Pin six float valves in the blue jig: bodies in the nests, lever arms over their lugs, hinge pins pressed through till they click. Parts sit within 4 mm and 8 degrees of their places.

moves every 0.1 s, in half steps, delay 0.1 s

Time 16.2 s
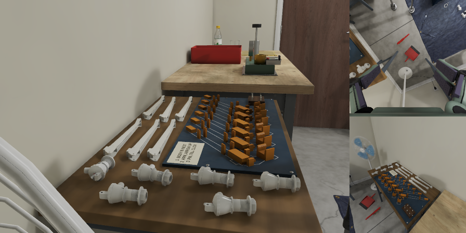C518 R617525358500600500575500434120e702490377

hold
B504500496
B515500486
B530499472
B545498459
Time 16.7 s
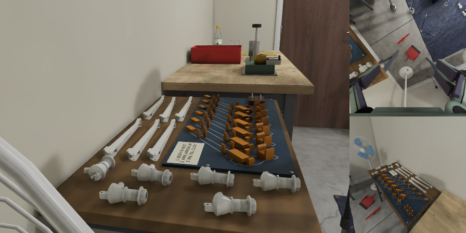C518 R612525358500600500574500432120e699490375

B555498449
B560498444
B561497442
B557497446
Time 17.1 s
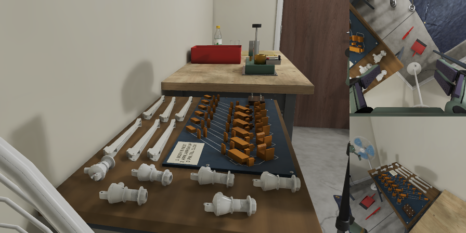C518 R576525357500600500563500422120e668490362

B550498453
B539499464
B525499477
hold
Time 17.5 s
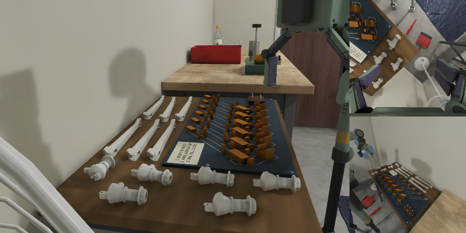C518 R546526361500600500553500415120e635490354

hold
hold
hold
hold
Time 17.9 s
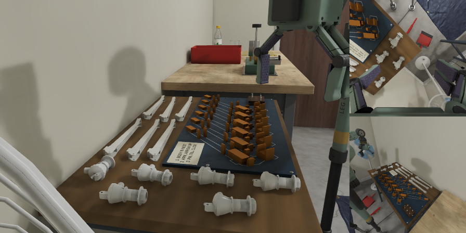C518 R545525362500600500552500415120e631490354

hold
hold
hold
R498504501500498500480
R486520502500486500500
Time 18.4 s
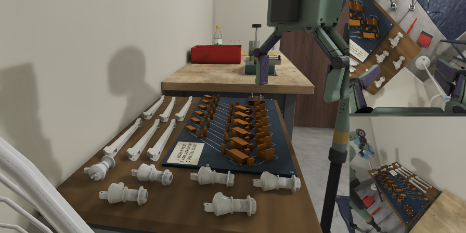C518 R545526362500600500552500415120e631490354

R471540502500472500500
R455564502501450502500e468516490
R443580503501432502500e456534483
R439586504501424502500e455532486
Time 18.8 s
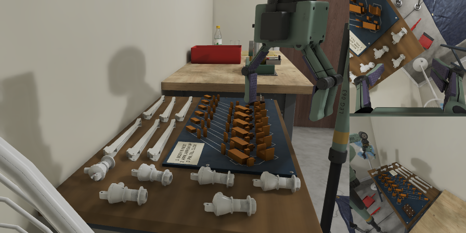C518 R539533362500600500568500427103e627491353

R441588504501422504500e452542484
R447588502501422504500e456550483
R455586502501432504500
R468578503499452502500
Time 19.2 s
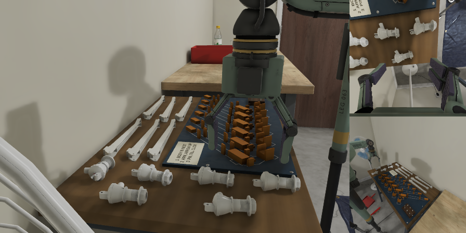C518 R527551363498600501596502473100e617500349

R482560501499474502500
R492542500
R498528501
R500512500
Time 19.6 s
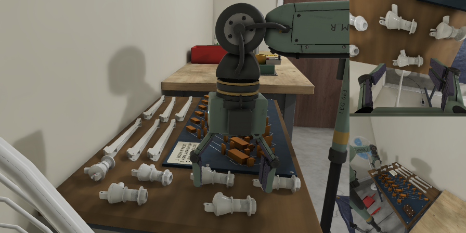C518 R522565363497600500600503497100e613505348

hold
R500500500
hold
R500502500
R500512500
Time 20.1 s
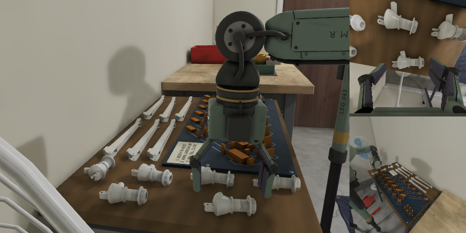C518 R522566363497600500600503496100e613506348

R498522501500502500500
R498528501
R498528501
R500522500
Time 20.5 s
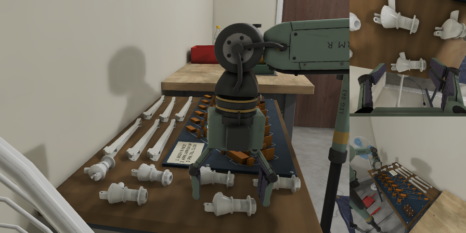C518 R522571363497600500600503495100e613508347

R500516500
R500508500
hold
hold
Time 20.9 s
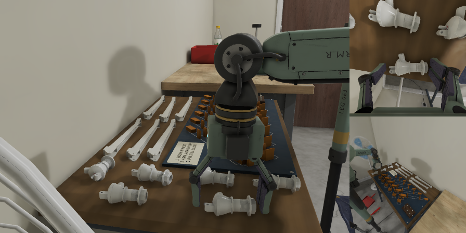C518 R522574363497600500600503495100e613509347

R500500500500500500485
hold
hold
hold
hold
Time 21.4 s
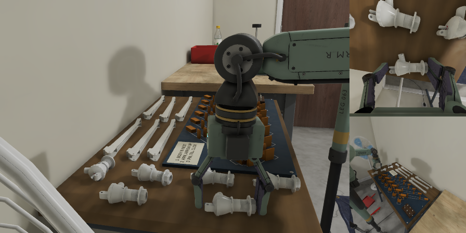C518 R522574363497600500600503495088e613509347

hold
R500500500500500500497
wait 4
R500476500
R501450504
R509430526
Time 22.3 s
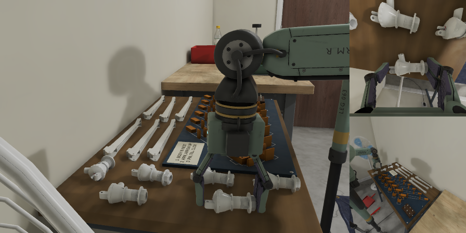C518 R522572363497600500600503495087e613509347

R517428553500498500500
R527448582500494500500
R531472599501490498500
R535492606501488498500e492504500
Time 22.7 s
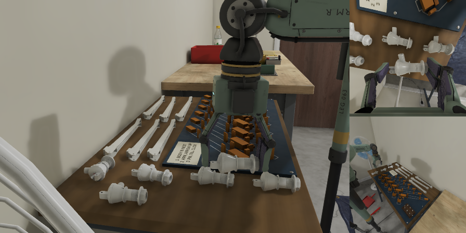C518 R526559376497600500600503498087e614501349

R534498609501488498500e483510498
R535502611502488499500e478498504
R534500609502488499500e469498507
R534500609501488498500e457510503
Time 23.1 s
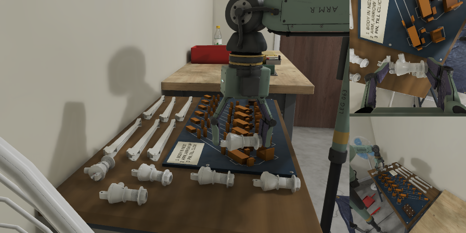C518 R533558396498600499600502506087e612500350

R535502611501488498500e449500510
R535502611501488498500e447486517
R537500610502488499500e435500520
R536500608502488499500e426502526
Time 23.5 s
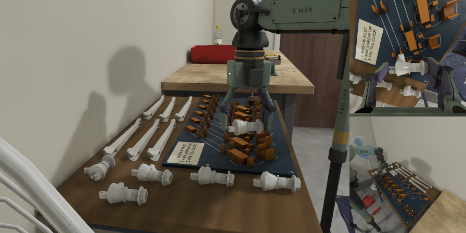C518 R541558421498600499599502516087e602499352

R534500609502488499500e417504531
R535500611501488498500e408500542
R534500609502490499500e402508552
R534500609502490499500e400506565
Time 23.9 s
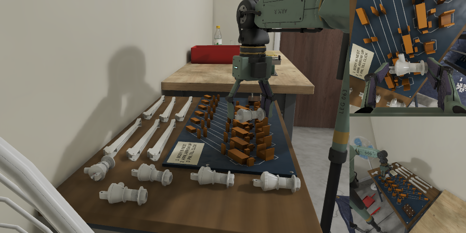C518 R548558444499600499597501524087e585499359

R534500609502488499500e406494574
R534500609501488498500e405498584
R535500611501488498500e408498596
R534500609502488499500e410512604
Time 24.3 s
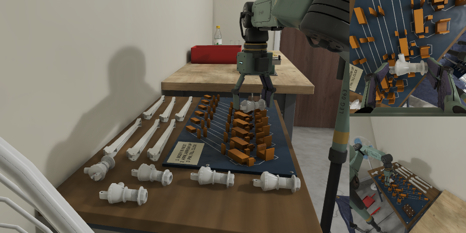C518 R555558467499600499595501532087e565498374

R535500611502488499500e423502610
R537500610502488499500e430506617
R534500607502488499500e443508617
R532502603502490499500e457502616
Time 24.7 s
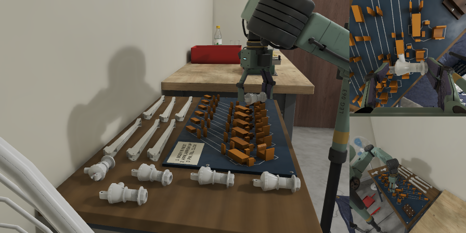C518 R563558489500600499592501540087e548499397

R528506596502492499500e471496607
R524514579e475514590
R518520557502498499500e477532568
R510522535e484530542
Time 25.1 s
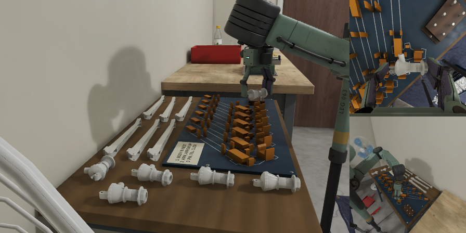C518 R569560507500600499590500544087e541500420

R505518517e493518519
R502512506
hold
hold
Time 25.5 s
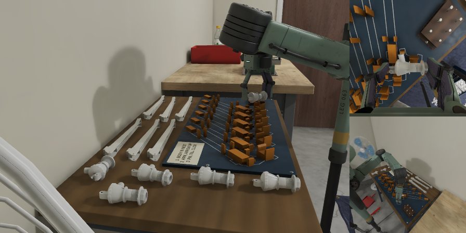C518 R570563511500600500590500545087e539504426

hold
R499510498
R499520496
R499526496
R499524498
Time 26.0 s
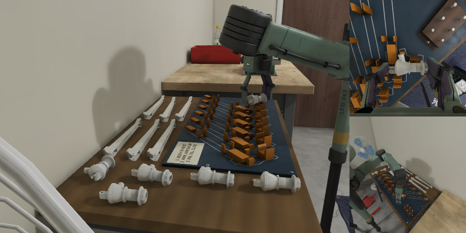C518 R570566510500600500590500544087e538505426

R500522500
R500518500
hold
hold
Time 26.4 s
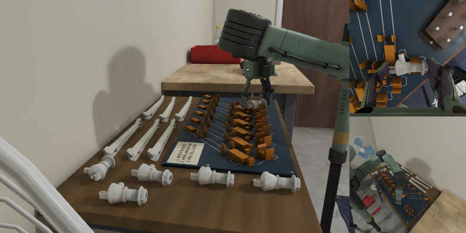C518 R569570510500600500590500545087e538507426

R500500500
hold
R500500500500500500508
hold
hold
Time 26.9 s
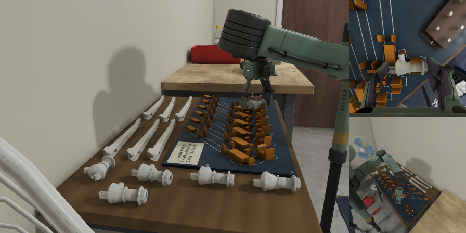C518 R570570510500600500590500545089e538507425

hold
hold
hold
R499478498
R495454495500500500468
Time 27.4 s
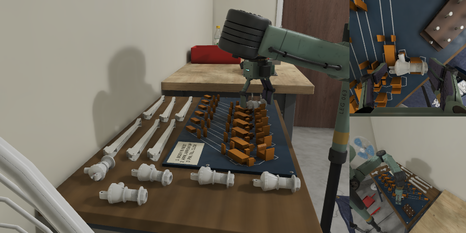C518 R570570510500600500590500544096e538507426

R477440477500496500500
R455440456500488500500
R437460436500472500500
R426480427500456500500e523500411
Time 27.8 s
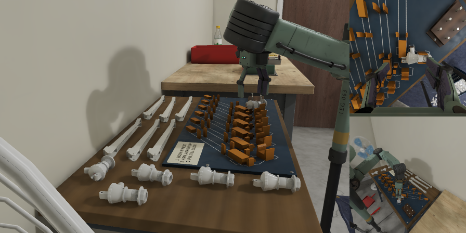C518 R563558504500600501587500550082e540503418

R422494422498446501500e526504408
R422498420498442501500
R422502422500442500500
R421500422500442500500
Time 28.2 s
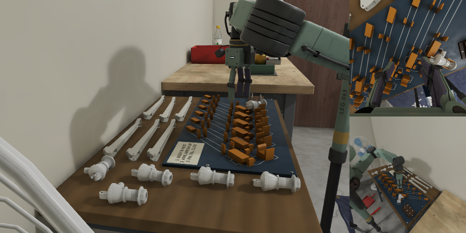C518 R547557488500600500562500579064e546503400

R420500420501440502500
R421500422499440502500
R421502422499442502500
R420500420498442501500e530502459
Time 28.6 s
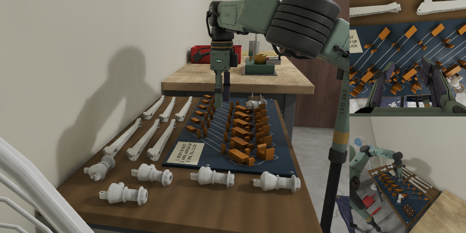C518 R531557472500600501523499597064e554502385

R422500422500442500500
R422500422501440502500
R422500422499442502500
R422500422499442502500
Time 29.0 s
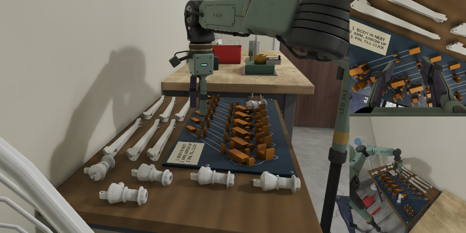C518 R514557455499600501481499598064e560502378

R421500422498442501500
R421500422498442501500
R421500422499442502500
R421500422499440502500
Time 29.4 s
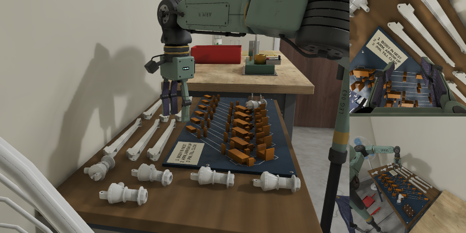C518 R500557441500600500447500585064e562501375

R422500422499442502500
R421500422499442502500
R421500422499442502500
R421500422498440501500
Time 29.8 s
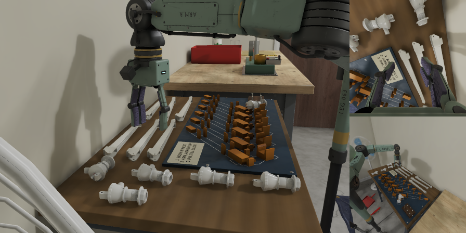C518 R482557422499600499414500551064e561502377

R421500422498442501500
R422502426499444502500
R427508431499454502500
R433516438499466502500
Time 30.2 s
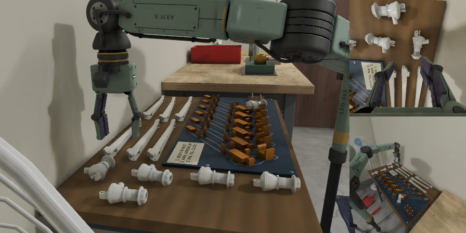C518 R466557406500600498401500511064e554504384

R450528454497482503500
R464534468
R479532485498500501500
R488522495
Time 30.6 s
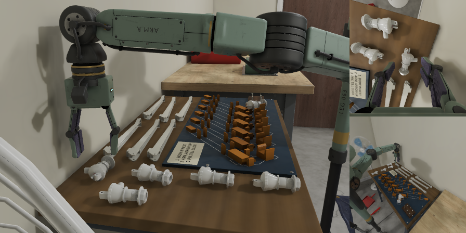C518 R456562397500600497400500499064e547510393

R496512499
hold
hold
hold
R500512500
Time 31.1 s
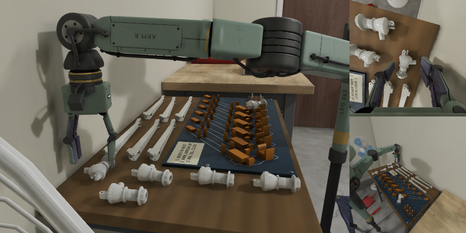C518 R455565396500600497400500500064e546512394

R500524500
R500530500500502500500
R500528500
R500524500
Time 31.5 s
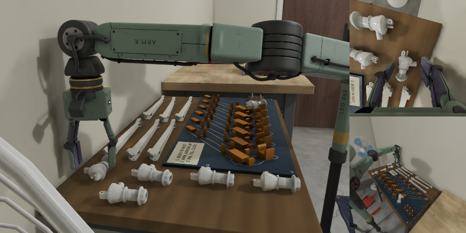C518 R455568396500600497400500500064e546513393

R500516500
R500508500
hold
hold
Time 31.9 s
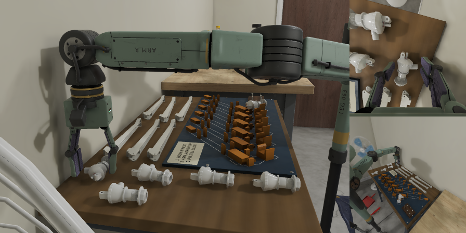C518 R455572396500600497400500500064e546515392

R501500502500500500482
hold
hold
hold
hold
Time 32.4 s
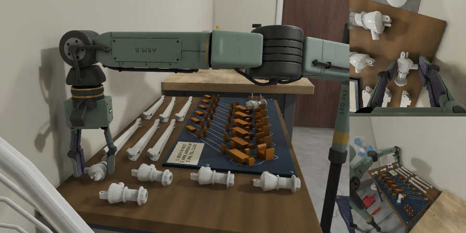C518 R455572396500600497400500500051e546515392

hold
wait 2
R500476500
R503450503
R520430519500502500500
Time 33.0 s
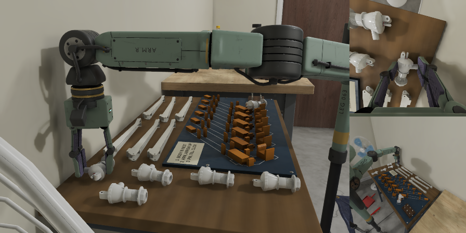C518 R455571396500600497400500500048e546515393

R541430536500504500500
R565446555500512500500
R579472568502518499500
R585492576502522499500e545478446
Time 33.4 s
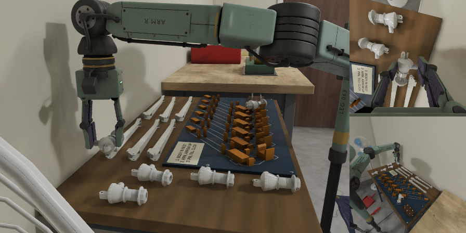C518 R463558403499600497400499504048e552505387

R588500578501522498500
R587500576501522498500
R587500576503522497500
R588500578503524497500
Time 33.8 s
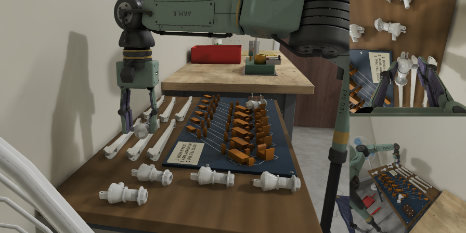C518 R480557419498600497402499520048e561501377

R588502578503524497500
R586500578501524498500e509508487
R585500576501522498500e499526488
R586502578501522498500e495520495
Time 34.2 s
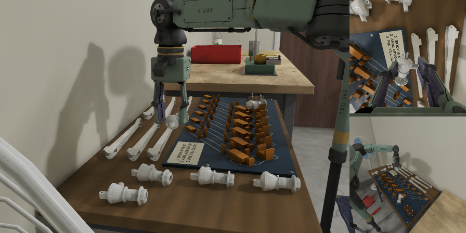C518 R498556434499600498407499536048e565499374

R588502578501524498500
R588500579501524498500
R586500578503524497500
R586500578503524497500
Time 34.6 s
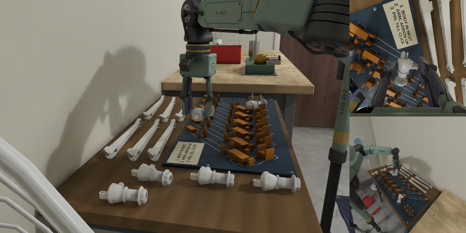C518 R514557448499600498413500549048e564500374

R585500576501522498500
R588500579501522498500e470498535
R588500578501524498500e455526539
R583500577502524499500e451528547
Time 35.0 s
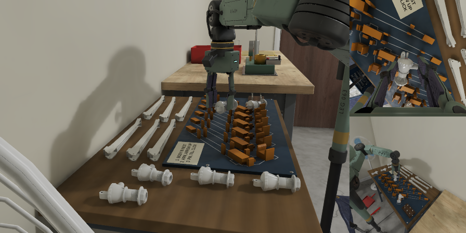C518 R534557466500600499423500564048e560498380

R586502578502522499500e456508558
R580502573501518498500e465490561
R572506565501514498500e469488562
R560514554501510498500
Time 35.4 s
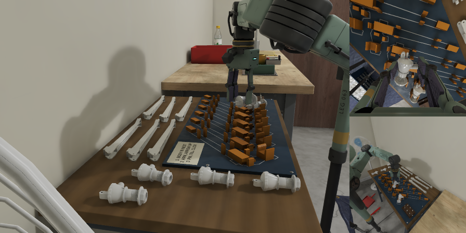C518 R549557480499600500433500574048e552499391

R546520539
R527522524
R511518511
R504512505
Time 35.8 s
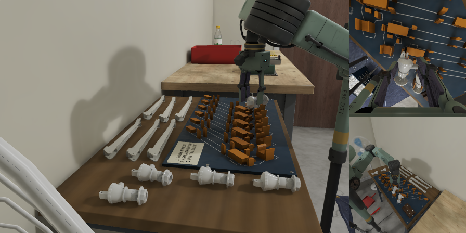C518 R561560490500600500437500578048e547498401

hold
hold
hold
R500510500
R500520500
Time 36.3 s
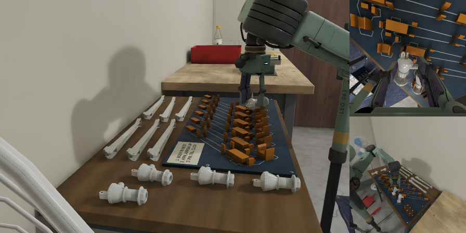C518 R562562491501600500437500578048e547498401

R500526500
R500524500
R500522500
R500516500
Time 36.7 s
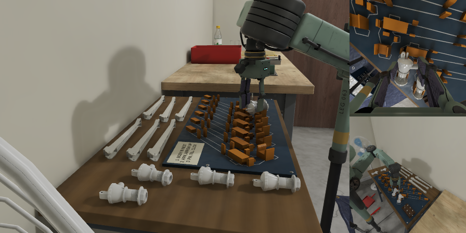C518 R562567491501600500437500578048e546500401

R500510500
hold
hold
R500500500500500500510
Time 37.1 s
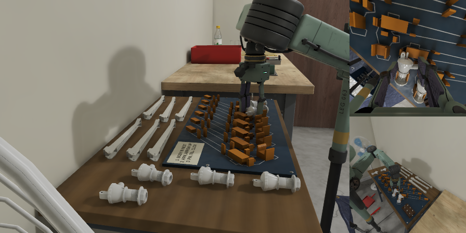C518 R562569491501600500437500578048e546501402

hold
hold
hold
hold
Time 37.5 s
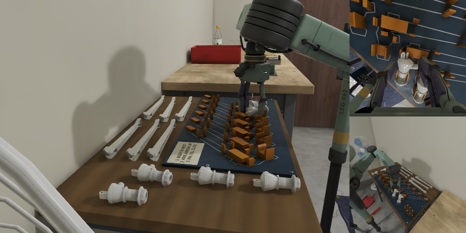C518 R562569491501600500437500578058e546501402

hold
R498476499
R493452491500500500506e509490487
R474442468500504500500
R453450440500508500500
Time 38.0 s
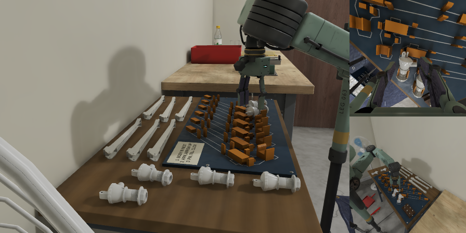C518 R561562489501600501437500578059e547499401

R434470419500516500500
R428488410498522501500e537538417
R425498409498526501500e537544423
R425500409498526501500e537542432
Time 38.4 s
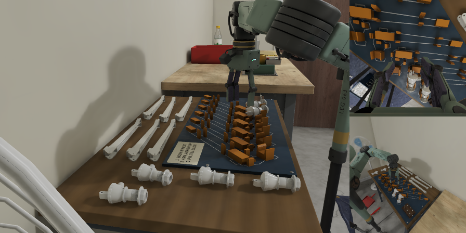C518 R547557473500600501447500585064e554503385

R425500409499526502500e539536439
R425500409499528502500e545516446
R428502410499528502500e548496456
R425500407499528502500e543500461
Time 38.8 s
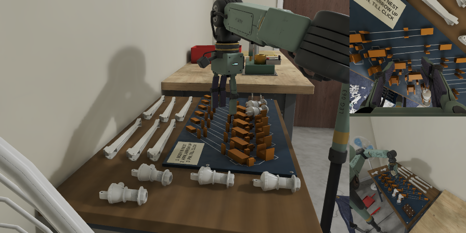C518 R534557457500600501462499593064e562510372

R427500408499526502500
R428502410499526502500e530502475
R426502411499526502500e528488482
R425500409499528502500e521494486
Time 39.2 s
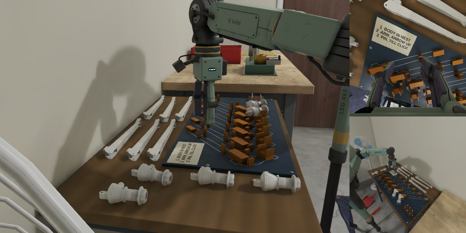C518 R519557438499600501481499598064e570511364

R425500409499528502500
R425500409499528502500
R426500411499526502500
R426502411501526502500
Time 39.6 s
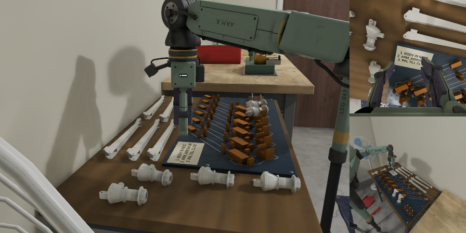C518 R502557416499600501502499600064e573512362

R429508414501524502500
R438514424499520502500
R451524441499514502500
R462534459
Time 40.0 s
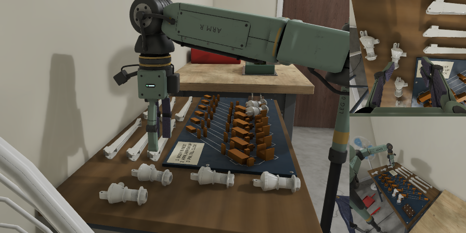C518 R489558401499600502517499599064e571514363

R477534477499502502500
R490526492
hold
R501504502
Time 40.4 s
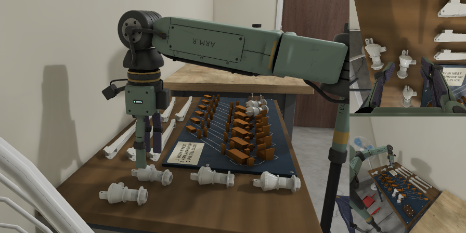C518 R484565394498600501520499598064e569518364

hold
hold
R500512500
R500524500
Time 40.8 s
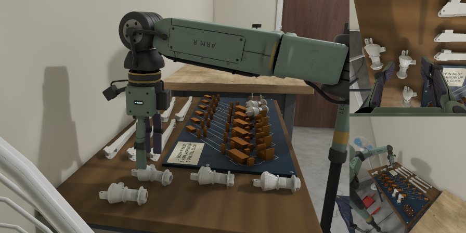C518 R484565395497600501520500598064e569518364

R502530499
R500528500
R500522500
R500516500
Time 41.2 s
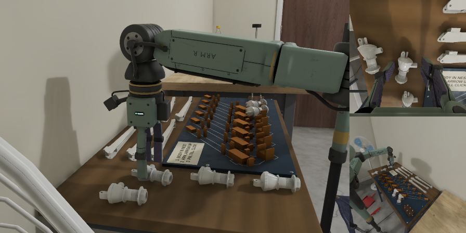C518 R484571395498600501520499598064e570520363

R500508500
R500504500
hold
R500500500500500500482
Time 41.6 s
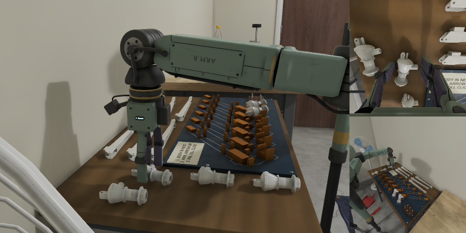C518 R484572395498600501520499598064e570521363

hold
hold
hold
hold
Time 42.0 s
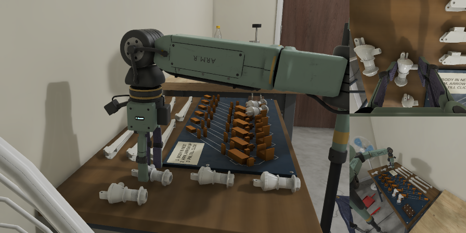C518 R484572395498600501520500598048e570521363

hold
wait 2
R500476500
R505450503500498500500
R520430519500496500500
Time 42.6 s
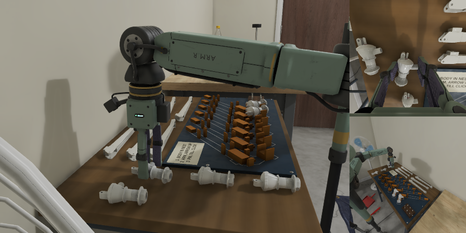C518 R484569395497600501520499598048e570521363

R538430541500492500500
R558450561500482500500e518478491
R570474574499474498500
R578490580499470498500
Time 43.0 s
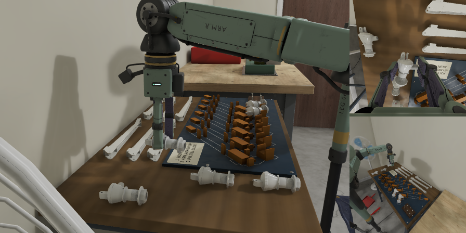C518 R493557404497600501510500599048e572514362

R579498582501470498500
R581500583501470498500
R579502584501470498500
R580500586501470498500
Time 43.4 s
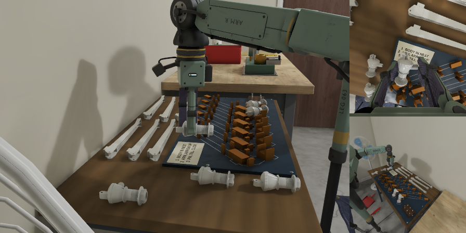C518 R509557421497600500489500599048e576511360

R577500583501470498500
R579500584501470498500
R579502582501470498500e484478519
R580500586501468498500e478476525
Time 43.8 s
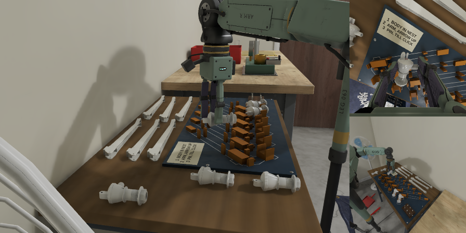C518 R526557438498600499468500595048e576506362

R577500583501470498500
R579500584501470498500
R579502582503470497500e463484539
R574502579503474497500e451502542
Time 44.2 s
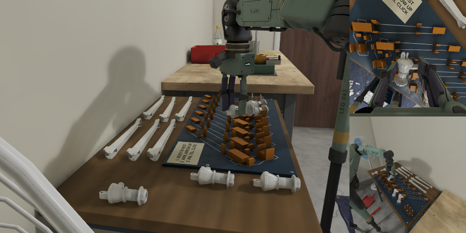C518 R542557455499600499448500586048e571499368

R565508571501478498500e451502547
R553514558501486498500e454508546
R541520543e459526532
R526520528e468528521
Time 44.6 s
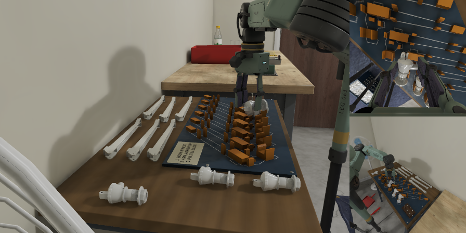C518 R555559468500600499437500578048e562499378

R512518513
R504510505
hold
hold
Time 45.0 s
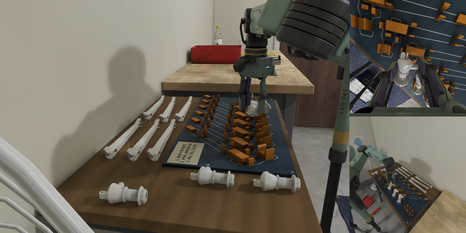C518 R557562471500600500437500578048e557502381

hold
R500510500
R500522500
R500526500
R500524500
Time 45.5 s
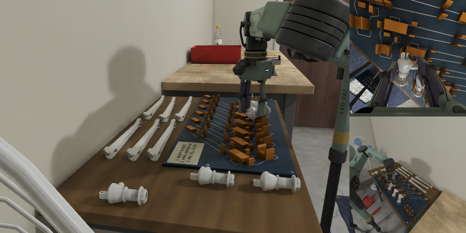C518 R557565471500600500437500578048e557503381

R500522500
R500518500
R500510500
hold
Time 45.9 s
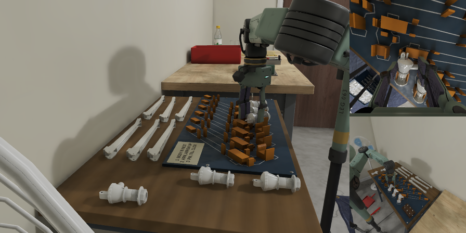C518 R557569471501600500438500578048e556505381

hold
R500502500500500500510
hold
R500500500
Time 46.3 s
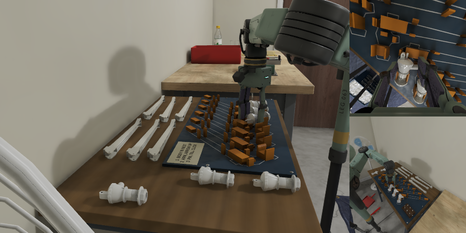C518 R557569471501600500438500578049e556505381

hold
hold
hold
R498478499
R494454493500500500506
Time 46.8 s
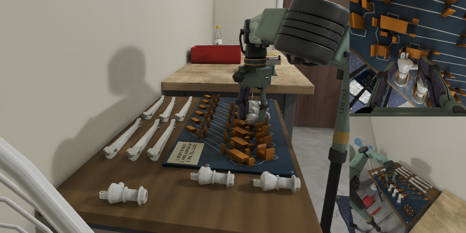C518 R557569471501600500438500578058e556505381

R476442471e524494475
R453450449500504500500
R435468429500510500500
R430486420500514500500
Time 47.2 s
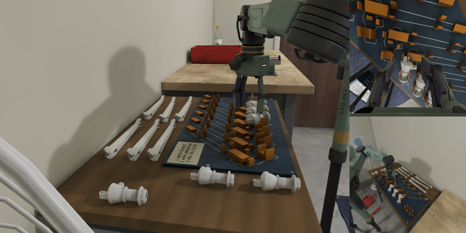C518 R552559466500600500438500579064e561504376

R427496416498516501500e537538453
R423500415498518501500
R426502419499518502500e537508469
R425502415499518502500e542488472
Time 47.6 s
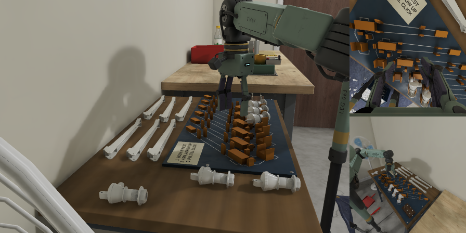C518 R537557449501600501447500585064e569511366

R425500417499518502500
R425500417499518502500
R425500417499518502500
R425500417499518502500e511496495
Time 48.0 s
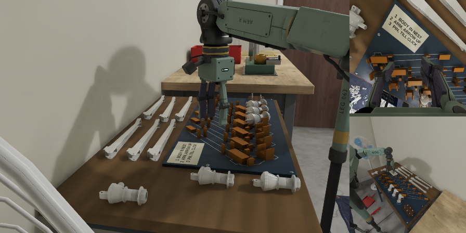C518 R524557434500600501457500591064e576511360

R426500419499518502500e510482499
R426500419499518502500e502488501
R423500415499518502500
R423502417499518502500
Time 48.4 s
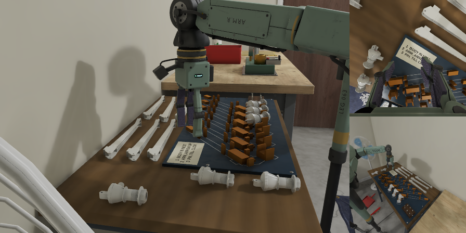C518 R506557414499600500471499596064e578510360

R423502417499518502500
R424500419499518504500
R424500419499518504500
R424502419499518502500
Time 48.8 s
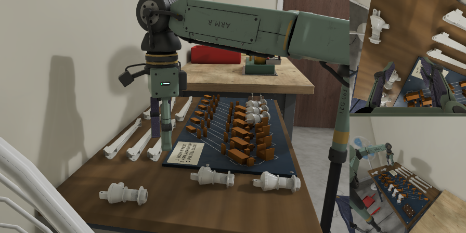C518 R491557397499600501484499599064e574512362

R429508424499514502500
R435514431499512502500
R448526446
R464534466
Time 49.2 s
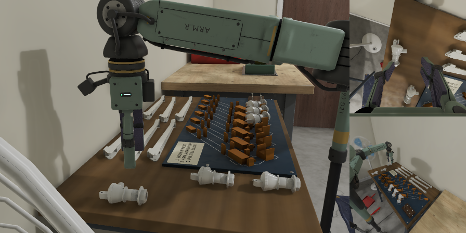C518 R477558380498600501494498600064e566514368

R479532483
R490522494
R496512501
R498504501
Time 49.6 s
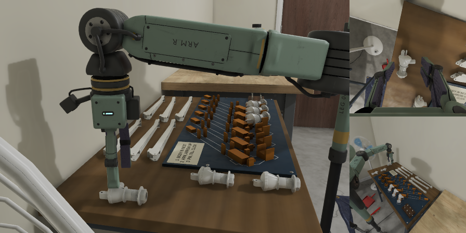C518 R472564376498600501495499600064e562516370

hold
hold
R502512499500498500500
R501522498500496500500
R501530498500496500500
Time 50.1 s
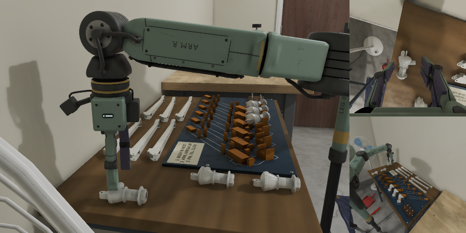C518 R472565376497600501495499600064e562517370

R500528500
R500524500
R500518500
hold
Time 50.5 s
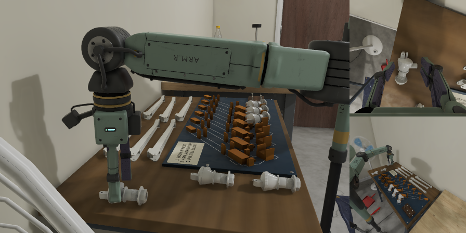C518 R472571375497600501493499600064e563520369

hold
hold
R500500500500500500482
hold
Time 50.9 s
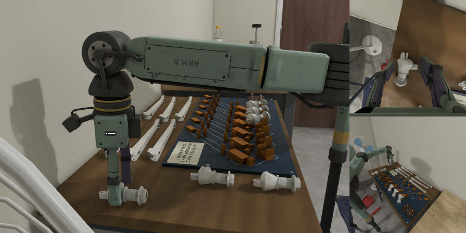C518 R472572375497600501493499600064e563520369

hold
hold
hold
hold
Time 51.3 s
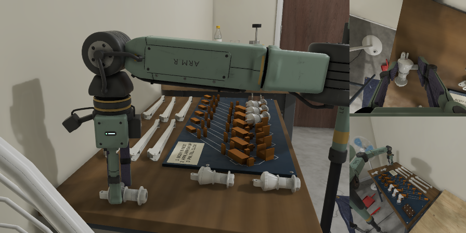C518 R472572375497600501493499600048e563520369

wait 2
R500478500
R503454503
R517432518500498500500
R536430534500496500500
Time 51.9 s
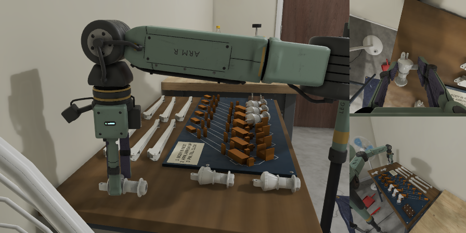C518 R472566376497600501493499600048e563518369

R556448551500490500500
R572472565499484498500
R578490574501480498500e545496467
R581496575501480498500e543502469
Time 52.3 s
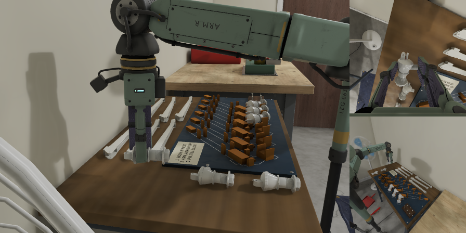C518 R484557387497600500485500599048e570512364

R579500576501480498500
R581500575501480498500
R581502577501480498500
R581500575501480498500
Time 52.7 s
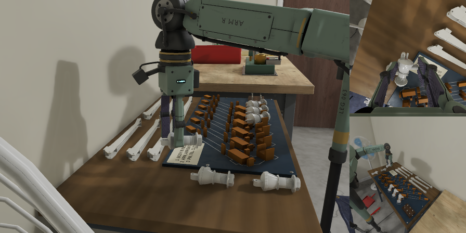C518 R501557402497600499471500596048e579511359

R579500576501482498500
R579500576503482497500
R581502577503480497500
R579500576501480498500
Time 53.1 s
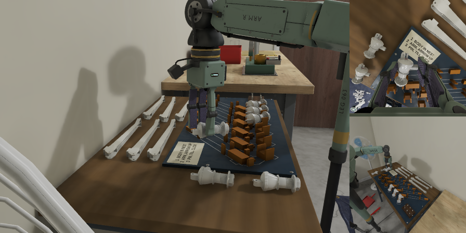C518 R517557418498600500458500591048e583508357

R579500576501480498500
R579500578501480498500e494480510
R579500576501480498500e489480513
R579502578501482498500e484478517
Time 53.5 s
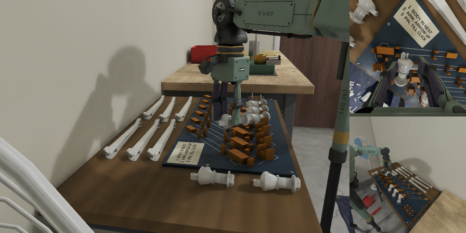C518 R534557434499600499446500584048e584503358

R573504569503484497500
R567508562503486497500
R553514550e471506516
R540520539e462530513
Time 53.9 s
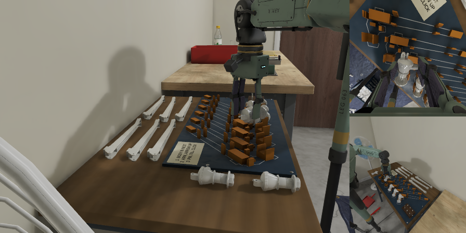C518 R547558446500600500438500578048e581498362

R521522523e471532506
R511518511e485518504
R504510505
hold
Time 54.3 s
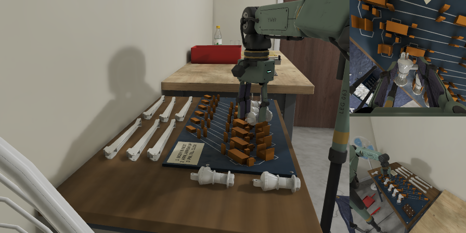C518 R553562451500600500437500577048e575503364

hold
hold
R500510500
R500520500
R500526500
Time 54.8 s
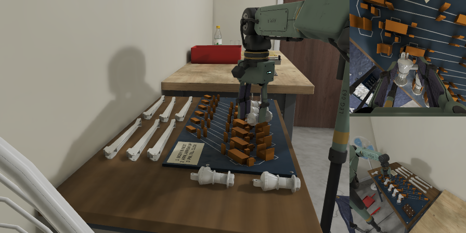C518 R553563452500600501437500578048e575503364

R500524500
R500522500
R500516500
R500510500
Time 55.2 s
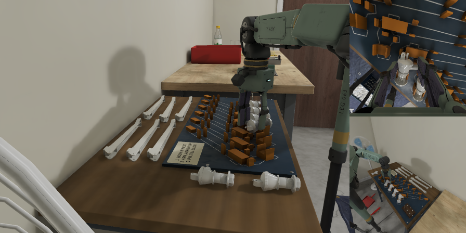C518 R553568452500600501437500578048e574505363

hold
hold
R499502498500500500510
hold
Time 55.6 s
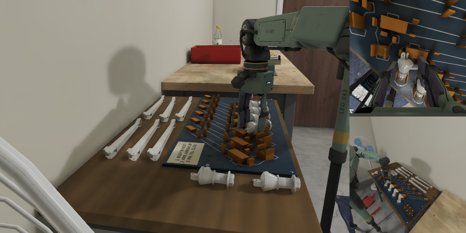C518 R553569452500600501437500578048e574505363

hold
hold
hold
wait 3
R499474498
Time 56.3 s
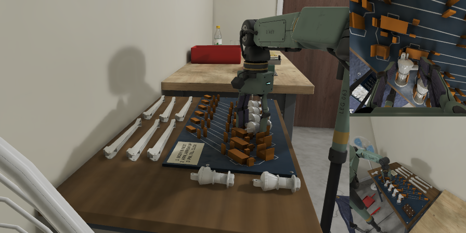C518 R553569452500600501437500578058e574506363

R494450493500500500506
R478442467500506500500
R460450436500516500500e542514470
R448468415500526500500e547534460
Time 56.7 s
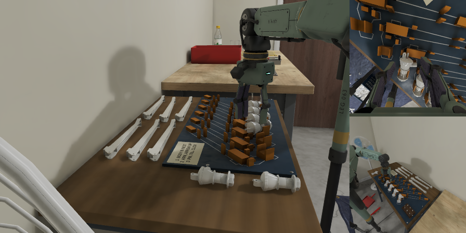C518 R552562450500600501437499578060e577503362

R444488410498534501500e540542464
R441498406498538501500e539538469
R441500404499538502500e547508477
R440500402499538502500e546502479
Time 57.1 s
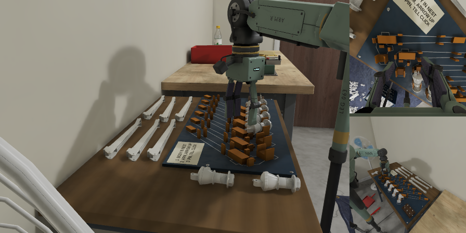C518 R540557431500600501457499590064e586511355

R442500404497538503500e535506484
R441502406499538502500e530496490
R441504406499538502500e521494494
R442506408499538504500
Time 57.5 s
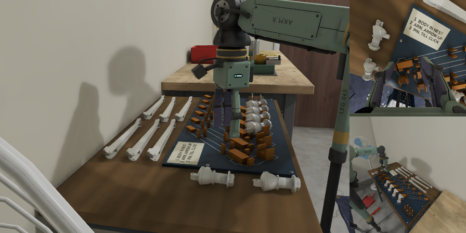C518 R528557411499600501482499598064e594511351

R445514413499534504500
R457526433499522502500
R470534452498512501500
R483532476
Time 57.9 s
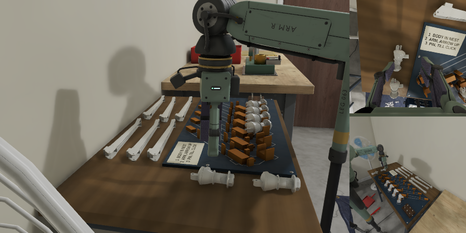C518 R518559395498600502504499600064e596515350

R491526490
R498514499
hold
hold
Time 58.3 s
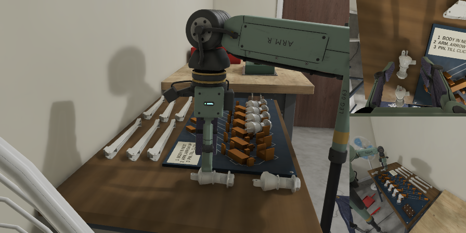C518 R515565391498600501507499600064e596517349

hold
R500510500
R502522499501498502500
R502530499
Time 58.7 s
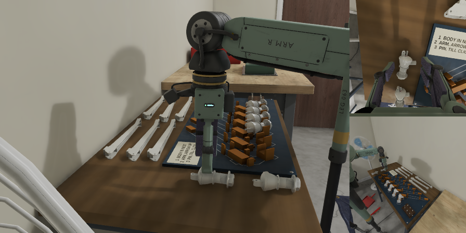C518 R515566390498600501507499600064e596518349

R502530499
R500524500
R500516500
R500508500
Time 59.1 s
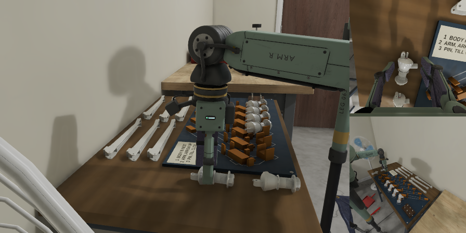C518 R515572390497600501506499600064e597521349

hold
hold
R500500500500500500482
hold
hold
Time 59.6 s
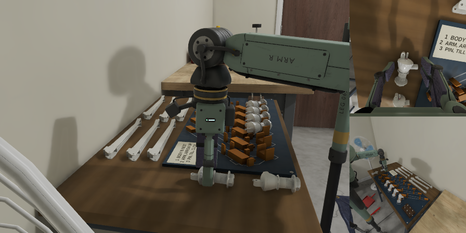C518 R515572390497600501506499600063e597521349

hold
hold
hold
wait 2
R500476500
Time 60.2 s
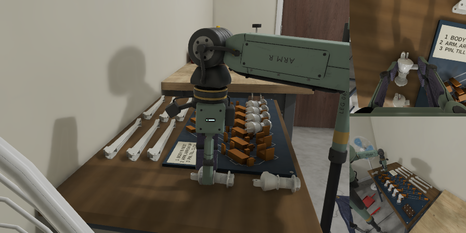C518 R515572390497600501506499600048e597521349

R503452503
R513434517500494500500
R526434532499486498500
R537452546499476498500
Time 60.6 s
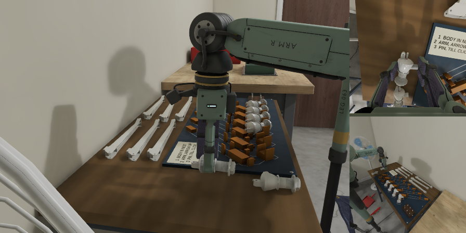C518 R515566391497600501506499600048e597517349

R544472556499468498500
R550486561499462498500
R550494563501462498500e503484503
R550500563501464498500
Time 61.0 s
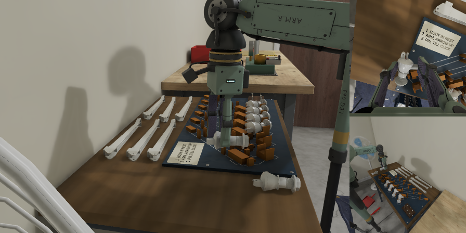C518 R525557403498600500483500599048e598509350

R549502563501464498500
R550500563501462498500
R550500563501462498500
R550504563501464498500
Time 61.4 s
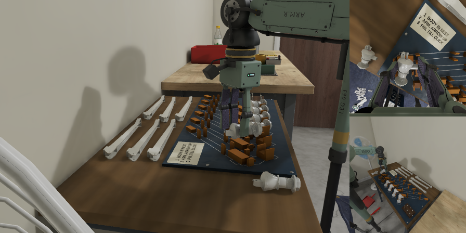C518 R535557416499600499458500591048e599505351

R549508563501466498500
R542514553502476499500
R535518544502488499500
R522520527502496499500
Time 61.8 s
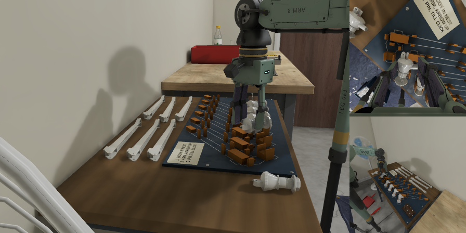C518 R545558428499600500438500579048e597499354

R512518513
R504512505
hold
hold
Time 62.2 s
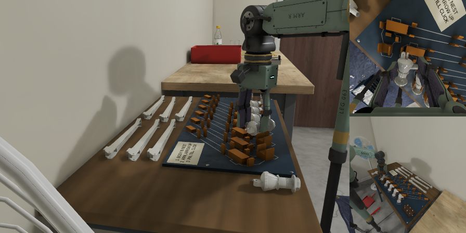C518 R549562432500600500437500577048e596498355

hold
R499510498
R499520498
R500526500
R500524500e493514498
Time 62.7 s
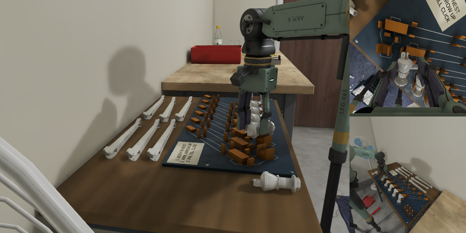C518 R548564432500600500437500577048e595499355

R500522500
R500518500
hold
hold
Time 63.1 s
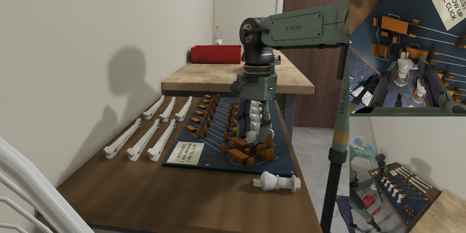C518 R548568432500600500437500577048e594502354

hold
R500502500499500498510
hold
hold
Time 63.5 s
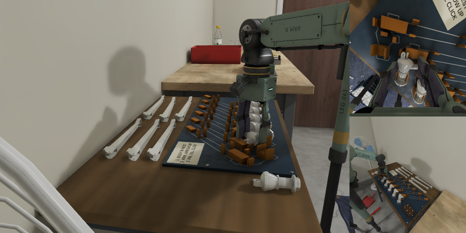C518 R548569432500600500437500577050e594502354

hold
hold
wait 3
R501476498
R500452492500500500506
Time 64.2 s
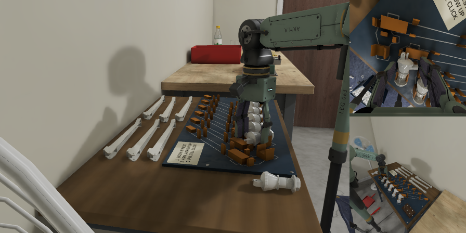C518 R548569432501600500437500577058e594502354

R497442468501506502500
R494450441501516502500
R495470422500526500500
R493484415498532501500
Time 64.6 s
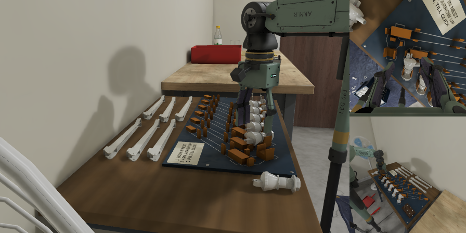C518 R548559426500600500441499580064e601500352

R493496415498536501500e551546476
R493498415499536502500e550550478
R493500413499538502500
R493502415499538502500e554518491
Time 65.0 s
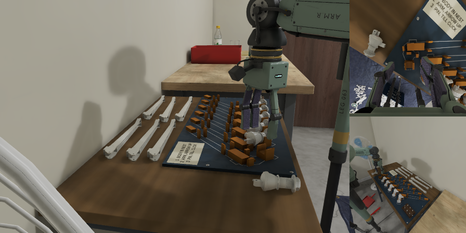C518 R547557408499600500462499593064e613510347

R494510417498536501500e555502495
R494514419498534501500e546512496
R494524433499524502500e534524495
R497532451499514502500e524530496
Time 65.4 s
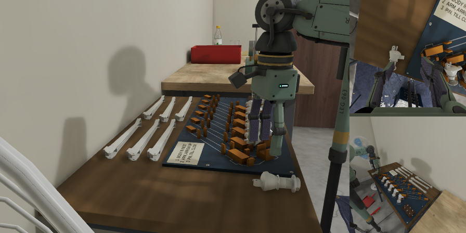C518 R545558391498600501487499599064e623513345

R496530472e512522497
R499524488e504512499
R499514498
hold
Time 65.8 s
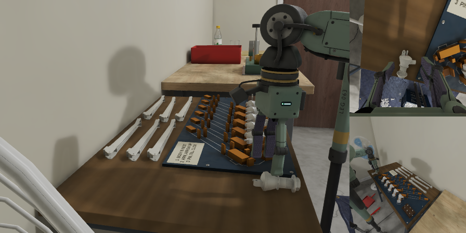C518 R545564384497600501493499600064e627518345

hold
hold
R500510500
R502522501
R502530501
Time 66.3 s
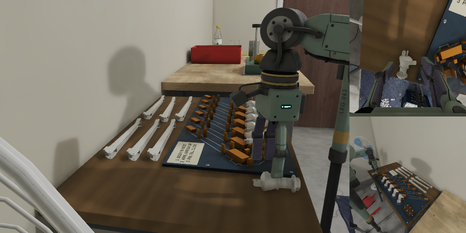C518 R545565384497600500493500600064e627519344

R500528500
R500522500
R500516500
R500510500
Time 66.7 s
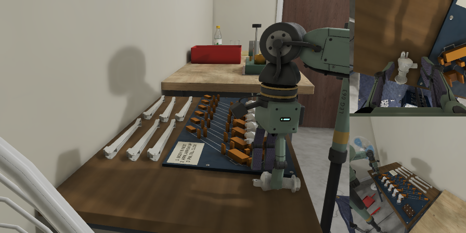C518 R545571384497600500493500600064e627521344

hold
hold
R500498500500500500482
hold
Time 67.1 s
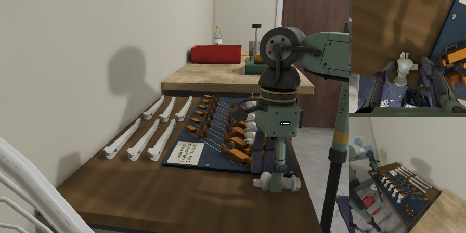C518 R545572384497600500493500600064e627522344

hold
hold
hold
hold
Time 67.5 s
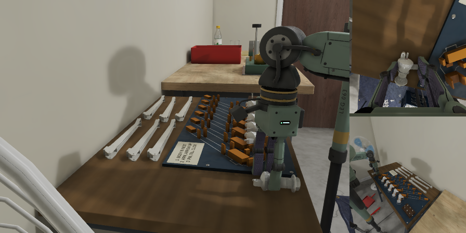C518 R545572384497600500493500600048e627522344

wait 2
R500476500
R501454502
R501442510500496500500
R500442521499488498500
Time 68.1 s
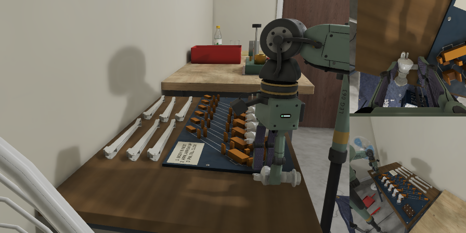C518 R545568384497600500493500600048e627519344

R496454532499478498500
R497470540501470498500
R500484546501464498500
R499490548499464498500
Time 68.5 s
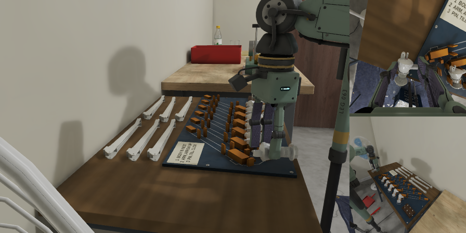C518 R545558389498600500482500598048e623511346

R497494551499462498500
R498498552501462498500
R499504550502464499500
R497506551502466499500
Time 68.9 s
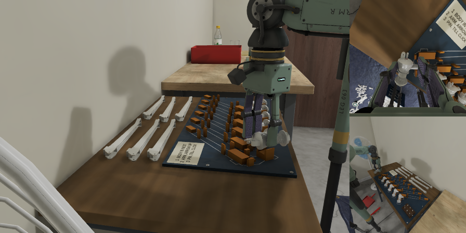C518 R544557400500600499454500589048e617504348

R497514549502474499500e466484511
R498520546499482498500e466494505
R500522531500492500500
R500518515
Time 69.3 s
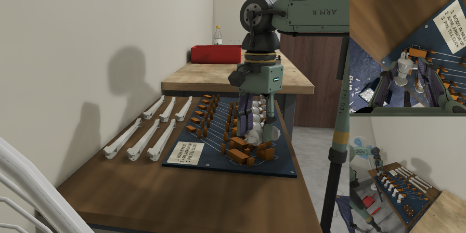C518 R544559411500600500437501578048e611501350

R499510504
hold
R500500500
hold
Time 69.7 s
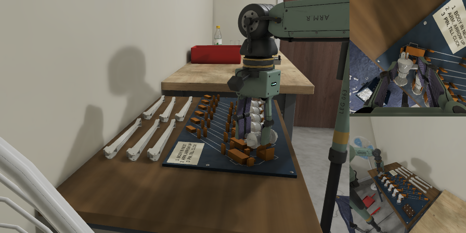C518 R544562413500600499437500577048e609501350

R500502500
R500510500
R500520500
R500524500
R500524500
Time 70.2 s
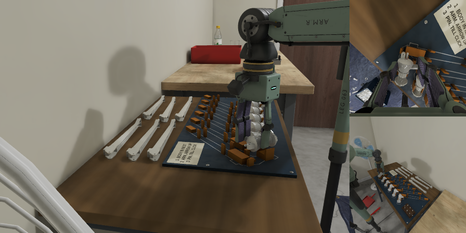C518 R544564413500600500437500577048e609502350

R500522500
R502518499
R500510500
hold
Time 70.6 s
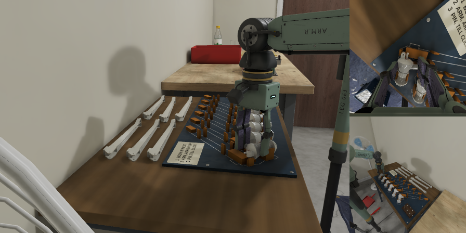C518 R544569413500600500437500577048e608504349

hold
R500502500500500500510
hold
hold
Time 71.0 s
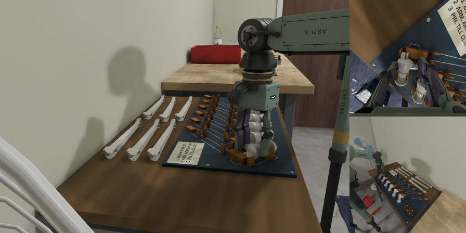C518 R544569413500600500437500577051e608504349

hold
hold
hold
R500476500
R496452507499502498472
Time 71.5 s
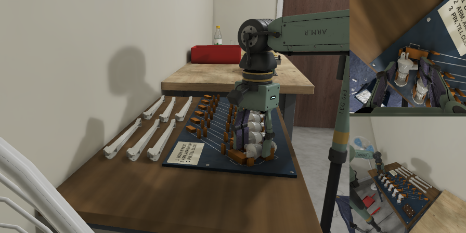C518 R544569413500600500437500577058e608504349

R480442534500506500500
R462450564500516500500
R449468585499536498500
R445486594498556499500
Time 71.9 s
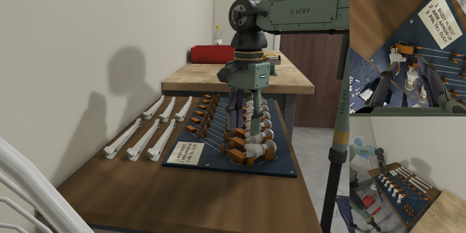C518 R539558421500600499443501582042e601498353

R442496599498566501500e380510554
R442500599498568501500
R442502599500568500500
R442500599499570502500
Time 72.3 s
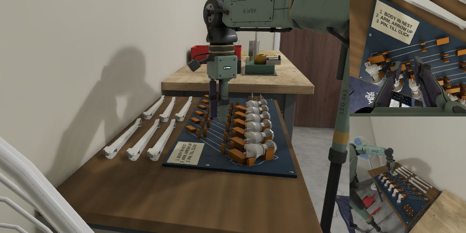C518 R527557442501600497486503599030e577499364

R442500599499570502500
R444500596499568502500
R442502599501568502500
R442500597501568504500
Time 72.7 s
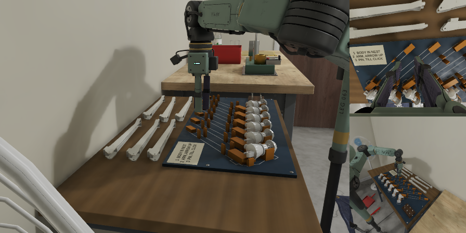C518 R515557462499600496535504594030e558501381

R440500599501570504500
R440500599499570504500
R440502599499568504500
R442502597501568504500
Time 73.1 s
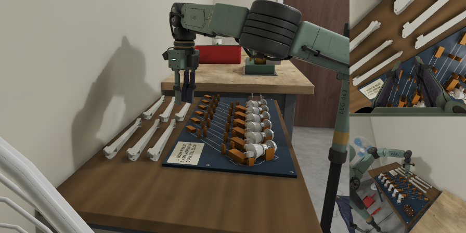C518 R503557483496600497575505566030e545504400

R440500597501570504500
R440500597501568504500
R442502597501568504500
R442504597501566504500
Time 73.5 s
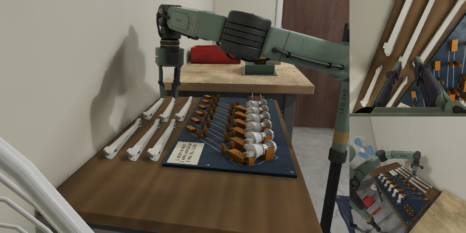C518 R491557503495600500597505523030e538508422

R446514590502558506500
R451526578504546505500
R462538556503530503500
R474544534
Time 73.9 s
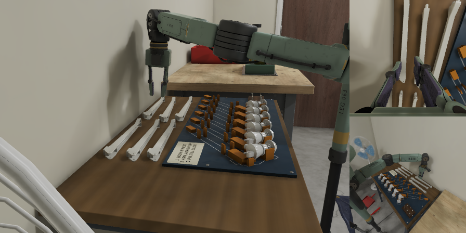C518 R481560521494600503599507484030e537512444

R486538516501502502500
R495528505501500502500
R498512499
hold
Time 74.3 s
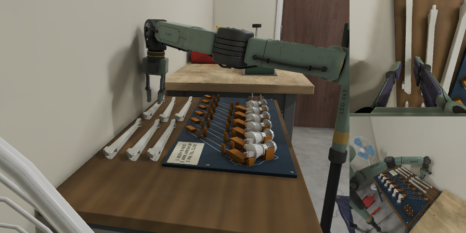C518 R479568524493600503598507482030e537516451

hold
R500500500
R500502500
R499510498
R499520498
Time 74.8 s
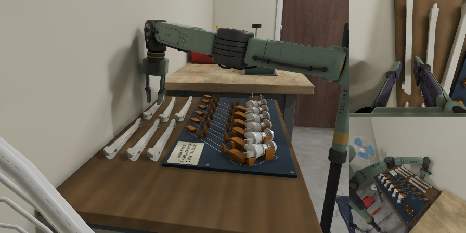C518 R479568524493600503598508482030e537516450

R499526498
R499526498
R499520498
R500514500
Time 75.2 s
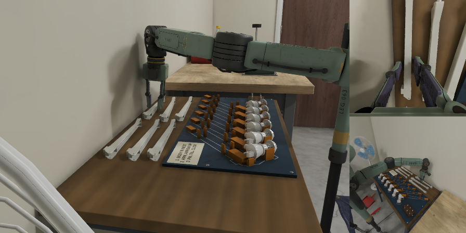C518 R479573524493600503598508482030e536519449

hold
hold
R500500500500500500485
hold
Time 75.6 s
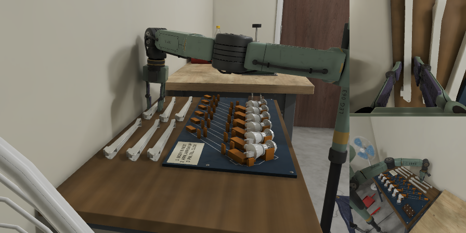C518 R479574524493600503598508482030e536519449

hold
hold
hold
hold
R500476500
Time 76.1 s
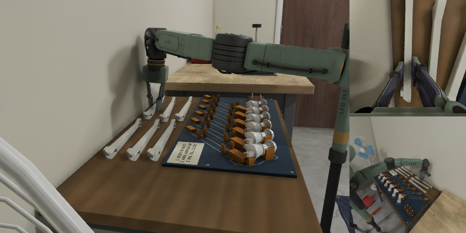C518 R479574524493600503598508482017e536519449

R504452501
R526430503500494500500
R552428507499486498500
R579446509499478498500
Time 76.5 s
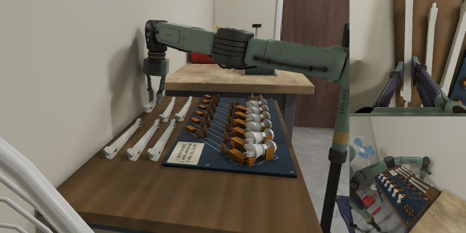C518 R481566524493600503598508483017e537515448

R601472512499470496500
R609492512499466496500
R613498512499464496500e499494475
R609500513499464496500
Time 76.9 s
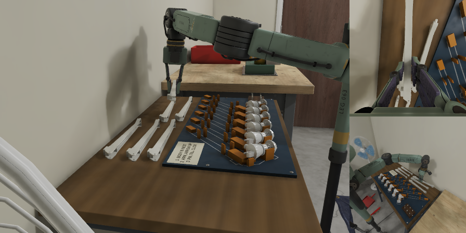C518 R500558526493600502600507503017e537509442

R612502515500464494500
R614502514500464494500
R611502513500464494500
R607504512499466496500
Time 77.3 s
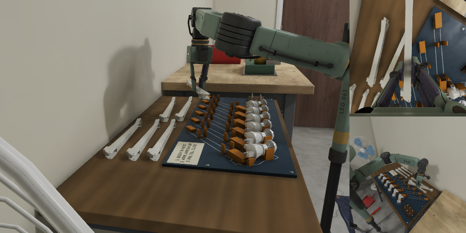C518 R522558529495600500596504527017e537508440

R594508511499472496500
R579518509501482496500
R556526507501490498500
R532526504
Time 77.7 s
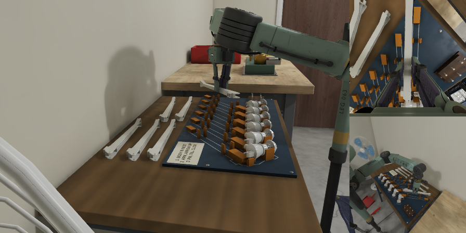C518 R542560531497600499589503546017e538505441

R513522503
hold
R500504500
hold
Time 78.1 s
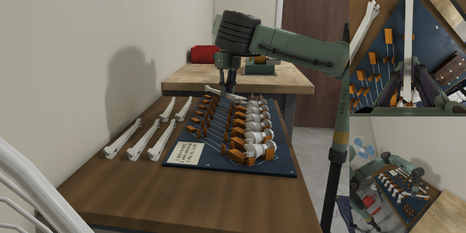C518 R547565532498600499588502548017e538507442

hold
R498506501
R498514501
R500518500
R500516500
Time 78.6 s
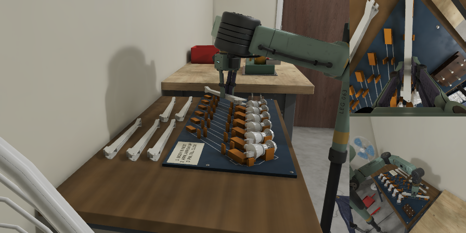C518 R546566532498600500588502547017e538508442

R501514498
R503512495
R506506490
R506502486
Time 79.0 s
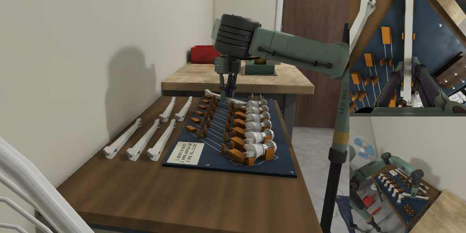C518 R547569531498600500588502547017e537509442

R507502481
R508502483
R506502486
R504500491
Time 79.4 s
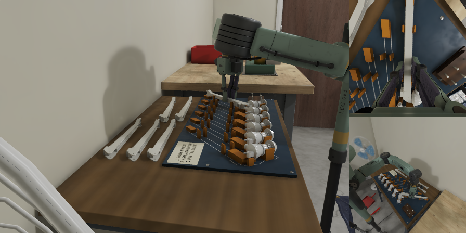C518 R548569528498600500588502547017e537509439

R502500493
hold
hold
R500500500
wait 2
R500500500500500500509
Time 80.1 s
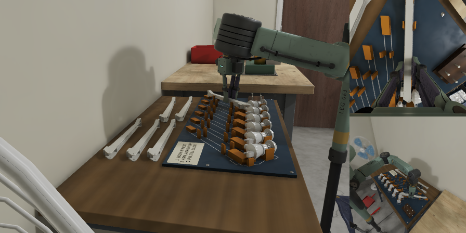C518 R549569527498600500588502547017e537508437

hold
hold
hold
hold
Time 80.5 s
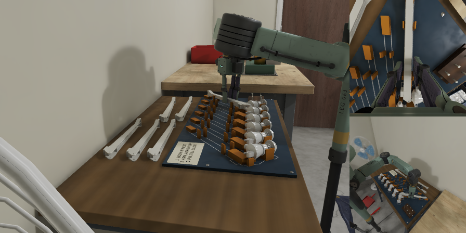C518 R549569527498600500588502547026e537508437

hold
R500480500
R496458499500502500504
R476446494500506500500
R456450489500510500500
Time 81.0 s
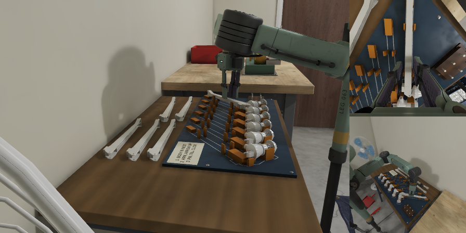C518 R548564527498600500589502546029e537507437

R441464487499520498500
R436480486499530498500
R434492485502534499500
R434498485502534499500
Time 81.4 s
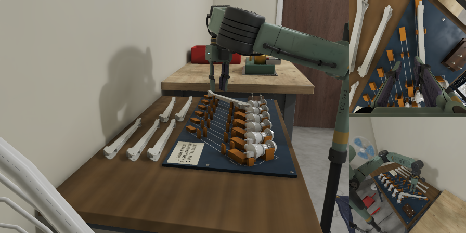C518 R536557524499600500595501532030e538505434

R432500486500534500500
R434502487500534500500
R434504487502536499500
R436508485502536499500
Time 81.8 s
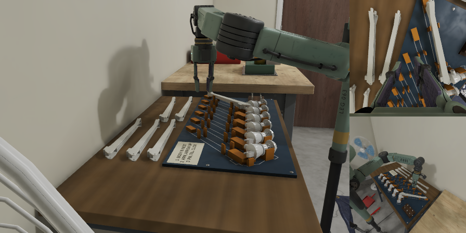C518 R522557521500600501600500507030e537508432

R438516486500534500500
R441528487500532500500
R456536491500522500500
R471542493
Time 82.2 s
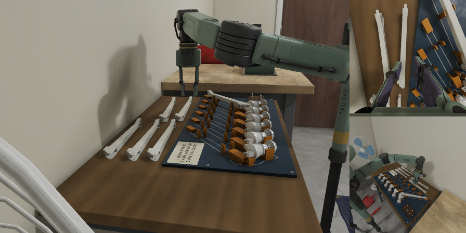C518 R510561518501600502599499484030e536512432

R487534497501504502500
R494522500
R499510498
R499504498
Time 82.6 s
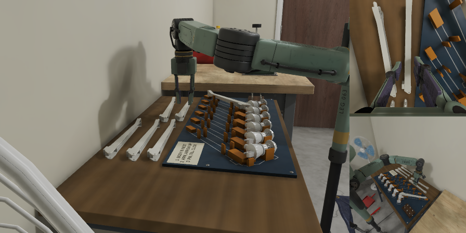C518 R507567518501600502598499481030e535516431

hold
hold
R500510500
R502522499500498500500
R502528499
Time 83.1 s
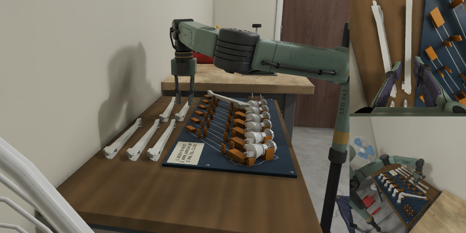C518 R507568517501600502598500481030e535517431

R500524500
R500518500
R500514500
hold
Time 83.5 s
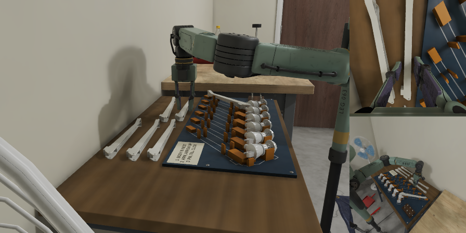C518 R507573517501600502598500482030e535519431

hold
R500500500500500500485
hold
hold
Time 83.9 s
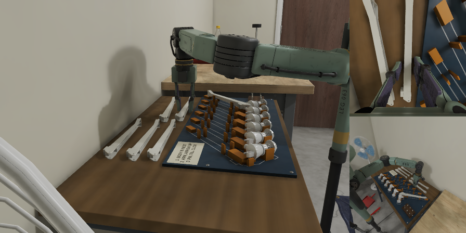C518 R507574517501600502598500482030e535519431

hold
hold
hold
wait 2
R500478500
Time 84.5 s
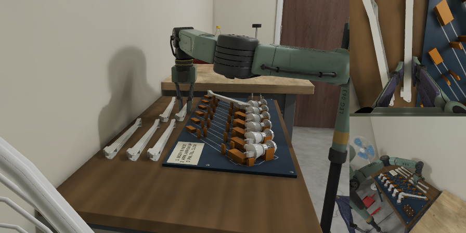C518 R507574517501600502598499482017e535519431

R502456499
R510440499500496500500e504478499
R522440496500492500500
R533452493498482501500
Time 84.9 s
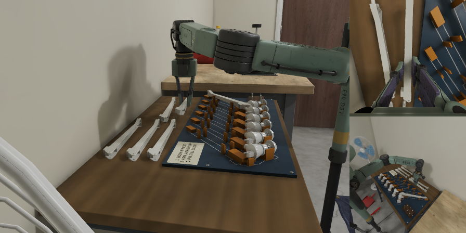C518 R508567517501600502598500483017e535516431

R544466494498472501500
R550480494500466500500
R554490493500464500500
R556496491499464498500
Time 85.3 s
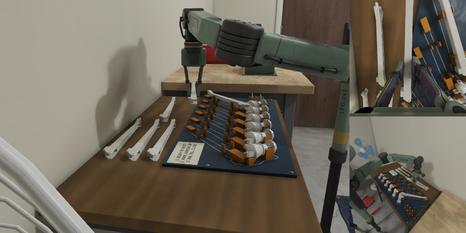C518 R516559516500600502600500500017e536511428

R556498491499466498500
R554500491499466498500
R554502493499466498500
R554506493498466501500
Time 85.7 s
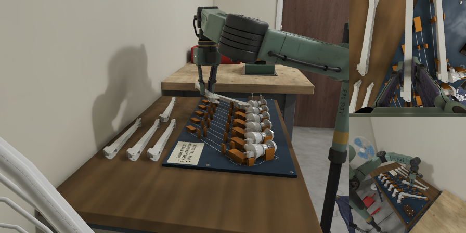C518 R528558514500600501597500526017e537509424

R554510493498466501500
R548518493499476498500
R540524493499488498500
R524524496
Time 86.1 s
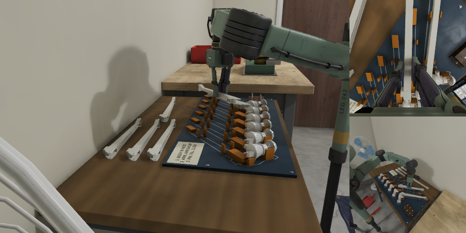C518 R539560513499600501589500546017e538507422

R512518499
R502510501
R500504500
hold
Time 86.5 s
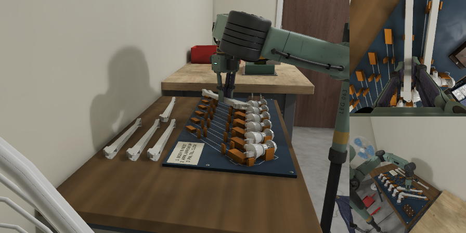C518 R542564512500600500588500548017e538508422

hold
R500506500
R500514500
R500518500
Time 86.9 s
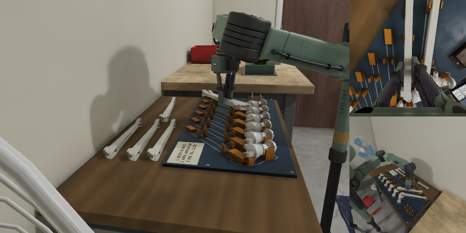C518 R542565512500600500588500548017e538508422

R500516500
R501512498
R503510495
R504506491
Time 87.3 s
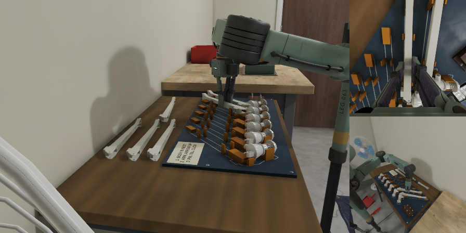C518 R542568512500600500588500548017e538510422

R507502488
R508502483
R508502483
R506500486
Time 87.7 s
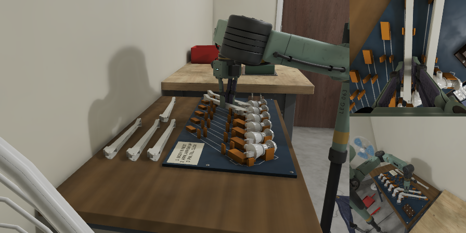C518 R543569509500600500588500547017e538510419

R506500490
hold
R501500498
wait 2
R499500498500500500509
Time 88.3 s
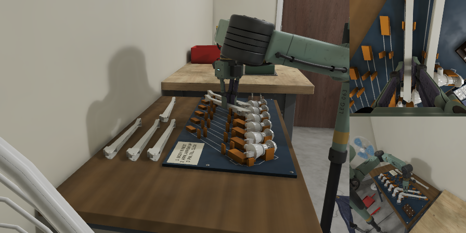C518 R544569507500600500588500547017e538510417

hold
R500500500
hold
hold
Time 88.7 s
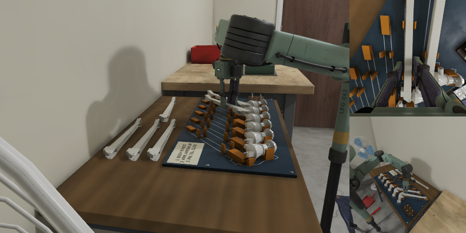C518 R544569507500600500588500547026e538510417

hold
R498478501
R492454502500502500504
R464442506500508500500
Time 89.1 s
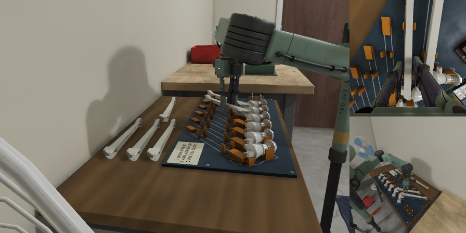C518 R544566507500600500588500547026e538509417

R433448512500514500500
R411468516500524500500
R405486516502532499500
R401496517502538499500
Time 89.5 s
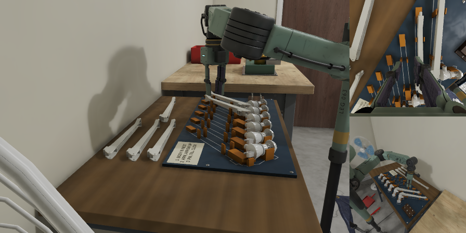C518 R530557510500600501593500535030e539506420

R399500517501538502500
R401502519501538502500
R401506517501538502500
R403516516501538502500
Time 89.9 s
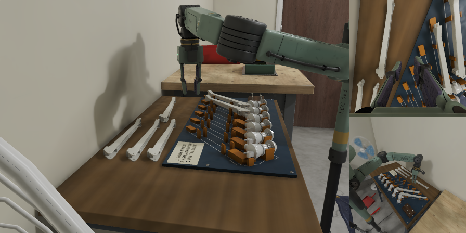C518 R509557513501600501600499509030e537510427

R413528516501532502500
R437538511501522502500
R460544507
R480540503501504502500
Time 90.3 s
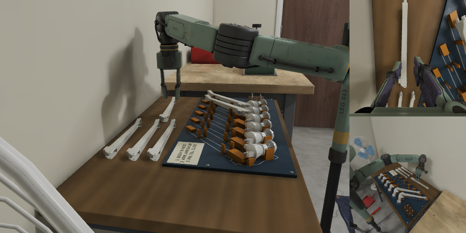C518 R495561516502600501600498490030e536514436

R492526502
R499512502
hold
R500502500
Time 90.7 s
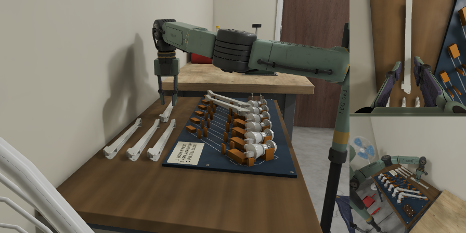C518 R492567516501600501599499488030e535517437

hold
R500502500
R500510500
R499520498
R499526498
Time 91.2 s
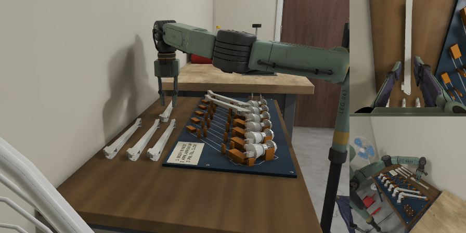C518 R492569516501600501599499488030e535517437

R499524498
R500518500
R500514500
hold
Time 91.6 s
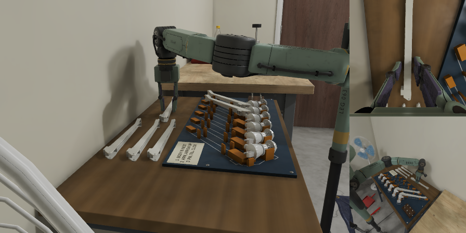C518 R492573516501600501599499489030e535520437

hold
R500500500
R500500500500500500485
hold
hold
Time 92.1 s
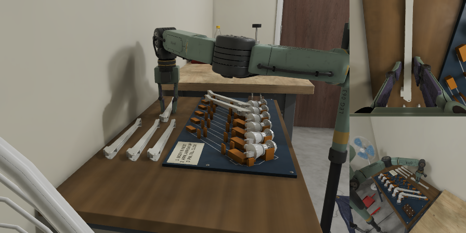C518 R492574516501600501599499489030e535520436

hold
hold
hold
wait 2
R500476500
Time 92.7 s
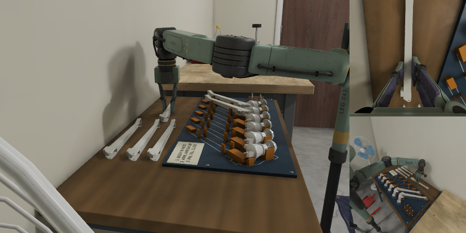C518 R492574516501600501599499489017e535520436

R504452499
R520430490501494502500
R542430478500484500500e505468465
R563446466500474500500e505476445
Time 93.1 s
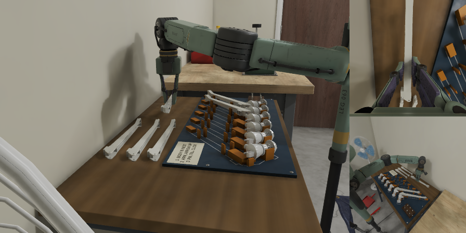C518 R493566516501600501599500490017e535516436

R578472458500466500500
R587490455499464498500
R589498455498462499500
R591500454498462499500
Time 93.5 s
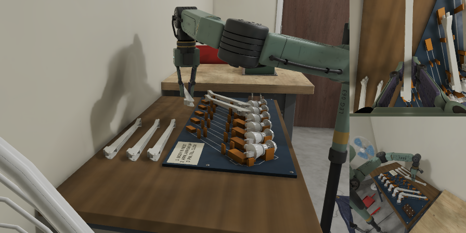C518 R511558506500600502599500515017e537512422

R587502455499462498500
R587504455499462496500
R581510457499466496500
R567518465499478496500
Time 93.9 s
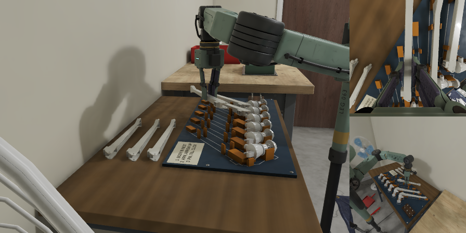C518 R528559497499600501592500540017e541509409

R551526474499488498500
R529528486
R513524494
R504512499
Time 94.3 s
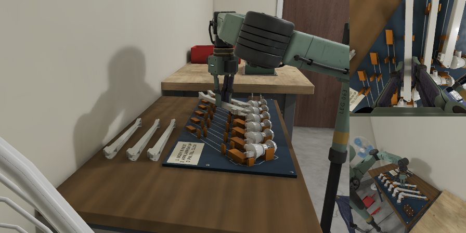C518 R537563493500600501588500547017e543509402

hold
hold
hold
R500508500
R500514500
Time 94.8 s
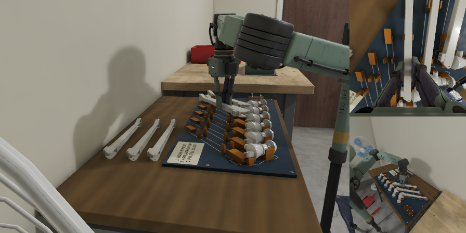C518 R538564492500600500588500547017e543510402

R500518500
R500516500
R501514498
R501510496
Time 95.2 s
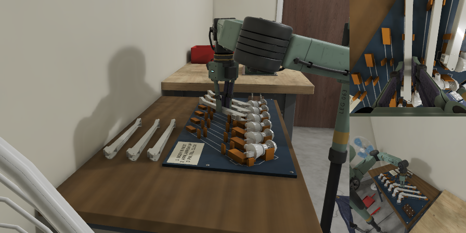C518 R538568493500600500588499547017e542511402

R504506491
R506502486
R508502483
R508500483
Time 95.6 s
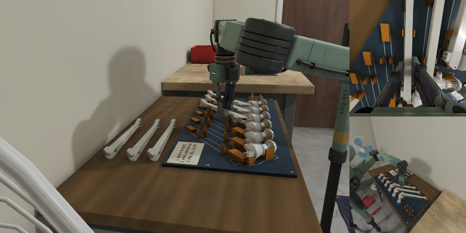C518 R539569490500600500588500547017e543512400

R507500488e503508489
R506500490
R502500493
hold
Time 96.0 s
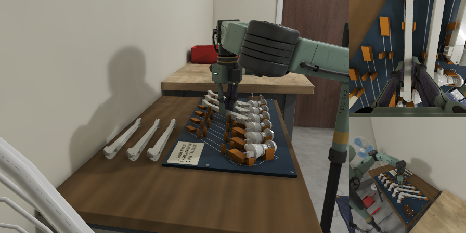C518 R540569488500600501588500547017e544513398

hold
R500500500500500500509
hold
hold
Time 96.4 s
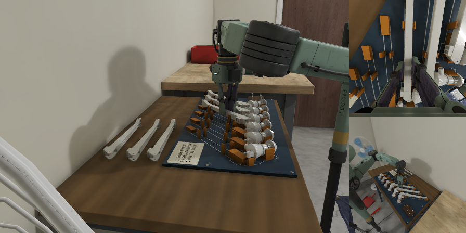C518 R540569488500600501588499547019e544513397

hold
hold
hold
R500478500
R495456495500500500504
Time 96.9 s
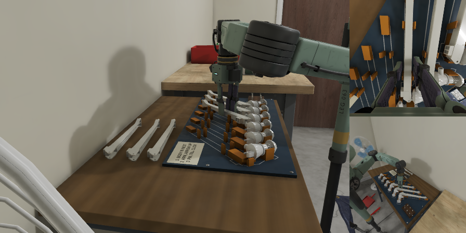C518 R540569488500600501588499547026e544513397

R469444484500502500500
R442448470498506501500
R420466458498514501500
R408482453499524502500
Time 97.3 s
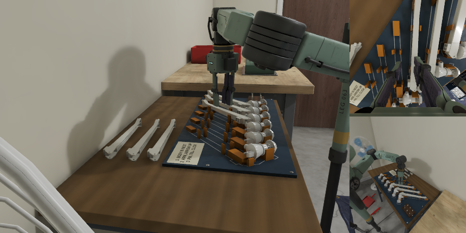C518 R534559484500600500589500545030e546509395

R403496450501528504500
R405500449499526504500
R405502449499526504500
R401500450499528504500
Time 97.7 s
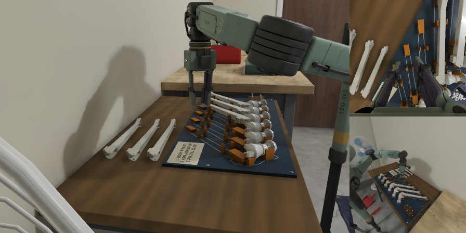C518 R515557474499600500596501529030e547511391

R401502450499528504500
R403502450499528504500
R403500450501528504500
R401500450501528504500
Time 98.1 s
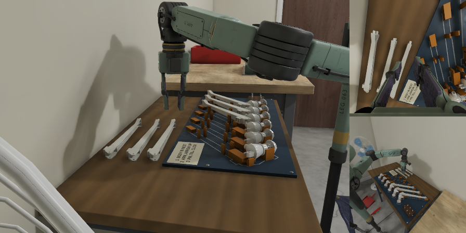C518 R495557464497600501599503510030e547513391

R404502452500526506500
R406506453500526506500
R413516455501524504500
R423528463501520504500
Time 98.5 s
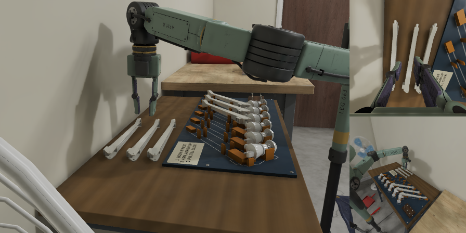C518 R477557455495600502600505493030e545515395

R446540476499512504500
R465544485
R484536494
R493526498
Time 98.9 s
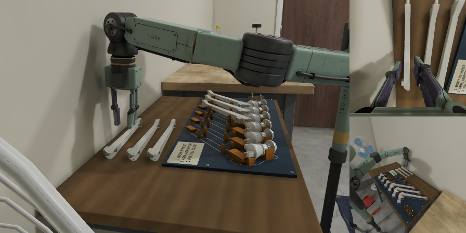C518 R463564448495600503598506481030e542518399

hold
R500504500500500500500
hold
hold
R500510500
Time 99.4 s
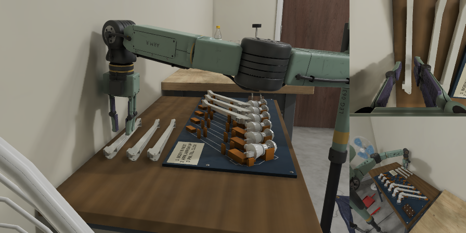C518 R462568447494600503598506481030e542520399

R502520499
R502528499
R500526500
R499520498e498520499
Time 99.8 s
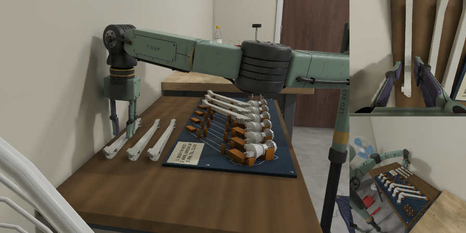C518 R462571447494600503598506481030e542522398

R499514498e499516498
hold
hold
hold
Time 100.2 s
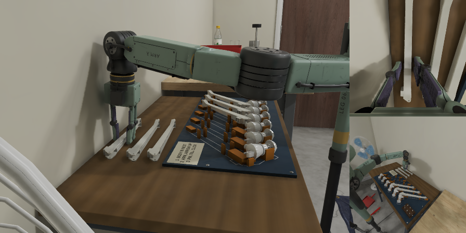C518 R462574447494600503598506481030e542524398

R500500500500500500485
hold
hold
hold
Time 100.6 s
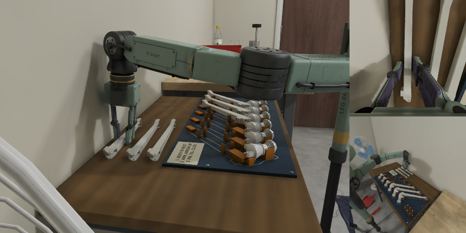C518 R462574447494600503598507481022e542524398

hold
hold
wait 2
R500478500
R504454501
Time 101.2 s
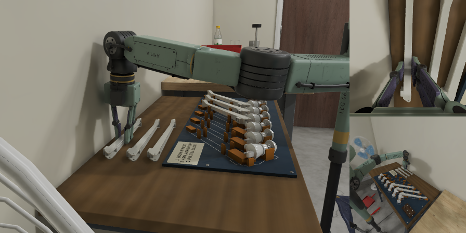C518 R462574447494600503598506481017e542524398

R521432509500496500500
R544426517500490500500
R570444527499482498500
R590470533499474496500
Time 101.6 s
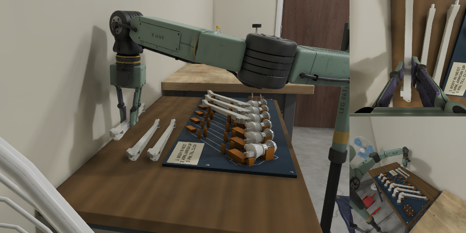C518 R466562449494600503598507484017e543518396

R599490537499468496500
R604498538499468498500
R604500538499468496500
R606500539501468496500
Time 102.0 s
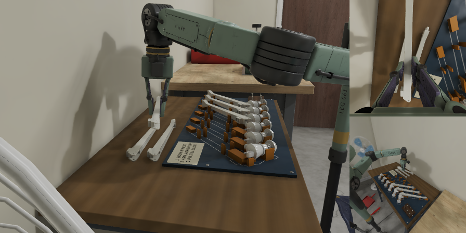C518 R488558457494600501600506507017e548515389

R604500538501468496500
R602502538501468496500
R604502538501468496500e506496492
R602502538501470496500
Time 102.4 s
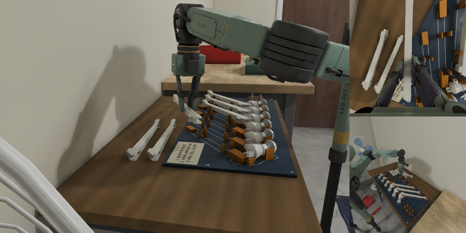C518 R507558463495600500596504526017e551513385

R597504536501472496500
R586510532501476496500
R568520527501484498500
R548526518
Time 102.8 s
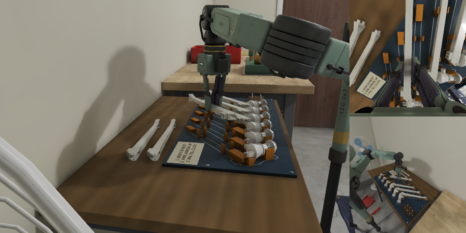C518 R528560471497600499589503546017e551511385

R528526511
R512520505
R502512501
hold
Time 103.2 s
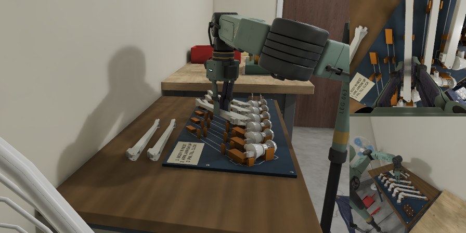C518 R533564473497600499588503547017e551512385

hold
hold
R500506500
R500512500
R500516500
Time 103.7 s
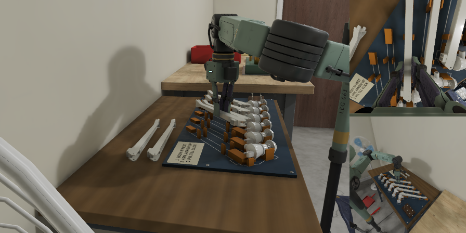C518 R533565473498600499588502547017e551513385

R500516500
R500514500
R501510496
R506506490
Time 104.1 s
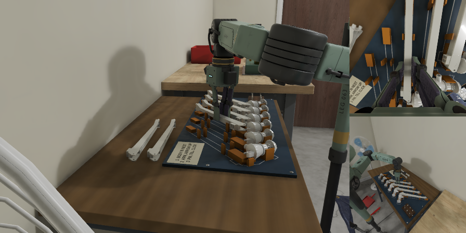C518 R533569473498600500588502547017e551514385

R508502485
R508502483
R508502483
R506502486
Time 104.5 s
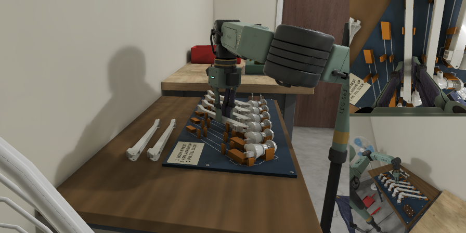C518 R535569470498600500588502547017e552515382

R505500488
hold
R501500498
hold
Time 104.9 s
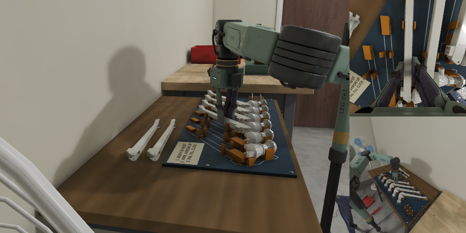C518 R536569468498600500588502547017e554515380

hold
R500500500500500500509
hold
hold
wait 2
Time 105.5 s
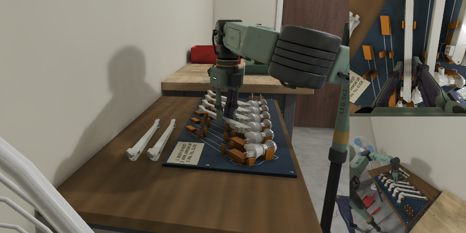C518 R536569468498600500588502547026e554515380

hold
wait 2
R499478498
R493456496500500500504
R467442486500504500500e504488499
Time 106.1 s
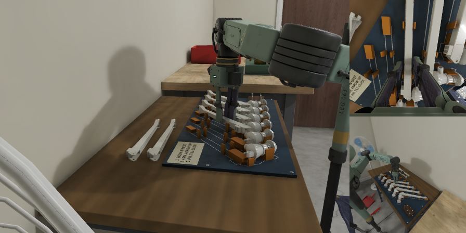C518 R536566468498600500588502547026e554514380

R440448477499512498500e502494499
R418466466501522498500e509482495
R407484463500532500500e508478498
R402494459500536500500e502494499
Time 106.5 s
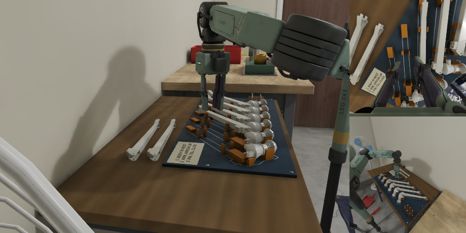C518 R523557463499600500593501538030e555511380

R402498459500538500500
R402502461502536499500
R402502461500536500500
R406504461500536500500
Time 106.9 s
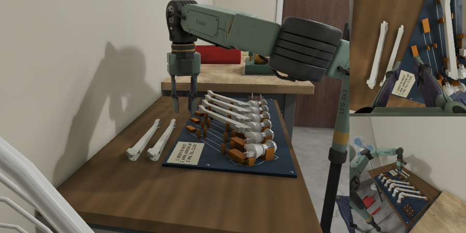C518 R502557454500600502599500512030e554512381

R406506461501536502500
R409516463501534502500
R423528469500530500500
R444540478498520501500
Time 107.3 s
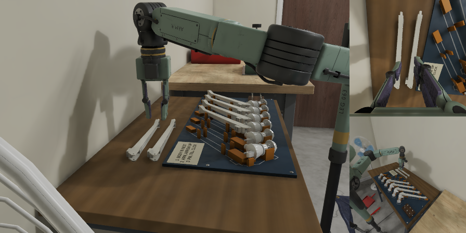C518 R484559447501600502599499487030e550515386

R465544487499508502500
R482536495
R491526498
hold
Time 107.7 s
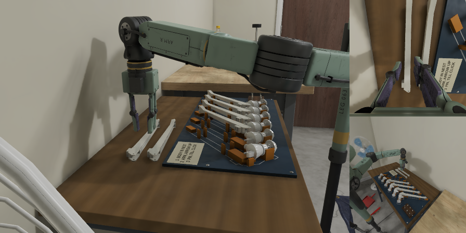C518 R477566444501600501598499481030e547519389

hold
hold
R502512499
R501522498
R501528498
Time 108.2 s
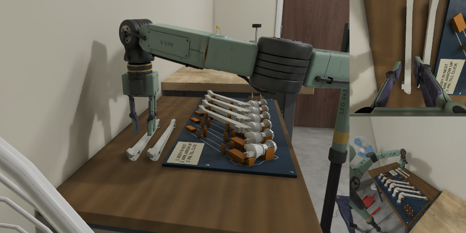C518 R477568444501600501598500481030e547520388

R499524498
R500520500
R500514500
hold
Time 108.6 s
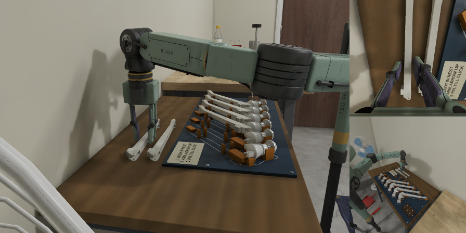C518 R477573444501600501598499482030e547522388

hold
hold
R500500500500500500485
hold
hold
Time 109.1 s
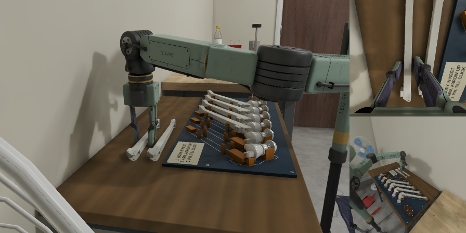C518 R477574444501600501598499482030e548523387

hold
hold
hold
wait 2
R500478500
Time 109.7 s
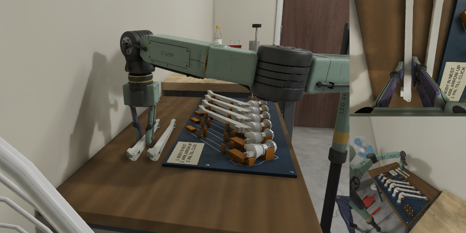C518 R477574444501600501598499482017e548523387

R502454501
R518434503500496500500
R535432507500490500500
R557448511500478500500
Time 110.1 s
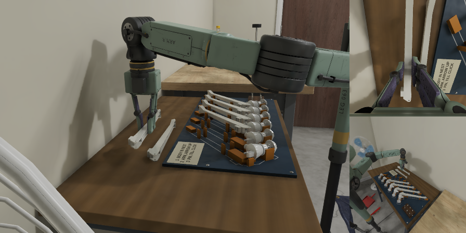C518 R480564444501600501599499483017e548518387

R573468515500470500500
R581486515500466500500
R583494515499464498500e526498466
R583500515499464498500
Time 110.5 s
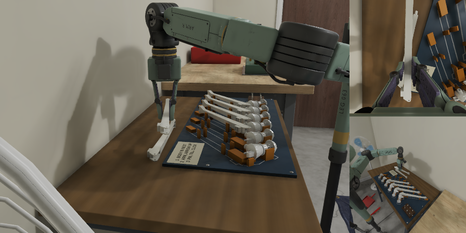C518 R494558447499600501600501505017e553514381

R583502516499464498500
R583502516499464498500
R585502516499464498500
R583506516499466498500
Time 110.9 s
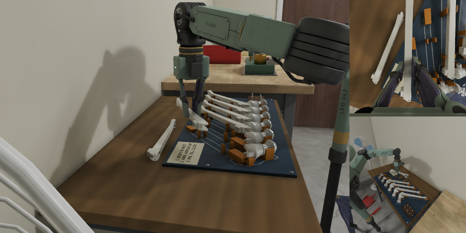C518 R512558450499600500595500530017e559512375

R579510516499468498500
R561518512499480498500
R546526510501490498500
R526526505
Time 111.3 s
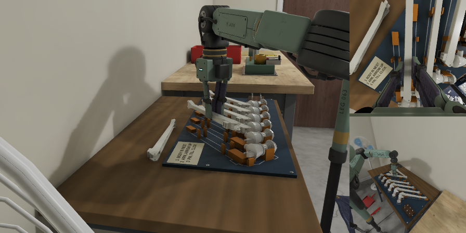C518 R525560453499600500589501546017e563510371

R511520501
R502510501
hold
hold
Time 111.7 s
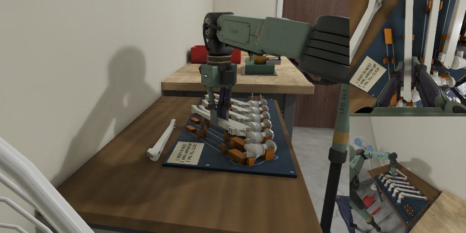C518 R529564454500600500588500548017e563512370

hold
R500508500
R500514500
R500518500
R500516500
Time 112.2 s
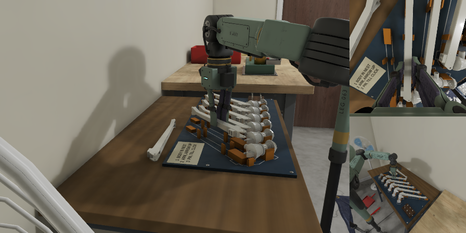C518 R529566454500600500588499547017e563512370

R501514498
R503510495
R504506491
R506502486
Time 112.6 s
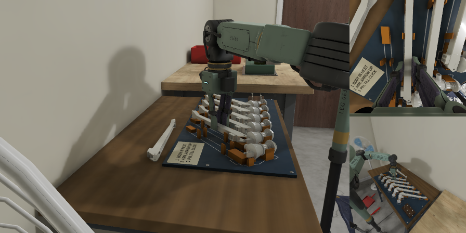C518 R529569453501600500588499547017e563514370

R507502481
R508500483
R506500486
R504500491
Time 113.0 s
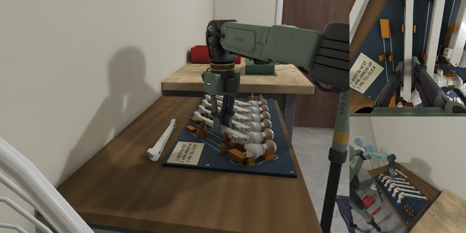C518 R531569450500600500588499547017e566514367

R503500495
R501500498
hold
hold
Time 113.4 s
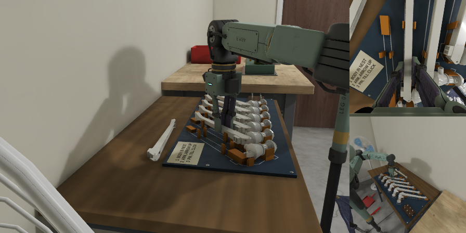C518 R531569449500600500588499547017e567514366

hold
R500500500500500500509
hold
hold
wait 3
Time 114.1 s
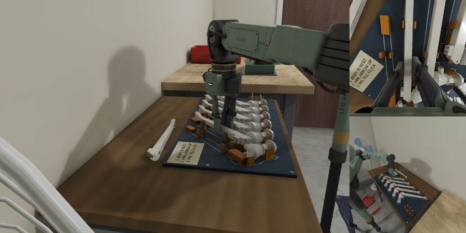C518 R531569449500600500588499547024e567514366

hold
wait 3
R498480501
R494458500500502500504
R477448498500506500500
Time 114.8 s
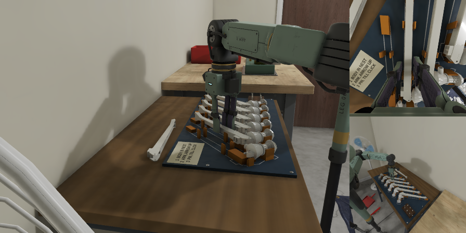C518 R531568449500600500588499547026e568514366

R457450495500510500500
R444466493500520500500
R437480490501528502500
R435492491501534502500
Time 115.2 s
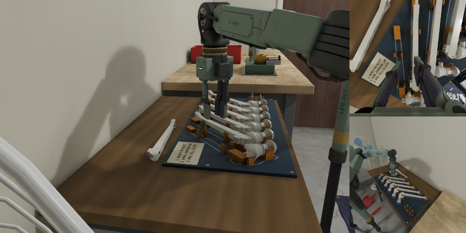C518 R525559448500600501590499543030e566510369

R433496491500534500500
R435500491500534500500e481492522
R433502491500536500500e483488521
R435504491501536502500e481496522
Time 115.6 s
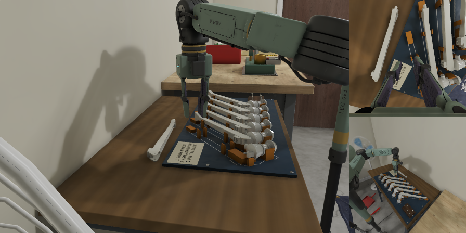C518 R512557446501600501598499520030e561511373

R435510491501534502500
R438518492501534502500
R442526493501532502500
R457536495501522502500
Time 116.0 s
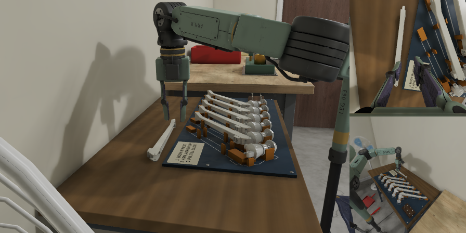C518 R497559444501600501600499492030e556512378

R472542495501510502500
R487534497
R494522500500502500500
hold
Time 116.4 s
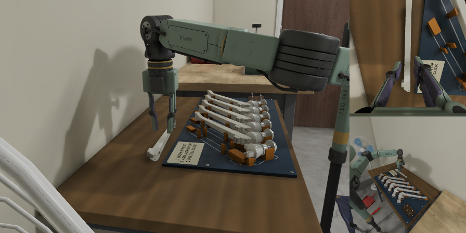C518 R490566443501600502598499482030e554517380

R500504500
hold
hold
R500510500
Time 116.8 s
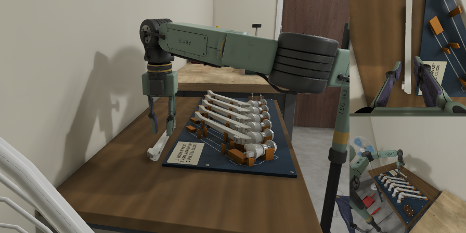C518 R490568443501600502598499481030e554517380

R502520499500498500500
R501526498
R499526498
R500520500
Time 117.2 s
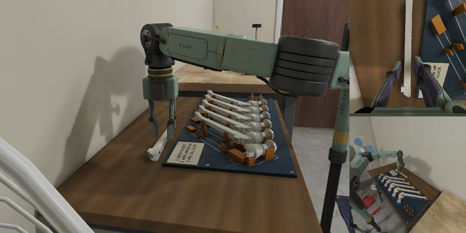C518 R490571443501600501598499482030e554519379

R500514500
R500506500
hold
R500500500500500500485
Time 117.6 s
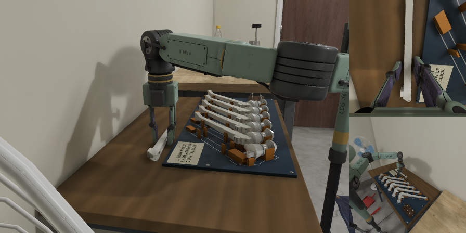C518 R490574443501600502598499482030e554520379

hold
hold
hold
hold
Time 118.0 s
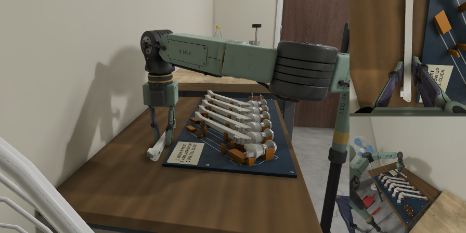C518 R490574443501600502598499482021e554520379

hold
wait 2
R500474500
R502450499
R515436496500494500500
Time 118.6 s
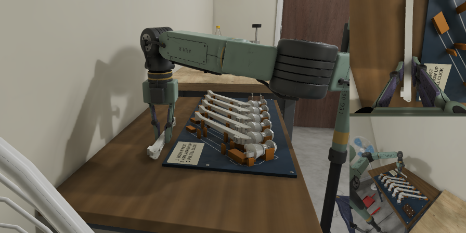C518 R490571443501600502598499482017e554520379

R529440492500484500500
R542454488500474500500
R553470488498466501500
R560484485498462501500
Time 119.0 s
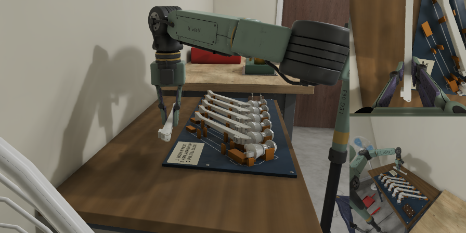C518 R497560441500600502600500495017e557513376

R560492485500460500500
R560498484499462498500
R560500484499462498500
R562504485499462498500
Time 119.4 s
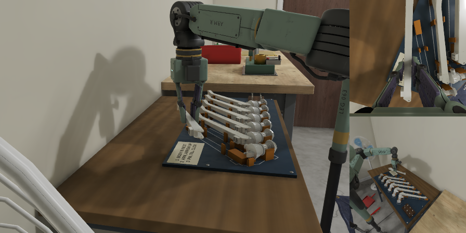C518 R509558438500600501597500523017e565510369

R560508485499462498500
R554516485499472498500
R546524487502482499500
R531526492
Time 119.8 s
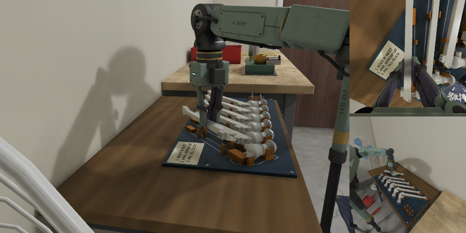C518 R521561435500600500589500545017e574508363

R515522496499498498500
R504514501
hold
hold
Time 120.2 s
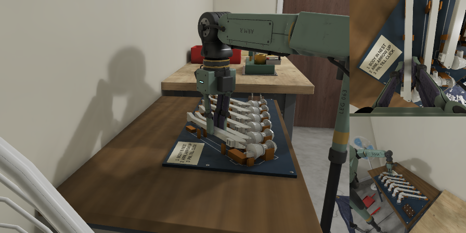C518 R524565434500600500588500547017e577510360

hold
R500506500
R500514500
R500518500
R499516498
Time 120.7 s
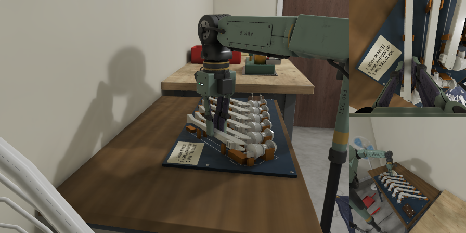C518 R524566434500600500588500547017e576510360

R501512498
R503508495
R504506491
R506502486
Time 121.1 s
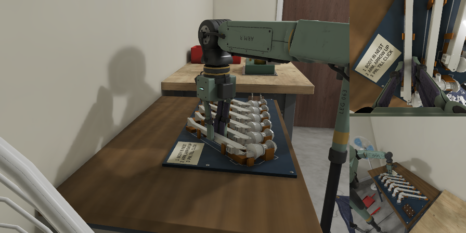C518 R525569434500600500588500547017e577512360

R508502483
R508502483
R506500486
R505500488
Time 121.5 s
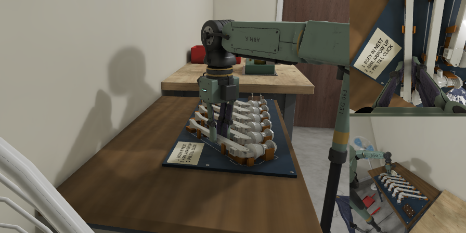C518 R526569431500600501588500547017e580512358

hold
hold
R500500500
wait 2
R500500500500500500509
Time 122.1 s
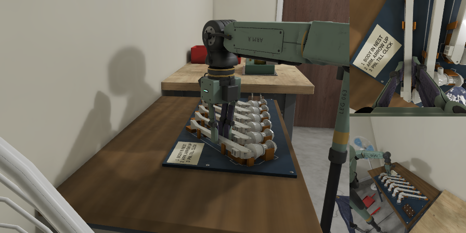C518 R527569429500600501588500547017e581512357

hold
hold
hold
hold
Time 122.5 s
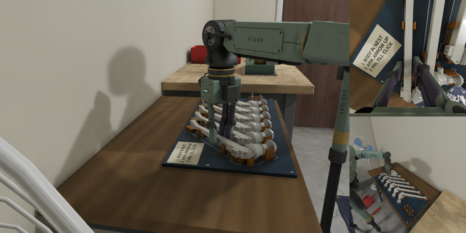C518 R527569429500600501588500547026e581512357

hold
R501476504
R505454511500502500488
R518448543500510500500e480476518
R531462576500522500500e458482530
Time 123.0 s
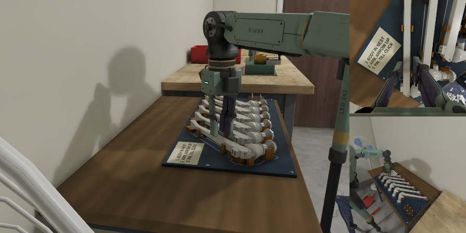C518 R527563431500600500589500546022e581510358

R542478600500544500500
R543492604500560500500
R546498608500572500500
R546500606500572500500
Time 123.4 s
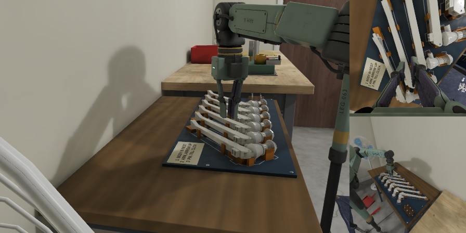C518 R536559451500600500599500514014e570507366

R546500608502572499500
R544500608501572498500
R544500606499574498500
R544500606500574500500
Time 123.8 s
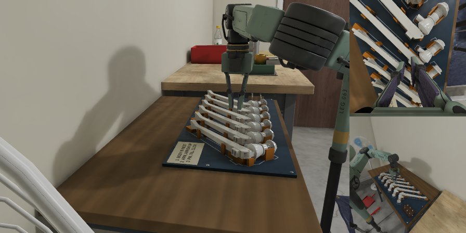C518 R545559474501600500593499462014e555507382

R546500606502572499500
R546500606502570499500
R546500606502572499500
R544500608502574499500
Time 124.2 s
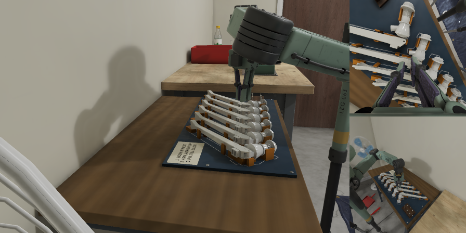C518 R555559496500600499561499421014e543507404

R543500604502572499500
R543500604502570501500
R542502600502564501500
R541506595502556499500
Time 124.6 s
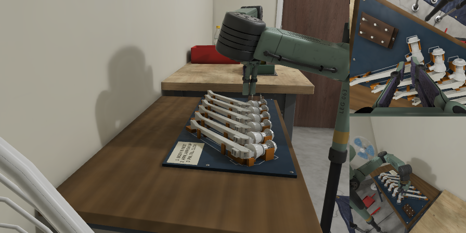C518 R564559518500600499513499401014e537509429

R532512578502534499500
R525516560502516499500
R514518538
R507518519
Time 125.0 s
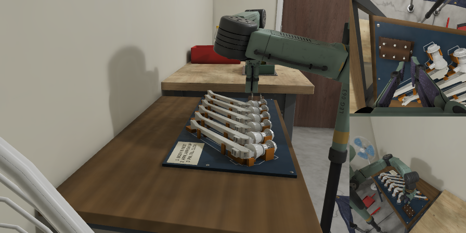C518 R571561533500600500491500400014e538510448

R502512506
hold
hold
R500508500
R500518500
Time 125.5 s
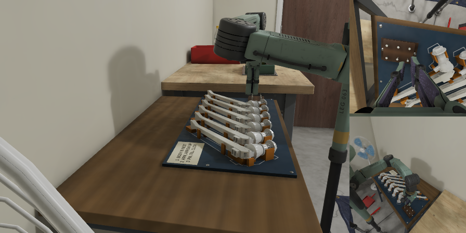C518 R571563534500600500492500400014e538511451

R500522500e496520501
R498518501e499514502
Re500504500
hold
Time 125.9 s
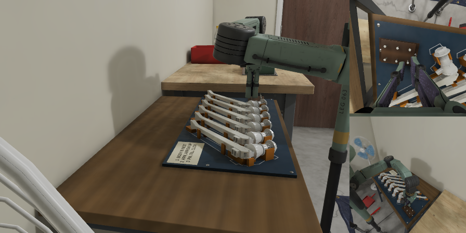C518 R571567534500600500492500400014e537514451

hold
R499500498500500500486
hold
hold
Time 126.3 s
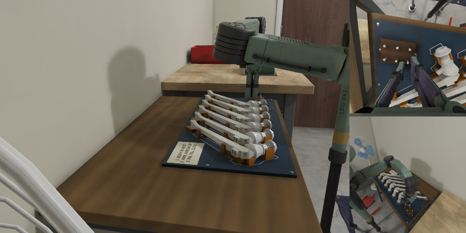C518 R571567534500600500492500400014e537514450

hold
hold
hold
hold
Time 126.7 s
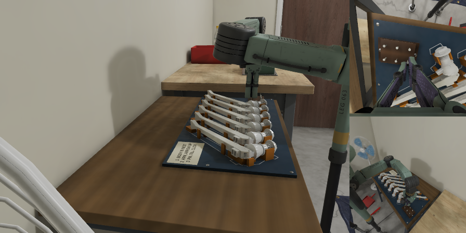C518 R571567534500600500492500400004e537514450

hold
R500490500
R500476500
R499460498
R500452492500498500500
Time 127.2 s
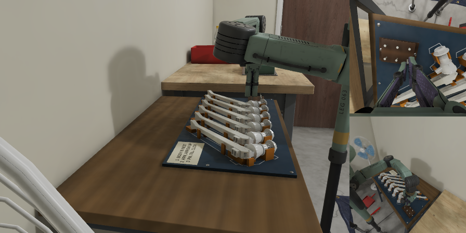C518 R571566534500600500492500400004e538513450

R494454479500490500500
R490464463498480501500
R487480454498470501500
R486490450500464500500
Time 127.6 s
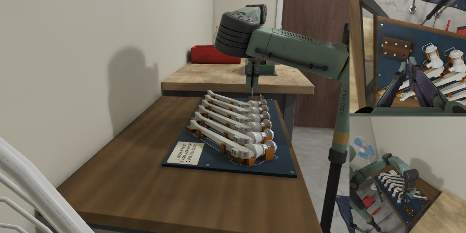C518 R570556530500600500499500400004e538508446

R488498447500462500500
R487500445499462498500
R486500448499462498500
R486500450500462500500
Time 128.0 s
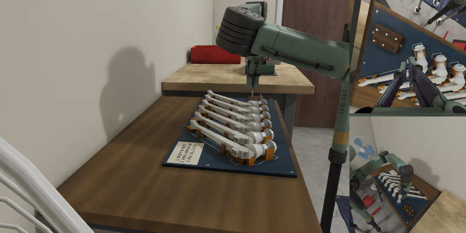C518 R567555519500600500525500403004e538506434

R486500448498462501500e504498445
R486500448498464501500
R486504450500474500500
R487508452500484500500
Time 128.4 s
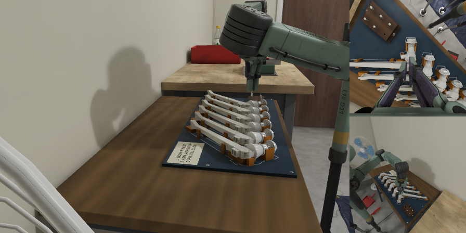C518 R565555510500600500547500412004e539505422

R492512465500492500500
R495514481
R498510492
hold
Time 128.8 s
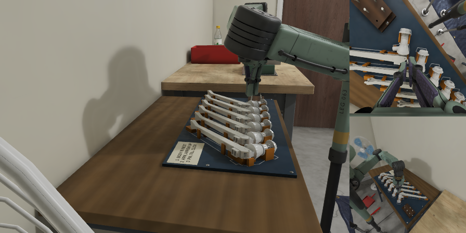C518 R562557501500600501556501417004e540506414

hold
R495506505
R492512510
R492514510
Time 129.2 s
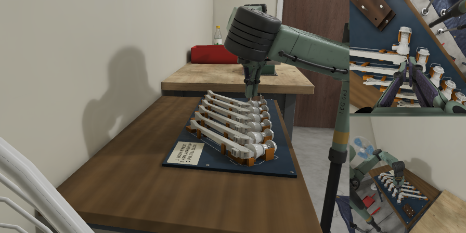C518 R562558501500600500556500417004e540507414

R496510507
R497506503500500500500
R498504501
R500504500
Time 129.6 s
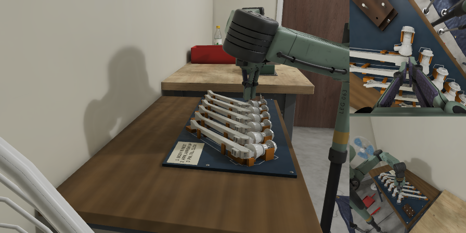C518 R561560503500600500556500417004e539508415

R502506499
R502506499
R499506498
R499504498
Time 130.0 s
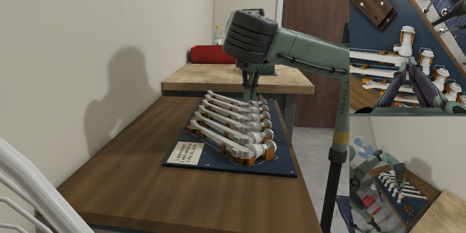C518 R561561503500600500556500417004e539508415

R500504500
hold
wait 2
R499504498
R499510498
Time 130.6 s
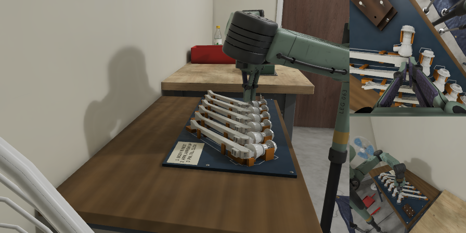C518 R561562503500600500556500417004e539509415

R500510500
R500506500498500501510
R500504500498500501507
R500504500500500500500
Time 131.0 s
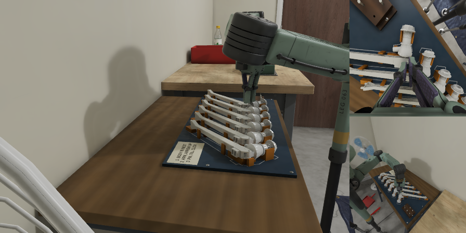C518 R561563503500600500556500417004e539509415

hold
R500498500
R500492500
R500486500
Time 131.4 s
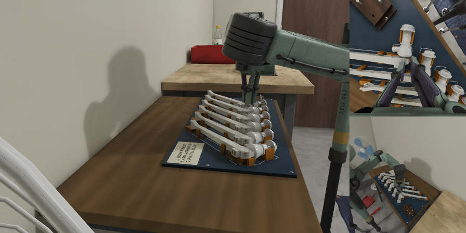C518 R561564502500600500556500417013e539509415

R503486497
R507490494
R509496493
R511502493
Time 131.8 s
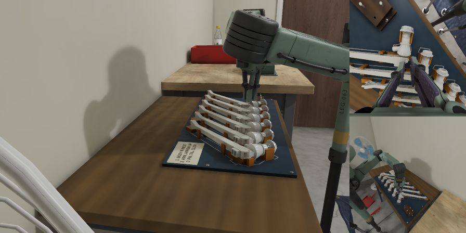C518 R561561502500600500556500417013e539508415

R509506493
R505508496
R502510499
R500514500
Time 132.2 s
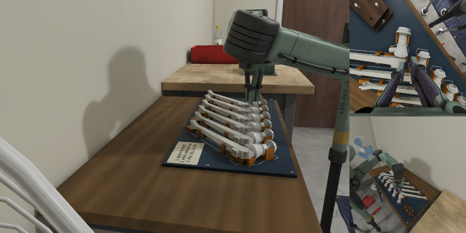C518 R563562501500600500556500417013e539508414

R500516500
R500518500
R500518500
R502520499
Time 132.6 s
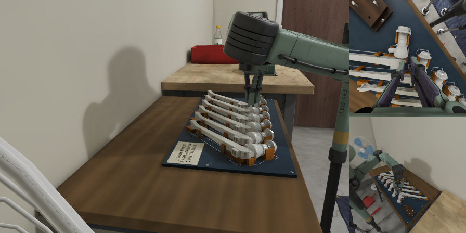C518 R563564501500600500556501417013e539509414

R502518499
R502514499
R502514499
hold
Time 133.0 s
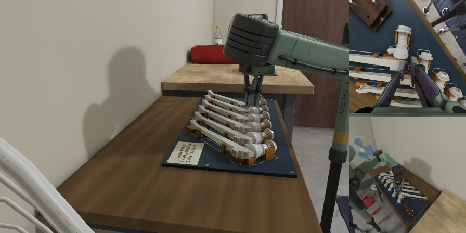C518 R563565501499600501556501417013e539510413

hold
R503490503
R505470511498502499500
R510466535499510498500
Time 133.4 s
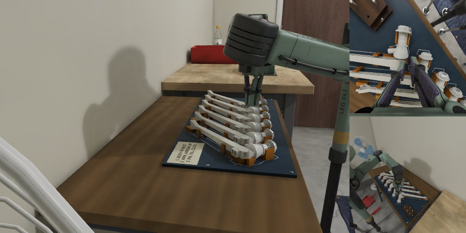C518 R563565501500600501556501417013e539509414

R513474555499520498500
R515486562500530500500
R515494562500534500500
R515498562500538500500
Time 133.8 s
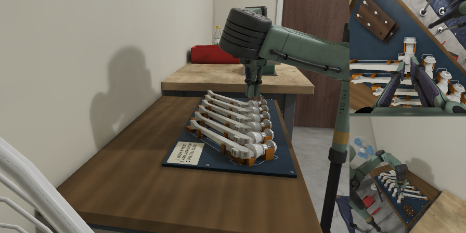C518 R565559510500600500546500411013e538507425

R513500563500538500500
R515500560501538502500
R515500560502538501500
R515502562502540499500
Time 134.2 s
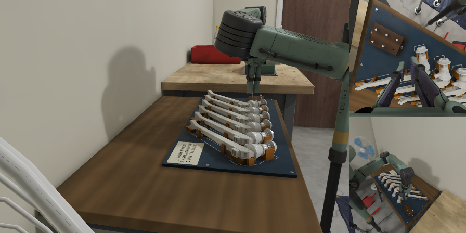C518 R568559523500600499520499402013e537508439

R513506563500538500500
R514512558500528500500
R512516553502516501500
R510518535
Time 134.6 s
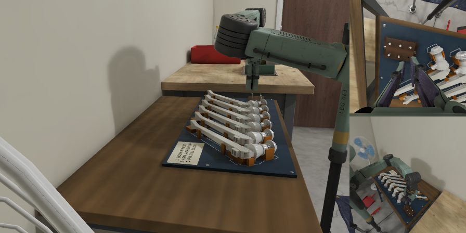C518 R571560536500600499494499400013e539510453

R505516517
R502510506500500500500
hold
R500502500
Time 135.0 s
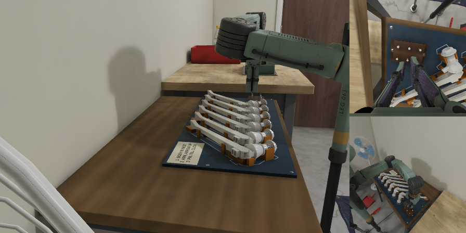C518 R573563541500600500492500400013e539511457

hold
hold
R500508500
R500518500
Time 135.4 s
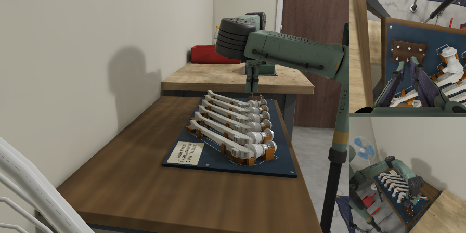C518 R573563541500600500492500400013e539511457

R500522500
R500516500
R500508500
hold
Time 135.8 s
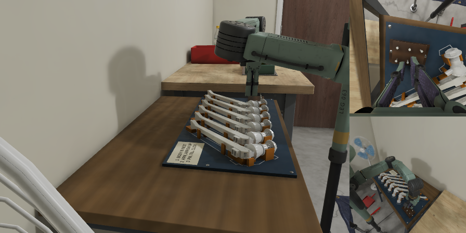C518 R573567541500600500492500400013e539513457

hold
R500500500500500500487
hold
hold
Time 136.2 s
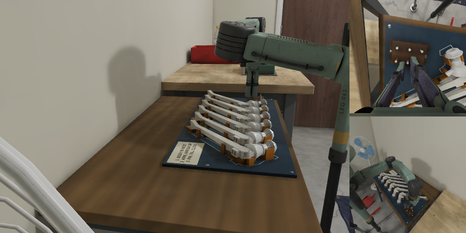C518 R573567541500600500492500400010e539513457

hold
hold
hold
hold
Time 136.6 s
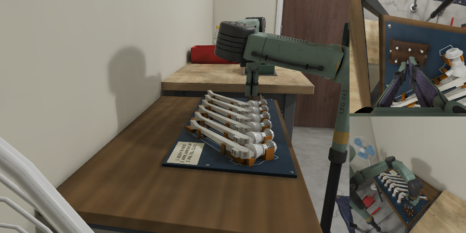C518 R573567541500600500492500400004e539513457

hold
R500488500
R500476500
R499458496
R496448487500498500500
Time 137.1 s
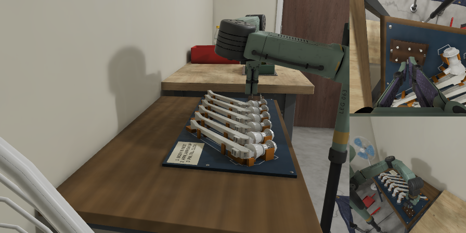C518 R572564541500600500492500400004e539512457

R488452456500488500500
R481466424500476500500
R476482405500468500500
R477494401499464498500e491500399
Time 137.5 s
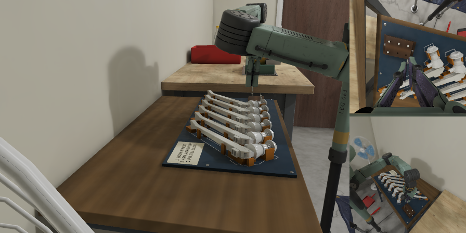C518 R570555530499600501503501400004e539507448

R477500401498460499500e496502395
R474502399498460499500e504502393
R474500397498460499500e511502389
R474500399499460498500
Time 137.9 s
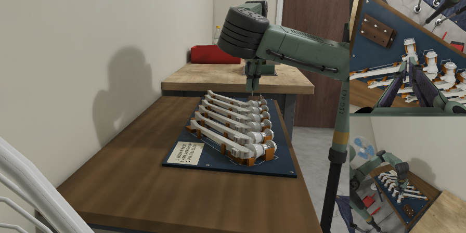C518 R564555509500600500530501405004e538507426

R477502403498462501500
R476502407498466501500
R480504418498476499500
R484508436499488498500
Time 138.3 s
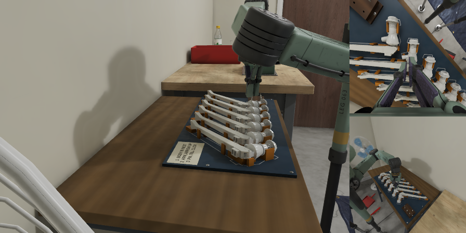C518 R560555491500600500552501414004e543508404

R491514459
R494514479
R498510492498500501500
hold
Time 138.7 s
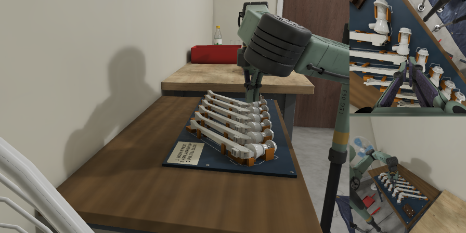C518 R558557482500600501556500417004e547511393

R500500500
hold
R498500501
R495506505
R492512510
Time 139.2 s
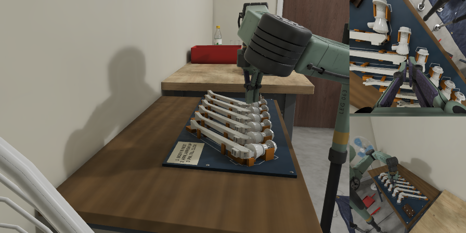C518 R558558481500600500556500417004e547511393

R492512510
R496508507
R499506502
R500506500
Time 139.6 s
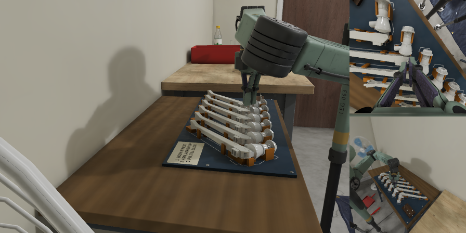C518 R556560483500600500556500417004e546512394

R500506500
hold
R500502500
R502502499
R502504499
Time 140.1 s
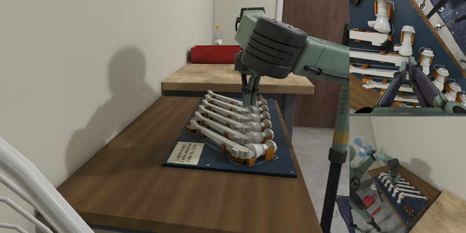C518 R556561483500600500556500417004e546512394

R500504500
R499504498
R500504500
hold
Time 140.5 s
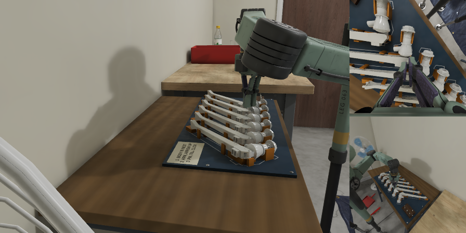C518 R557562483500600500556500417004e546513394

R500502500
hold
hold
R500504500
R500508500
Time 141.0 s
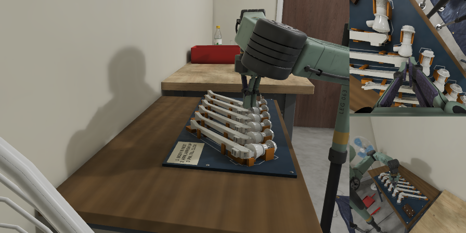C518 R557562483500600500556500417004e545513394

R500508500
R500506500500500500510
R500506500500500500507
hold
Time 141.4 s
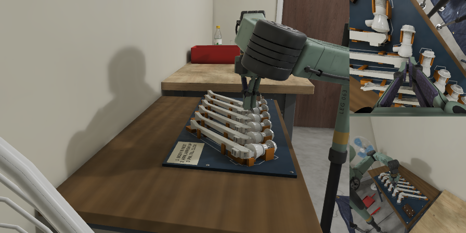C518 R557563483500600500556500417005e545513394

hold
R500498500
R499492498
R499486498
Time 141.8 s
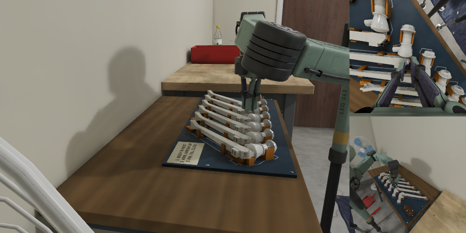C518 R557564483500600500556500417013e545514394

R503486497
R507490496
R509496493
R511500493
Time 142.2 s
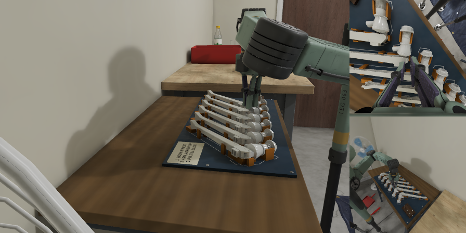C518 R557561483500600500556500417013e546512394

R509506493
R505508496
R502512499
R500514500
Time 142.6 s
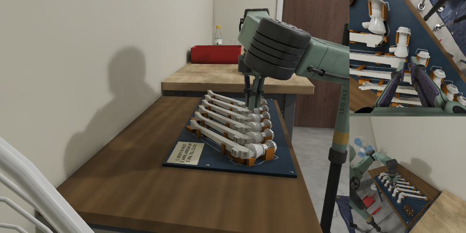C518 R559562481500600500556500417013e546513392

R500516500
R500518500
R500518500
R500520500
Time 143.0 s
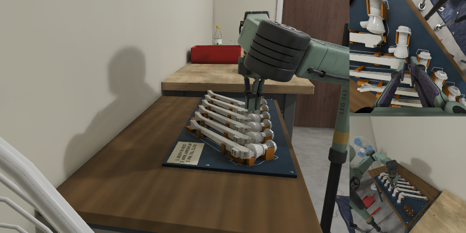C518 R559564481500600501556501417013e546514392

R502518499
R502514499
hold
hold
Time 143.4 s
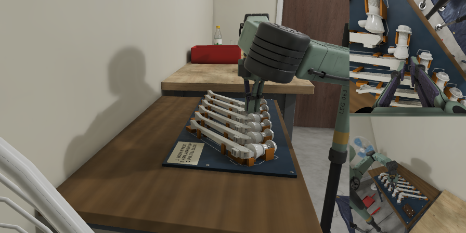C518 R559565482499600501556501417013e546514392

R502492501
R505474509
R509466541498508501500
R516470574498516501500
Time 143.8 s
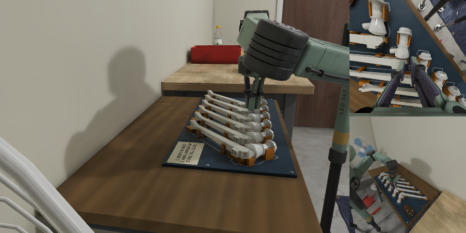C518 R559562483500600500556500417013e546513393

R522484596499524498500
R523494599499530498500
R524498601502536499500
R524498601502536501500
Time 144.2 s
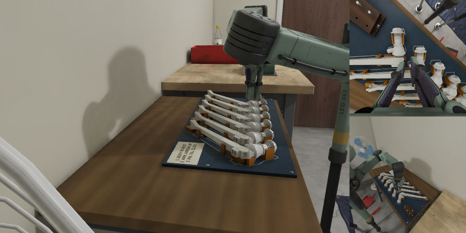C518 R563559502501600499540499408013e539508413

R524500603502536501500
R524502601500536500500
R524502601500536500500
R521500600502536499500
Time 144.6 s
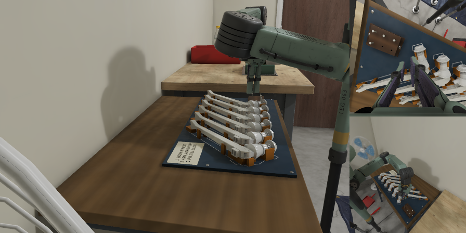C518 R568559521500600499518499402013e537508437

R520502594502532501500
R519508584502526501500
R515514569502516501500
R510516551502508499500
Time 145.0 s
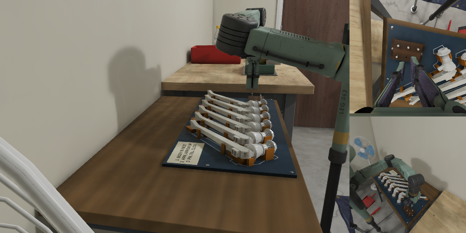C518 R573560542500600499494499400013e540509457

R506518529
R502516514
R500510506
hold
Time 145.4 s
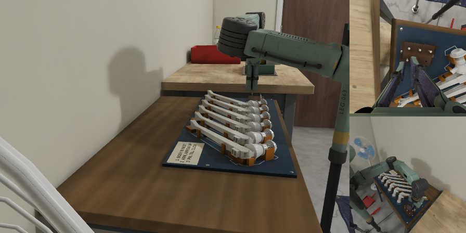C518 R574563548500600499492499400013e542511464

hold
hold
R499510498
R501518498
R500522500
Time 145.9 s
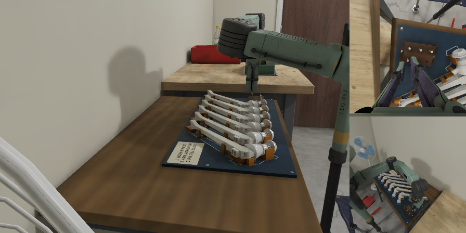C518 R574565548500600500492500400013e542511464

R500516500
R500510500
hold
hold
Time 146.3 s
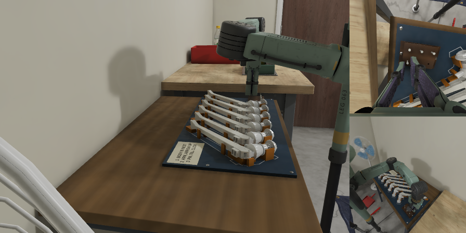C518 R574567548500600500492500400013e541513464

R500498500500500500487
hold
hold
hold
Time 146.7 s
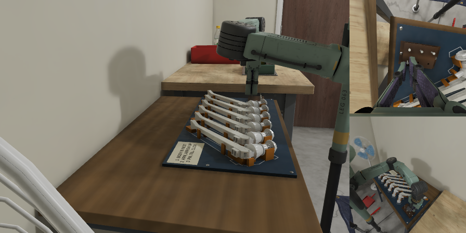C518 R574567548500600500492500400005e541513464

hold
hold
hold
hold
R500490500
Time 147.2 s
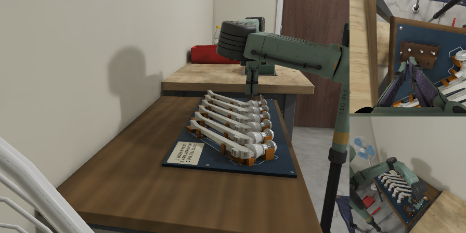C518 R574567548500600500492500400004e541513464

R500476500
R499458496e501488498
R497450488
R490454455500494500500
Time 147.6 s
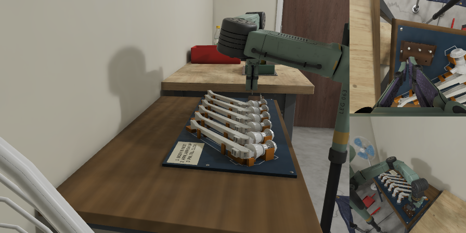C518 R574561547500600500492500400004e541511464

R481464422500486500500
R474480399500478500500
R474492389498472499500
R475500387498470499500
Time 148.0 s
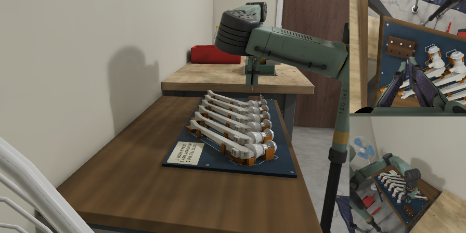C518 R570555531500600501503501400004e539507450

R473500387498470499500
R473500387498470501500
R474502389498470501500
R473502387498470501500
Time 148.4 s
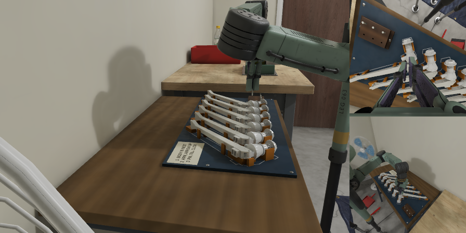C518 R565555508499600501524501403004e538507426

R473502387499470498500
R473500387499472498500
R474500389498472499500e558488380
R475500395498474499500e568480386
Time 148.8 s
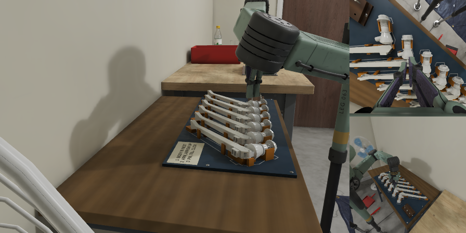C518 R559555485500600501544501410004e544510399

R477502403498476501500e566498399
R482504420500484500500
R485510438
R489512460
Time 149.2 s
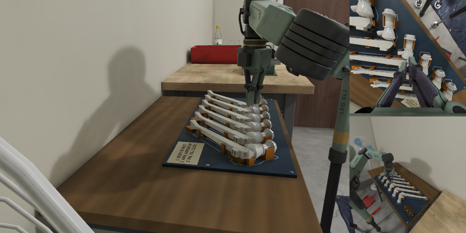C518 R555555466500600501556501417004e557510378

R494514479
R498510492
R499504498
hold
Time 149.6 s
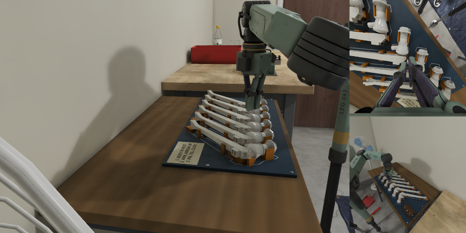C518 R554558462500600500556500417004e560513373

hold
R495506505
R491510511
R491512511
R496510507
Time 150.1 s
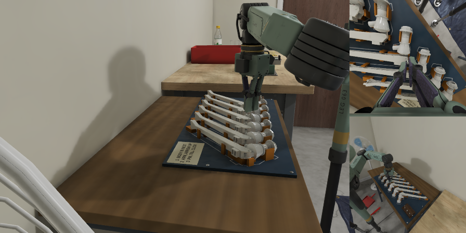C518 R552559463500600500556500417004e560513374

R499508504
hold
R500504500
hold
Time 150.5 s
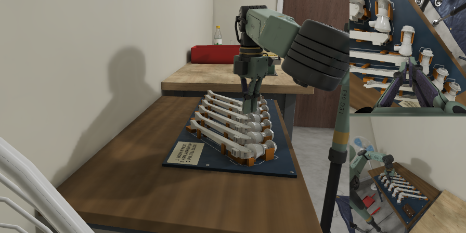C518 R552560464500600500556500417004e559514375

R502504499
hold
R500504500
R500504500
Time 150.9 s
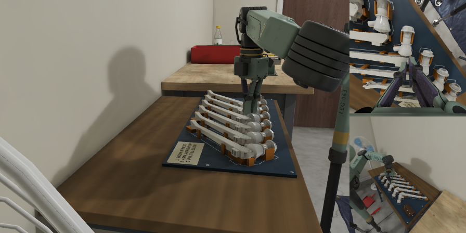C518 R552561464500600500556500417004e559514374

R500504500
R500504500
hold
hold
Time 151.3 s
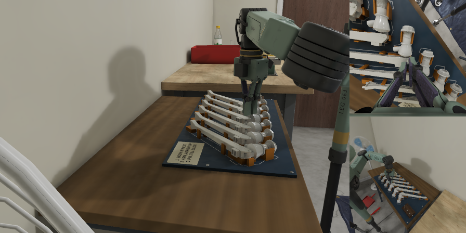C518 R552562464500600500556500417004e559515374

hold
R500504500
R500508500
R500510500
R500508500500500500510
R500504500500500500507
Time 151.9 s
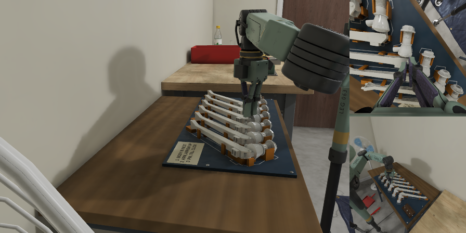C518 R552563464500600500556500417004e559515374

hold
hold
hold
R500494500
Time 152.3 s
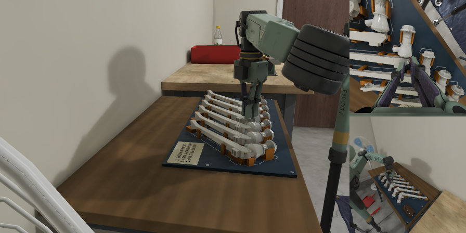C518 R552564464500600500556500417013e559515374

R500488500
R501486498
R505490495
R509496493
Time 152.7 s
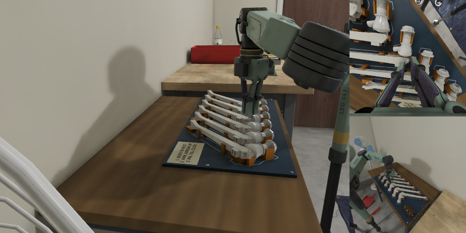C518 R552562464500600500556500417013e559514374

R511502493
R509506493
R505508496
R502510499
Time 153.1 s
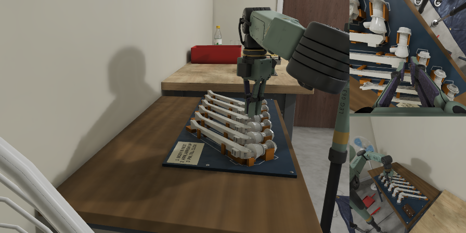C518 R554562462500600500556500417013e560515373

R500512500
R500516500
R500518500
R500518500
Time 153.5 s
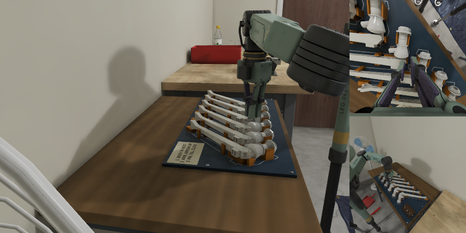C518 R554563462500600501556501417013e560516372

R500520500
R502518499
R502514499
R501514498498500499500
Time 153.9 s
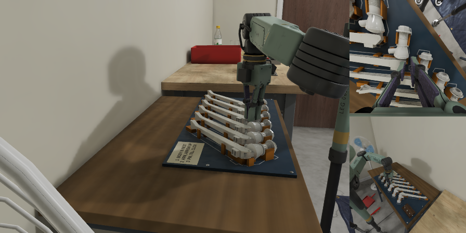C518 R554565462499600501556501417013e560517372

hold
hold
R503492503
R508472512
R517462545500508500500
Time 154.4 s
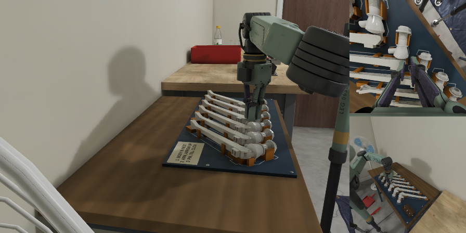C518 R555564463500600500556500417013e560516373

R526472578500516500500
R534486601500526500500
R535496604499532498500
R538498608500534500500
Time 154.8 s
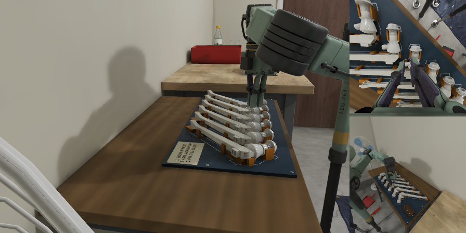C518 R560559479500600500545500410013e551510387

R537498606500534500500
R537500604502534499500
R537500604502536499500
R535502604502536499500
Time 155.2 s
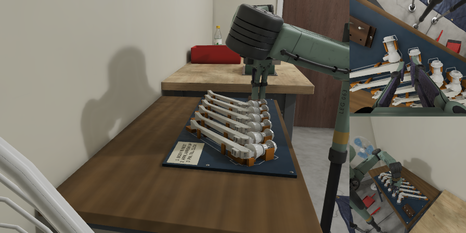C518 R568559501500600499521499402013e540506412

R535500604502534499500
R533502599502532499500
R531506591502528501500
R525512574502518501500
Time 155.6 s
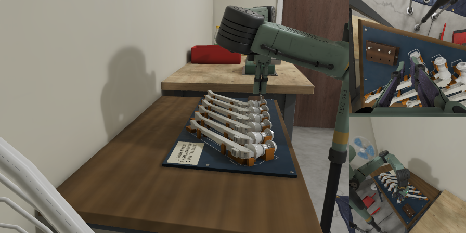C518 R575559522501600499497499400013e538505437

R518516557
R511518534502502499500
R504518515
R500510506
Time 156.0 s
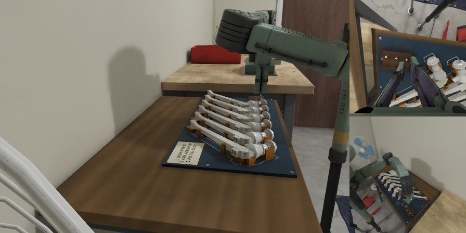C518 R579562532500600500492500400013e539506451

R500504500
hold
hold
R500510500
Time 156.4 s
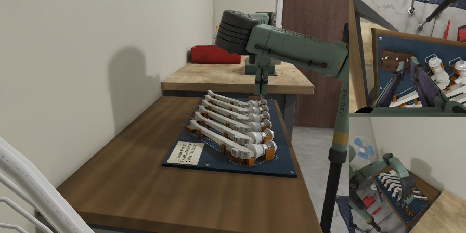C518 R579563532500600500492500400013e539507451

R500518500
R500520500
R500516500
hold
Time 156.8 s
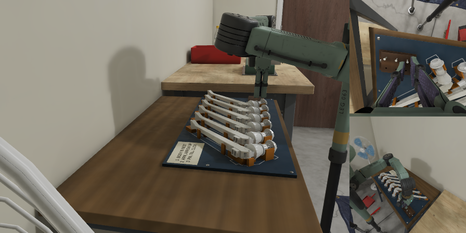C518 R579567532500600500492500400013e539508451

R500504500
hold
R500500500500500500487
hold
hold
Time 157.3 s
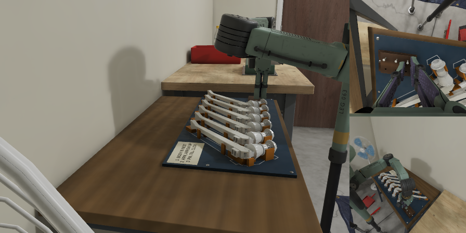C518 R579567532500600500492500400011e539509451

hold
hold
hold
hold
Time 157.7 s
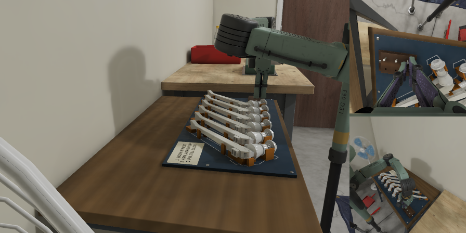C518 R579567532500600500492500400004e539509451

hold
R500490500
R500476500
R499460498
R497452490
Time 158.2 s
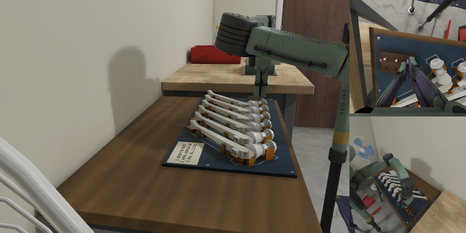C518 R579565532500600500492500400004e539508451

R487454462498494501500
R475462432498488501500
R469478409500482500500
R466492397499478498500
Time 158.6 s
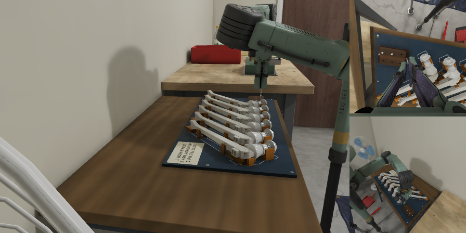C518 R576556525500600500496500400004e539503443

R465500394498474499500
R465502394498474499500e509514381
R468500397498474501500e516518384
R468500397498474501500e526518383
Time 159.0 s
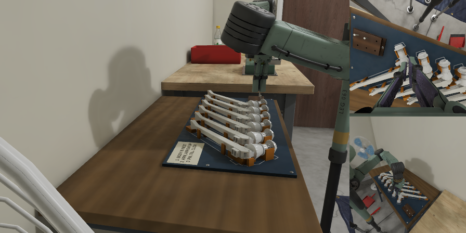C518 R569555504500600500513500401004e539504418

R465502396498474501500e536518382
R465502396498474499500
R465500396498474499500
R465500396498474501500e571502387
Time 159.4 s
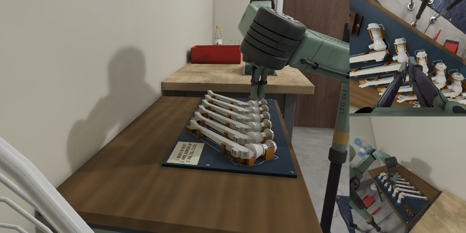C518 R562555482500600500531500405004e547509394

R465500394500474500500e588488391
R468500397500474500500e589498401
R467500401498476501500e581510418
R469502411498480501500e583490434
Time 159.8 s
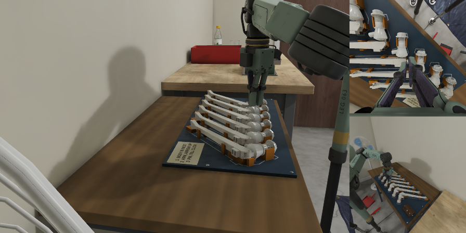C518 R555555460500600501548501412004e563509371

R475506426e573488449
R482508443498496501500e552500463
R488512464
R491514482
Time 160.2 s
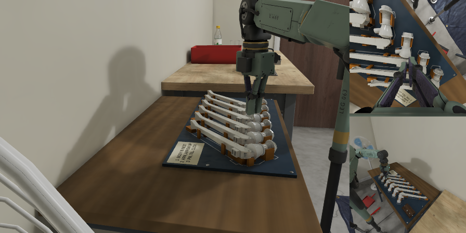C518 R550556445500600500556500417004e578510360

R496510495500500500500
hold
hold
R497504505
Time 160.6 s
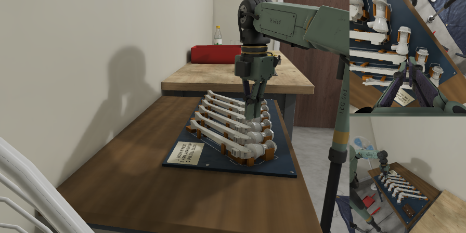C518 R549558442500600500556500417004e579511358

R492510510
R492512510
R495510505
R499508502
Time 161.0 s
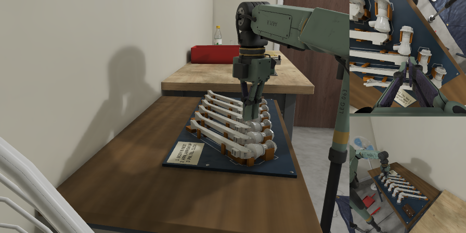C518 R548559444500600500556500417004e577511359

R501506502
R500504500
R500504500
R500504500
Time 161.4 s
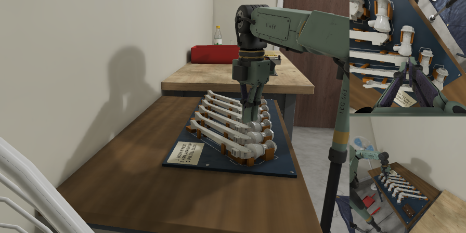C518 R548561444500600500556500417004e577512359

R501506502
hold
R500504500
hold
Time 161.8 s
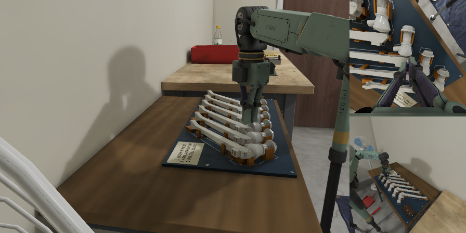C518 R548562444500600500556500417004e577512359

hold
hold
R500506500
R500510500
R500508500
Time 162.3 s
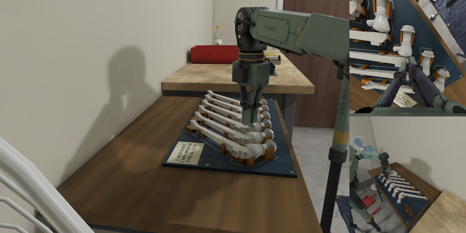C518 R548562444500600500556500417004e577513359

R500506500500500500510
R500504500500500500507
hold
hold
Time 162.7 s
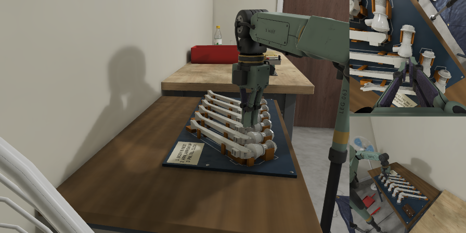C518 R548563444500600500556500417006e577513359

hold
R500494500
R500486500
R503486497
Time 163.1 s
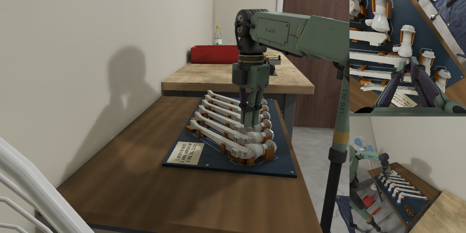C518 R548563444500600500556500417013e577513359

R507490494
R509496493
R509500493
R507506494
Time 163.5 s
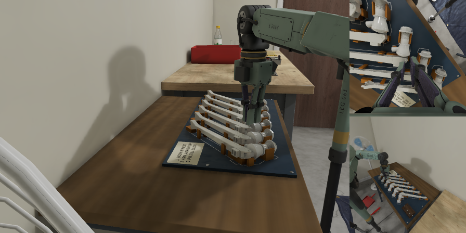C518 R549561443500600500556500417013e578512359

R505510496
R502512499
R500512500
R500516500
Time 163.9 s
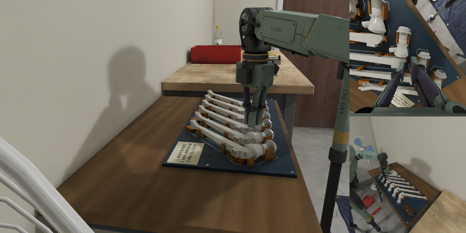C518 R550563443500600500556500417013e579513358

R500518500
R502518499
R502520499
R502518499
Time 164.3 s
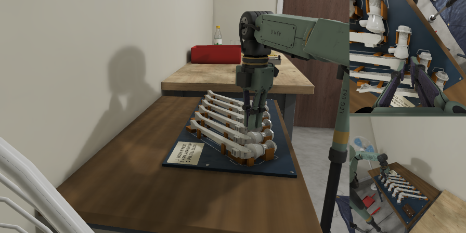C518 R550564443500600500556501417013e579514358

R502514499
hold
hold
R503490503
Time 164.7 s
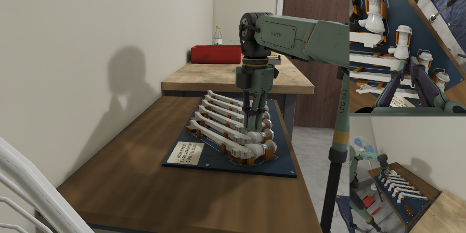C518 R550565443499600501556501417013e579515357

R508470514
R516464550498504499500
R527472584498510501500
R531486606500518500500
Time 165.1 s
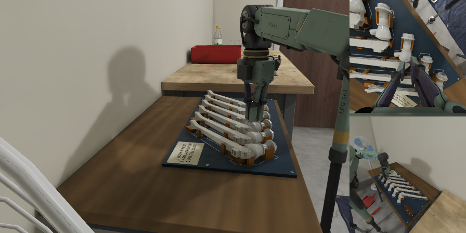C518 R552560449500600500555500416013e576511361

R534494609500524500500
R535498611501526498500
R535500611502526499500
R535500611502526499500
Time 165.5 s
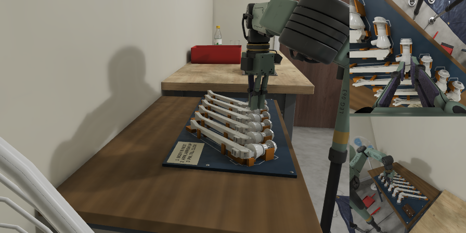C518 R559559472500600499540499408013e558504379

R535500611502526499500
R535500611502526499500
R534502609502526499500
R534500609502526499500e458522628
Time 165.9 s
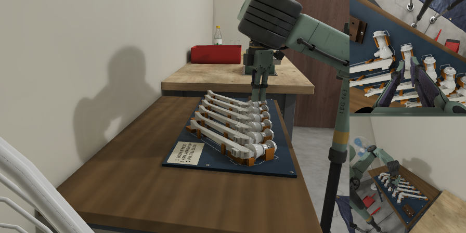C518 R566559494500600499522499403013e545499404

R535500611502526499500e465530630
R535502613502526499500e480520630
R532500609502526501500
R530502602502522501500
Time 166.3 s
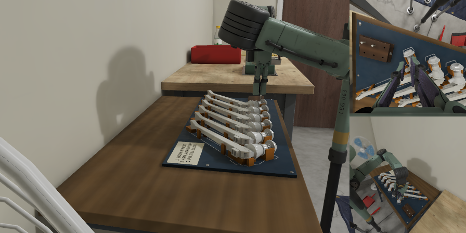C518 R573559517501600499504499400013e539502431

R528506596502520501500
R524512580502512499500
R519516561502506499500
R510518537
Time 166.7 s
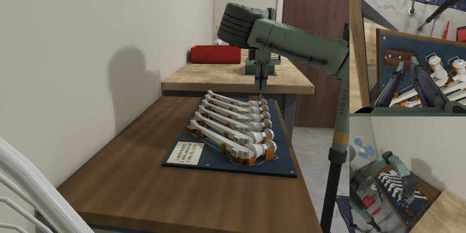C518 R579560535500600499492499400013e541503452

R505518519
hold
hold
R498500499
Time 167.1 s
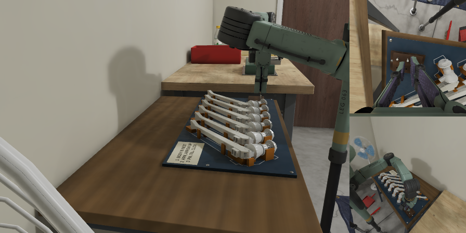C518 R580563539500600500492500400013e541504458

hold
R500502500
R500510500
R500518500
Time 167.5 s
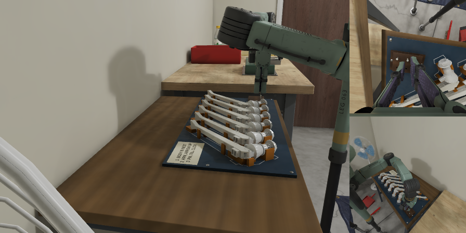C518 R580563539500600500492500400013e541504457

R500520500
R500516500
R500510500
hold
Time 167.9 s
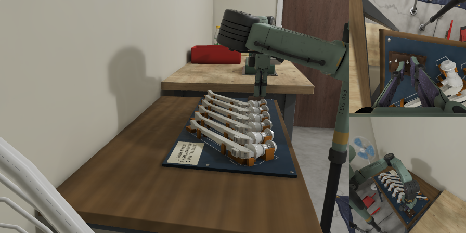C518 R580567539500600500492500400013e541506458

hold
R500500500500500500487
hold
hold
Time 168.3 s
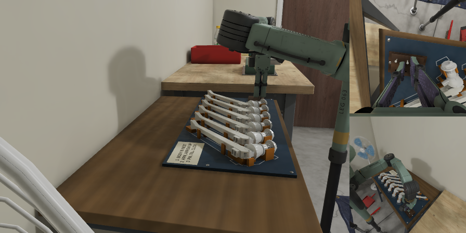C518 R580567539500600500492500400010e541506458

hold
hold
hold
hold
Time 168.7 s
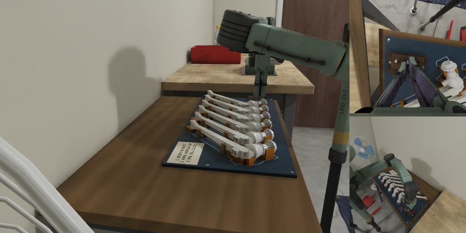C518 R580567539500600500492500400004e541506458

hold
R500488500
R500476500
R499460498
R497452488
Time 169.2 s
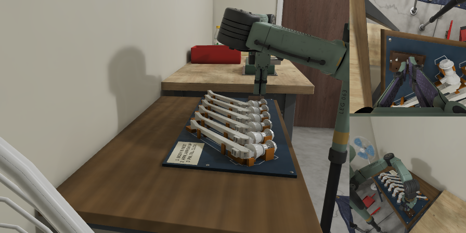C518 R580564539500600500492500400004e541505457

R486452458498496501500
R477464425498492501500
R469480403500486500500
R467494395500482500500
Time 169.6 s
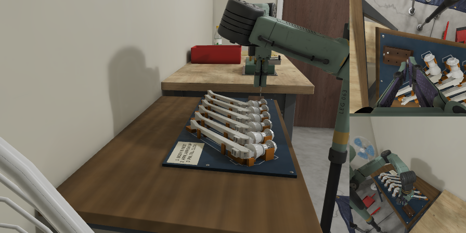C518 R577555528500600500496500400004e541501449

R466500393498480499500
R468500393498480499500
R467500389498480499500
R468502391498478501500
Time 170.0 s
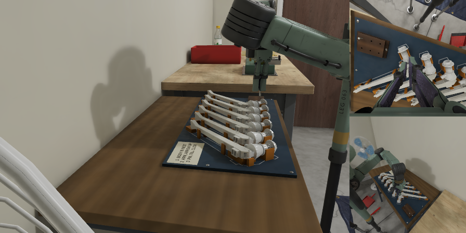C518 R571555509500600501508501400004e540501424

R466502393498478501500
R466500391498480501500
R466500391499480498500
R466502391499478498500
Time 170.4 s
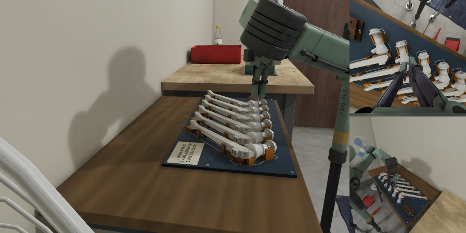C518 R564555487500600500523501403004e546504399

R468502393498480499500
R468500393498480501500e580510397
R465500389498478501500e595496401
R466500391498480501500e596504411
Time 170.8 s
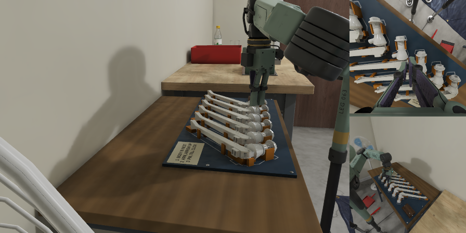C518 R557555464500600501537501407004e560509375

R466500391498480501500e601500422
R467500395498480501500e602492435
R470500398498482501500e591500448
R473502408498486501500e581498461
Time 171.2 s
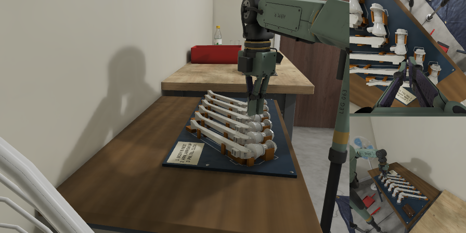C518 R550555439500600500552500414004e581509358

R475504424500492500500e572484474
R482508441500496500500e553490483
R487512462
R492514479
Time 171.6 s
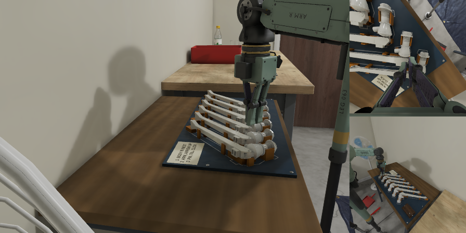C518 R545556424500600501556500417004e596508351

R496510493498500501500
hold
hold
hold
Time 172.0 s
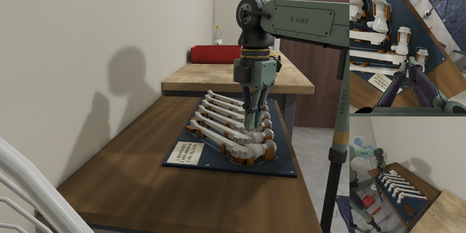C518 R545558423500600500556500417004e597510350

R495506505
R492510510
R492512510
R495510505
R497508503
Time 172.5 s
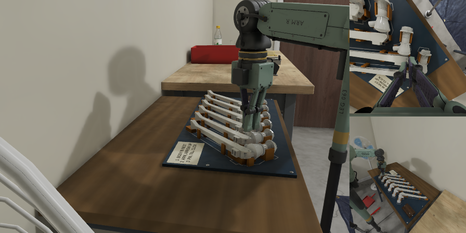C518 R544559424500600500556500417004e595510351

hold
R500504500
R500504500
R500506500
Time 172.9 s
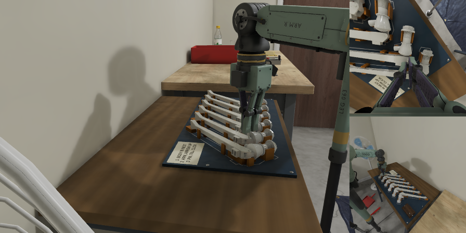C518 R543561425500600500556500417004e595510351

R500508500
R500510500
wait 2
R500506500
R500500500
R500498500
R500496500
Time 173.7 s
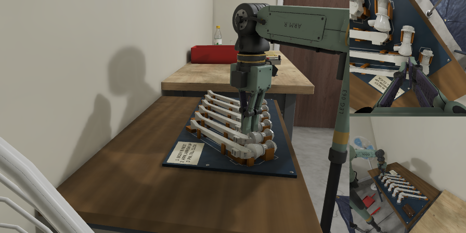C518 R543561425500600500556500417004e595511351

hold
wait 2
R502502499
R502504499
R500506500
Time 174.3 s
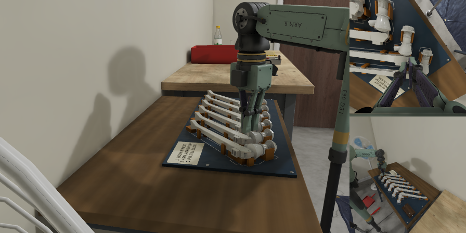C518 R543560425500600500556500417004e595510351

R498506501
R500506500
R500504500
R500504500
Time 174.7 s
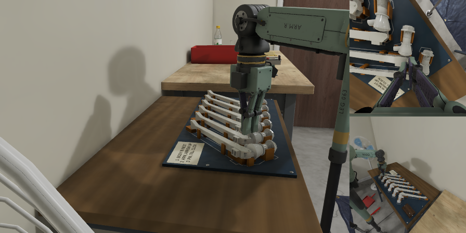C518 R543561425500600500556500417004e595511351

hold
hold
hold
R500506500
R500510500
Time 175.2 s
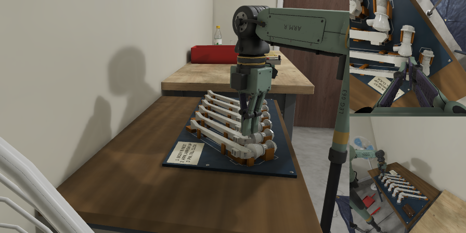C518 R543562425500600500556500417004e595511351

R500508500
R500506500500500500510
R500504500500500500507
hold
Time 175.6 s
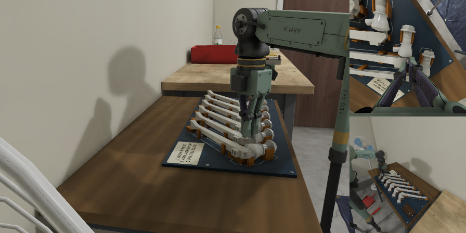C518 R543563425500600500556500417004e594512351

hold
hold
R500492500
R500486500
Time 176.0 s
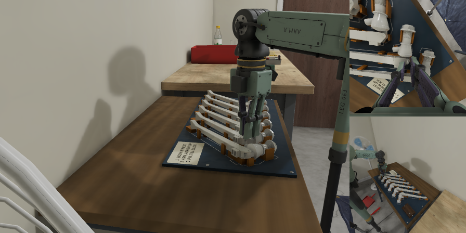C518 R543564425500600500556500417013e595512351

R503486497
R507492494
R509496493
R511500493
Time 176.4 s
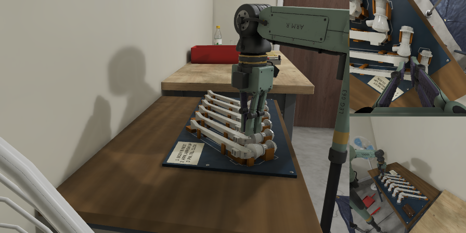C518 R544561424500600500556500417013e596511351

R509506495
R503510497
R499512498
R500514500
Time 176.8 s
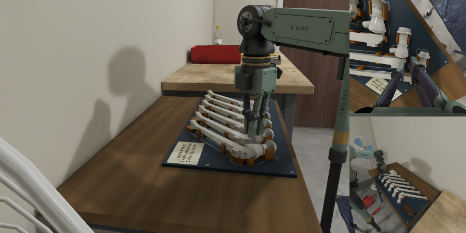C518 R545562423500600500556500417013e597512350

R500516500
R500516500
R500518500
R500520500
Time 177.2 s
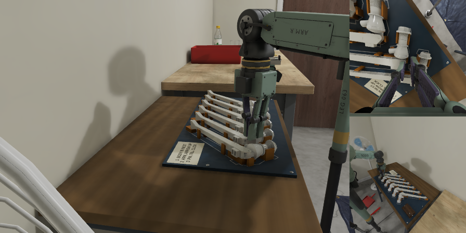C518 R545564423500600500556500417013e597513350

R502518499
R501514498
hold
hold
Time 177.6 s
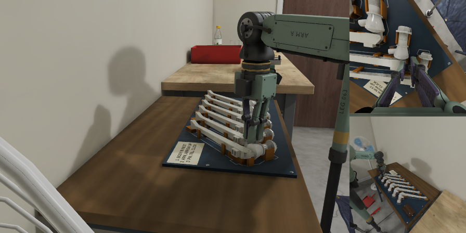C518 R545565423499600500556501417013e598514350

R503492503
R505472511
R512464544500502500500
R521470577500506500500
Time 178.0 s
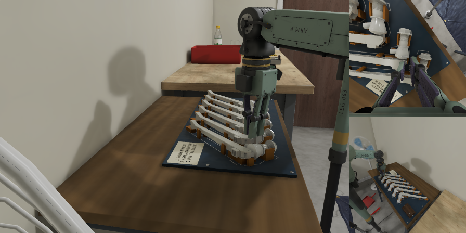C518 R546563424500600500556500417013e597512350

R529484598499512498500
R531494604499516498500
R531500606500518500500
R531500604500518500500
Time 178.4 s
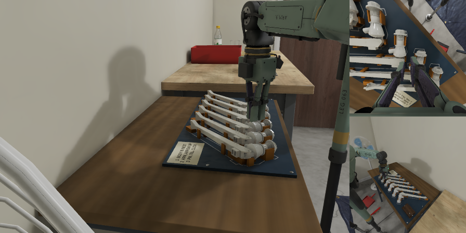C518 R552559445500600499549499413013e583505358

R531500606502520499500
R531500606502520499500e409490585
R529500604502520499500e407508592
R529500606502520499500e414502602
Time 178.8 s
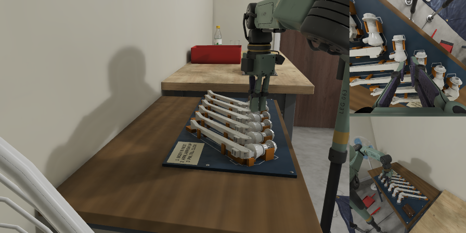C518 R558559466500600499536499407013e565499374

R531502604502518499500
R531500604502518499500e435502611
R531500606502520499500e435520619
R531500604502518499500e449516618
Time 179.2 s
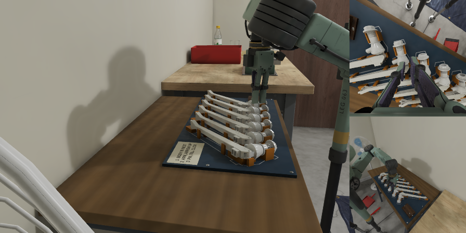C518 R565559488500600499523499403013e549499397

R530500602502518501500
R531500606502518501500
R528500602500518500500
R531500604500520500500
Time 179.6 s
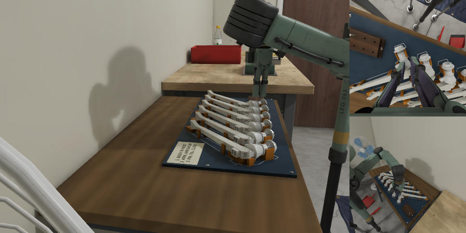C518 R571559510500600499510499400013e540500422

R531500604502520499500
R531500604502520499500
R527504596502516499500
R524506589502512501500
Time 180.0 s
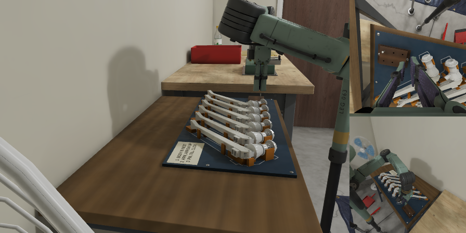C518 R577559529501600499498499400013e541500446

R519512569502506501500
R517516553
R509518533
R503516518
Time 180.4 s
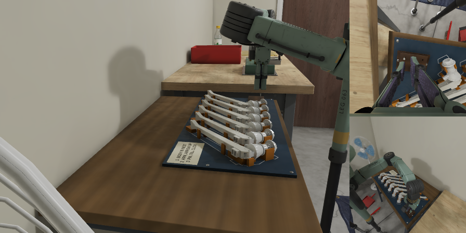C518 R582562545500600499492499400013e544501462

R500510506
R500504500
hold
hold
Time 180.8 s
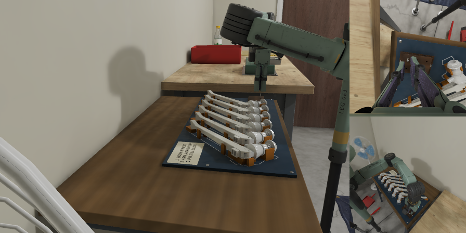C518 R582563546500600500492500400013e544502464

R500510500
R500518500
R500520500
R500516500
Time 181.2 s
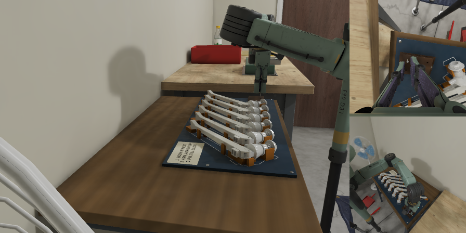C518 R582566546500600500492500400013e544503464

hold
R500504500
hold
R500500500500500500487
hold
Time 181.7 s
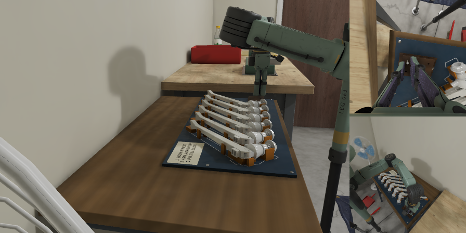C518 R582567546500600500492500400013e544504464

hold
hold
hold
hold
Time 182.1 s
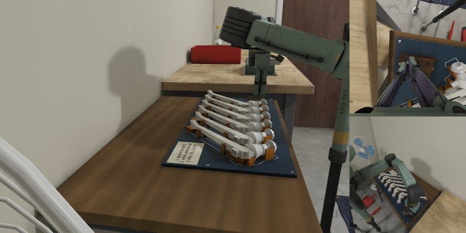C518 R582567546500600500492500400005e544504464

hold
hold
R500488500
R500474500
R499458496
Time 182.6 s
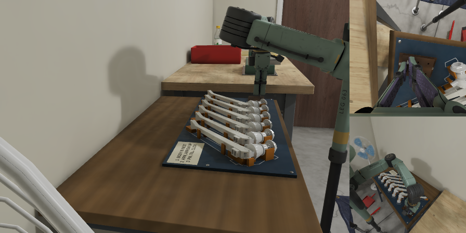C518 R582567546500600500492500400004e544504464

R494448485
R485452452500498500500
R476466420500494500500
R470484398499488498500
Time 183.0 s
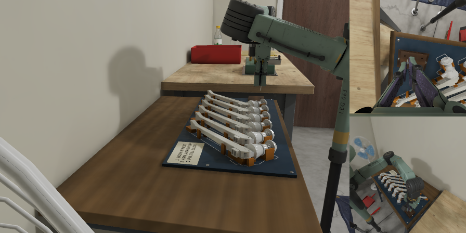C518 R580557542500600500492500400004e544499459

R468494393498484499500
R467500389498482499500
R467500389498484501500
R468502391498484501500
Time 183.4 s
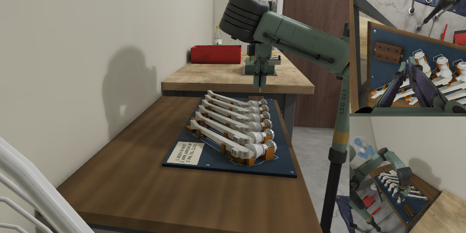C518 R574555520500600501503501400004e540498436

R469502388498482499500
R469502388498482499500
R468500391498484501500
R468500391498484501500
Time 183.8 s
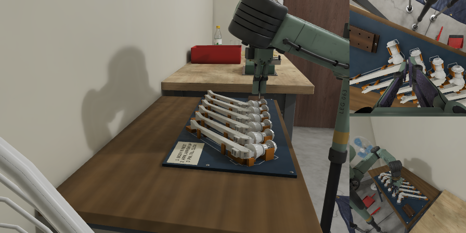C518 R568555500500600500513500401004e543500410

R467500389499482498500
R467502389499482498500
R467502389498482501500
R467500389498484501500
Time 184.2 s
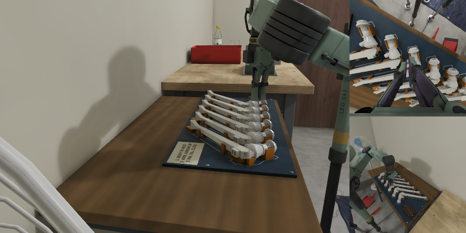C518 R561555475500600501527501404004e553506385

R467500387498484501500e591514402
R467502387498482499500e604498409
R467500389498482501500e605498423
R466500393498484501500e607490435
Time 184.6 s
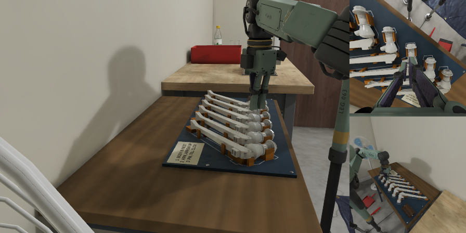C518 R554555451500600500538500408004e572509364

R465500389498482501500e605496444
R467500389500482500500e597504455
R467500389500484500500e596492465
R468500393498486501500e583486477
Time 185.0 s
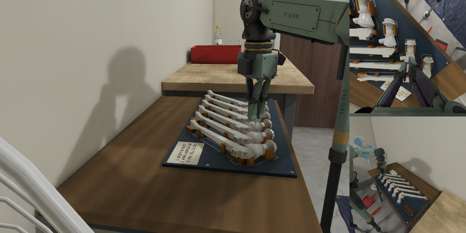C518 R548555432500600500548500412004e593510352

R471500402498488501500
R476504421
R481510437498496501500
R489514461
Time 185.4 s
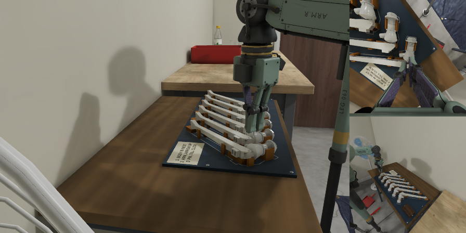C518 R542555409500600501556501417004e607510348

R493514481498500501500
R496508493
hold
R500500500
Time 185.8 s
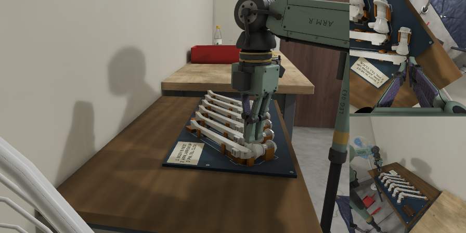C518 R540558403500600500556500417004e609512347

hold
hold
R497506505
R492510510
R492512510
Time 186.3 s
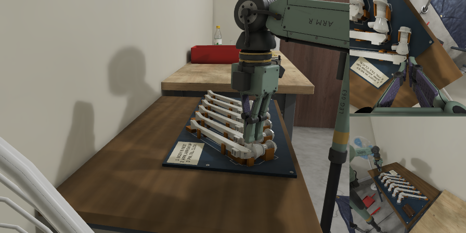C518 R540558404500600500556500417004e608513347

R495510505
R499508502
R499506502
R498504501
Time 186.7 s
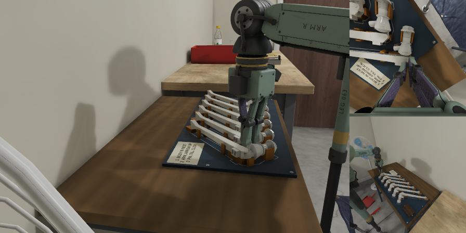C518 R539560405500600500556500417004e606513347

R500504500
R502504499
R502506499
R500506500
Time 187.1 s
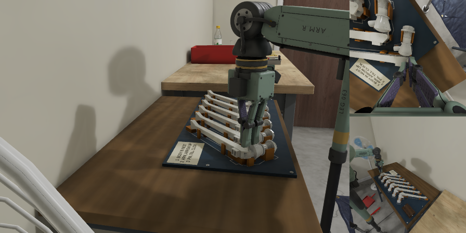C518 R539561405500600500556500417004e606514347

hold
R500502500
hold
hold
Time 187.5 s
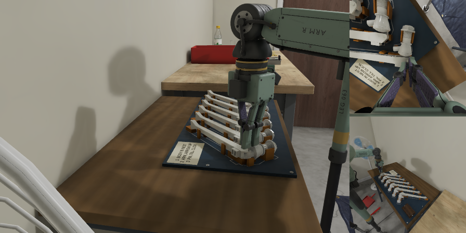C518 R539562405500600500556500417004e606514347

hold
R500504500
R501508502
R501510502
R500508500500500500510
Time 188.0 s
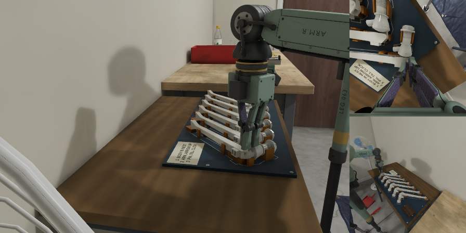C518 R539562405500600500556500417004e606515347

R500504500500500500507
hold
hold
hold
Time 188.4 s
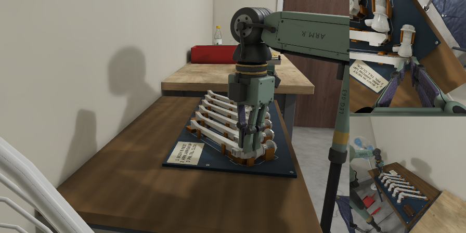C518 R539564405500600500556500417013e606515347

R502494499
R502486499
R503486497
R505490496
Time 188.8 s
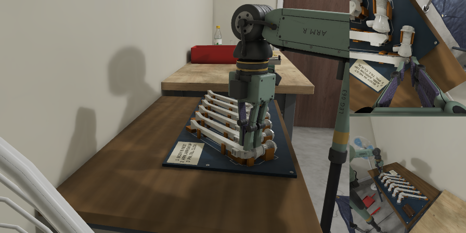C518 R539562405500600500556500417013e607514347

R509496493
R508500492
R506506492
R503510495
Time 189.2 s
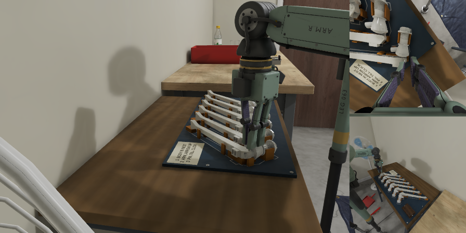C518 R541561404500600500556500417013e609514347

R502512499
R502514501
R501516502
R500518500
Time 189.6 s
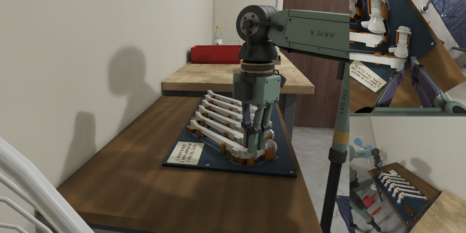C518 R541563404500600500556500417013e610515346

R500518500
R502520499
R502518499
R502514499
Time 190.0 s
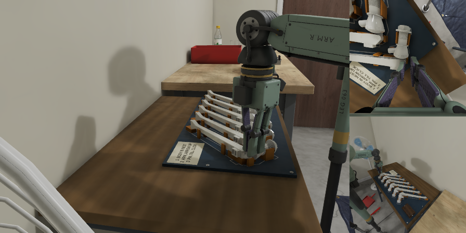C518 R541565404499600500556500417013e610516346

R500514500
hold
hold
hold
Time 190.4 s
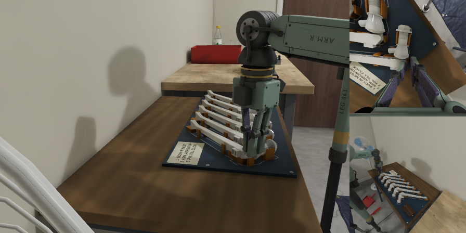C518 R541565404499600500556501417013e610517346

R501492498
R501470498499500498540
R502438499500500500540e502460508
R504414501500500500540e512424515
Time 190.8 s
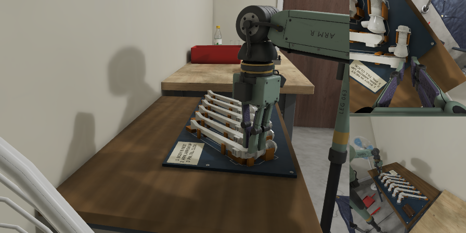C518 R541561403500600500556500417018e610515346

R510404499500500500540e520418519
R517406495500500500540
R525414493500500500540
R531428493499500498533
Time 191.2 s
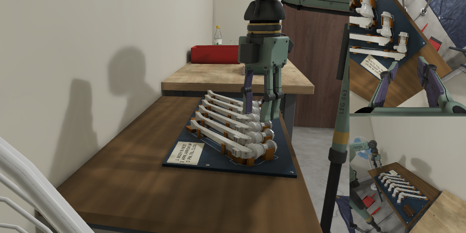C518 R544542403499600500556500417051e613502349

R531444493
R527456493
R519472495
R513484496
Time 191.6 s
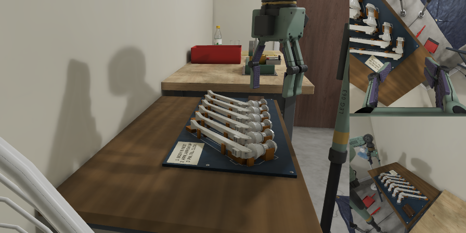C518 R549531402500600500556500417080e618497350

R506492498
R502498499
hold
hold
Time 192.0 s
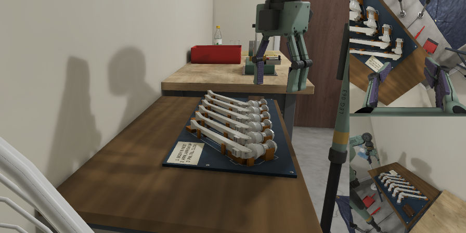C518 R551529401500600500556500417080e620497350

hold
hold
hold
hold
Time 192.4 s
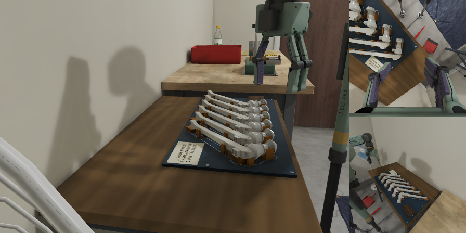C518 R551529401500600500556500417080e619497350

hold
hold
hold
hold
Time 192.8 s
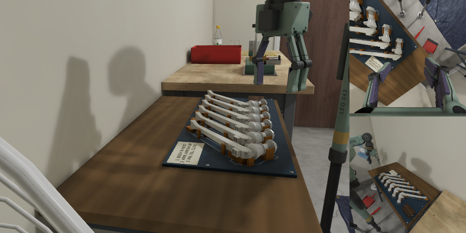C518 R551529401500600500556500417080e619497350

done
